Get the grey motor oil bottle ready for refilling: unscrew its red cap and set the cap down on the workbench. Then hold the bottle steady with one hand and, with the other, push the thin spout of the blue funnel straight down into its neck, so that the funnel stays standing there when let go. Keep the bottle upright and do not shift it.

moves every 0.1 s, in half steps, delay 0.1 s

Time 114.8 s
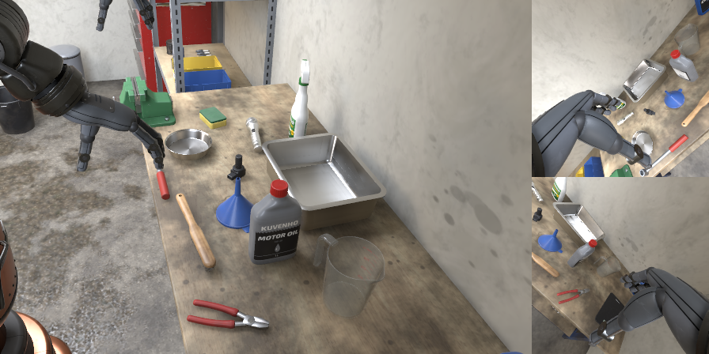C538 R455591375499600500594501533080t513490603i518589604m503590605r489590602e359537346 L431578477500600500406500466080t513510603i518411604m503411605r489410602e331538474

hold
R500504500 L500504500
R500514500e500516500 L500514500e500516500
R500530500e500532500 L500530500e500532500
R498542500e500542500 L500542500e500542500
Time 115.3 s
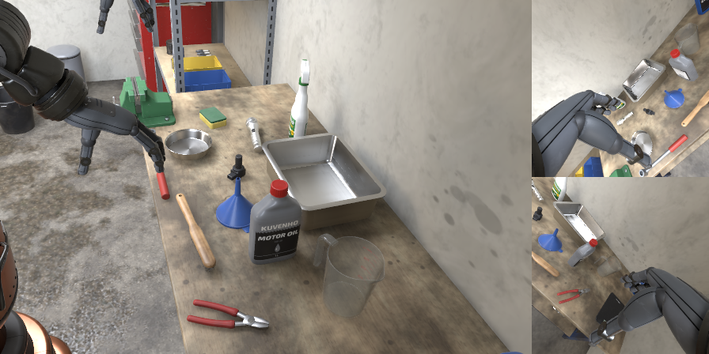C538 R455592375499600500594501533080t513490603i518589604m503590605r489590602e359538346 L431580477500600500406500467080t513510603i518411604m503411605r489410602e331539474

R500550500e500542500 L500550500e498542500
R500548500e500542500 L498550500e498542500
R498544500e500542500 L498544500e500542500
R498540500e500542500 L500540500e500542500
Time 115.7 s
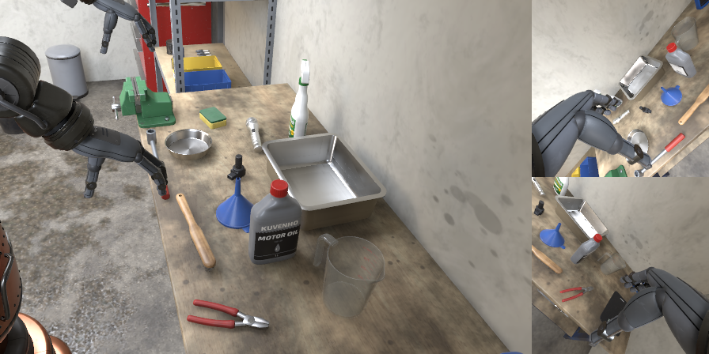C538 R455604375499600500594501533080t513490603i518589604m503590605r489590602e359548346 L431592477500600500406500467080t513510603i518411604m503411605r489410602e331548474

R500540500e500542500 L500540500e500542500
R500540500e500542500 L500540500e500542500
R500540500e500542500 L498540500e500542500
R500540500e500542500 L498540500e500542500
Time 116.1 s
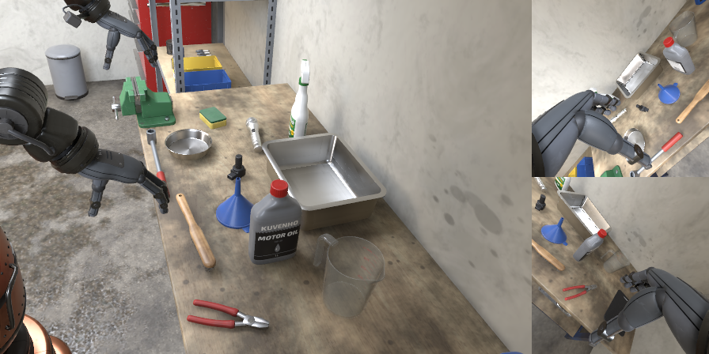C538 R455612375499600500594501533080t513490603i518589604m503590605r489590602e359557346 L431599477500600500406500467080t513510603i518411604m503411605r489410602e331557474

R500536500e500540500 L500538500e500542500
R498530500e498540500 L500530500e502542500
R498516500e498528500 L500516500e500528500
hold
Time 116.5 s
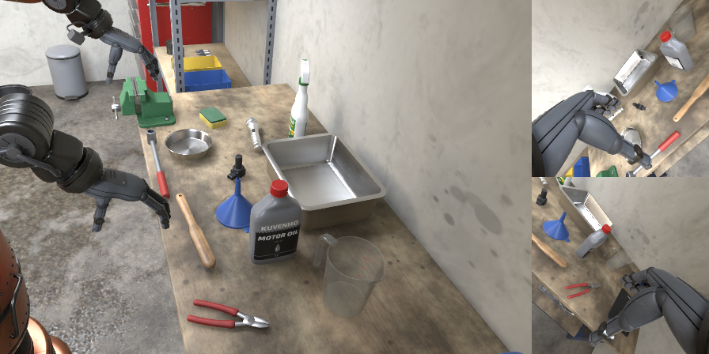C538 R455621375499600500594501533080t513490603i518589604m503590605r489590602e359566346 L431608477500600500406500466080t513510603i518411604m503411605r489410602e331567474

hold
hold
hold
hold
hold
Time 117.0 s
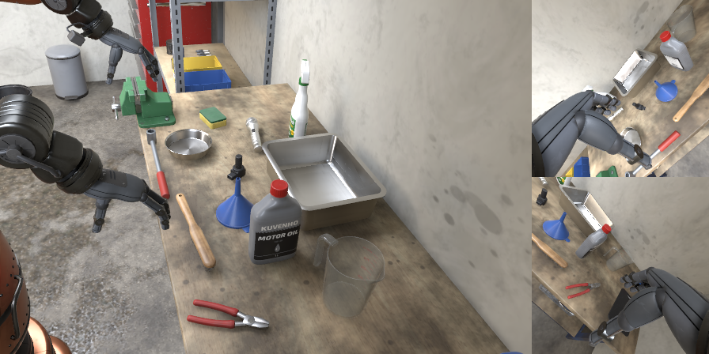C538 R455620375499600500594501533080t513490603i518589604m503590605r489590602e358567346 L431608477500600500406500466080t513510603i518411604m503411605r489410602e331568474

R500500500i501500500r500491501
Rm501500500r500464495
Ri502500500m502500500r502447472
Rr502458456
Rr502482465
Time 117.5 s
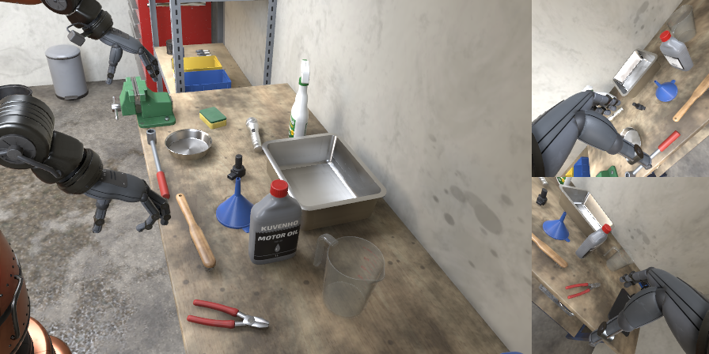C538 R455620375499600500594501533080t513490603i519589604m504590605r489552595e359567346 L431608477500600500406500466080t513510603i518411604m503411605r489410602e331568474

Rr501497483
Rr500499494
Rt500501500i500499500m500499500r500500495
R509502510508504499500t500511501i500492501m500489500 L510508491500508498500
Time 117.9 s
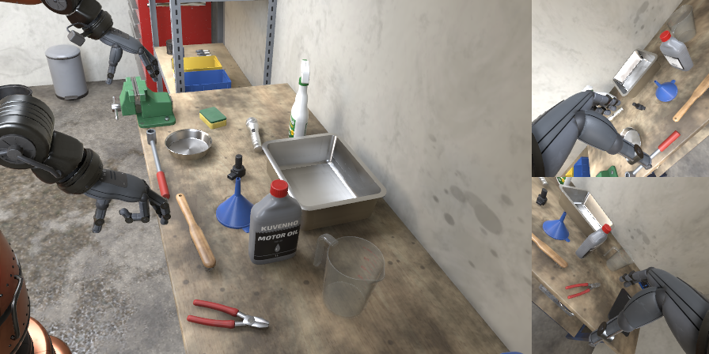C538 R455620375499600500594501533080t513489603i520589604m505590605r492533558e359567346 L431608477500600500406500467080t513510603i518411604m503411605r489410602e331568474

R526508525520510499500t500509501 L526522480501520492500
R544514540532518501500t500507501i500493501m500495500 L546540465502532488500
R558518554542524501500i500499500 L563554454501544484500
R565520562547526500500t500512501i500494501m500495500r500500499 L570560449501550482500
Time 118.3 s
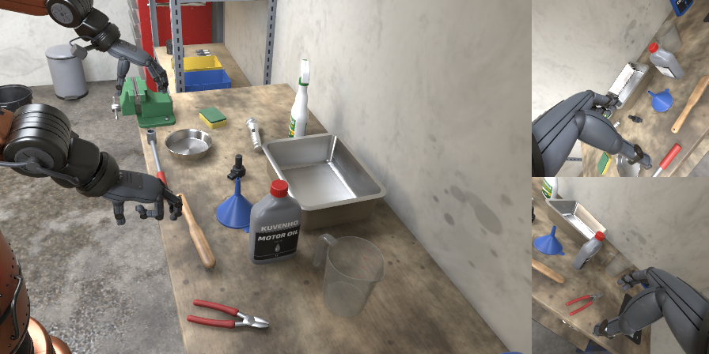C538 R462622382500598518597496523068t513499605i520580606m505580605r491534556e363568347 L439614472507600500401507484080t513510603i518411604m503411605r489410602e334569474

R565520562549528500500t500501500i500500499m500499500r500501500 L570560449501552482500
R562520563549528500500t500514500i500493501m500492500r500500499 L570560447503552480500
R562520563549528500500t500495499i500501500m500501500r500500501 L570562447508550479500
R562522563549526500500 L568564449514546478500
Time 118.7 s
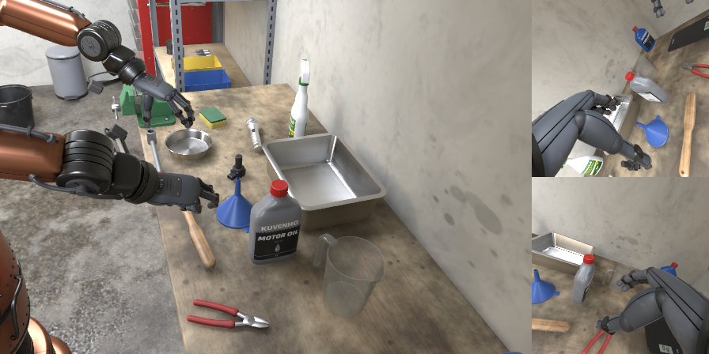C538 R475626395506588548600492503059t513506605i520577606m505577605r491534555e375573351 L453626461518598498404518519080t513510603i518411604m503411605r489410602e346576479

R562522563549526500500i500503499 L566566448520544475500
R560522563547532500500 L559568449529540470500
R558524565543536497500 L552566454538532468500
R550522561535542496500 L546564457542526467500
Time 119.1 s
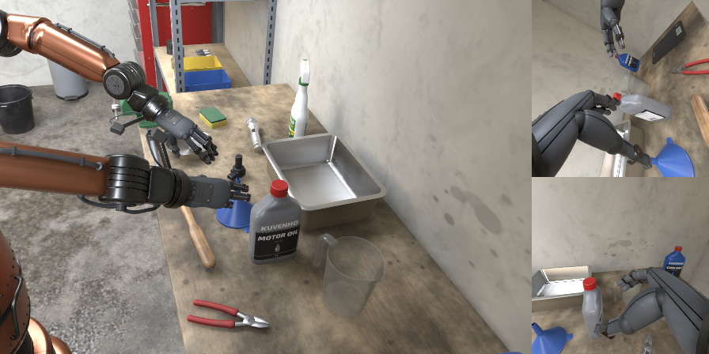C538 R491631411522563575597496475065t513500604i520578605m505579605r491534556e387580354 L470642449539592506422529555080t513510603i518411604m503410605r489410602e360588482

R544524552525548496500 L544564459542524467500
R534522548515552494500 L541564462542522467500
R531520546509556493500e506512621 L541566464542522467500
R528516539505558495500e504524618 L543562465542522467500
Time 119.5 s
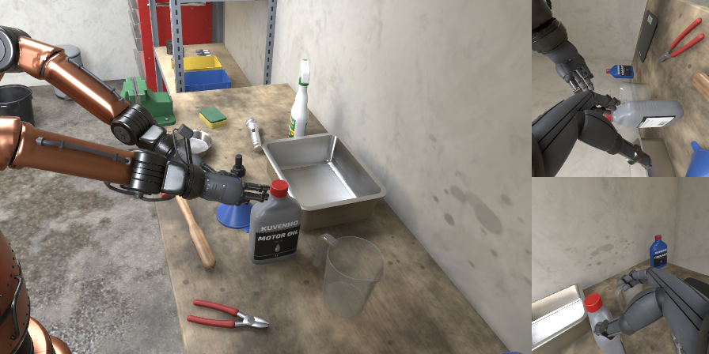C538 R500636421546550573584500446066t513500604i520579605m505579605r491534556e393584370 L479654442560577522439526574080t513510603i518411604m503411605r489410602e370593469

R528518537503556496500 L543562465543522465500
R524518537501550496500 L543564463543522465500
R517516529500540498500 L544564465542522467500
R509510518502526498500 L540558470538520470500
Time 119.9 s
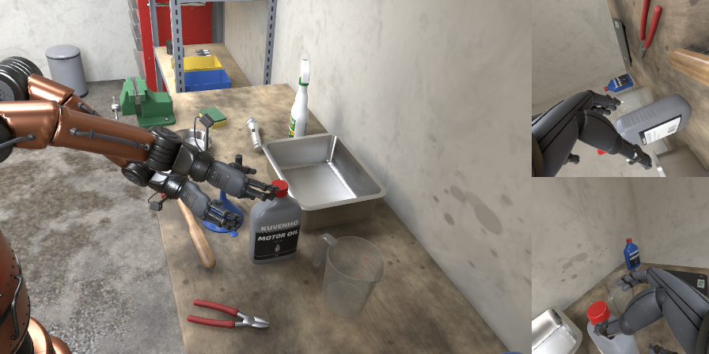C538 R508640429575546547553499415066t513500604i520579605m505579605r491534556e396592393 L490669433584546531461511591080t513510603i518411604m503410605r489410602e379604451

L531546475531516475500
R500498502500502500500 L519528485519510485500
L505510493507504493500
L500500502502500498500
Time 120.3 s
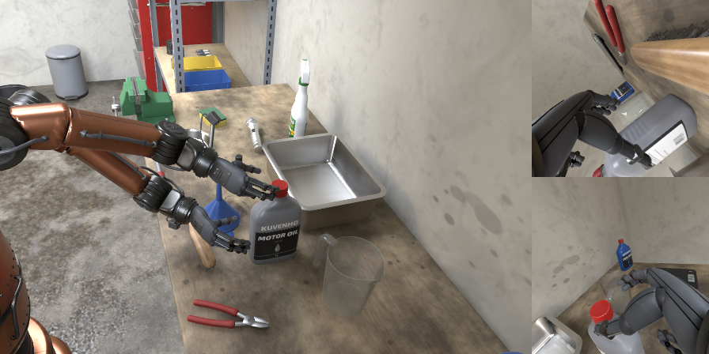C538 R509641431579546541546500411066t513500604i520579605m505579605r491534556e398597398 L497677429592526528471498596080t513510603i518411604m503411605r489410602e385618443

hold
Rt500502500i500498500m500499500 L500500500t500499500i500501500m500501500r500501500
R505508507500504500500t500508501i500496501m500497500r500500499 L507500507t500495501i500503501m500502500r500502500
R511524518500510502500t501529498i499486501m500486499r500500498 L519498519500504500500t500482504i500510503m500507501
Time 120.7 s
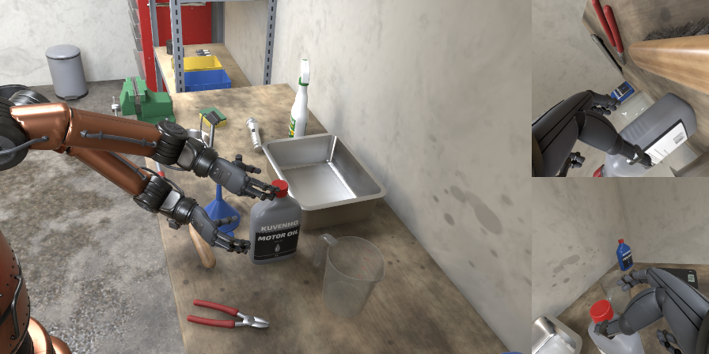C538 R509641431579546541546500411064t513501604i520578605m505578605r491534556e398598398 L497677429592526529471497596080t513509604i518412605m503411605r489411602e385619443

R522534526500512502500t500511500i500495500m500495500r500500499 L534500526t500501500i500500501m500501500
R532532526t502524495i499486499m500486498r500500498 L547500522t500505499
R535526520500502500500t500485500i501506499m500505500r500500501 L548500514
R534518516 L543498511
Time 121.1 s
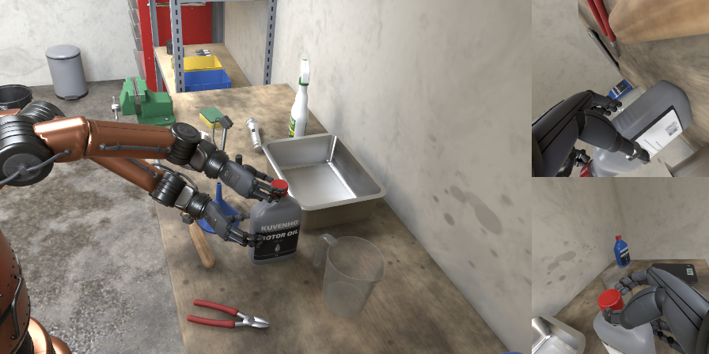C538 R514647435581547536540500408034t513521604i519568606m505568605r491534554e402610403 L504677433593526527473497596078t513505605i518415606m503413605r490412602e387627447

R524514512t498479500i501508499m500509500 L529500509
R511504506500500500500t499492500i500503500m500503500 L511500506
Rt500498500 L500496500
hold
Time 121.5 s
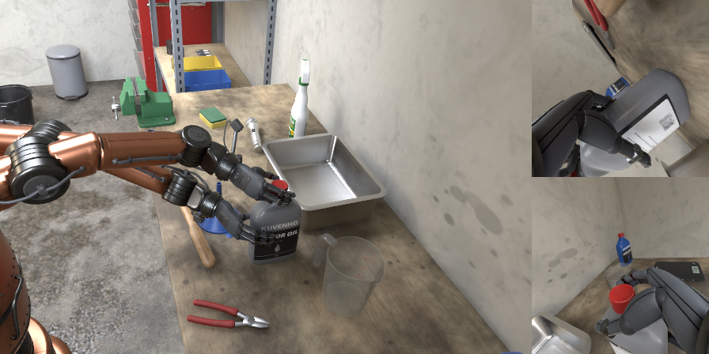C538 R519650437581547535540500408060t512503604i520575605m505575605r491534555e406621406 L510677435593526527472497596080t513509604i518414605m503413605r490412602e389639449

Rt500502500i500498500m500499500 Lt500498501i500499500m500501500r500501500
Rt500505500i500495500m500495500 Lt500493501i500503500m500505500r500505500
Rt500505500i500495500 Lt500495501
Rt500505500i500495500m500495500 Lt500497500i500504500m500505500r500505500
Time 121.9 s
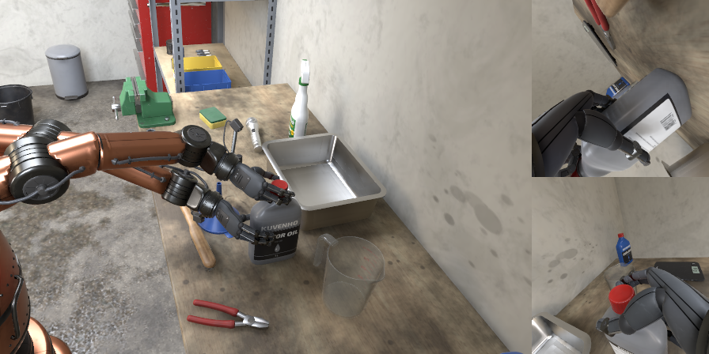C538 R519650437581547535540500408053t513506604i520572605m505572605r491534555e406621406 L510677435593526527473497596077t513506604i518416606m503416605r490415602e389639449

Rt500505500i500495500m500495500 Li500504500m500505500r500505500
Rt500505500i500495500m500495500 Li500504500m500505500r500505500
Rt500504500i500495500m500495500 Lt500498499i500504500m500505500r500505500
Rt500504500i500495500m500501500 Lt500498499i500504500m500505500r500505500
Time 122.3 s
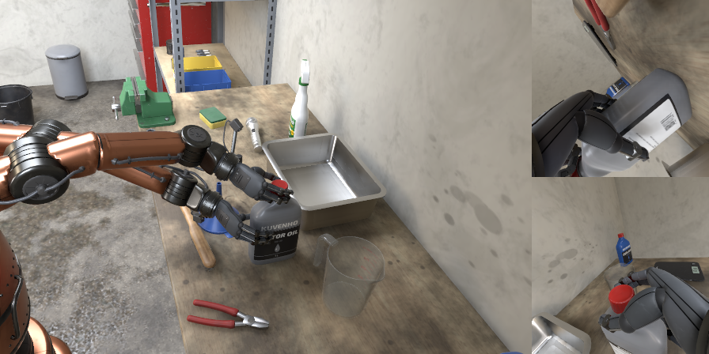C538 R519650437581547535540500408042t513512604i520566605m505567605r491534555e406621406 L510677435593526527473497596068t513503605i518422606m503422605r490421602e389639449

Rt500504500i500495500m500501500 Lt500496500i500504500m500505500r500505500
Rt500504500i500495500 Lt500495500i500501500m499500500r500505500
Rt500504500i500495500 Lt500495500i500498500m500499500r500505500
Rt500504500i500495500 Lt500495500r499500500
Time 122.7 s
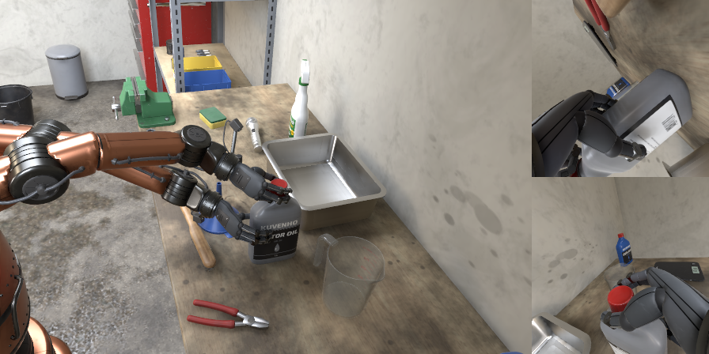C538 R519650437581547535540500408035t513516604i520560605m505567605r491534555e406621406 L510677435593526527473497596061t513498605i518424606m503425605r490427602e389639449

Rt500504500i500501500 Lt500495500r500499500
Rt500504500i500502500 Lt500495500
Rt500504500 Lt500495500
Rt500504500 Lt500495500
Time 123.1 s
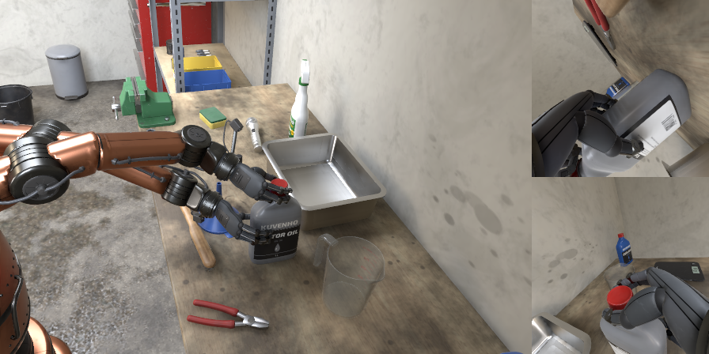C538 R519650437581547535540500408031t513520605i520560606m505567605r491534555e406621406 L510677435593526527473497596057t513493604i518422606m503424605r489426602e389639449

Rt499500500i500499500 Lt500496500
Rt501517495i499489498m500491498r500500499 Lt500489499i500506500m500504500r500502500
Rt503531486i498481494m500483495r500500497 Lt502466491i499520499m500511499r500505500
Rt505539478i497476491m499480492 Lt506450477i499532496m500518497r500509500
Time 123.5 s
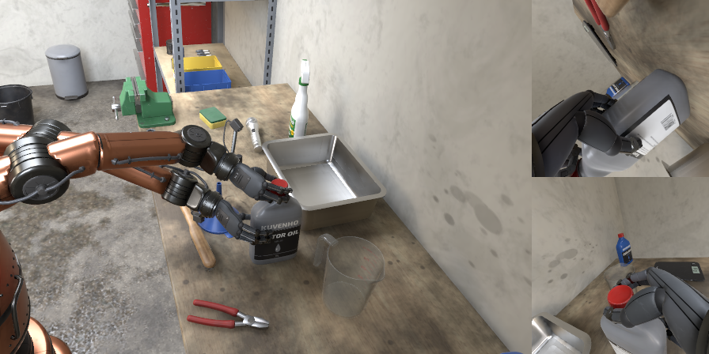C538 R519650437581547535540500408024t513524604i520559605m505564605r491534555e406621406 L510677435593526527473497596052t513488604i518424605m503424605r489425602e389639449

Rm499481493r500500498 Lt507448472i499535494m500520496r501510500
Rt505539475i496478491m500481492r500500498 Lt507448470i500537492m501522495r501511499
Rt503533482i497482494m500486495r500500498 Li500537491m501522495
R500498500500494500500t503534480i498481493m500485494r500500498
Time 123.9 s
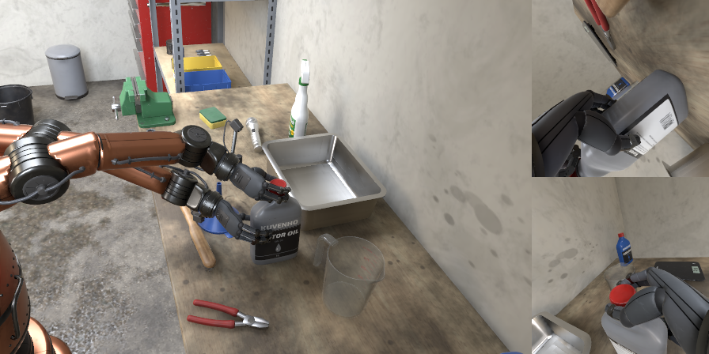C538 R519650437581547535540500408018t514528603i519556604m505560604r492535552e406621406 L510677435593526527473497596047t513485604i517425606m503426605r489426602e389639449

R502498500500480500500t504538475i498478491m499482493r500500498 Lt507448469
R502496500500468500500t504538476i496479492m499483493
R502496500500462498500t502534480i496482494m500485494r500501498
R502494502500458498500t502538476i497479492m500483493r500501498
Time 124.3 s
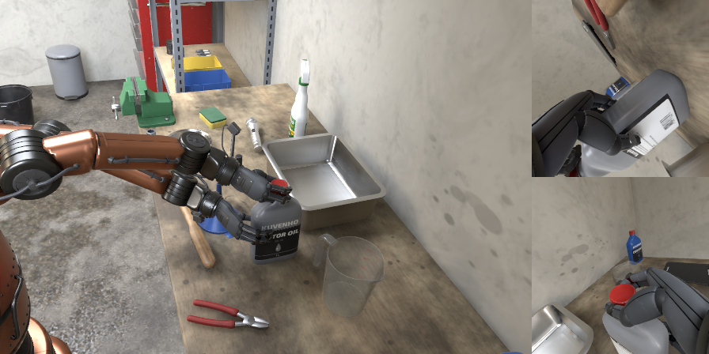C538 R519651438574547548554500416017t516528603i519556604m504560604r492536549e405615402 L510677435593526528472497596047t513485604i517426606m503426605r489426602e389639449

R499494504500452500500t503541470i498475489m500481491 L498498500498502500500
R500492502500448500500t503543468i498474489m499480491
R498492502500446500500i497476490r500500501
R496492501500446502500t501541469
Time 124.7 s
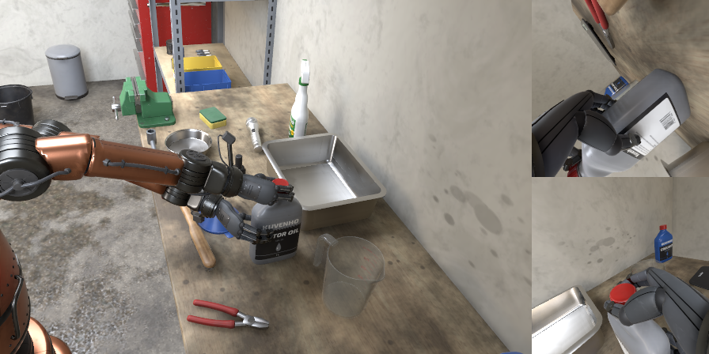C538 R519651440554547570579499439014t518530603i518555603m505558603r492536544e406609394 L510677435592526529471497596047t514485604i517426606m503426605r489426602e388639448

R494492499500446502500
R496490501502446500500
R498490502504448499500t498539470i496479491
R498488502502452498500
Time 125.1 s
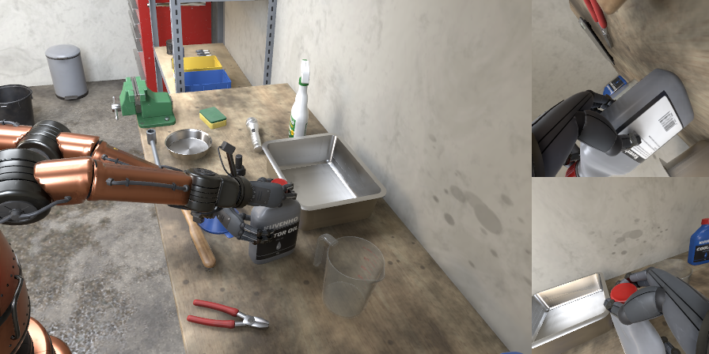C538 R518652440527548583595500469012t520531602i521553603m505559603r492535542e410612383 L511677436591526531469496595047t514485604i517426606m503426606r489426602e388639448

R498488500502458498500
R494490499502468500500t496538471i500473489m500480490
Lt505448470
Rt495538471i499474489m499482491
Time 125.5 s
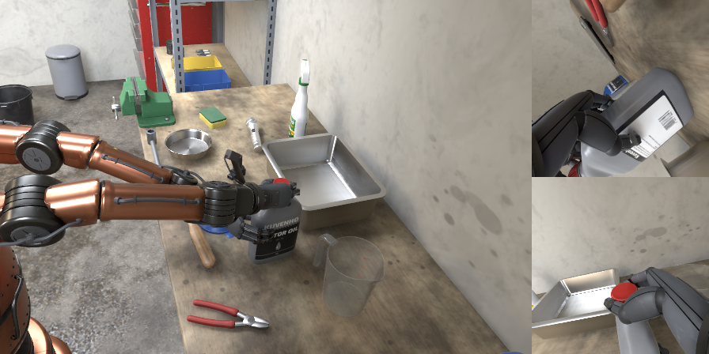C538 R517651440508548587600499491011t521532602i518555603m507556603r492535542e414623382 L511677435592526530469496595047t514485604i517426606m503426606r489426602e388639448

Ri497478491m497484492
Rt496538471i496480492m497485492r500501504
Rt496520490i498490497m499492497r500500501
Rt500499500i501500500m501500500r500500501
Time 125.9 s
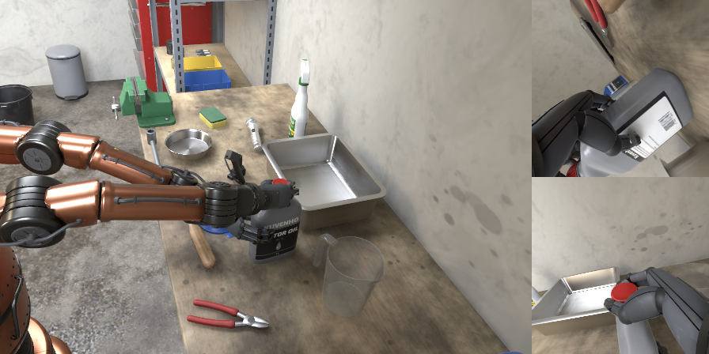C538 R517651440507548587600500491011t520532602i519554603m507556603r492535542e414624382 L511677435592526530470497595047t514485604i517426606m503426606r489426602e389639448

Rt500498500i501501500m501502500r500500501
Rt499497500i500503500m501504500r500500501
Rt497486501i500512501m500512500r500499503
Rt494478501i500519501m500517500r500499509
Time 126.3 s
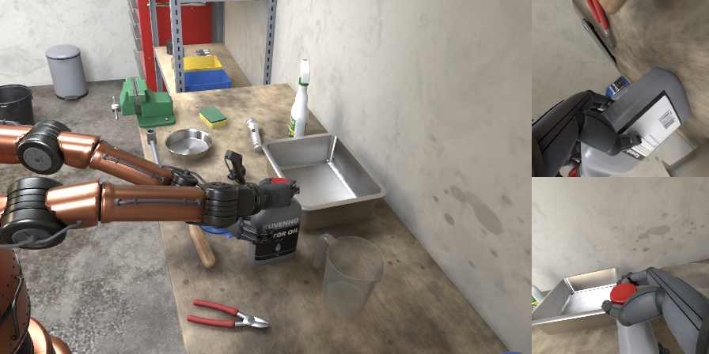C538 R517651441506547588600500493021t521526603i520558604m508561604r492535542e415625382 L511677435592526528472498596047t515486604i516426605m503426605r489427602e389639448

Rt492477500i500515501m497515500r500499513
Rt495489500i499505500m498503501 Lt502448469r501510500
Rt497498500i499499500m498497501r500502509
Rt499503501r500501508
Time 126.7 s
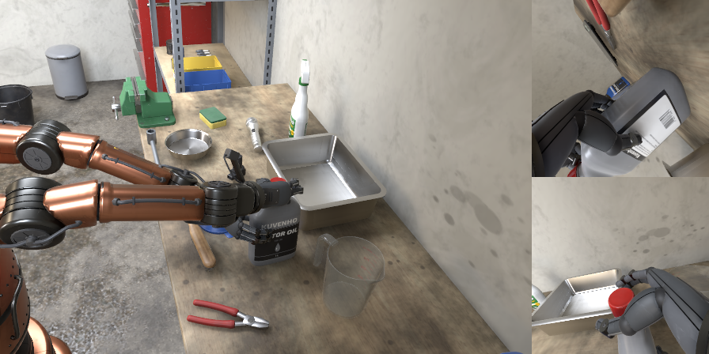C538 R517649440506547588600500494057t513504604i520573605m506574605r492533554e415625381 L510677435593526527472498596047t515486604i516426605m503427605r489428602e389639449

R500504500500510500500r500501507
R498502498502528500500
R496500497502540500500r499502504
R496502497500554502500r499501501
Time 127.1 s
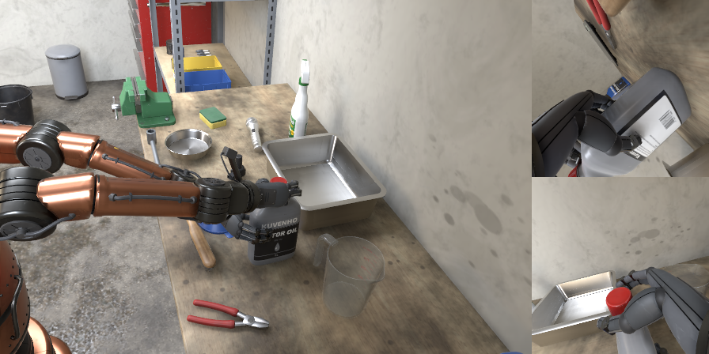C538 R517649439518546587598500480052t512507605i520572605m505572605r492535560e413618379 L510677435593526527472498596047t514487604i516426605m503427605r489428602e389639449

R496502497500572502500r500499500
R498500500500582500500
R500500502500588500500r500498499
R497502504498580500500r500499498
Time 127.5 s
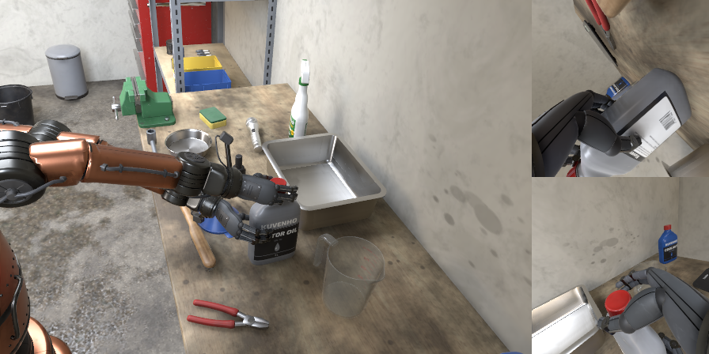C538 R518649438553546571580500440052t513507605i520572605m505572605r491534561e407607388 L510677435593526527473498596047t514487604i516427605m503427605r489428602e389639449

R496506501498568502500r500499498 Lt502447470i501535492
R496506499500546502500r500500498
R494506501500522502500
Rr500501498
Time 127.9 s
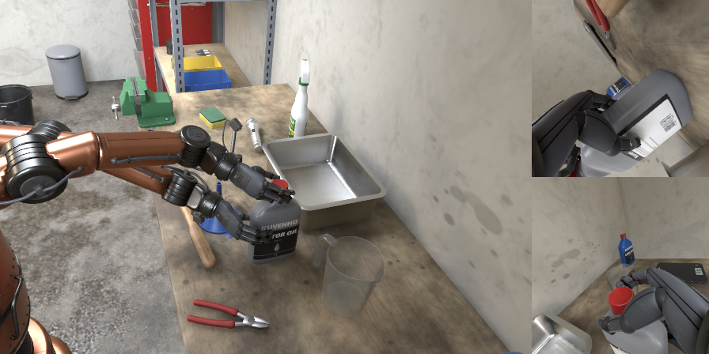C538 R519649437580547537542500409052t513507605i520572605m505572605r491533558e406619404 L510677435593526527473498596047t512487604i518427605m503427605r489427602e389639449

Rr500500497
Ri500498500m500499500
Rt500504499i500494500m500495500 Lt506446468i499533492r500510499
hold
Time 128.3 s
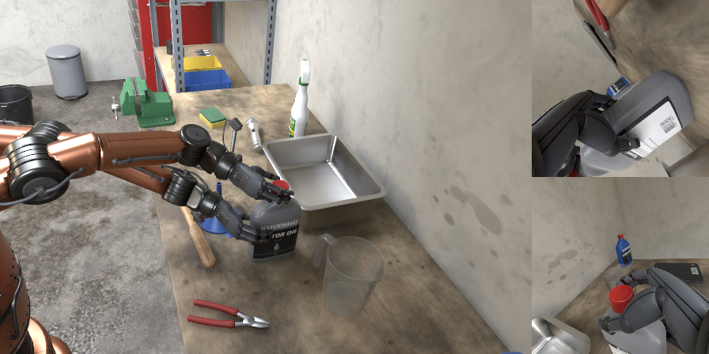C538 R519650437581547535540499408051t513507605i520571605m505571605r491534555e406621405 L510677435593526527473498596047t510487604i518428606m504427605r490427602e389639449

Rt500504500i500495500m500500501
Rt500505500i500495500m500501500
hold
Rt500504500i500501500 Lt507446469
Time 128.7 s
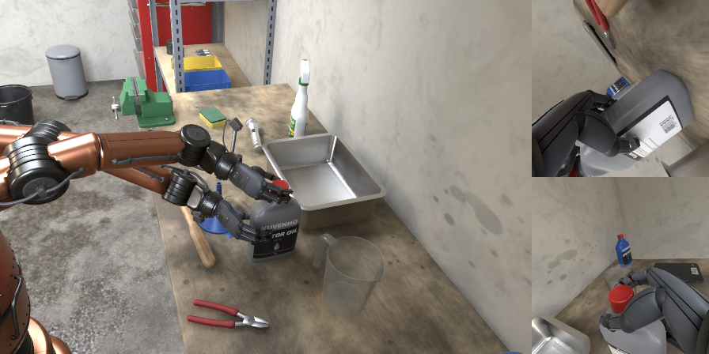C538 R519650437581547535540499408041t513513604i520565605m505570606r491534555e406621405 L510677435593526527472498596047t511487604i519427606m504427605r490426602e389639449

Rt500504500
hold
Rt500503500
Rt500503500
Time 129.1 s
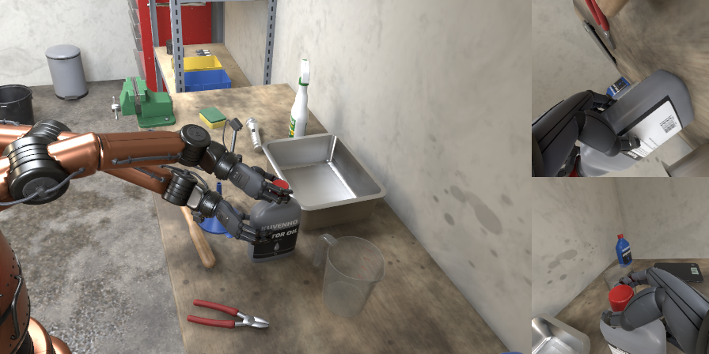C538 R519650437581547535540499408038t513517604i520567605m505570605r491534555e406621405 L510677435593526527472498596047t511487604i519428606m504427605r490427602e389639449

Rt500503500
Rt500503500
Rt500503500
hold
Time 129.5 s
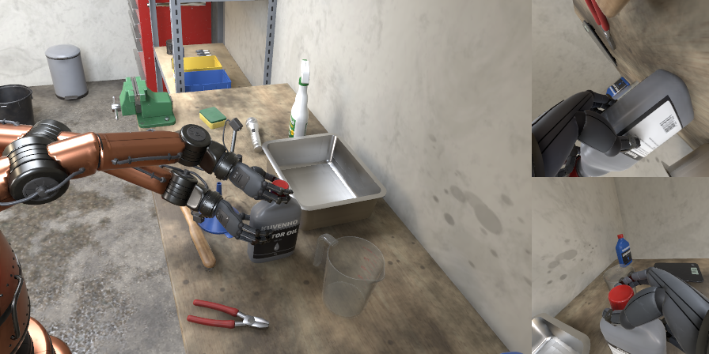C538 R519650437581547535540499408034t513521604i520567605m505570605r491534555e406621405 L510677435593526527473497596047t511487604i519427606m504427605r490427602e389639449

Rt500498500
Rt501513497i499493500m500492499r500500499 Lt508446468
Rt503532486i499482497m499482495r500500498
Rt507544471i498473492m499474490r500500497
Rt507544467i498474490m499474489
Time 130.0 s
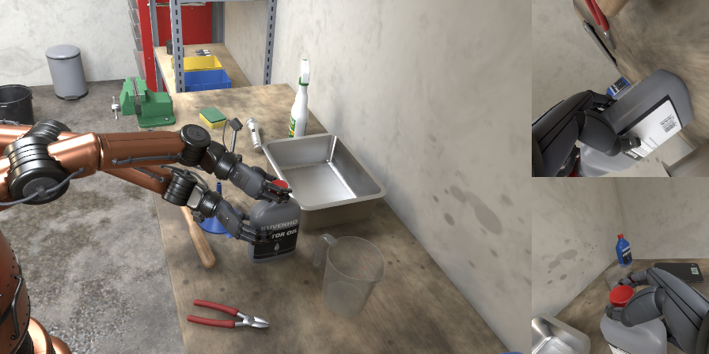C538 R519650437581547535540499408023t514528603i520561605m505565604r491534554e406621405 L510677435593526527473497596047t512487605i519427606m504427605r490427602e389639449

Rt507543467i497474490m499473488r500500498
R498498500502500500500i496476491r500501498
Ri496478492
R500498500502492500500t505543467i497477491m502476489r500501498
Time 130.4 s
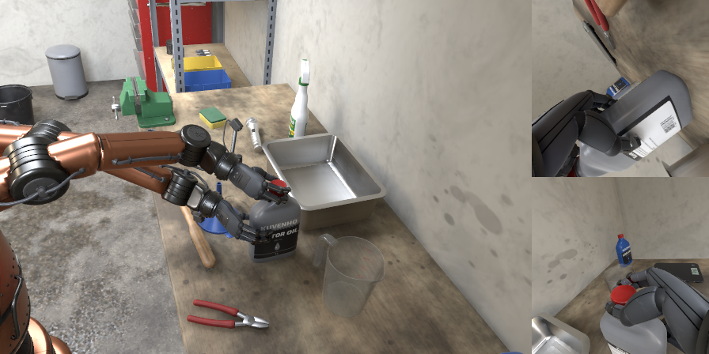C538 R519650437581547535540499408018t516529602i520557604m503562604r491536551e406621405 L510677435593526527473497596047t512487604i519428606m504427605r490427602e389639449

R502498502502480500500
R504498501500472498500
R504496501500464498500
R502492502500458498500t502542467i496479492m498477489r500499499
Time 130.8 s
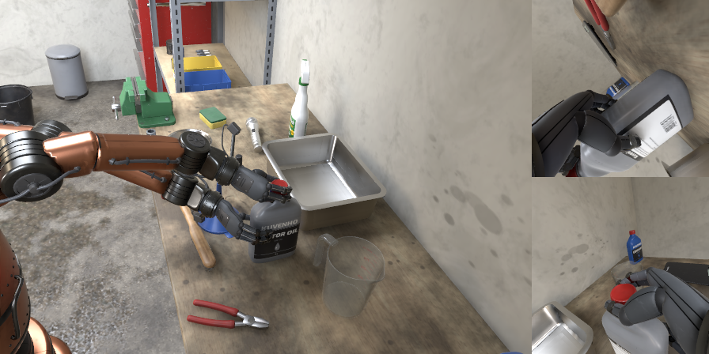C538 R519651438575548546552500415016t518530602i521556603m506561604r491537548e406615400 L510677435593526527473497596047t512487605i519428605m504427605r490427602e389639449

R502492502500454498500
R501492504500450498500
R497492504500446498500t500541468i498477491m499479490
R495492503500446498500
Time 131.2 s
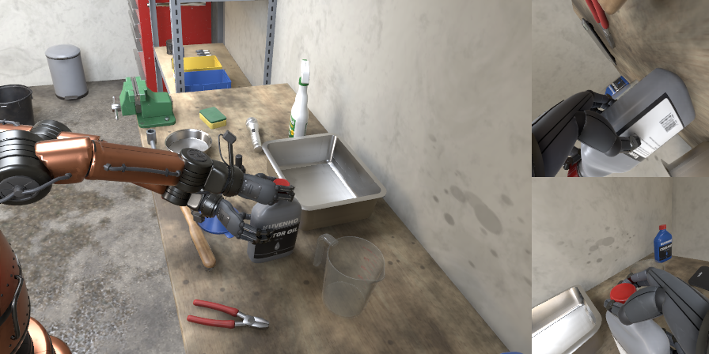C538 R519651439554547570579500439014t519531602i518557603m505559604r492536545e407609392 L511677435592526529471497596047t513487604i519427605m504427605r489427602e389639448

R496494501502446500500
R496492499502450500500
R496492501500454500500
R495492503500460500500
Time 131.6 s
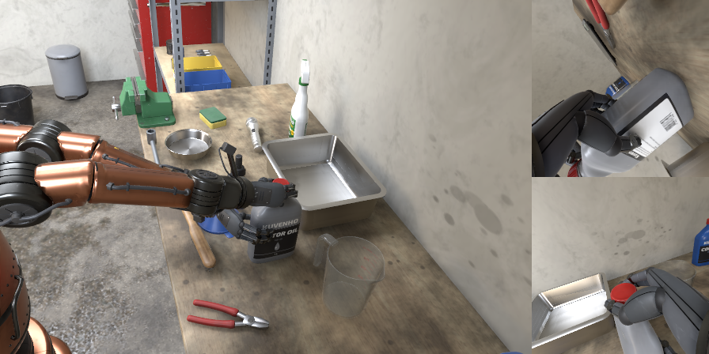C538 R518651440524547585596500472014t519531602i518557603m507558604r492537546e411613382 L510677435592526528472497596047t513487604i518427605m504427605r489427602e389639449

R495492503502466498500t499541468
R496494501502476498500
R496494501
hold
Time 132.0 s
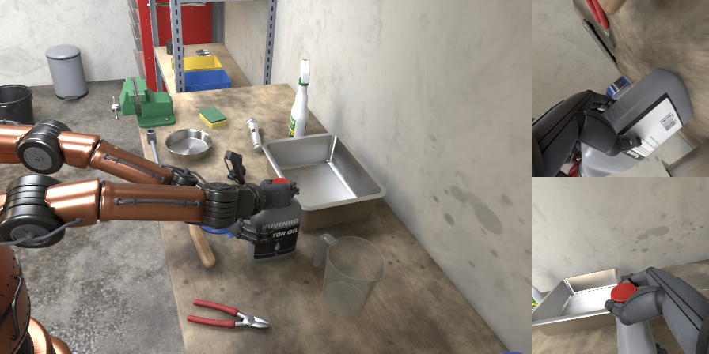C538 R517651440506547588600500493014t518531602i518557603m507558604r492537546e414624382 L510677435593526528472498596047t513487605i518427605m504427605r489427602e389639449

hold
R498494502500500500500t499540470i499478492m498481491
Rt497522489i500489497m499490496
Rt500499500i500500501m500499500
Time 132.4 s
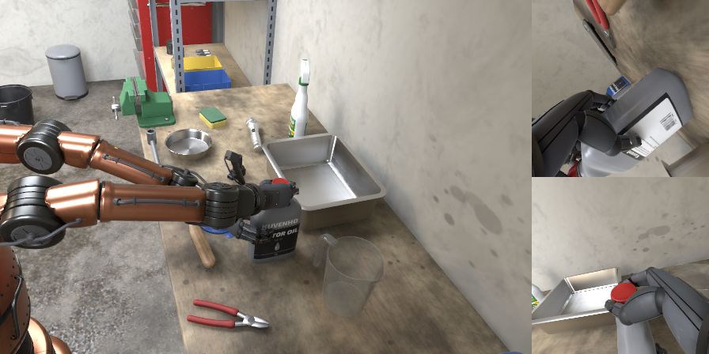C538 R517651440506547588600500494014t518531602i518557603m507558604r492537546e414624382 L510677435593526527472498596047t513487605i518427605m504427605r489427602e389639449

Rt500498500i500502500m500502500
Rt500497500i499504500m500504500
Rt498485501i499512501m500511500r500500502
Rt495477501i500519501m499516500r500498506
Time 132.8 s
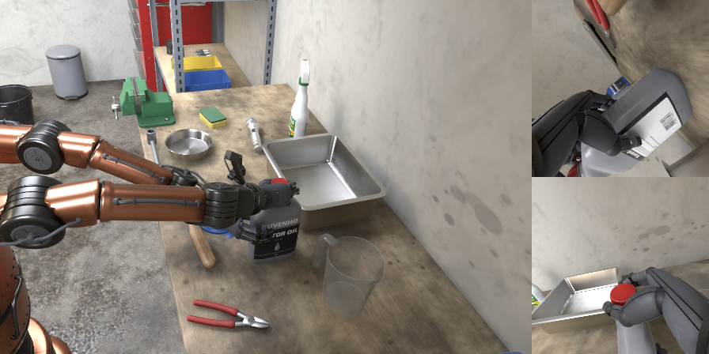C538 R516651440505547588600501494023t519526603i518561604m507562605r491536546e414624382 L510677435593526527472498596047t514487605i518427605m503427605r489428602e389639449

Rt495482501i502511501m499512500
Rt496492500i502501500m499502500r500498508
R499504504r500500507
Rm500497500r500500506
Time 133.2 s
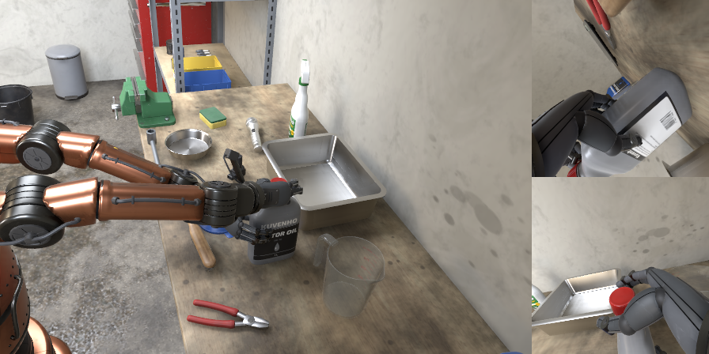C538 R516649440506547588600500493054t513507604i519573605m506574605r492533554e414624382 L510677435593526527472498596047t515487605i518427605m503427605r489428602e389639449

R500504502500510500500m500498500r500501505
R501504496500526500500
R497502493500540500500
R495502491500556500500r500500502
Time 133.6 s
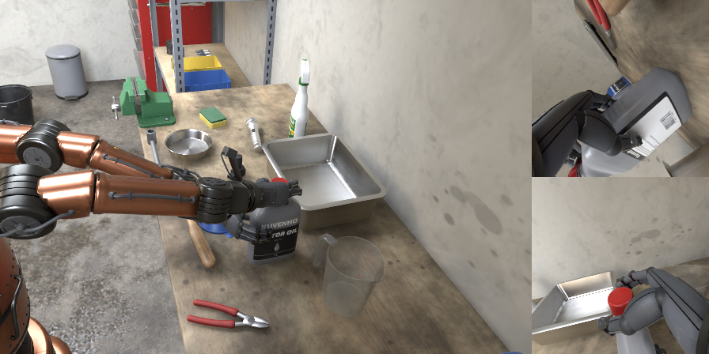C538 R517649439517547587598499481052t513507604i520572605m506572605r492534558e413618381 L510677435593526527473498596047t515487605i518427605m503427605r489428602e389639449

R493502493500566502500r500500502
R492504497500572502500r500499500
R494504501500574502500r500500497
R495504505500574502500r500500496
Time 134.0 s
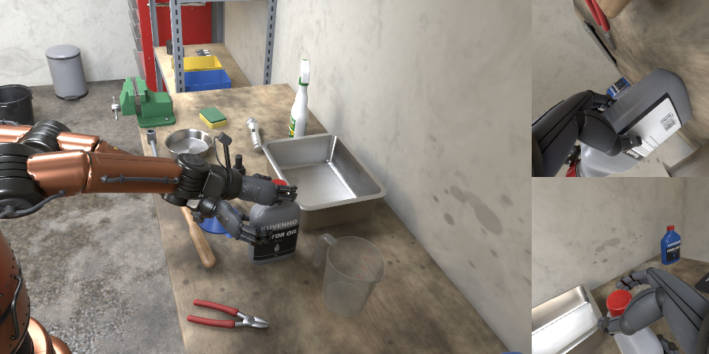C538 R518648437551546573582500443052t513507604i520572605m506572605r492534560e409608381 L510677435593526527473497596047t514487605i518427605m504427605r490428602e389639449

R495504503498568502500
R496506501498558500500
R495504503500546500500r500500499
R496504501500526502500
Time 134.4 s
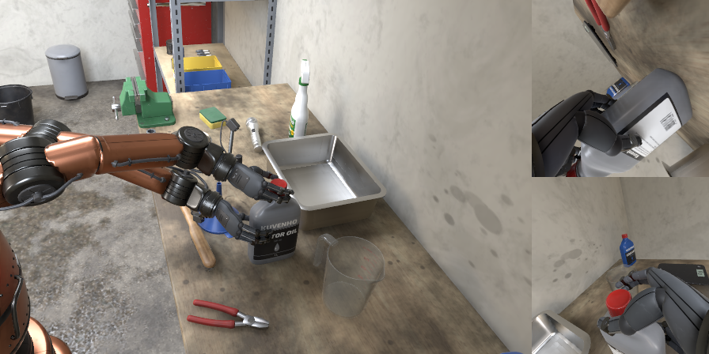C538 R518649437581546536541500409052t513507604i520572605m506572605r492534556e407617398 L510677435593526527473497596047t514487605i518427605m504427605r490427602e389639449

hold
hold
hold
Rt500506500i500495500m500495500
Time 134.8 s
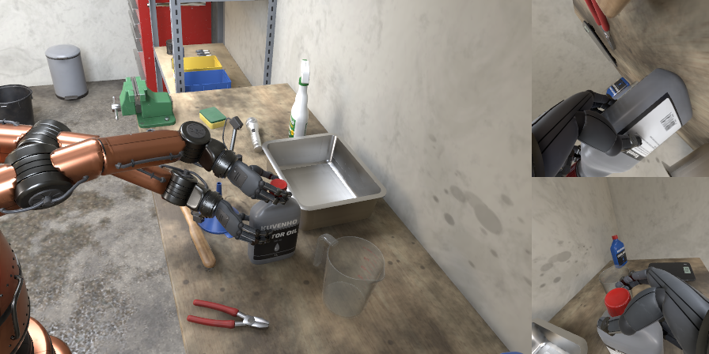C538 R518649436583547530534500406052t513507604i520572605m506572605r492534555e407624404 L510677435593526527473497596047t514487605i519427605m504427605r490427602e389639449

hold
Rt500506500i500495500m500495500
Rt500505500i500495500m500495500
Ri500495500m500495500
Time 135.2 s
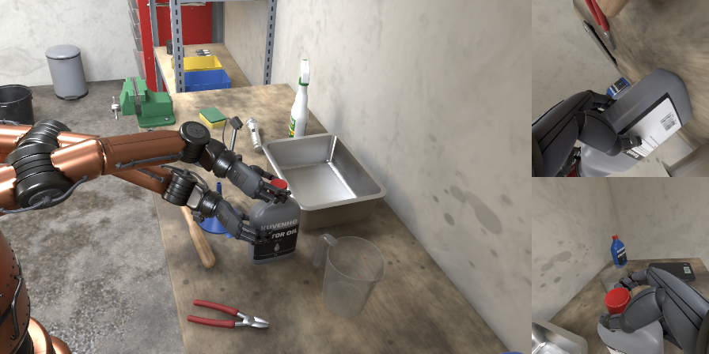C538 R518649436583547530534500406040t513513604i520566605m506566605r492534555e407624404 L510677435593526527473497596047t514487605i519427605m504427605r490427602e389639449

Rt500503500i500495500m500495500
Rt500503500i500495500m499500500
Rt500503500i500495500m500501500
Rt500499500i500495500
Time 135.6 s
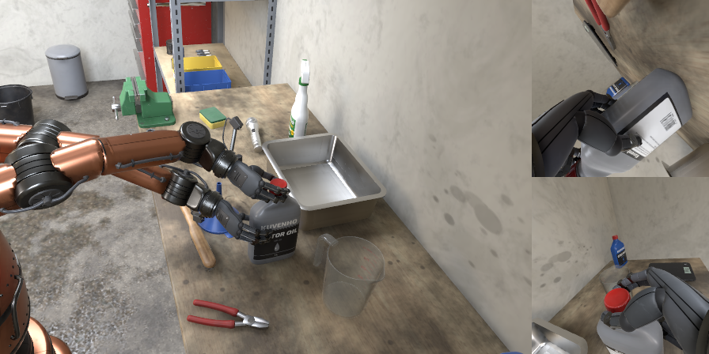C538 R518649436583547530534500406033t513516604i520560605m505564606r492534555e407624404 L510677435593526527473497596047t514487605i519427605m504427605r490428602e389639449

Rt500506499i500497499m500496499
Rt501517497i499492498m500490498r500500498
Rt502527492i499488496m499486495
R500498502500496498500t502527491i498487496r500500497
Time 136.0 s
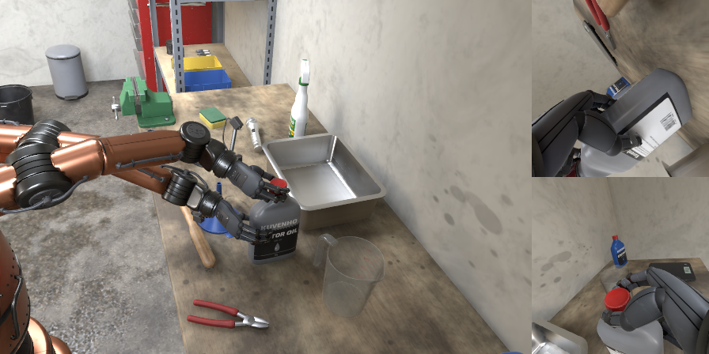C538 R518649436583547530534500406030t513517604i520559605m505562605r492534555e407624404 L510677435593526527473497596047t514487605i519427605m504427605r490428602e389639449

R502498502500482498500t502527491i498486496m499485495
R502498500500468500500r500500498
R502500498500456500500r500500498
R504500501500446500500r500500498 Lt504446469i498534492r501510499
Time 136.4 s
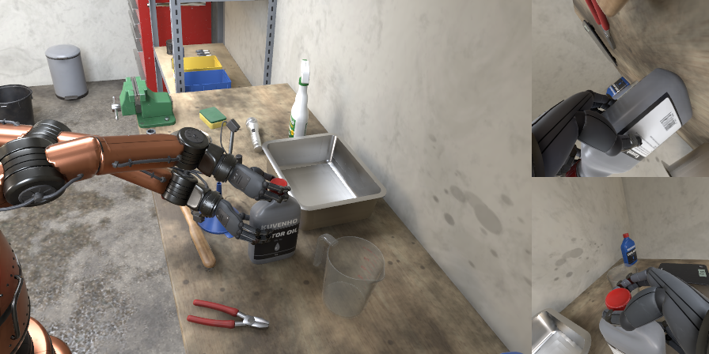C538 R518649437577547544550499413028t513519604i519558605m505562605r492534552e408617398 L510677435593526527472497596047t514487605i518427605m504427605r490428602e389639449

R504500503500440502500
R502502502500438502500r500500498
R500504502500436500500
R500504502500438500500
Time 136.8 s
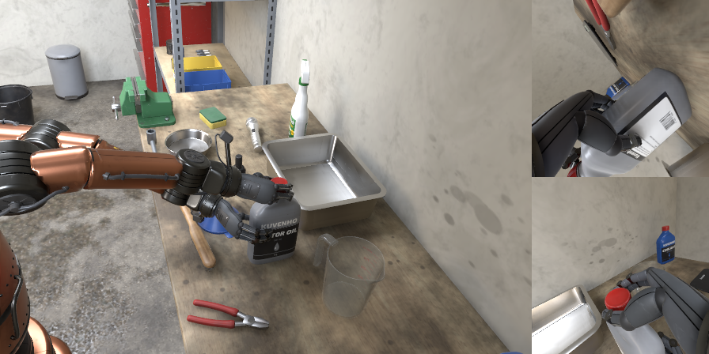C538 R518649438551547572582499443028t513519604i519558605m505561605r492534549e409609384 L510677435593526527472497596047t514487605i516427605m503427605r489428602e389639449

R502502502500440500500r500501498
R501500506500444500500
R499500506500450500500
R499500504500460500500
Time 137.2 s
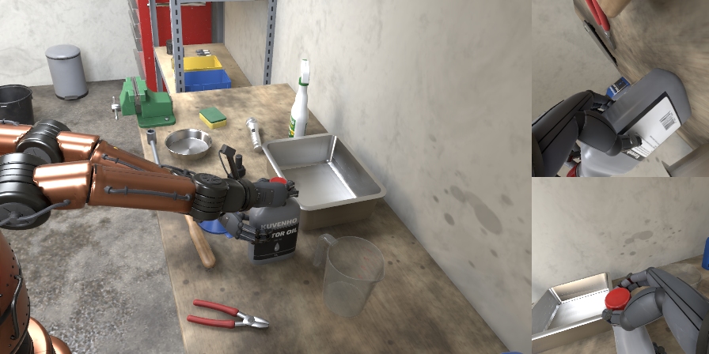C538 R517649439516547587598499482028t513519604i519557605m505561605r492535547e411614382 L510677435593526527472498596047t514487605i516427605m503427605r489428602e389639449

R497502504502476502500r500501500
hold
hold
Lt503446469i501534492
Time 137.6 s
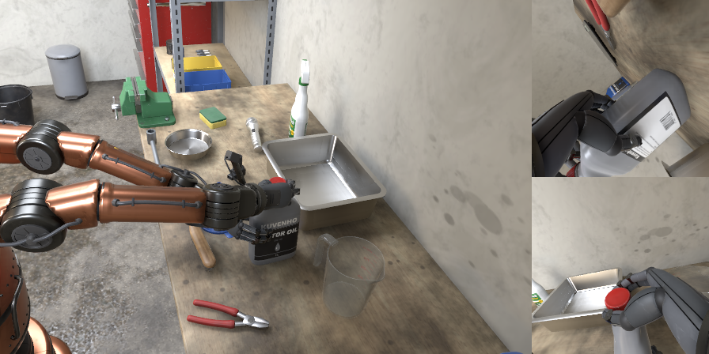C538 R516649438503547588600500497028t513519604i520557605m505561605r492536547e415626382 L510677435593526527472498596047t514487605i516427605m503428605r489428602e389639449

Rt501521494i499490498m500489497
Rt500507498i500497499m500496499
Rt500499500i500501500m500501500
Rt500497500i500503500m500503500
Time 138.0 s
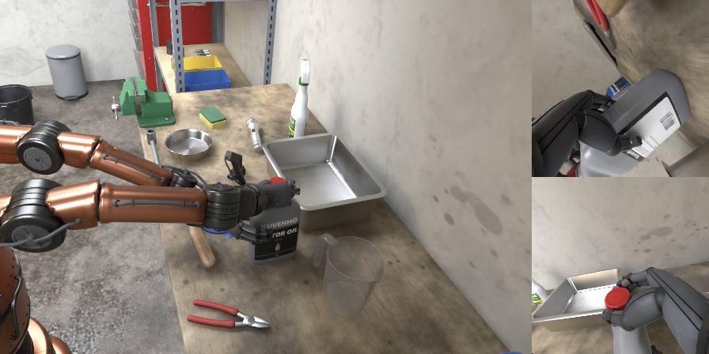C538 R516649438503547588600500497030t513518604i520559605m505562605r492536547e415626382 L510677435593526527472498596047t514487605i516427605m503428605r489428602e389639449

Rt500495500i500504500m500504500
Rt500489500i500512500m500511500r500499504
Rm500508500
Rt500494500m500504500r500499505
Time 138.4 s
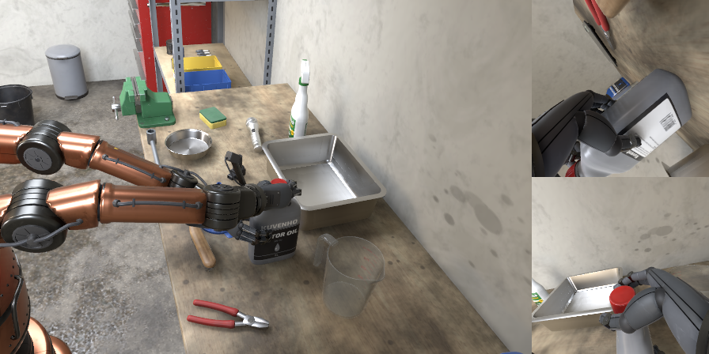C538 R516650439503547588600501497046t513510604i520567605m505571605r492535549e415627382 L510677435593526527473497596047t513487605i517427605m503427605r490428602e389639449

Rr500500504
Rr500500504
R500498500500502498500r500500504
R500496498500516498500r500499504
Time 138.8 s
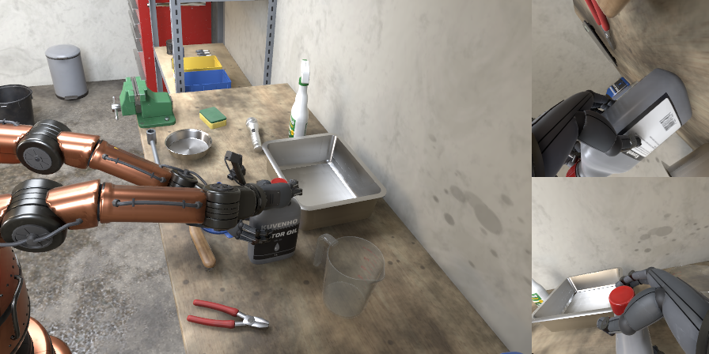C538 R516649439503547588600500496052t513507604i520571605m505572605r492535554e415627382 L510677435593526527473497596047t513487605i517427605m503427605r490428602e389639449

R498496498500528500500r500499503
R494496497500534500500
R494498497500534500500e480446501
R497500495500532500500
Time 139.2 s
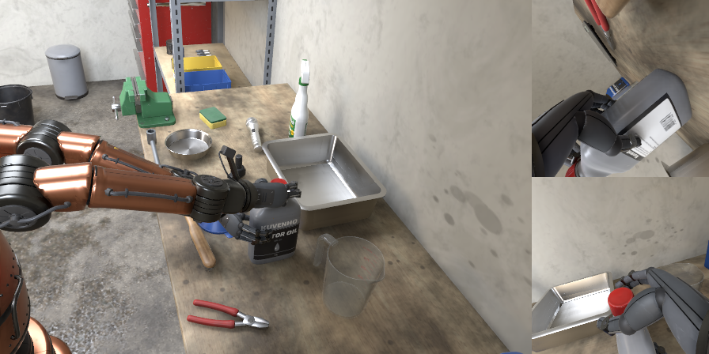C538 R517649438521546586597500476053t513507604i520572605m505572605r492533558e411614381 L510677435593526527473497596047t513487605i517427605m503427605r490428602e389639449

R496502497498532502500r500500498
R497500495498534502500
R496498497500546500500 Lt503446469m501519496
R500494500500564498500e499508530
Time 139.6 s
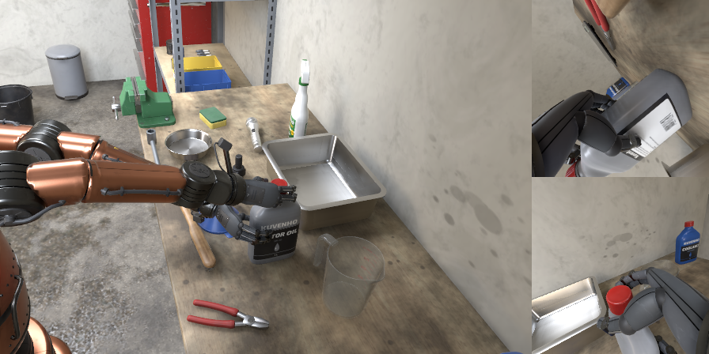C538 R517649437542547577588500452053t513507604i520572605m505572605r492533556e410609378 L510677435593526527473497596047t513487604i517427605m503427605r490427602e389639449

R497496506500572498500
R497498506500572498500
R498498502500564500500
R498500502500554500500
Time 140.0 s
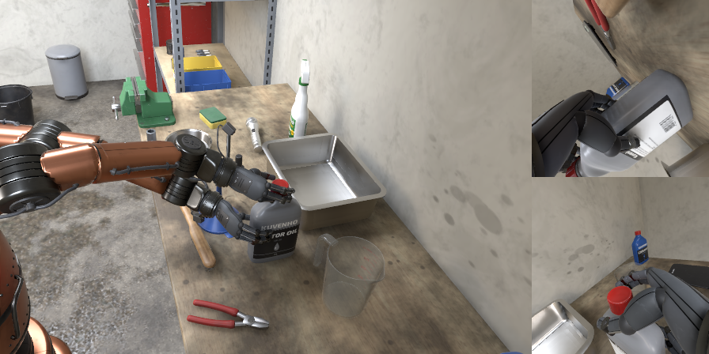C538 R518649437575547547553500415052t513507604i520572605m505572605r492533556e409613389 L510677435593526527473498596047t510487604i517427605m504427605r490426602e389639449

R496500501500536500500
hold
R498498498m500499500
Lt507446469m500520495r500510499
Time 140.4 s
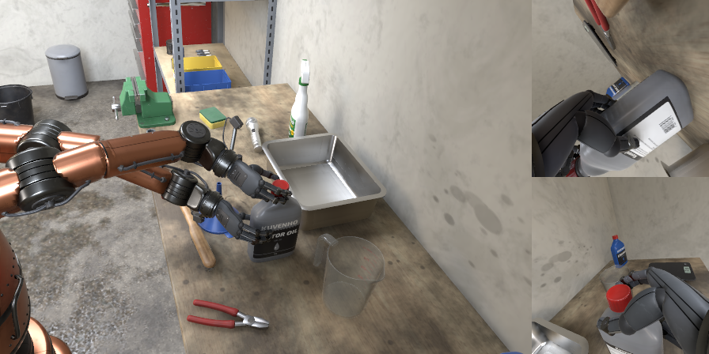C538 R518649437583547530534500406053t513507604i520572605m505573605r492533556e408625403 L510677435593526527473498596047t510487604i517427605m504427605r490426602e389639449

hold
hold
hold
R496496499 Lt508447469
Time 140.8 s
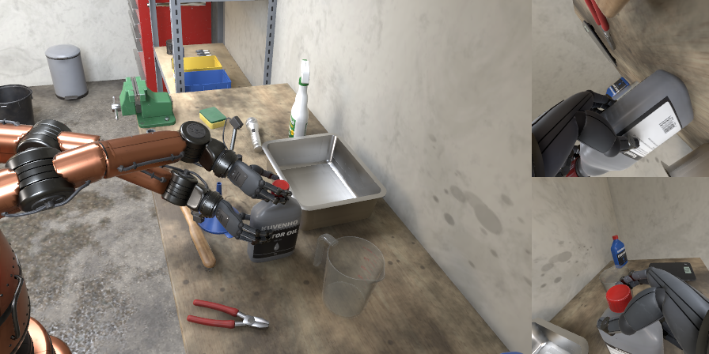C538 R518649437583547530534500406053t513507604i520572605m505572605r492533556e408625403 L510677435593526527473497596047t510487604i517427605m504427605r490426602e389639449

hold
hold
hold
Rt500503500i500497500m500498500
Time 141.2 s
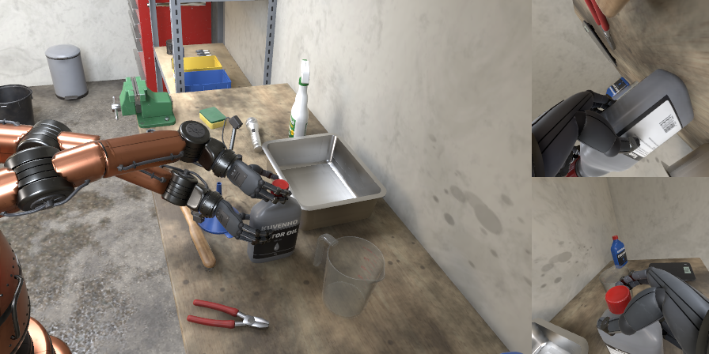C538 R518649437583547530534500406052t513507604i520572605m505572605r492533556e408624403 L510677435593526527473497596047t511487604i517427605m504427605r490426602e389639449

Rt500506500i500495500m500495500
Ri500495500
Rt500505500i500495500m501500500
Rt500504500i500495500m500501500
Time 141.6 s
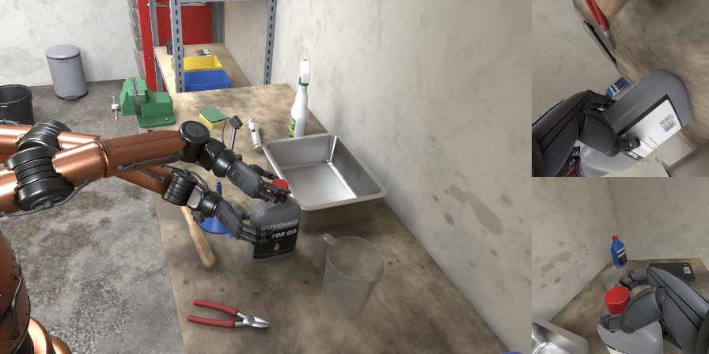C538 R518649436583547530534500406043t513512604i520567605m505568605r492533556e408624402 L510677435593526527472497596047t512487604i517427605m504427605r490427602e389639449

Rt500504500i500495500m500502500
Rt500504500i500501500 Lt507446469r500510500
hold
Rt499503500
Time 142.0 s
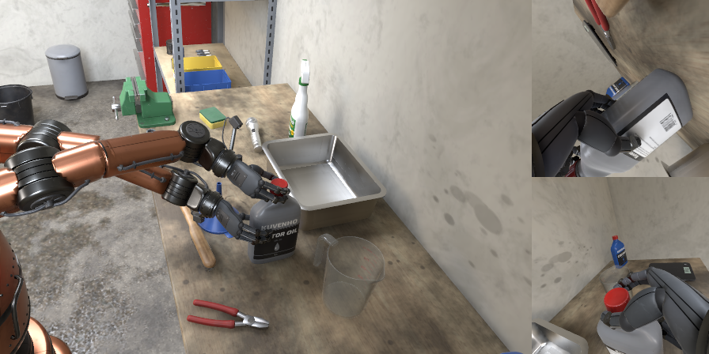C538 R518649436583547530534500406038t513516604i520564605m505570605r492533556e408624402 L510677435593526527472497596047t513487604i517427605m504427605r489427602e389639449

Rt499503500
Rt500503500
Rt500503500
Rt500506499i500496500m500496500r500500499
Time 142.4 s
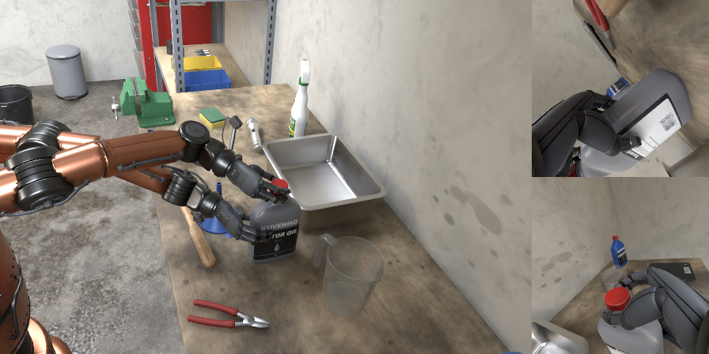C538 R518649437583547530534500406037t513519604i520566605m505570605r492533556e408624403 L510677435593526527473497596047t513487605i517427605m504427605r489427602e389639449

Rt501516496i499491499m500491499r500500498
Rt502518495i499490499m500491498r500500497
R502498500500488500500t502519494i499489498m500491498
R504498501500472500500t502520494i499489498m500491498r500500498
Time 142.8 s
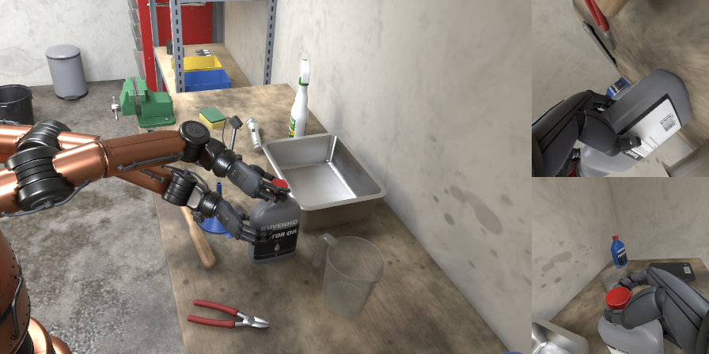C538 R518649437583547530534500406031t513521604i520563605m505567605r492534554e408624403 L510677435593526527473497596047t513487604i517427605m504427605r489427602e389639449

R507500497500458500500t502521494i499488498m499490498r500500498
R507502497500450500500t502523492i499487497m499489497r500500498
R504502499500442500500t502525490i499486497m500488497r500500498
R504504501500440500500r500500498
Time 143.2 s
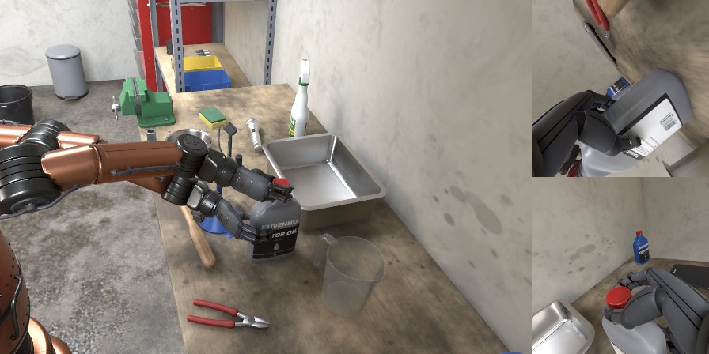C538 R519649438569547556563499423028t514522604i520562605m505565604r492534551e410614390 L510677435593526527472497596047t513487604i517427605m503427605r489427602e389639449

R502504500500450502500t501526490i498486497r500500498
R502504500500468502500r500501498 L500502500
R502504502500478500500
R502504502500480500500
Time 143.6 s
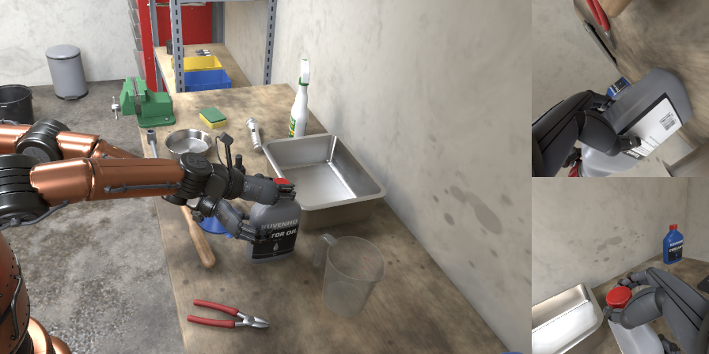C538 R518649438549547573583500444028t514523604i520562605m506565604r492534549e411611379 L510676435593526527472497596047t513487604i517427605m503427605r489427602e389639449

R502504502500480500500
R500506502500482502500r500501499
R499506504500482502500e505510495
R501510508498480500500
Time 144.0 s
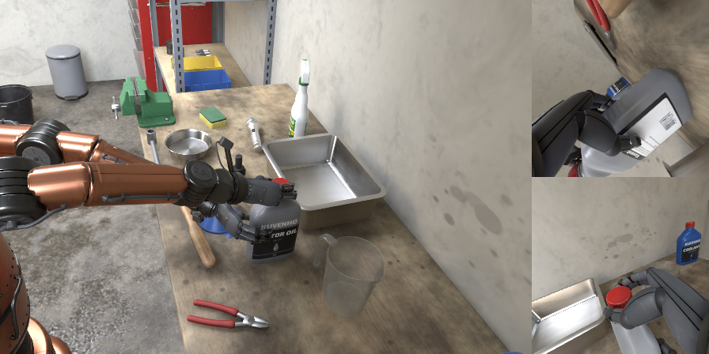C538 R517649438537547580591500458028t514523604i520562605m506565604r492535547e411611377 L510677435593526527472497596047t513487604i517427605m503427605r489427602e389639449

R503508505500480500500
R504506501500482500500
R502506498500480500500
R500506502500480502500
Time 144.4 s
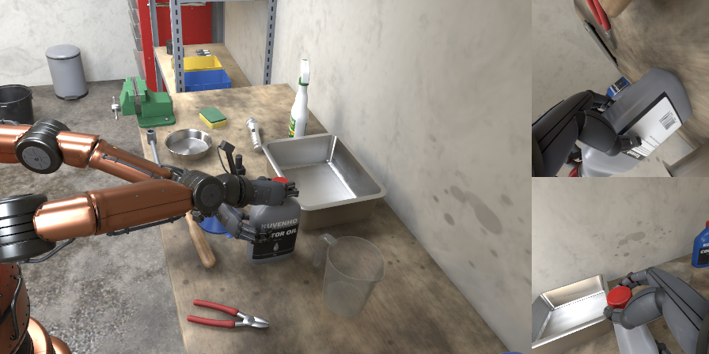C538 R517648439526547584596499471027t514523604i520562605m506565604r492535547e415620369 L510676435593526527472498596047t513487605i516427605m503427605r489428602e388639449

R502506500500478502500
R502504500500472500500
R502504500500468500500
R500506502500478500500
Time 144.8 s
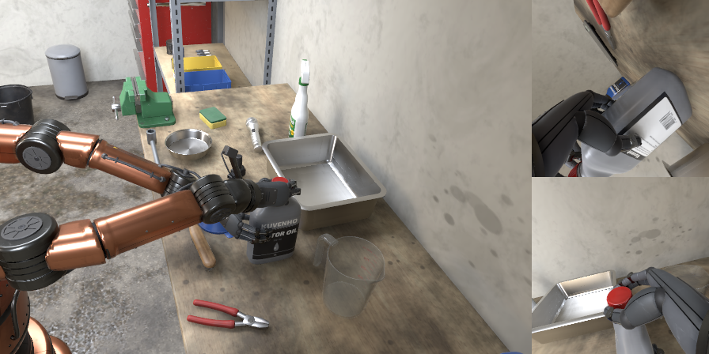C538 R517648439513547587599500485027t513523604i519562605m506565604r492535547e417633368 L510676435593526527472498596047t513487605i516427605m503427605r489428602e389639449

R497508504502490500500
hold
hold
Rt500519494i500489498m499491498r500501500 Lt504446469i501534492
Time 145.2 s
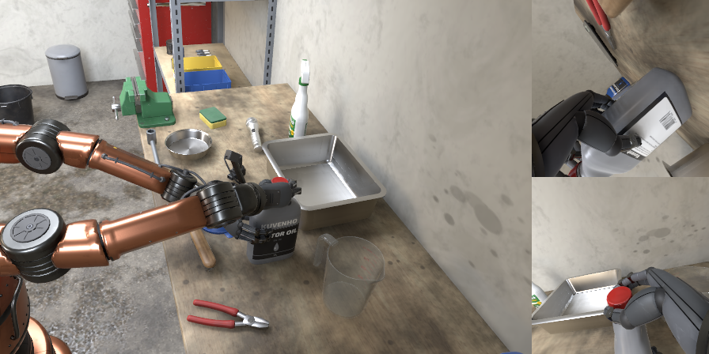C538 R517648438505547588600499495027t513523604i519562605m506565604r492535547e417636375 L510677435593526527472498596047t513487605i516427605m503427605r489428602e389639449

Rt500507499i500496500m500497500r500501500
R500506502t500499500i500501500m500501500r500499500
Rt500497500i499504500m500503500r500499500
Rt500494500i500507500m500506500
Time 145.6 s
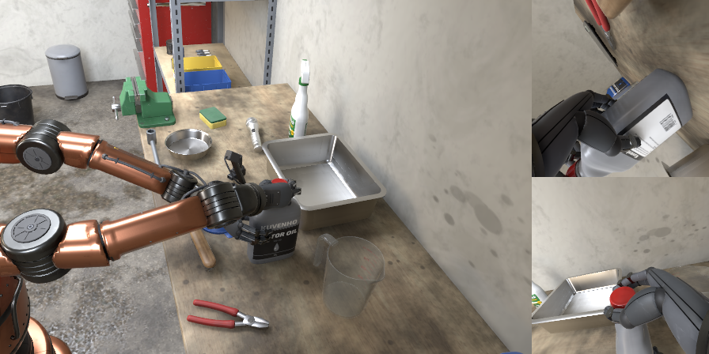C538 R517649439504547588600500495026t513524604i520560605m506564604r492536547e417636375 L510677435593526527473498596047t512487604i518427605m504427605r489427602e389639449

Rt500484500i500509500m500509500r500499504
Rt500487501m500504501
Rr500500505
Rt499497500r500500502
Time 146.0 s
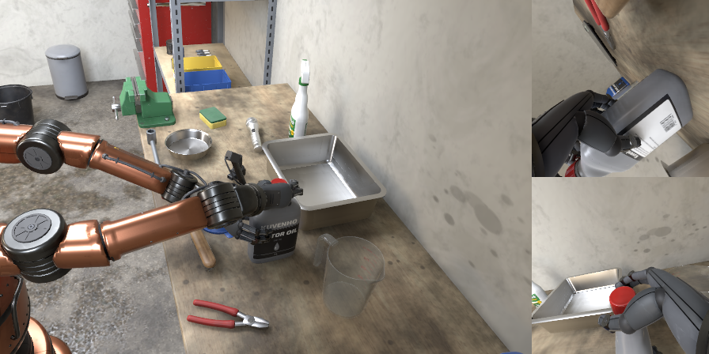C538 R517649439504547588600500496050t513509604i520570605m506572605r492534551e417636375 L510677435593526527472498596047t512487604i518427605m504427605r489427602e389639449

Ri500501500r500500503
R500498500500502500500r500500503
R498494498498516500500r500500504
R497494495498528500500r500500504
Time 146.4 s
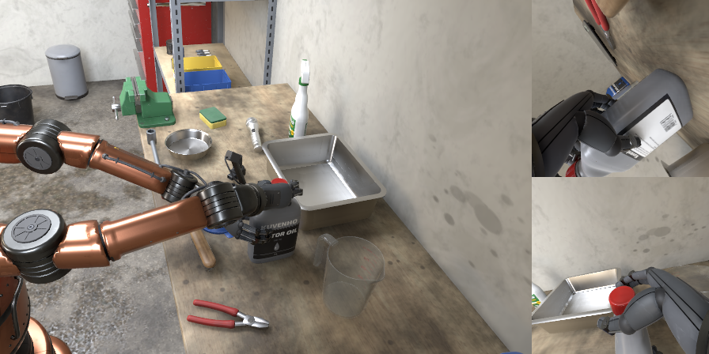C538 R517649439506547588600500493051t513507604i520571605m505572605r492534554e417636374 L510677435593526527472498596047t512487604i518427605m504427605r489427602e389639449

R493498493500530500500r500499503
R495498495502528500500r500499502
R496498497502524500500r500500499
R496498497502522500500
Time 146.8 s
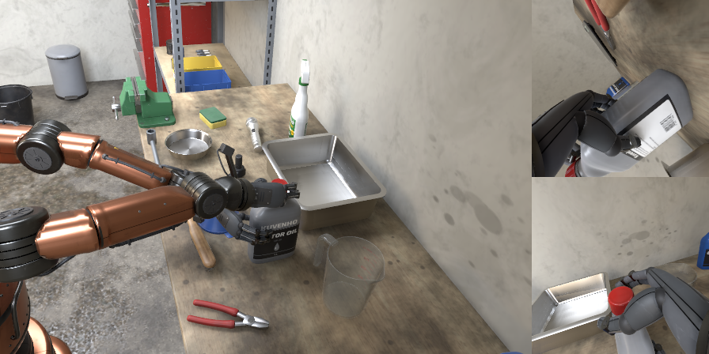C538 R517649438523548585597499475051t512507604i520571605m505572605r492533558e416625365 L510677435593526527472497596047t512487604i519427605m504427605r489427602e389639449

R497498491502520502500r500500498
R498496489500520502500
R499498492500522500500
R499496496502522500500
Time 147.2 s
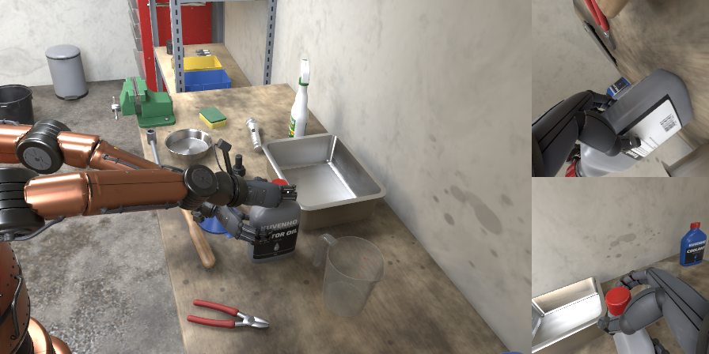C538 R516648436536548580591500459051t512507604i520572605m505572605r492534556e411611372 L510677435593526527473497596047t512487604i519427605m504427605r489427602e389639449

R498498498502538500500
R496496501500562500500 Lt507446468
R493496507500574498500
R494498509500574498500
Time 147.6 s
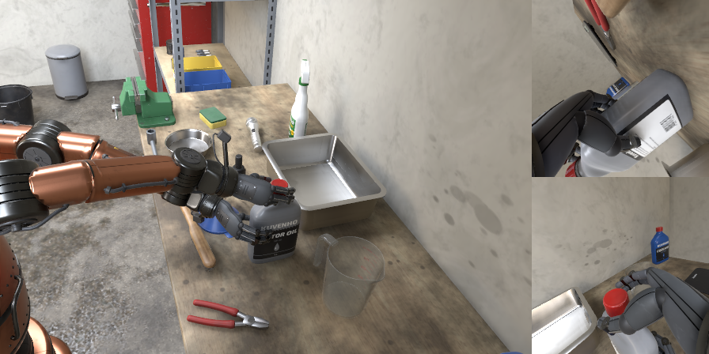C538 R517648436562547563571500430051t512507604i520572605m505572605r492534556e411611376 L510677435593526527473497596047t512487604i519427605m504427605r489427602e389639449

R495500505500564500500
R495502505500552502500
R495502503500540500500
R495502503500522500500
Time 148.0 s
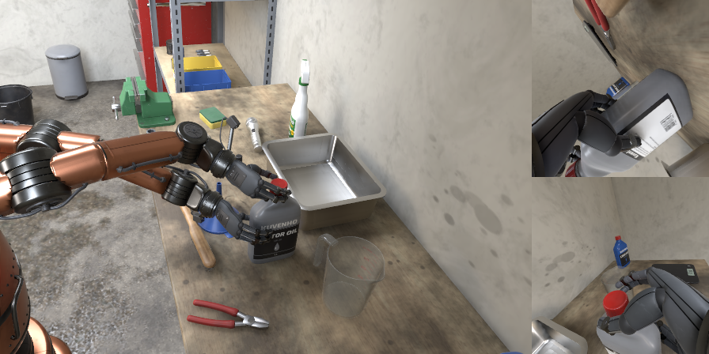C538 R517647436582547534538500408052t512507604i520572605m505572605r492534556e409620397 L510677435593526527473497596047t513487604i519427605m504427605r489427602e389639449

hold
hold
hold
hold
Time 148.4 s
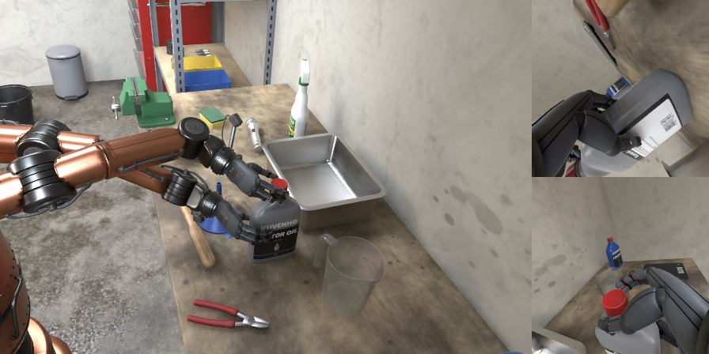C538 R517648436585547526529500404052t512507604i520572605m505572605r492534556e408627404 L510677435593526527473497596047t513487604i519427605m504427605r489427602e389639449

hold
hold
R500500498
hold
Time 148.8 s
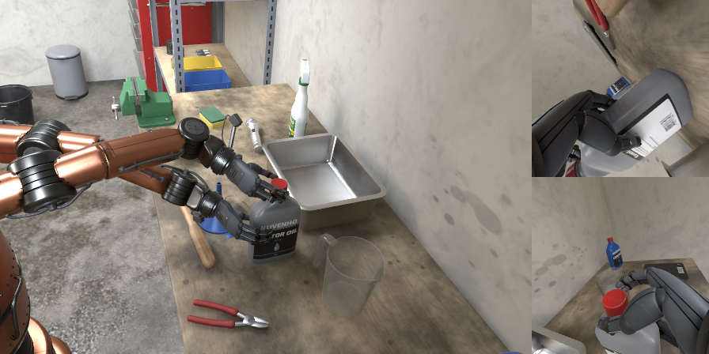C538 R517648436584547526529500404052t512507604i520572605m505572605r492534556e408627404 L510677435593526527473497596047t513487604i519427605m504427605r489427602e389639449

hold
Rt500502500i500499500m500499500
Rt500506500i500495500m500495500
hold
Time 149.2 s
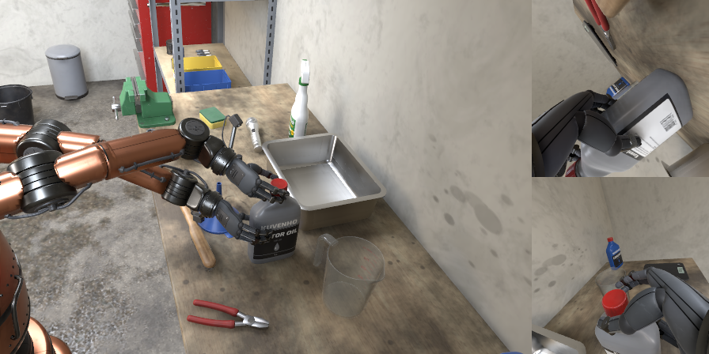C538 R517648436584547526529500404051t512507604i520571605m505571605r492534556e408627404 L510677435593526527473497596047t513487604i519427605m504427605r489427602e389639449

Rt500505500i500495500m500495500
Rt500504500i500495500m500495500
Rt500504500i500495500m500495500
Rt500504500i500495500m500495500
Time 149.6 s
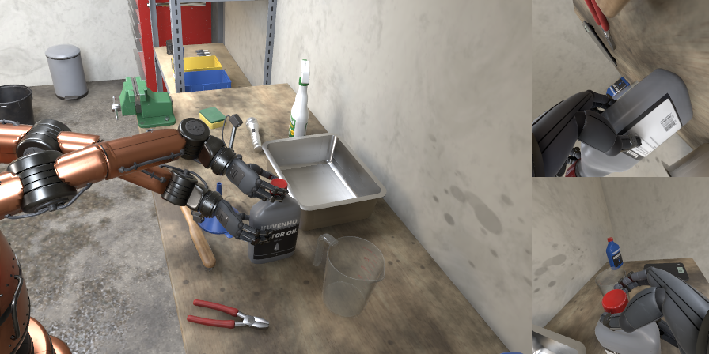C538 R517648436584547526529500404037t513514604i520564605m505565605r492534556e408627404 L510677435593526527473497596047t513487604i519427605m504427605r489427602e389639449

Rt500499500i500495500m500500499
Rt500503500i500499500m500498499
Rt501512498i500496499m500494498r500500498
Rt502521495i499492498m499490497
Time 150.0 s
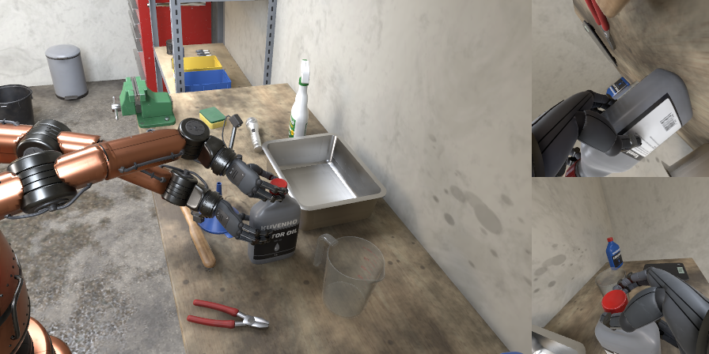C538 R517648435584547526529500404035t513515605i520562605m505563605r492534555e408627404 L510677435593526527473497596047t513487604i519427605m504427605r489427602e389639449

R500498500500490500500t502521495i499490498m499489497r500500497
R500498498500476500500t501521495i499489498m499488497
R501498494500464500500r500500498
R501498494500452500500m500488497r500500498
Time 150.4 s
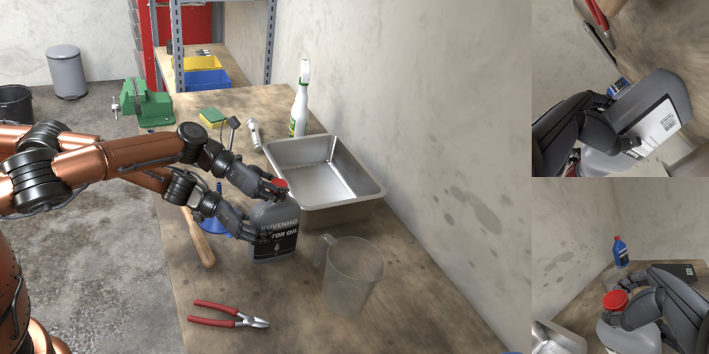C538 R517648436582547532537499407032t513517604i520561605m505563605r492534552e409621398 L510677435593526527473498596047t513487604i519427605m504427605r489427602e389639449

R501498494500444500500m500489497r500500498
R503500494500438500500
R503500496500440502500r500500498
R501498496500452502500
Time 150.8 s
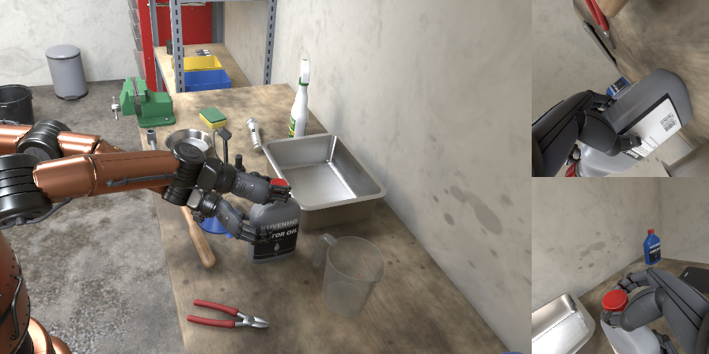C538 R517648436560547565574499433032t513516604i520560605m505562605r492534550e411611380 L510677435593526527472497596047t513487604i519427605m504427605r489427602e389639449

R500500498500464500500
R500500500500470500500r500501499
R500502500500470502500
R502504502500474500500e508520487
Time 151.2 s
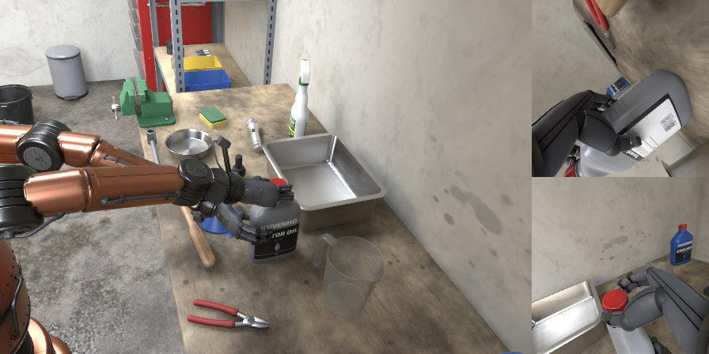C538 R517648436540548579589500455032t513517604i520560605m505562605r492534548e411610372 L510677435593526527472497596047t513487604i519427605m504427605r489427602e389639449

R502502502500480498500r500501499
R502502498500484500500 Lm500519496r501510499
R500500500500484502500
R500502502500482502500
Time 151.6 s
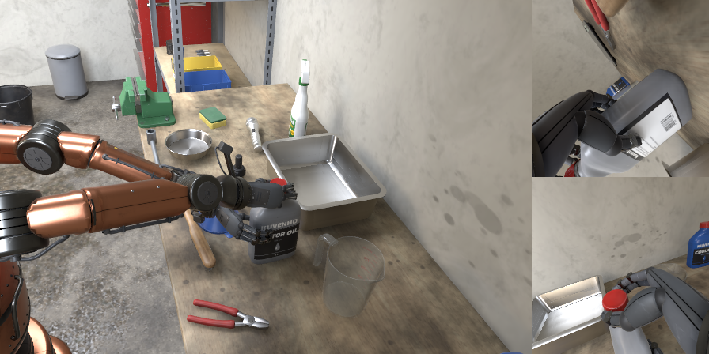C538 R517648436528547584595500468032t513517604i520560605m505562605r492535547e413617367 L510677435593526527472497596047t514487605i519427605m504427605r490427602e389639449

R500502500500482500500
R500500498500484500500
R500500500500480500500
R502498500500474500500
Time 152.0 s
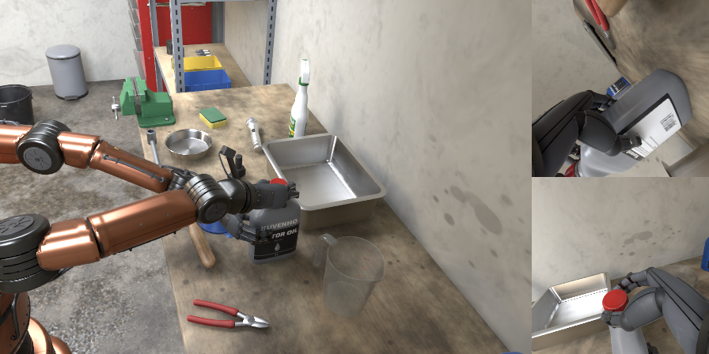C538 R517647436519547586598500479032t513517604i520560605m505562605r492535547e416628364 L510677435593526527472498596047t514487605i519427605m504427605r490427602e389639449

R502498498500470500500
R498496500500480500500
R496492501
R496490499
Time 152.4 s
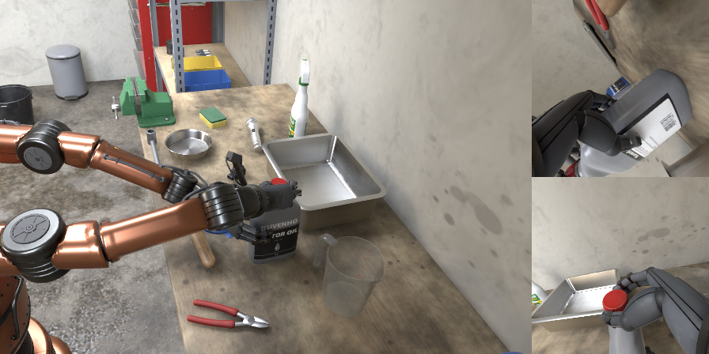C538 R517647436503547588600500497032t512517604i520560605m505562605r492535547e417635374 L510677435593526527472497596047t514487605i519427605m504427605r490427602e389639449

hold
hold
hold
Rt501511498i499495499m500494499
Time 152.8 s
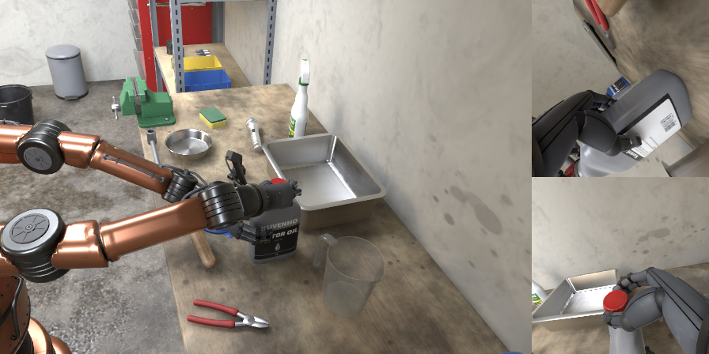C538 R517647436503547588600500497032t511517604i520560605m505562605r492535547e417635374 L510677435593526527472497596047t513487605i519427605m504427605r490427602e389639449

Rt501500500i501500500m500499500
Rt500498500i500502500m500502500
Rt501496500i500504500m500504500
Rt501491500i500511500m500510500r500499502
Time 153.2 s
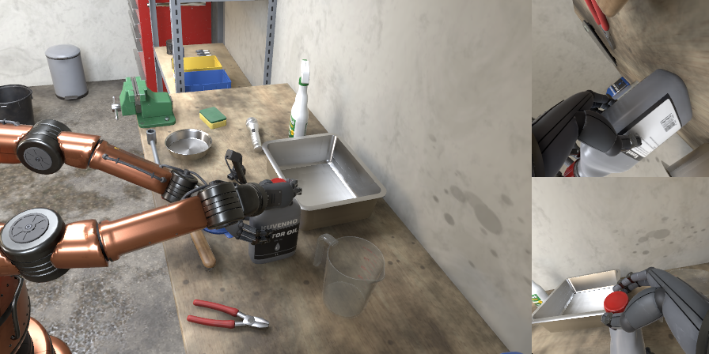C538 R517646436503547588600500497036t511515604i520562605m505565606r492535547e417635374 L510677435593526527472497596047t513487605i519427605m504427605r490427602e389639449

Rt501492500i500511500m500510499r500499504
Rt501495500i500507500m500505500r500498505
Ri500501500m501500500r500499505
R502498498500506500500m500498500r500500504
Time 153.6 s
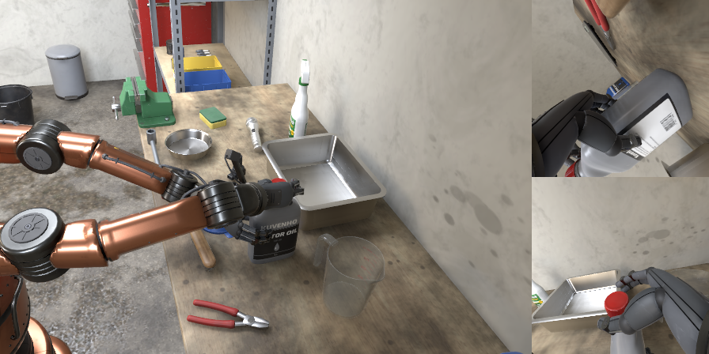C538 R517646436503547588600500497054t512507605i520573606m505574605r492534551e417635374 L510677435593526527473497596047t513487605i519427605m504427605r490427602e389639449

R500500500500520500500
R496504501500530500500m500499500
R494506501500530500500
R496504501502524500500t500501500
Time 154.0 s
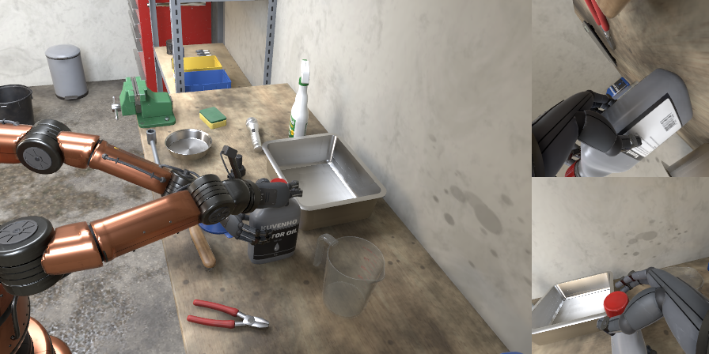C538 R517647436516548586598499482053t512506605i520572606m505572605r492534555e417631365 L510677435593526527473497596047t514487605i519427605m504427605r490427602e389639449

R495502503502522500500
R498502500500520500500
R498500498500520500500
R498502498502520502500
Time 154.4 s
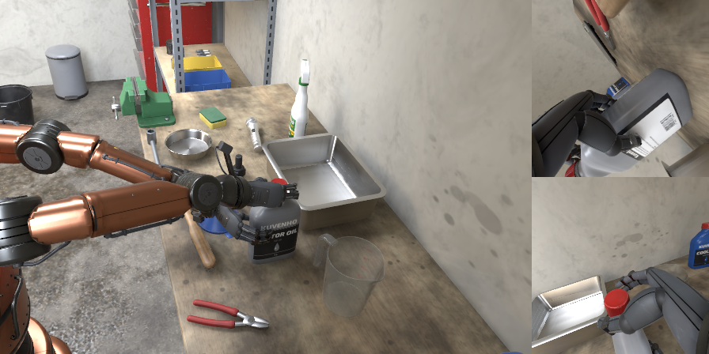C538 R517648436530547583594499467052t512507605i520572606m505572605r492534555e414619366 L510677435593526527473497596047t514487605i519427605m504427605r490427602e389639449

R498500498502522502500
R498502498502530502500
R496500501500550500500
R495498505500568498500
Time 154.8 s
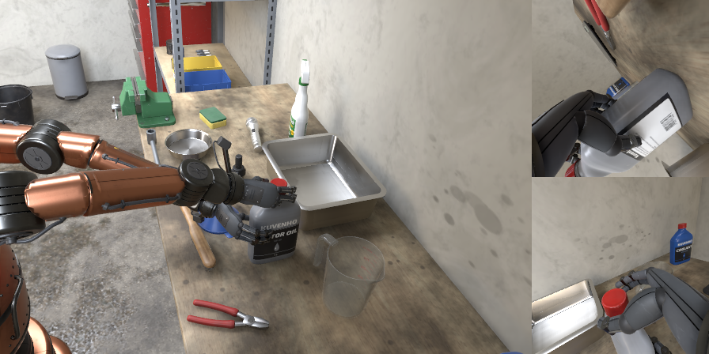C538 R517648435545548575586501448052t512507605i520572606m505572605r492534555e412612371 L510677435593526527473497596047t514487605i519427605m504427605r490427602e389639449

R494496509502574498500
R495498507500570498500
R495500505500562500500
R495500503500548502500
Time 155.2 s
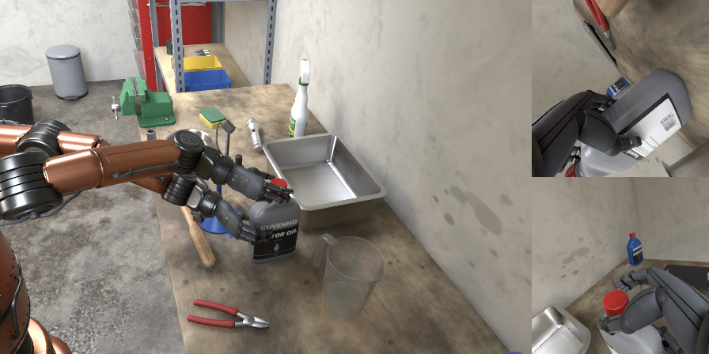C538 R517648436575547547554499416052t512507605i520572606m505572605r492534555e411615387 L510677435593526527473497596047t514487605i519427605m504427605r490427602e389639449

R495502503500526502500
hold
R498500498500502500500
hold
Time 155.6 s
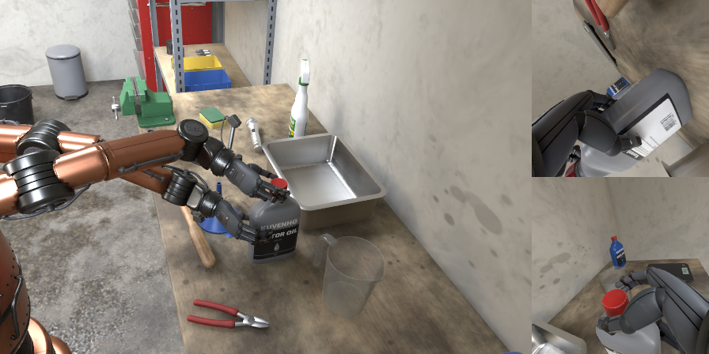C538 R517648436583547530534500406052t512507605i520572606m505572605r492534555e409623400 L510677435593526527473497596047t514487605i519427605m504427605r490427602e389639449

hold
Rt500505500i500496500m500495500
hold
Rt500505500i500496500m500495500
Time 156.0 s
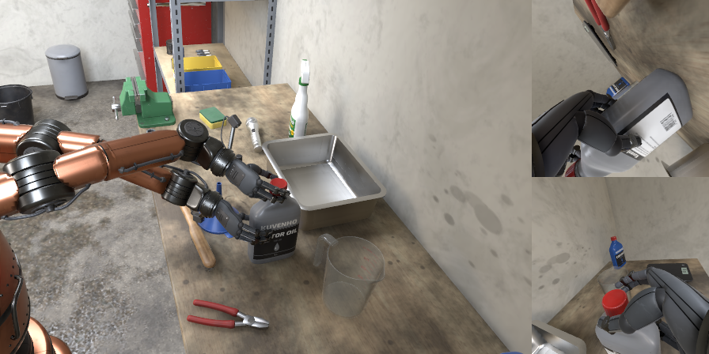C538 R517648436583547529533500406050t513508605i520571606m505570605r492534555e409624400 L510677435593526527473497596047t514487605i519427605m504427605r490427602e389639449

Rt500504500i500495500m500495500
Rt500504500i500495500m500495500
Rt500504500i500495500m500495500
Rt500504500i500494500m500499500
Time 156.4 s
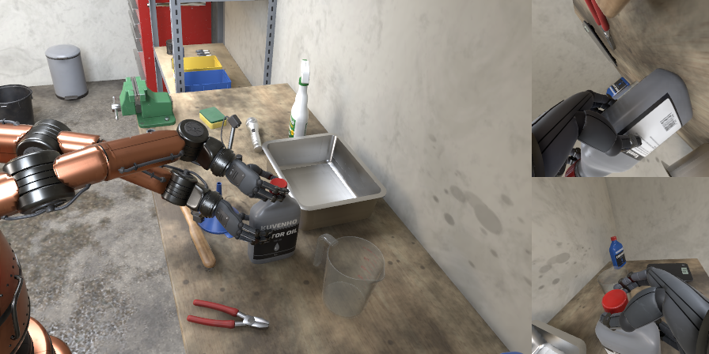C538 R517648436583547529533500406037t513514605i520564606m505564606r492534555e409624400 L510677435593526527473497596047t514487605i519427605m504427605r490427602e389639449

Rt500499500i500494500
Rt500502499i500498499m500498499
Rt501511498i499496499m500493498r500500499
Rt501520496i499492498m500491497r500500497
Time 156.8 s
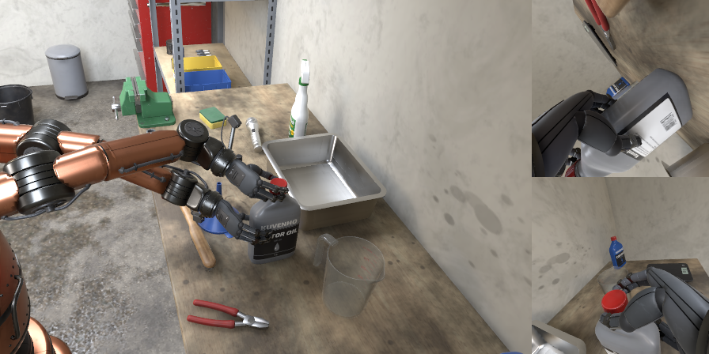C538 R517648436583547529533500406035t513514604i520561605m505563605r492534555e409624400 L510677435593526527473497596047t514487605i519427605m504427605r490427602e389639449

Rt502522495i499490498m500489497
R498498500500494500500t501521495i499490498r500500498
R500498498500478500500t501521495i499489498m499488497r500500498
R501498494500462500500r500500498
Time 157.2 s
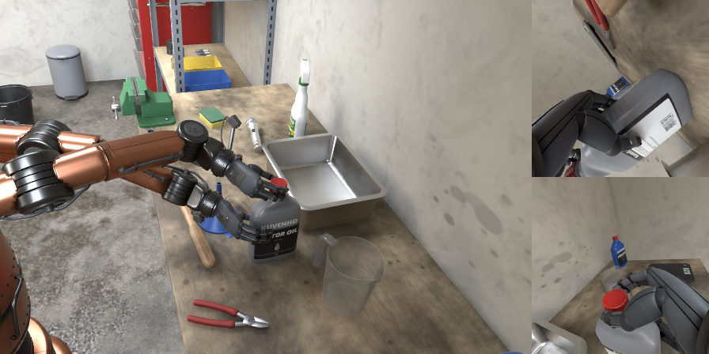C538 R517648436582547532537500407032t513517604i520561605m506562605r492534552e409623399 L510677435593526527472497596047t514487605i519427605m504427605r490427602e389639449

R501498492500450500500r500500498
R501498494500444500500
R501498496500442500500r500500498
R501498496500442500500
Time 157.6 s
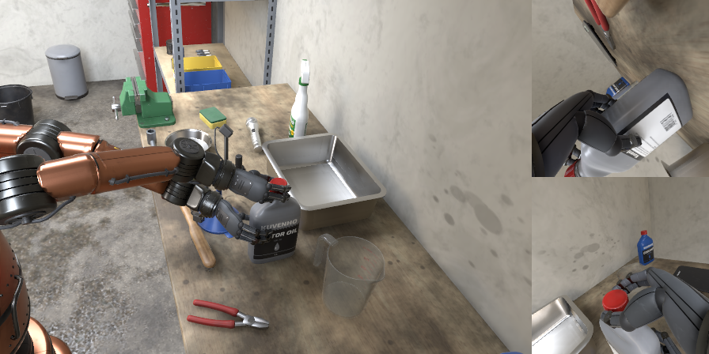C538 R517648436564547560568499427032t513516604i520560605m505561605r492534550e411613382 L510677435593526527472497596047t513487605i519427605m504427605r490427602e389639449

R503500496500448502500
R503498496500460500500r500501499
R500490498502478498500
R498486500
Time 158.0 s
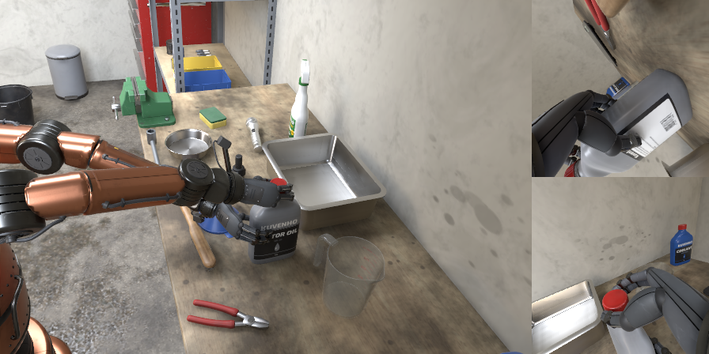C538 R517648436541547578589500454031t513516604i520560606m505562605r492535548e411611371 L510677435593526527473497596047t513487605i519427605m504427605r490427602e389639449

hold
Rr500501499
hold
hold
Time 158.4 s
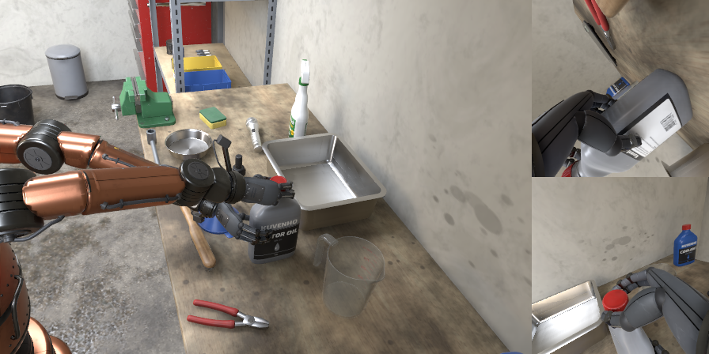C538 R517646436540547579589500455031t513516604i520560606m505562605r492535548e411611371 L510677435593526527473497596047t513487605i519427605m504427605r490427602e389639449

hold
hold
R498496498
hold
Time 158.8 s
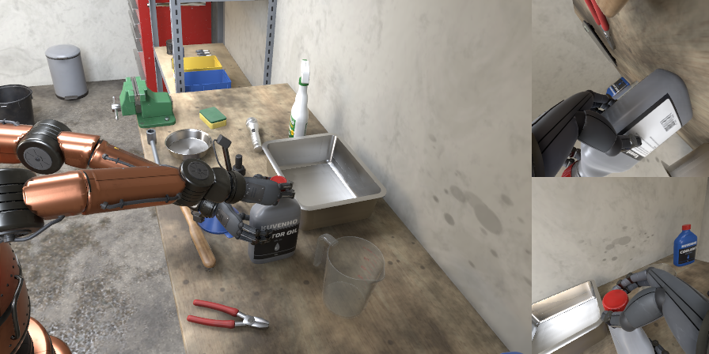C538 R517646436540547579589500455031t513516604i520560605m505562605r492536547e411611371 L510677435593526527473497596047t513487605i519427605m504427605r490427602e389639449

hold
hold
R498478500500508500500
R497460493498514502500
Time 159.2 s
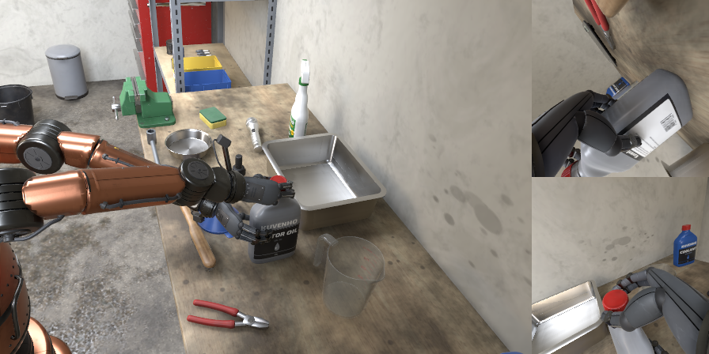C538 R517646436540547579589500454031t513516604i520560605m505562605r492536547e411611371 L510677435593526527473497596047t513487605i519427605m504427605r490427602e389639449

R501464470493510503500
R510482441489502506500
R518512420489498506500
R519538414491496505500
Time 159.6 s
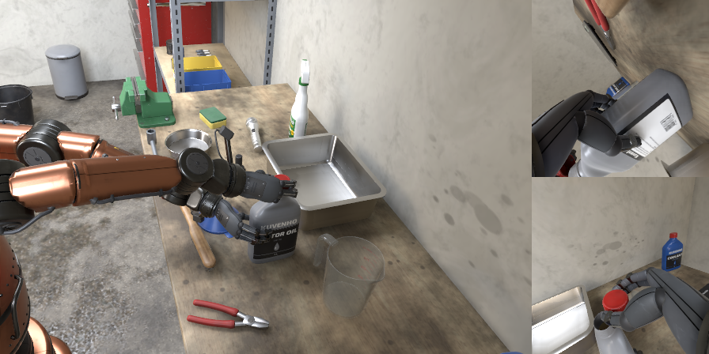C538 R518640427543552574586500450031t513516604i520560605m505562605r492536547e409607370 L510677435593526527472497596047t513487605i519427605m504427605r490427602e389639449

R514568431493498503500
R510590451
R508602467498498502500
R505606470
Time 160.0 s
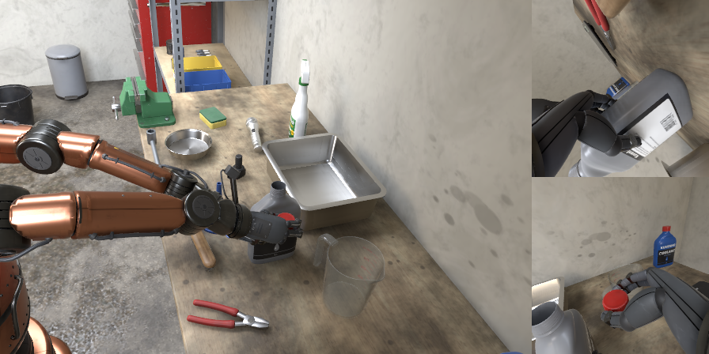C538 R521657413541556572587499451031t513516604i520560605m505562605r492536547e411611362 L510677435593526527473497596047t513487605i519427605m504427605r490427602e389639449

R505604472
R505604472
R507600473498500500500
R504598474
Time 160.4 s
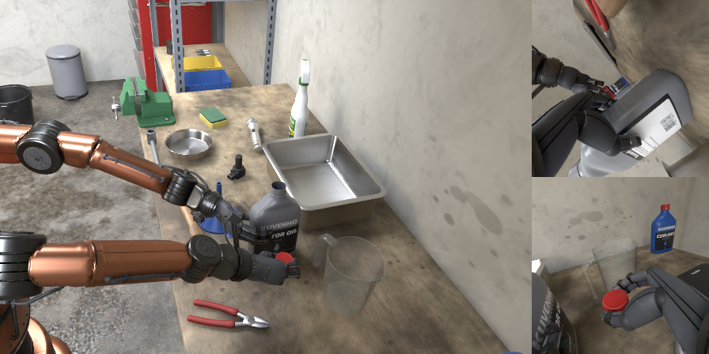C538 R522677408540557572587500451031t513516604i520560605m505562605r492536547e415627356 L510677435593526527473497596047t513487605i519427605m504427605r490427602e389639449

R503580482
R502562488
R501544496
R498532500
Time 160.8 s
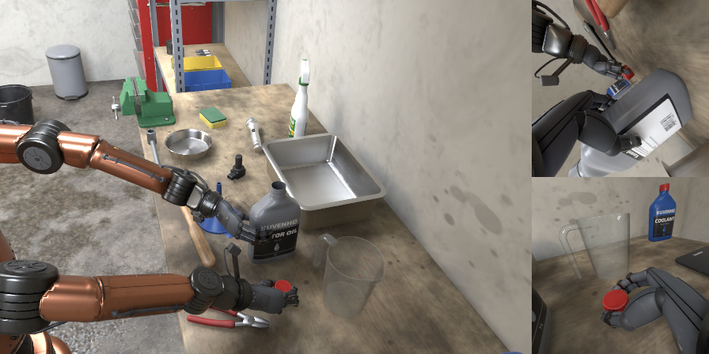C538 R523696404540557572587500451031t513516604i520560605m505562605r492536547e416642354 L510677435593526527473497596047t513487605i519427605m504427605r490427602e389639449

R498516500
hold
hold
R500502500500500502500t500511498i499495499m500494499 Lt502468490i498518498m501510499r500505500
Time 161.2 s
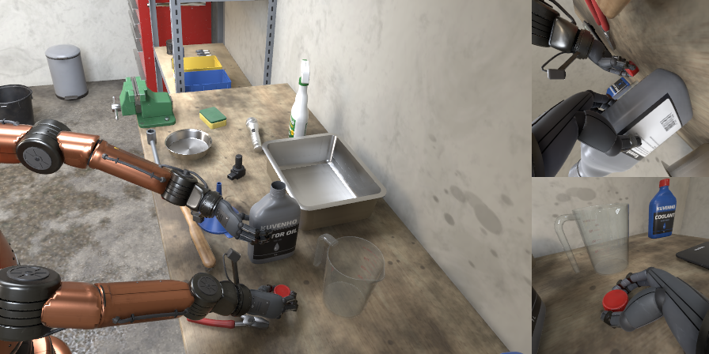C538 R523699404540557572587499451031t513516604i520560605m505561605r492536547e416646354 L510677435593526527473497596047t513487605i519427605m504427605r490427602e389639449

Rt500501500i500499500m500499500 Lt500501500i500501500m500501500r500501500
Rt500498500i500502500m500502500 Lt500502500i500498500m500498500r500498500
Rt500497500i500505500m500505500 Lt499503499i501496500m500496500r500496500
Rt500493500i500512500m499510500r500499502 Lt499511499i500490500m500490500r500489500
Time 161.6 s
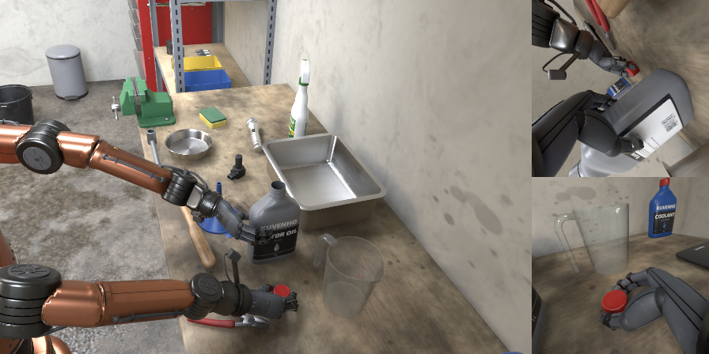C538 R523699403540557572587500451035t513513605i520560606m506562605r492536547e416646355 L510677435593526527473497596053t514491605i519425605m504426605r490426602e389639449

Rt500492500i500509500m499511500r500499504 Lt499523497i500485498m499484499r500487500
Rt500496500m499510500r500498505 Lt499517499i499490499m499488500
Rm499508500r500499505 Lt500507500m499495500
Rt500501500r500499504 Lt500498501i499503501m500503500r499501500
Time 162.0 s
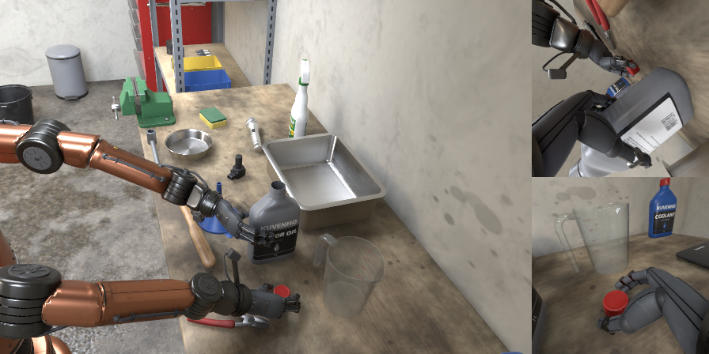C538 R523699404540557572587500451051t513507605i520571606m506571605r492534551e416646355 L510677435593526527473497596080t513510603i519411604m504411605r490413602e389639449

Rt500501500r500500503 Li500504501
R497488495m499502501 Lt500498501m500503500
R491466484m499501501
R479446480m500497501 Li500497499
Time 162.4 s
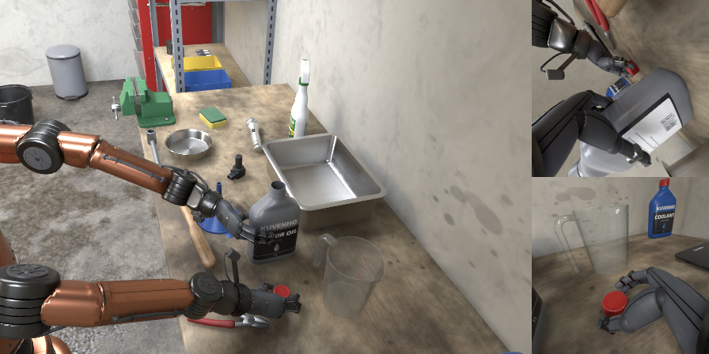C538 R522698403540557571587500451053t513508605i520571606m505576605r492534555e416645354 L510677435593526527473497596080t513508604i518418606m503414605r489414602e389639449

R460436483502500498500m500495500e481456430 Lt500499500
R436444495507500497500 L488498498
R414462514509498495500 L467500490
R400472530511498494500 L444494480
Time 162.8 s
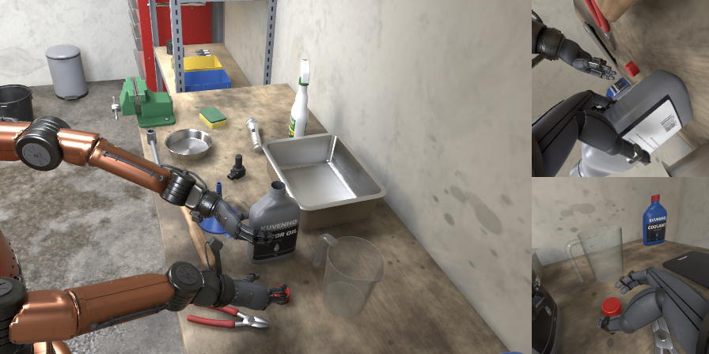C538 R512686401541555573587500451050t513508605i520571606m505571605r492534555e412636340 L508677435593526527473497596078t513507604i518417606m503414605r489414602e388637449

R395476535513498494500 L427488475
R393478535513498494500 L434466483
R395478535513496494500e473526455 L459436491e471418503
R403480546514496492500 L477414504
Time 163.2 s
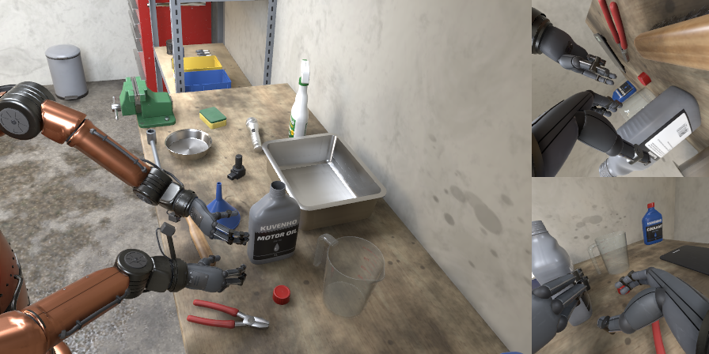C538 R489680408543546578588500452050t513508605i520571606m505571605r492534555e405639326 L495672430593526527473497596079t513507604i518417606m503414605r489414602e384616447

R412484562515498492500 L478406521
R442492579518498491500 L467424541
R480502596518498491500e529566558 L452454565
R513510606515498492500e533570579 L444476580
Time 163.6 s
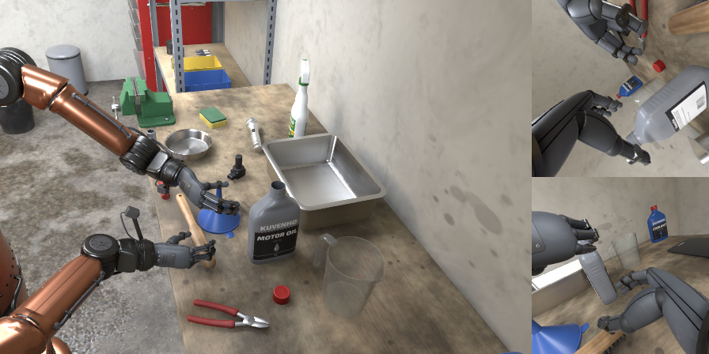C538 R474677423544533583588500453050t513508605i520571606m505571605r492534555e404648325 L488654437593526527473497596079t513507604i518417606m503414605r489414602e377600452

R533514605515498492500e531562591 L439484585
R540516600515498492500e526552598 L437486585
R542516598514498492500e519546601 L435488582
R536514585512498492500 L437488583
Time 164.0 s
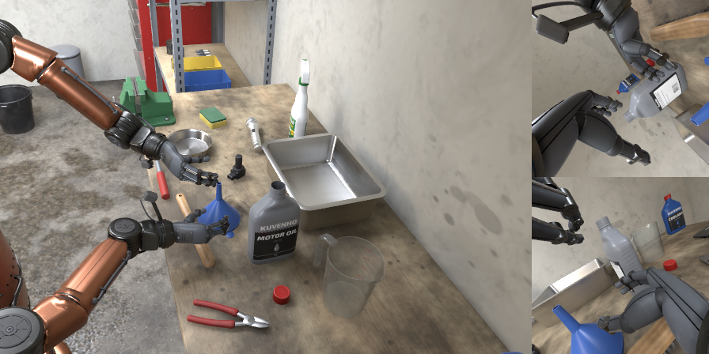C538 R482679445545521587589500454050t513508605i520571606m505571605r492534555e411661344 L475651455593526527473497596079t513507604i518417606m503414605r489414602e368589463

R526510561509500495500 L439488585
R516506537507500497500 L437486583
R506502515 L438486579
L448488568
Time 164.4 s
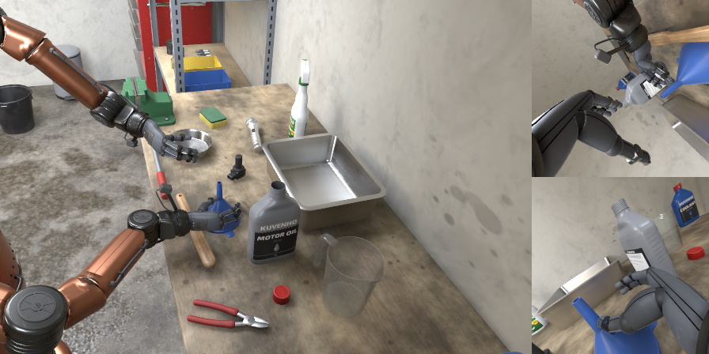C538 R487682457545514588589500455050t513508605i520571606m505571605r492534555e413667359 L461648473593526527473497596079t513507604i518417606m503414605r489414602e358583474

L463492549
L482496525
L494498511
hold
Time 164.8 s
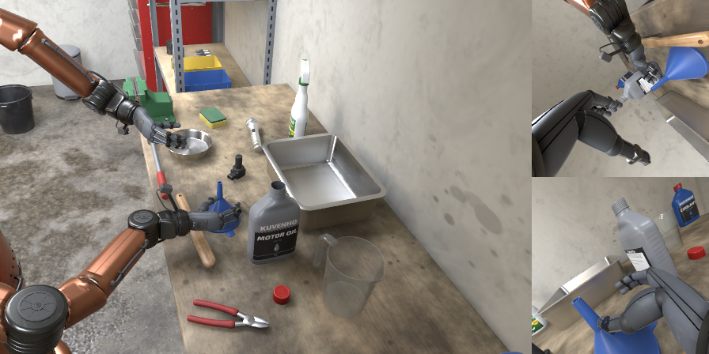C538 R487681457545514588589500455050t513508605i520571606m505571605r492534555e413667359 L455647483593526527473497596079t513507604i518417606m503414605r489414602e352581479

hold
R500498500
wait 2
R502498500
L498500500
hold
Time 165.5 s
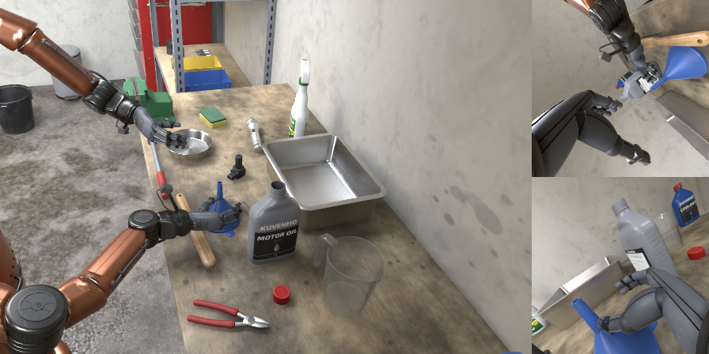C538 R487681457545514588589500455050t513508605i520571606m505571605r492534555e413667360 L455647483593526527473497596079t513507604i518417606m503414605r489414602e352581479

hold
hold
R478500496t500505500i500495500m500495500
R459500493500498500500
R454498496m501495500
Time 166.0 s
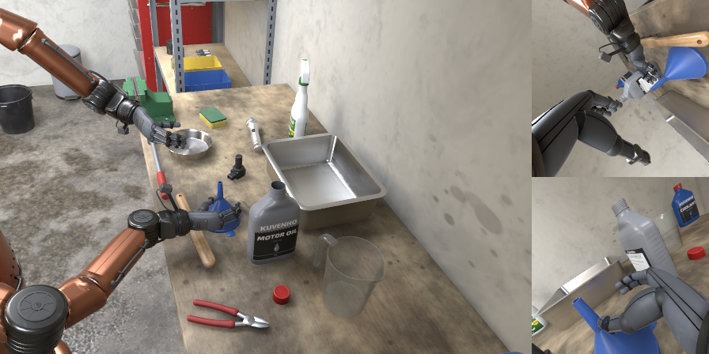C538 R485681457545514588589500455048t513509605i520570606m505570605r492534555e413667359 L455647483593526527473497596079t513507604i518417606m503414605r489414602e352581479

R459498505500498500500t500504500i500495500m501495500
R480500523t500504500i500495500m500496500
R504500535t500504500m500497500
R516498539t500505499i499497499m500497499
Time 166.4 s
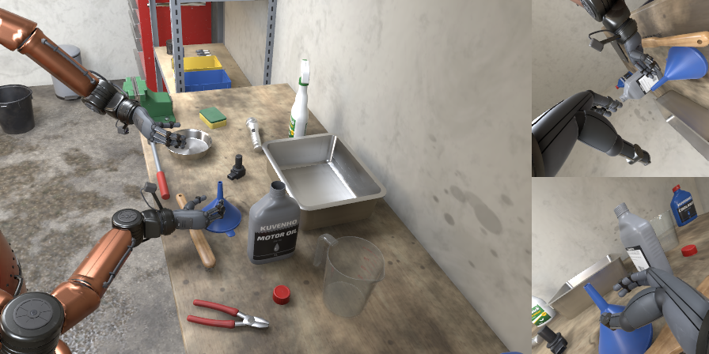C538 R478681459544514589590500456036t513514605i520563606m506563605r492534555e412668357 L455647483593526527473497596079t513507604i518417606m503414605r489414602e352581479

R515498531t500502500i500499500m500499500
R507498517
Ri500501500
hold
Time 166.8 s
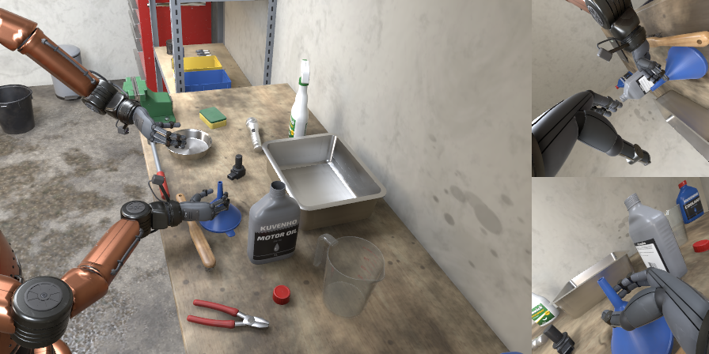C538 R480681465543514589590500456031t513517604i520561605m505561605r492534555e413667364 L455647483593526527473497596079t513507604i518417606m503414605r489414602e352581479

hold
hold
R500500500
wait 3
Rt500506500i500496500m500495500
hold
Rt500505500i500496500m500495500
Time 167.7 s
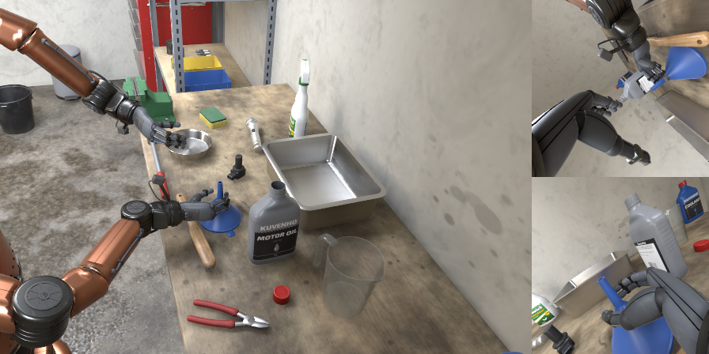C538 R481681465543514589590500456029t513518605i520561605m505560605r492534555e413667365 L455647483593526527473497596079t513507604i518417606m503414605r489414602e352581479

Rt500505500i500496500m500495500
Rt500504500i500496500m500495500
Rt500505500i500495500m500494500
Rt499500500i500495500m500499500
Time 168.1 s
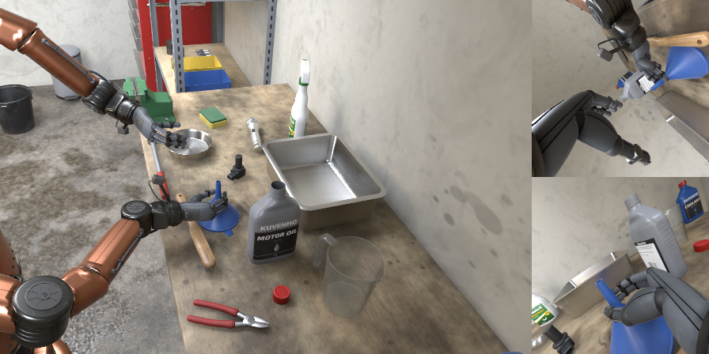C538 R481681465544514589590500456017t513525605i520555605m505554606r492534555e413667365 L455647483593526527473497596079t513507604i518417606m503414605r489414602e352581479

Ri500495500m500500499
Rt500503499i500499500m500497499
Rt501509498m500495499
Rt501511497i499498499m500495498r500500497
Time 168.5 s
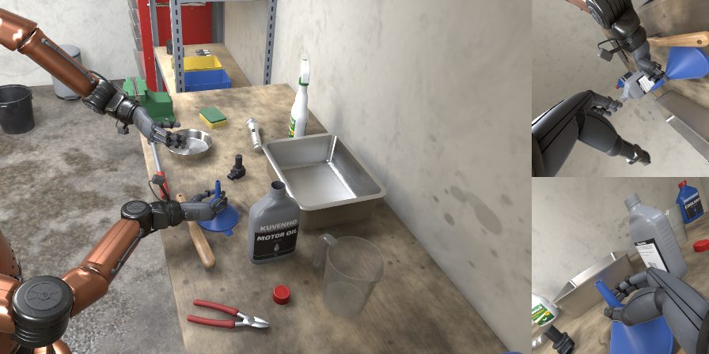C538 R481681465544514589590500456015t513524605i520551606m505553605r492534555e413667365 L455647483593526527473497596079t513507604i518417606m503414605r489414602e352581479

hold
Rm499495498
Rt500508498i500497499m499494498r500500498
Rr500500498
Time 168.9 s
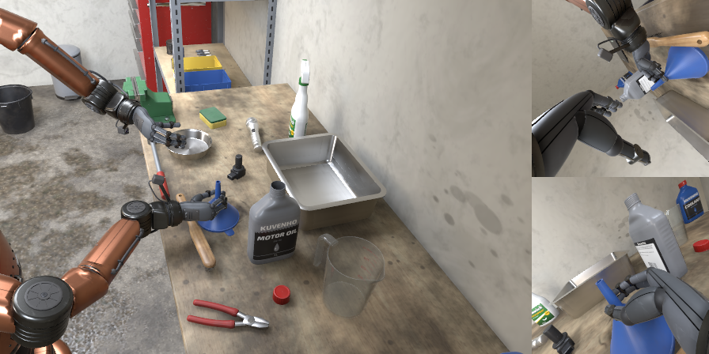C538 R481681465544514589590500456013t513526604i519552605m506553606r492534553e413667365 L455647483593526527473497596079t513507604i518417606m503414605r489414602e352581479

hold
Rr500500498
R498482500e501496496
R498450500e507478495
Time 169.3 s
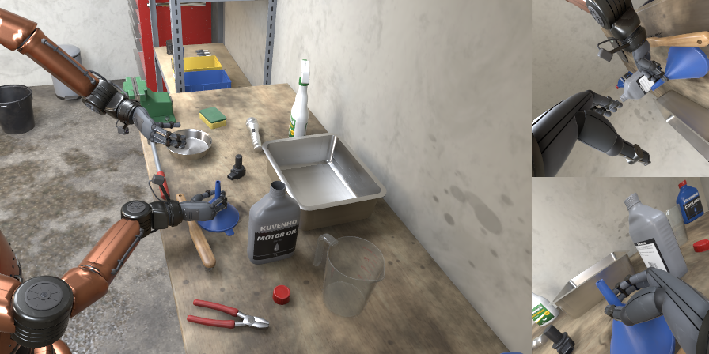C538 R481681465544514589590500456013t513526605i520552605m505552606r492534550e413667365 L455647483593526527473497596079t513507604i518417606m503414605r489414602e352581479

R498426498497500495500t501508498r500501499e512458492
R496416497494502489500e512452492
R497414495490506478500
R497416495483508467500
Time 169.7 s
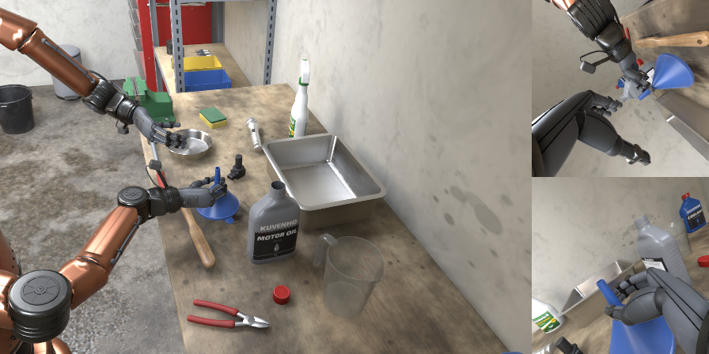C538 R480668465545514588589495456013t513526605i520552605m505552606r492535549e415660363 L455647483593526527473497596079t513507604i518417606m503414605r489414602e352580479

R497418493479510458500
R495420493474510451500
R495426491470512448500
R498434489467514446500e502466500
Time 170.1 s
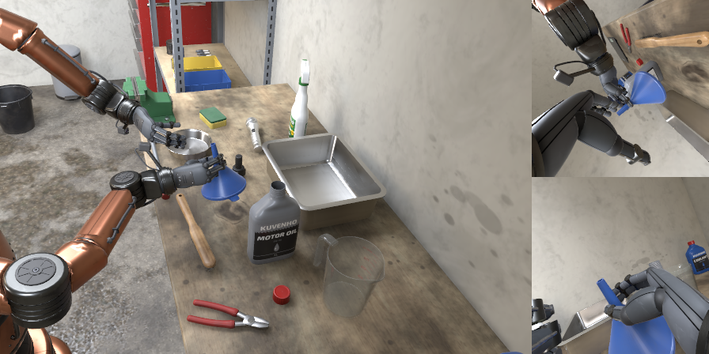C538 R480650463555513583580463453013t513526605i520552605m505552606r492535549e417650364 L455647483593526527473497596079t513507604i518417606m503414605r489414602e352581479

R500440488463514443500
R505446485459514440500
R509454483457514440500
R515462482453516439500
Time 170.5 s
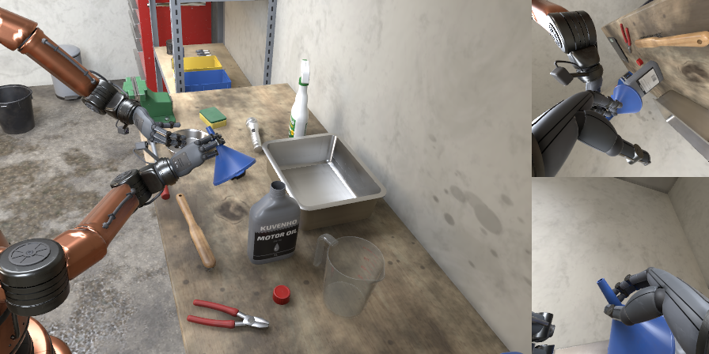C538 R480638461566510574555427461013t514526605i520552605m505552605r492535549e417641363 L455647483593526527473497596079t513507604i518417606m503414605r489414602e352580479

R520470479451516441500
R526476478449516441500t499508498r499501499
R533480475447516442500 L508502489
R539486474444516446500 L521512473
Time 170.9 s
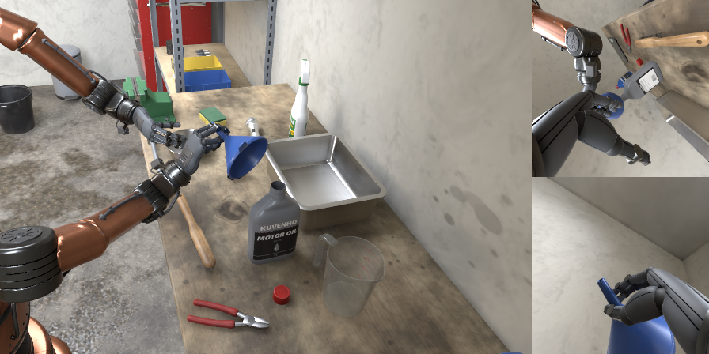C538 R484630456577502563512401489013t514526605i520552605m505552605r492535549e417632363 L455647483593526527473497596079t513507604i518417606m503414605r489414602e352580479

R545492471442516448500 L536522453
R548496470444516450500 L550530433
R550500468443516452500e497484506 L560536423
R554502469443516456500e497488508 L562540419
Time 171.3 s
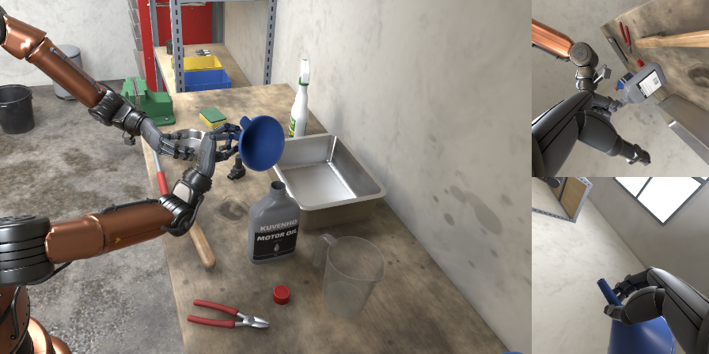C538 R495628449584493553469412537013t513526605i520552605m505551605r491536548e416625363 L462651473593526527473497596079t513507604i518417606m503414605r489414602e359584475

R552504470442514460500 L563538417
R549504474444514462500 L560536419
R545506475447514465500 L560538419
R538508478450512469500 L560538421
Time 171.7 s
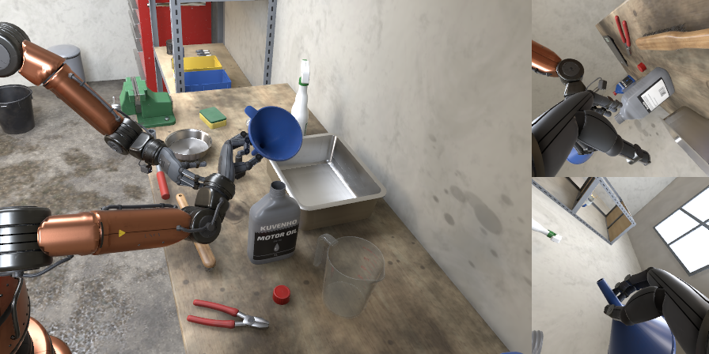C538 R506628443587488548453450573013t513526605i520552605m505552605r491536548e415622366 L476660456593526527473497596079t513507604i518417606m503414605r489414602e371593466

R531508483454510474500t498508498 L562538421
R524506488457510477500 L560536419
R518506491467510482500 L562532433
R509504493482506489500 L564524458
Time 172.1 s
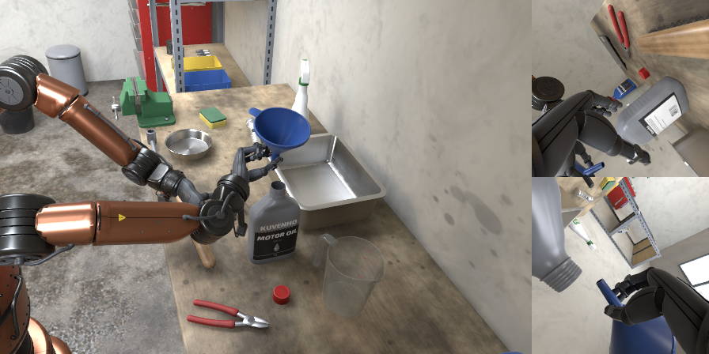C538 R514630439588486545453490588013t512526605i520552605m505552605r491536548e415621370 L490668438593526527473497596079t513507604i518417606m503414605r489414602e381607454

R505504497490502496500 L562514484
L556504503
R498498502500500500500 L553498513
L544498516
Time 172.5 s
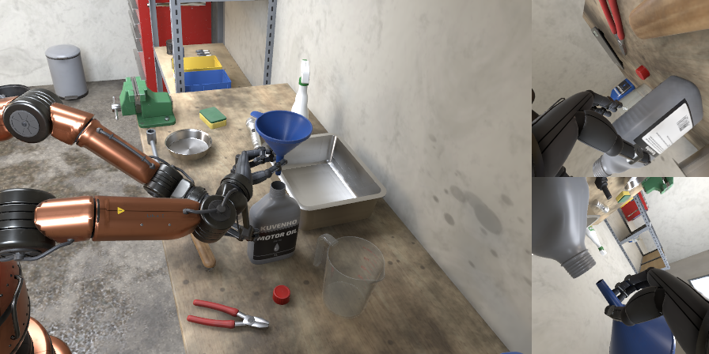C538 R516631437589487544455500589013t512526605i520552605m505552606r491536548e415621371 L503672433593526527473497596079t513507604i518417606m503414605r489414602e386623452

L531498511
L513498504
hold
hold
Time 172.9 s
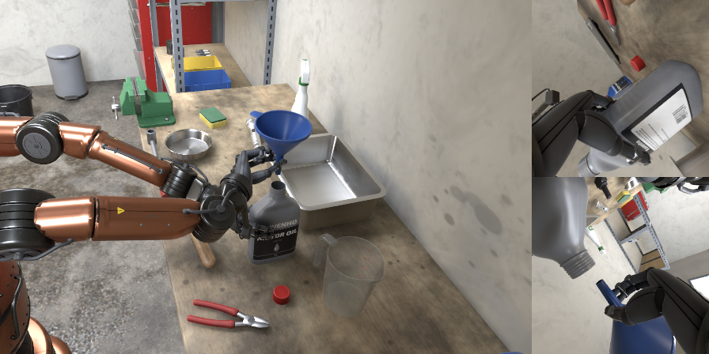C538 R515631438589486544455500589013t512526605i520552605m505552606r491536548e415621371 L510672435593526527473497596079t513507604i518417606m503414605r489414602e388635451

hold
R500500500 Lt500493500i500500499m500505500r500505500
Li500500499
Lt500494500i500500499m500505500r500505500
Lt500494500i500498499m500505500r500505500
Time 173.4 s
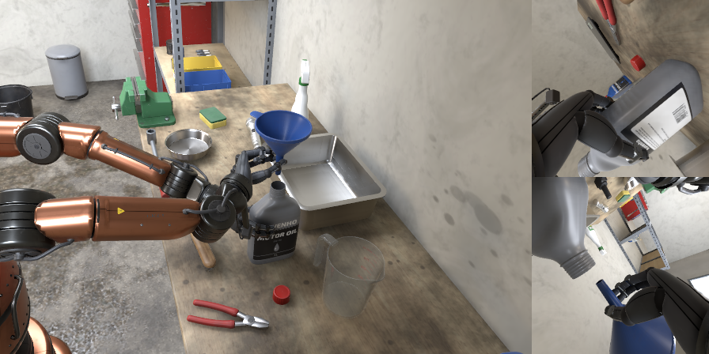C538 R515631438589486544455500589013t512526605i520552605m505552606r491536548e415621371 L510672435593526527473497596072t513503604i518419607m503417605r489417602e388635451

Rt501508498 Lt500494500i500494498m500505500r500505500
Lt500494500i500492498m500505500r500505500
Lt500494500i500493498m500505500r500505500
Lt500495500m500505500r500505500
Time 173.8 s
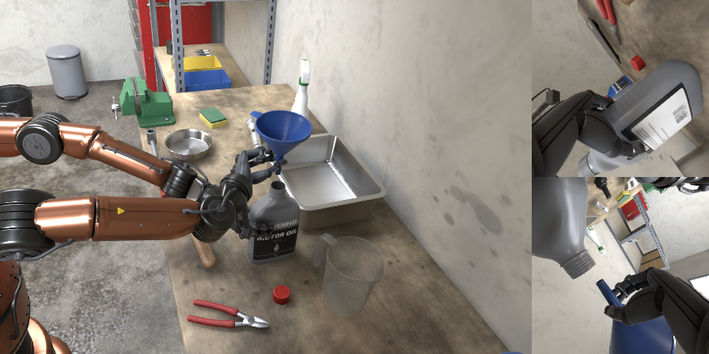C538 R515631438589486544455500589013t512526605i520552605m505552606r491536548e415621371 L510672435593526527473497596062t513496604i517419607m503423605r489423602e388635451

Lt500495500m499500500r500505500
Lt500497500i500502501m500501500r500499500
Lt500489500i500507502m500503500
Lt501481498i500512503m501507500r501500500
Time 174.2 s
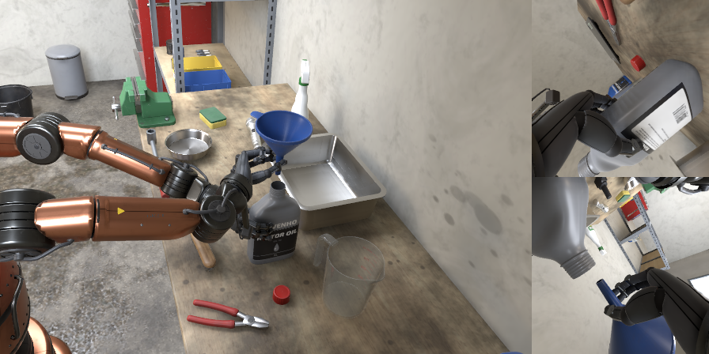C538 R515631438589486544455500589013t513526605i520552605m505552606r491536548e415621371 L510672435593526527473497596060t513492604i518413605m503425605r489426602e388635451

Lt501479497i500511502m500508499r501504500
Lm500510499
Lr500505500
Lt501481496m500511498r500505500
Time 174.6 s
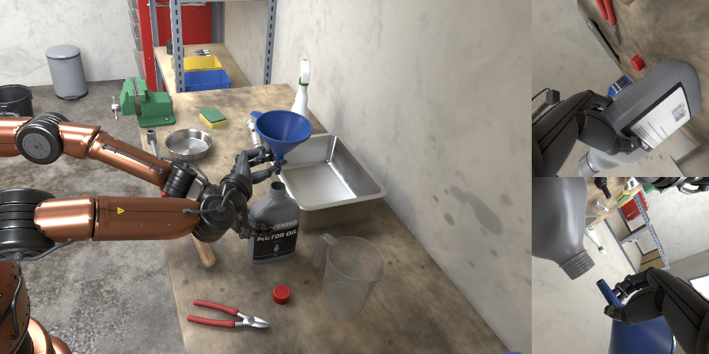C538 R515631438589486544455500589013t513526605i520552605m505552606r491536548e415621371 L510672435593526527473497596051t513488605i518423607m503425605r490425602e388635451

hold
R500502498
R501510492
R502516486
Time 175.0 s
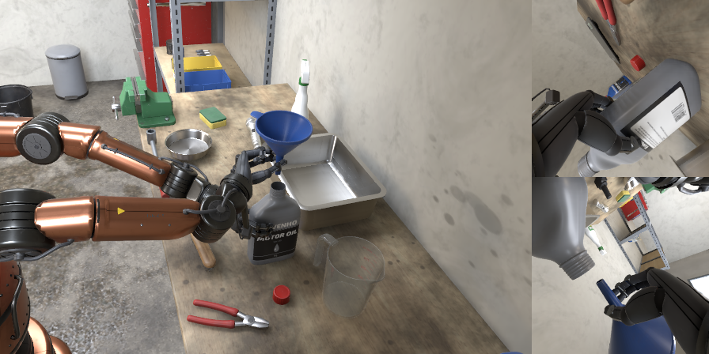C538 R515632437589486544455500589013t513526605i520552605m505552606r491536548e415621371 L510672435593526527473497596051t513488604i518423607m503425605r490425602e388635451

R502516486
R502518490
R501522494
R500524498
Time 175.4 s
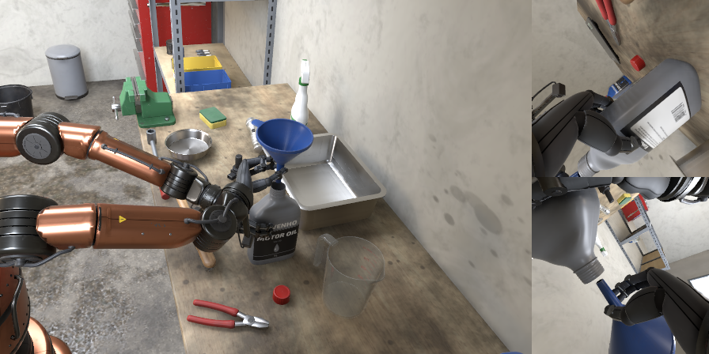C538 R516635435589486544455500589013t513526605i520552605m505552606r491536548e415623370 L510672435593526527473497596051t513488604i518423607m503425605r490425602e388635451

R498524500
R498522502
R498520502
R500514500
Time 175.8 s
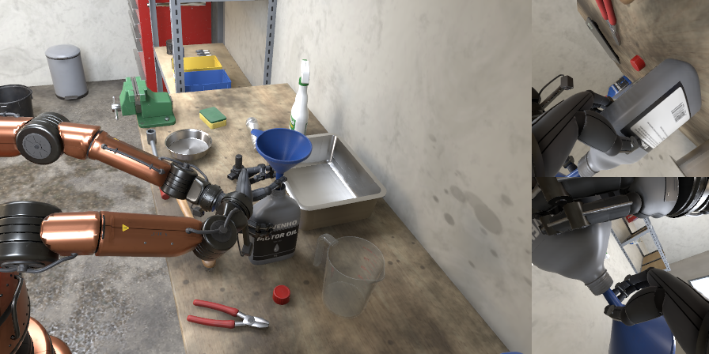C538 R516640435589486544455500589013t513526605i520552605m505552606r491536548e416626370 L510672435593526527473497596051t513488604i518423607m503425605r490425602e388635451

R500506500
hold
hold
Rt499506498m500496498
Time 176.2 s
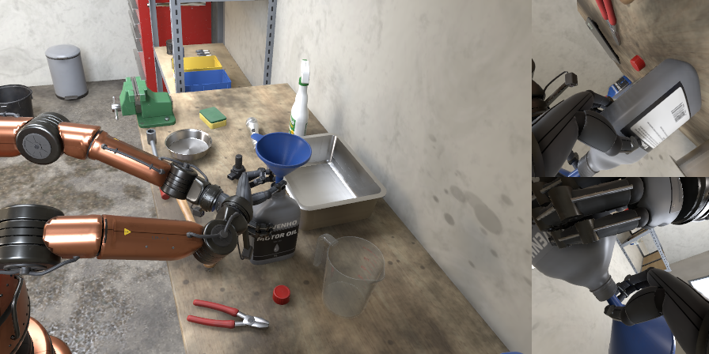C538 R516643435589486544455500589013t513526605i520552605m505552606r491536548e416627370 L510672435593526527473497596051t513488604i518423607m503425605r490425602e388635451

Rt500502500i500499500m500499500
Rt500499500i500501500m500501500
Rt500497500i500503500m500503500
Rt500495500i500506500m500505500
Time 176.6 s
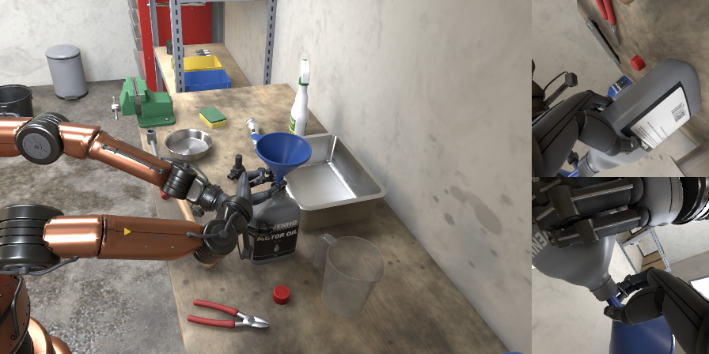C538 R516643435589486544455500589015t513524605i520552605m505552606r491536548e416627370 L510672435593526527473497596051t513488604i518423607m503425605r490425602e388635451

Rt500485499i500516500m500516499r500499503
R498500500t500477499i500524500m500525499r501498505
Rm500520500r501499505
Rt500490500m500510500r500499504
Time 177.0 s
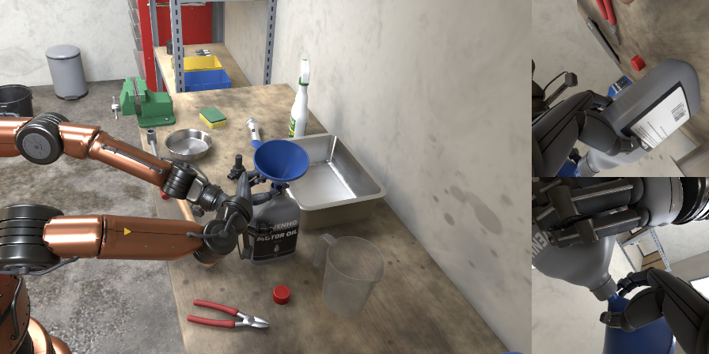C538 R516643435589486544455500589045t513510605i520568606m505568605r491535550e416627370 L510672435593526527473497596051t513488604i517423607m503425605r489425602e388635451

Rr500500503
R496498499
R480498488
R457496477
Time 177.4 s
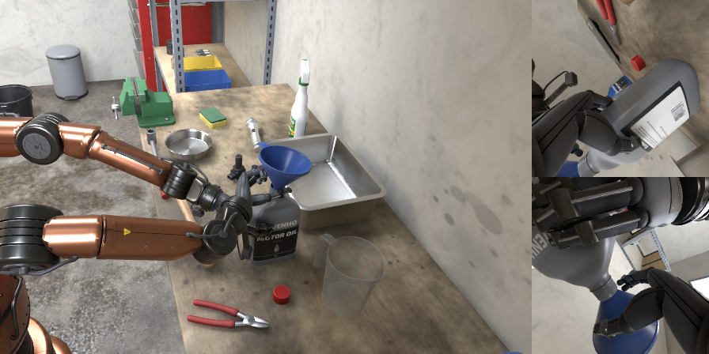C538 R516643435589486544455500589066t513500605i520579605m505578605r492534555e416627370 L510672435593526527473497596051t513488604i517423607m503425605r489425602e388635451

R437494467e478436425
R427488463
R440460472495500507500
R462428483491498517500 Lt499482496m501511499r500505500
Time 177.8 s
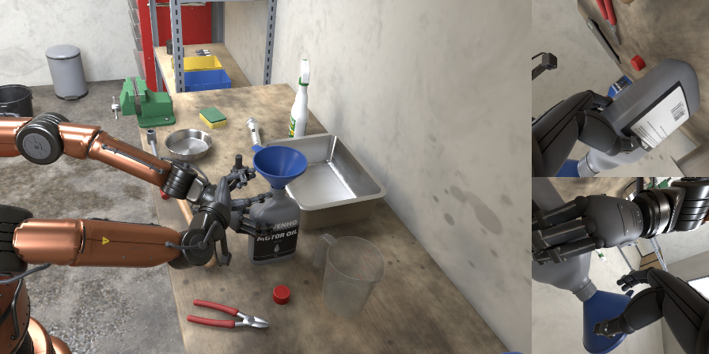C538 R506642429589486544456500590066t513500605i520579605m505578605r492534555e411614355 L510672435593526527473497596051t513488604i517423607m503425605r489425602e388635451

R486404498488498522500
R511400508488500524500
R543432523493500517500
R569474536497500508500
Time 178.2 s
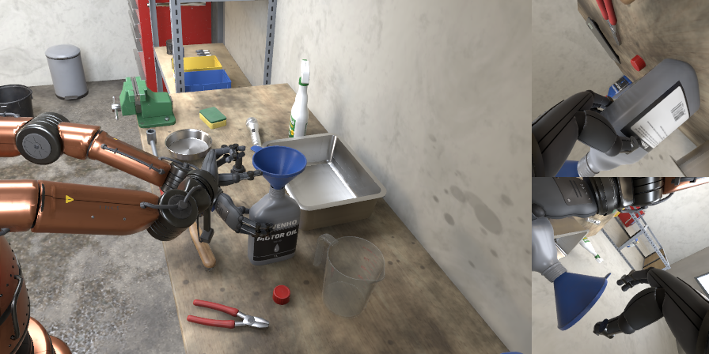C538 R500624427589503545455500589066t513500605i520579605m505578605r492534555e403598356 L510672435593526527473497596051t513488604i517423607m503425605r489425602e388635451

R571500536499500504500
R554508529
R543508523
R526518515
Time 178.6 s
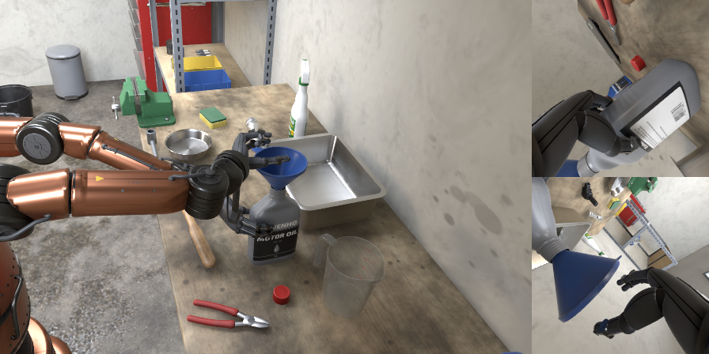C538 R514622433589507545455500589066t513500605i520579605m505578605r492534555e411611371 L510672435593526527473497596051t513488604i517423607m503425605r489425602e388635451

R509526506
R502524498
R500522498
R500512500
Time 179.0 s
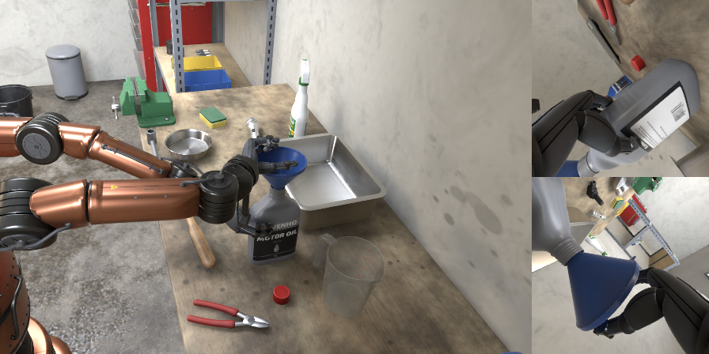C538 R517626435589507545455500589066t513500605i520579605m505578605r492534555e414620376 L510672435593526527473497596051t513488604i517423607m503425605r489425602e388635451

R498502500
hold
hold
hold
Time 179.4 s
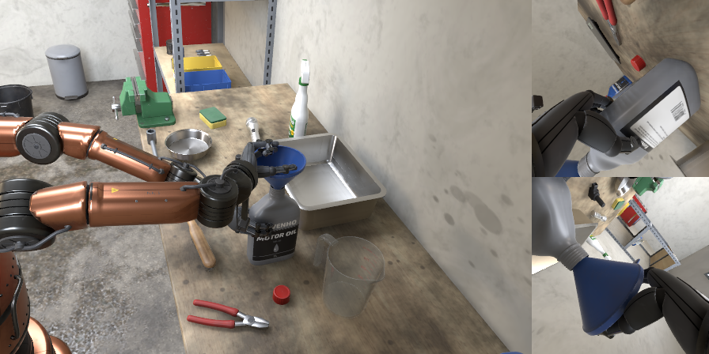C538 R517628435589507545455500589066t513500605i520579605m505578605r492534555e414620375 L510672435593526527473497596051t513488604i517423607m503425605r489425602e388635451

hold
R502500502
R502502502
Rt500500499
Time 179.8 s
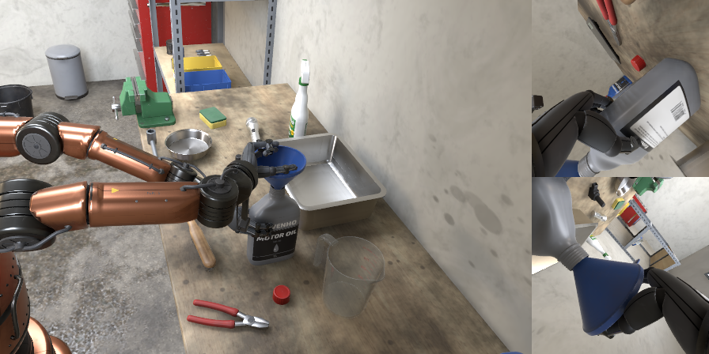C538 R517628435589507545455500589066t513500605i520579605m505578605r492534555e414620375 L510672435593526527473497596051t513488604i517423607m503425605r489425602e388635451

hold
hold
Rt500499500
hold
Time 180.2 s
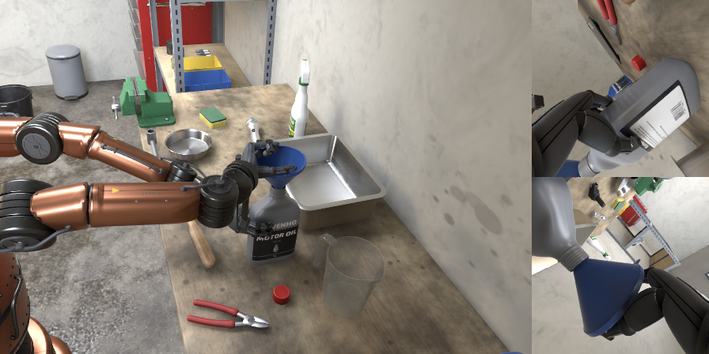C538 R517629435589507545455500589065t513500604i520579605m505578605r492534555e414620375 L510672435593526527473497596051t513488604i517423607m503425605r489425602e388635451

R502492500 Lt499489499i500502500m501506500r500503500
R502476500 Lt500498500i500501500m500501500r500501500
R495462495 Lt500502500i500498500m500498500r500498500
R477462482 Lt500503500i500496500m500496500r500496500
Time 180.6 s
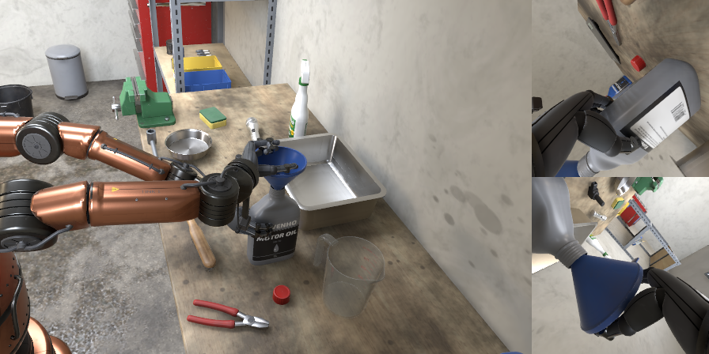C538 R518626435589507545455500589066t512499604i520579605m505578605r492534555e414621376 L510672435593526527473497596052t513489604i517423607m503424605r489425602e388635451

R459470465 Lt500511500i500496499m500493500r500493500
R441482452 Lt500520499i500494498m500487499r500488500
R428488445e450414414 Lt500516500i500492498m500492500r500492500
R425492443 Li500490497m500497500
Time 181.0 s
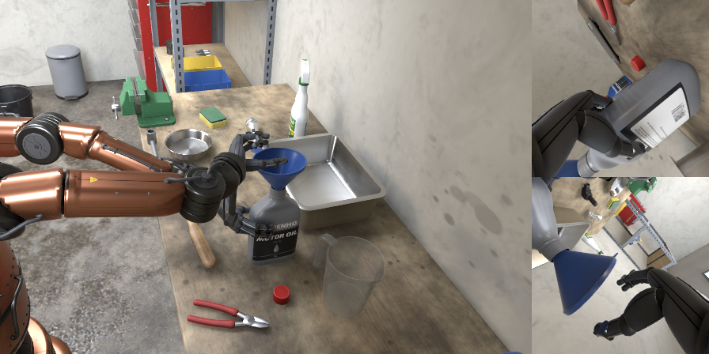C538 R510620429589507544456500590066t513499604i520579605m505578605r492534555e408604365 L510672435593526527473497596070t513500605i517418606m503416605r489416602e388635451

R428494445 Lt500501500r501500500
R446498460 Li500497499m500501500
R466498476 Li500501500m500501500
R486500489
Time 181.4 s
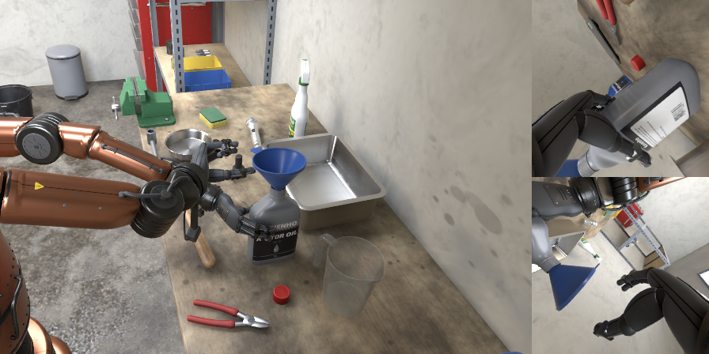C538 R495619418589506544455500590066t513499604i520579605m505578605r492534555e397591351 L510672435593526527472497596080t513508604i517409604m503413605r490413602e388635451

R497500495 Li500502501
Li500502501
hold
hold
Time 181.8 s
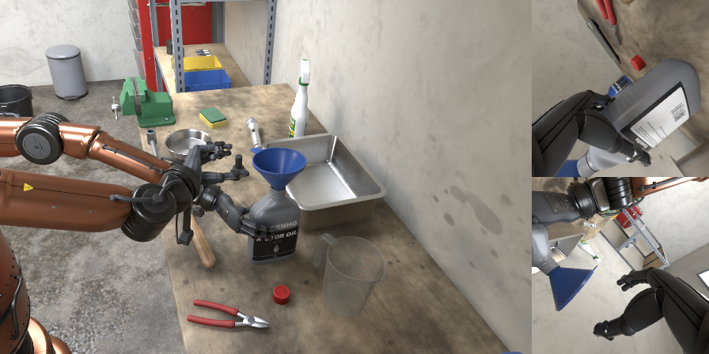C538 R493619416589507545455500589066t513499604i520579605m505578605r492534555e395589350 L510672435593526527473497596080t513508604i517412605m503413605r490413602e388635451

L496498499
L485498495
L469498491
L452498486
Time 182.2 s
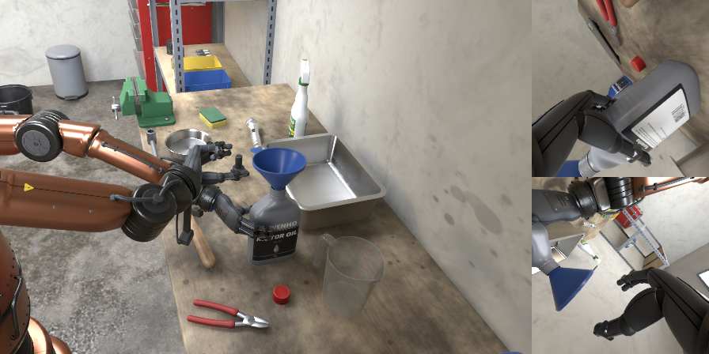C538 R493619416589507545455500589066t513499604i520579605m505578605r492534555e395589350 L509672435593526527473497596080t513508604i517413605m503413605r490413602e388632452

L442498482
L440498484
L443498486
L457498489
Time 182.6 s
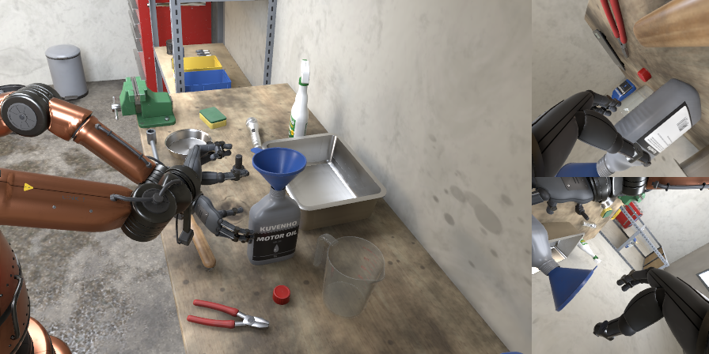C538 R493619416589507545455500589066t513499604i520579605m505578605r492534555e395589350 L499672432593526527473497596080t513508604i517413605m503413605r490413602e385616452

L473500491
hold
hold
hold
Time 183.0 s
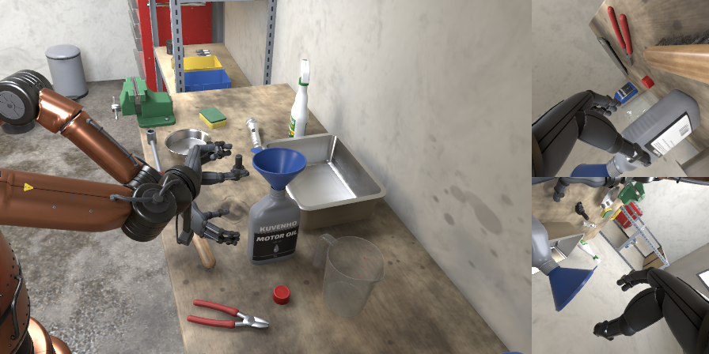C538 R493619416589507545455500589066t513499604i520579605m505578605r492534555e395589350 L491672429593526527473497596080t513508604i517413605m503413605r490413602e382610451

L498500500
hold
R498498498
hold
hold
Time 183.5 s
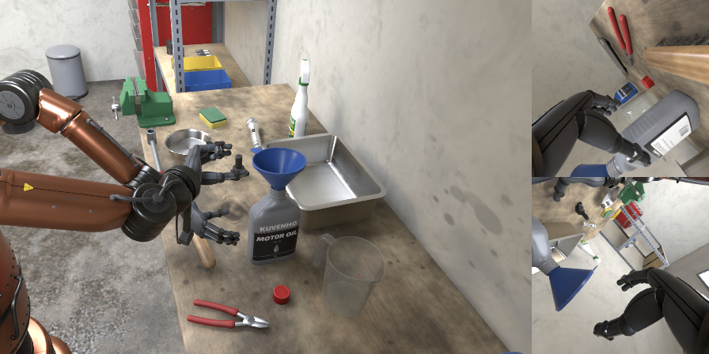C538 R493619416589507545455500589066t513499604i520579605m505578605r492534555e395589350 L491672429593526527473497596080t513508604i517413605m503413605r490413602e382610451

R502500502 L502498500
R516500515500506500500 L517498505
R535500532502514502500 L535500508
R556502552504522503500 L549502512
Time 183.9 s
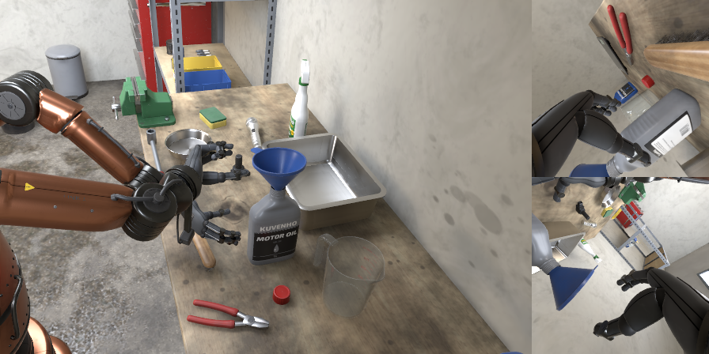C538 R494619416589507544456500590066t513499604i520579605m505578605r492534555e396590351 L491672429593526527473497596080t513508604i517413605m503413605r490413602e383612451

R572504565504526503500 L552502515
R579502570504528503500 L550500515
R578504568504528503500 L546498514
R568510552504520503500 L540498515
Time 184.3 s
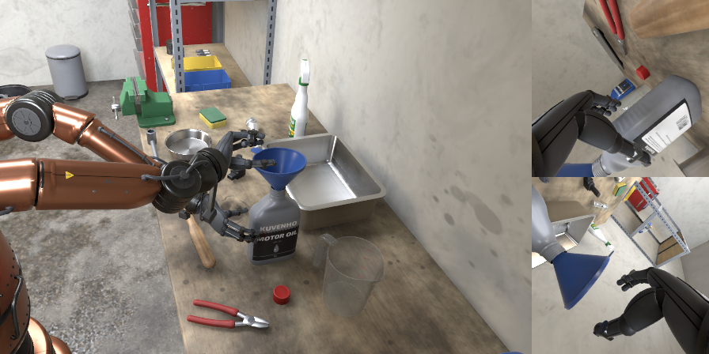C538 R510619429596508527473497596066t513499604i520579605m505578605r492534555e404598362 L503672432593526527473497596080t513508604i517413605m503413605r490413602e386623453

R557514532502512500500 L531500511
R546516516 L518498503
R533514508 L504498501
R517506505
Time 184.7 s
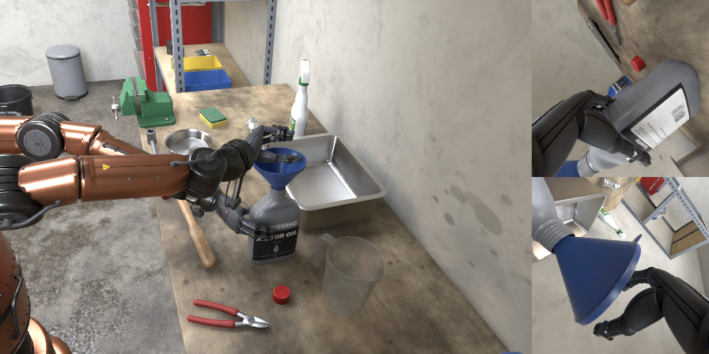C538 R523623437598509517484495599066t513499604i520579605m505578605r492534555e411611377 L510672435593526527472497596080t513508604i517413605m503413605r490413602e388635452

hold
hold
hold
hold
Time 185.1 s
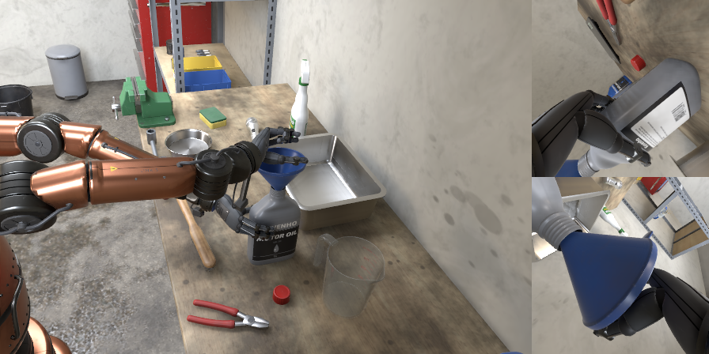C538 R525624437598509517484495599066t513499604i520579605m505578605r492534555e412616381 L510672435593526527472497596080t513508604i517413605m503413605r490413602e388635452

R500500500
Lt500494500i500504500m500505500r500505500
hold
Lt500495500i500504500m500505500r500505500
Lt500495500i500505500m500505500r500505500
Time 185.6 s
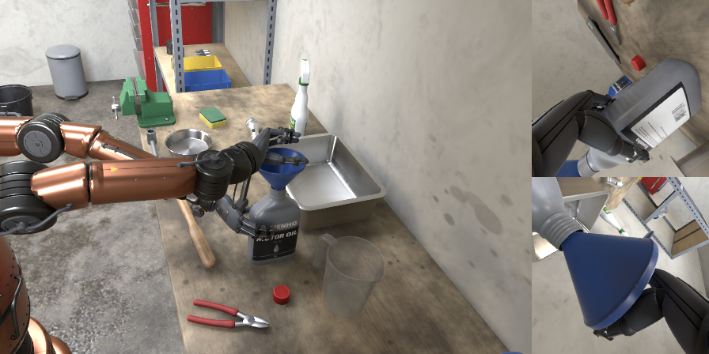C538 R525624437598509517484495599066t513499604i520579605m505578605r492534555e412616381 L510672435593526527473497596073t513503605i517417605m503417605r490417602e388635452

Lt500494500i500505500m500505500r500505500
Li500505500m500505500r500505500
Lt500495500i500505500m500505500r500505500
Lt500495500i501500500m500505500r500505500
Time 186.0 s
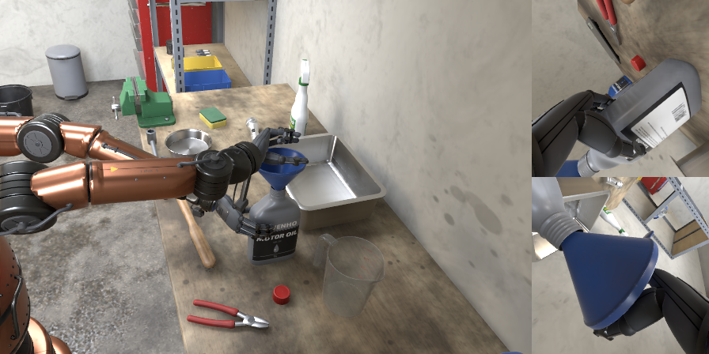C538 R525624437598509517484495599066t513499604i520579605m505578605r492534555e412616381 L510672435593526527473497596061t513497604i517423605m503423605r490422602e388635452

Lt500495500m500500501r500505500
Lt500495500i500499500m500499500r500501500
Lt500495500r500499500
Lt500497500i500502500m500501499r499500500
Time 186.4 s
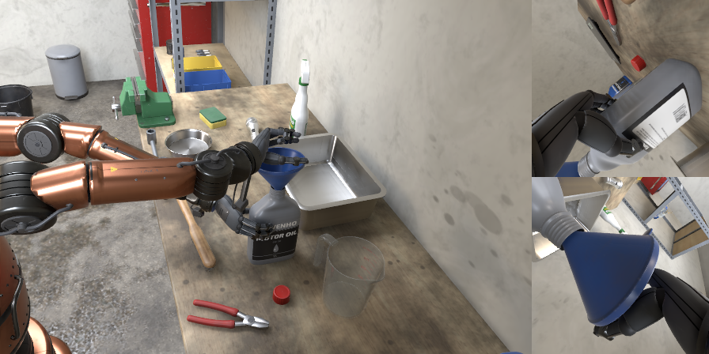C538 R525624437598509517484495599066t513499604i520579605m505578605r492534555e412616381 L510672435593526527473497596056t513492604i518423605m503424606r490426602e388635452

Lt500490499i500507500m500504499r500502500
Lt501482498i500511501m500507500r500503500
Lt501480497i500512500m500507500r500504500
Lt501479497i500513500m500509500
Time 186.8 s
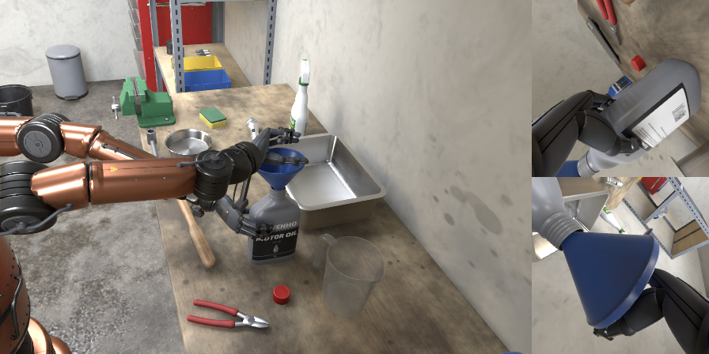C538 R525624437598509517484495599066t513499604i520579605m505578605r492534555e412616381 L510672435593526527473497596052t513489604i518424605m503424605r490425602e388635452

Lt501480496r500505500
hold
R498504500 Lt501479496
R498510500
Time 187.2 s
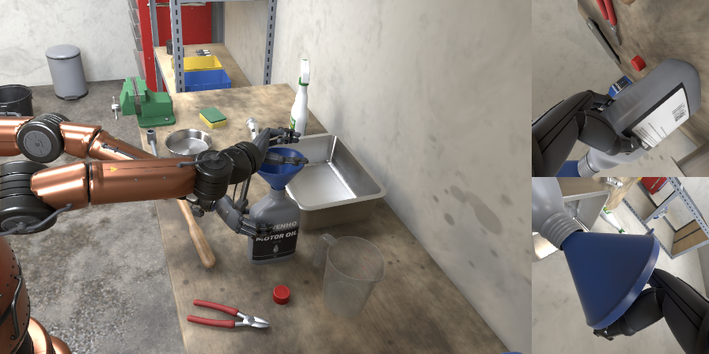C538 R525624437598509517484495599066t513499604i520579605m505578605r492534555e412616381 L510672435593526527473497596050t513488605i518425606m503426605r489426602e388635452

R500514500
R500514498
R501512496
R501510496
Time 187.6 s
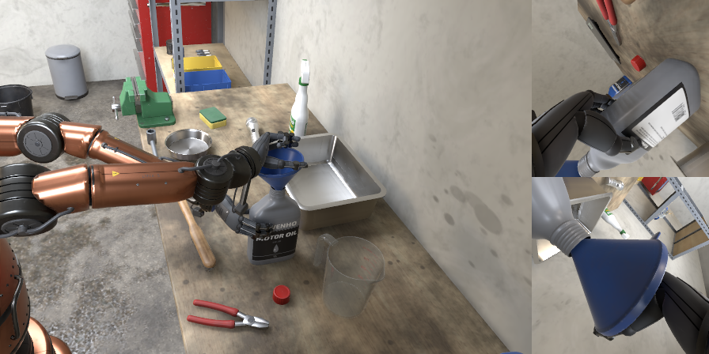C538 R525626437598509517484495599066t513499604i520579605m505578605r492534555e413617380 L510672435593526527473497596050t513488605i518425606m503426605r489426602e388635452

R500510498
hold
hold
hold
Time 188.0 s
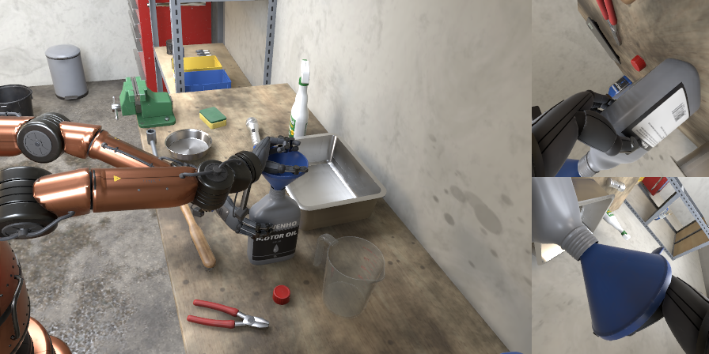C538 R526629436598509517484495599066t512499604i520579605m505578605r492534555e413617379 L510672435593526527473497596050t513488605i518425606m503426605r489426602e388635452

R498480500 Lt500489499i500506500m500504500r500502500
R494462497 Lt499500500i500501500m500501500r500500501
R479458490 Lt500502500i500498500m500498500r500498500
R458470483 Lt500504500i500496500m500496500r500496500
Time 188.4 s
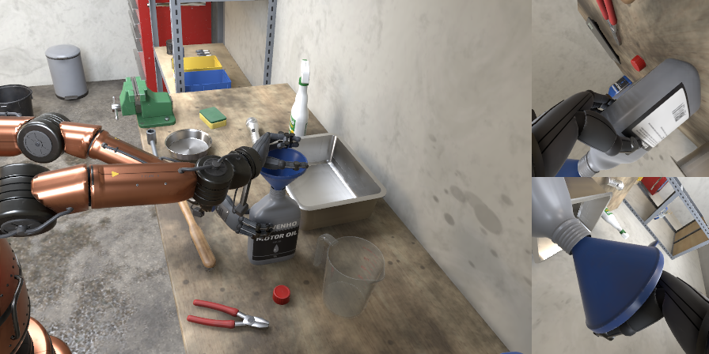C538 R525625436598509517484495599066t512499604i520579605m505578605r492534555e412615380 L510672435593526527473497596052t513490605i518425606m503425606r489425602e388635452

R438480471502502500500e468424413 Lt500514500i500490500m500490500r500490499
R418486468e460426402 Lt500518499i500487498m500485499r500485499
R410490467498498500500 Lt500513499i500492498m500491499r500492500
R410492469 Li499500500m500499500r500498500
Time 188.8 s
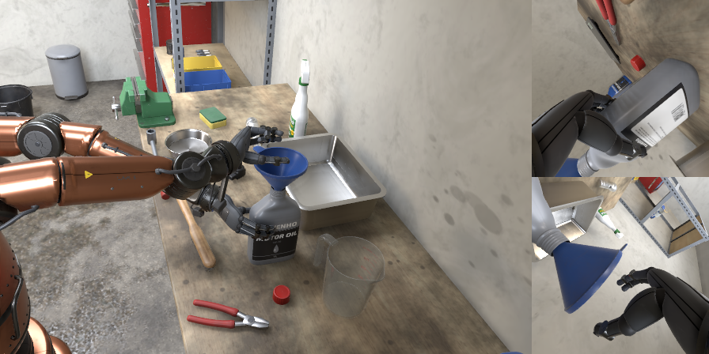C538 R513620431598509516485494599066t512499604i520579605m505578605r492534555e406600363 L510672435593526527472497596076t513503605i518413605m503414606r489414602e388635453

R427496474 Li500501500
R452500482
R477502490
hold
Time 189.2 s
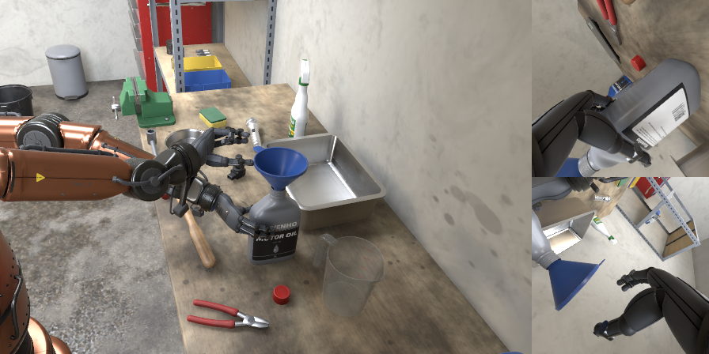C538 R498618426598508517484495599066t512499604i520579605m505578605r492534555e395588354 L510672435593526527473497596080t513508604i517415606m503413605r489412602e388635453

Li500497499
hold
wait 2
L488500498
L473498491
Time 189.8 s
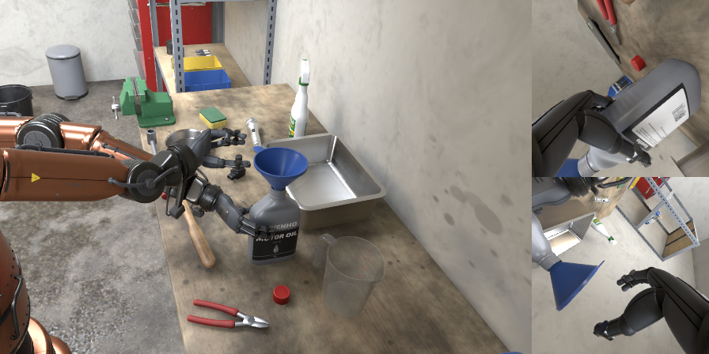C538 R497619425598509517484495599066t512499604i520579605m505578605r492534555e395588354 L510672435593526527473497596080t513508604i518416606m503413606r489412602e388635452

R498498500 L458496487
L444498482
L440498484
L442498484
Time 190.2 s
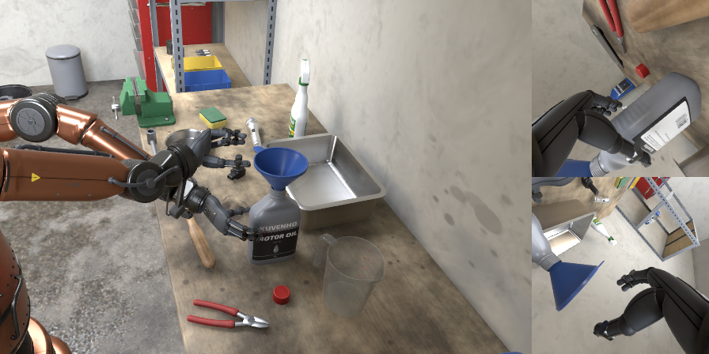C538 R497619425598509517484495599066t512499604i520579605m505578605r492534555e395588354 L502672432593526527473497596080t513508604i518416606m503413606r489412602e386622455

L453500488
L469500493
L485500495
hold
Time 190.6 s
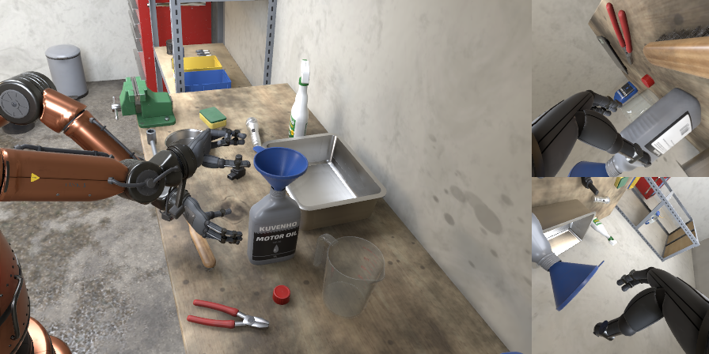C538 R497618425598509517484495599066t512499604i520579605m505578605r492534555e395588354 L492672429593526527473497596080t513508604i518416606m503413606r489412602e383612454

L498498500
hold
hold
hold
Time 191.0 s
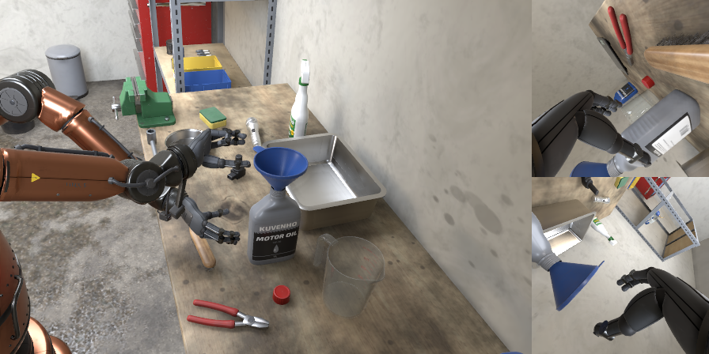C538 R497619425598509517484495599066t512499604i520579605m505578605r492534555e395587354 L491672429593526527473497596080t513508604i518416606m503413606r489412602e382611453

hold
hold
hold
hold
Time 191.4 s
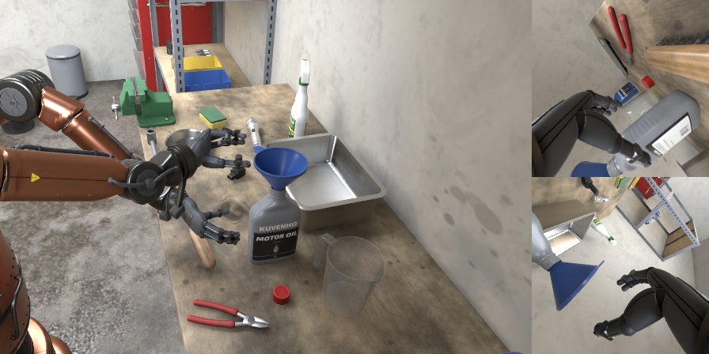C538 R497619425598509517484495599066t512499604i520579605m505578605r492534555e395587354 L491672429593526527473497596080t513508604i518416606m503413606r489412602e382611453

hold
hold
hold
hold
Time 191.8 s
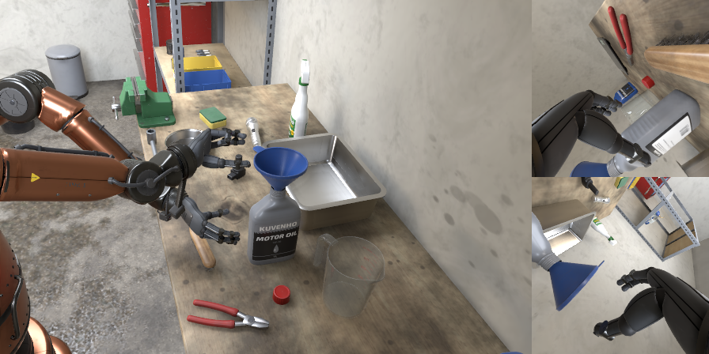C538 R497619425598509517484495599066t512499604i520579605m505578605r492534555e395587354 L491672429593526527473497596080t513508604i518416606m503413606r489412602e382611453

done
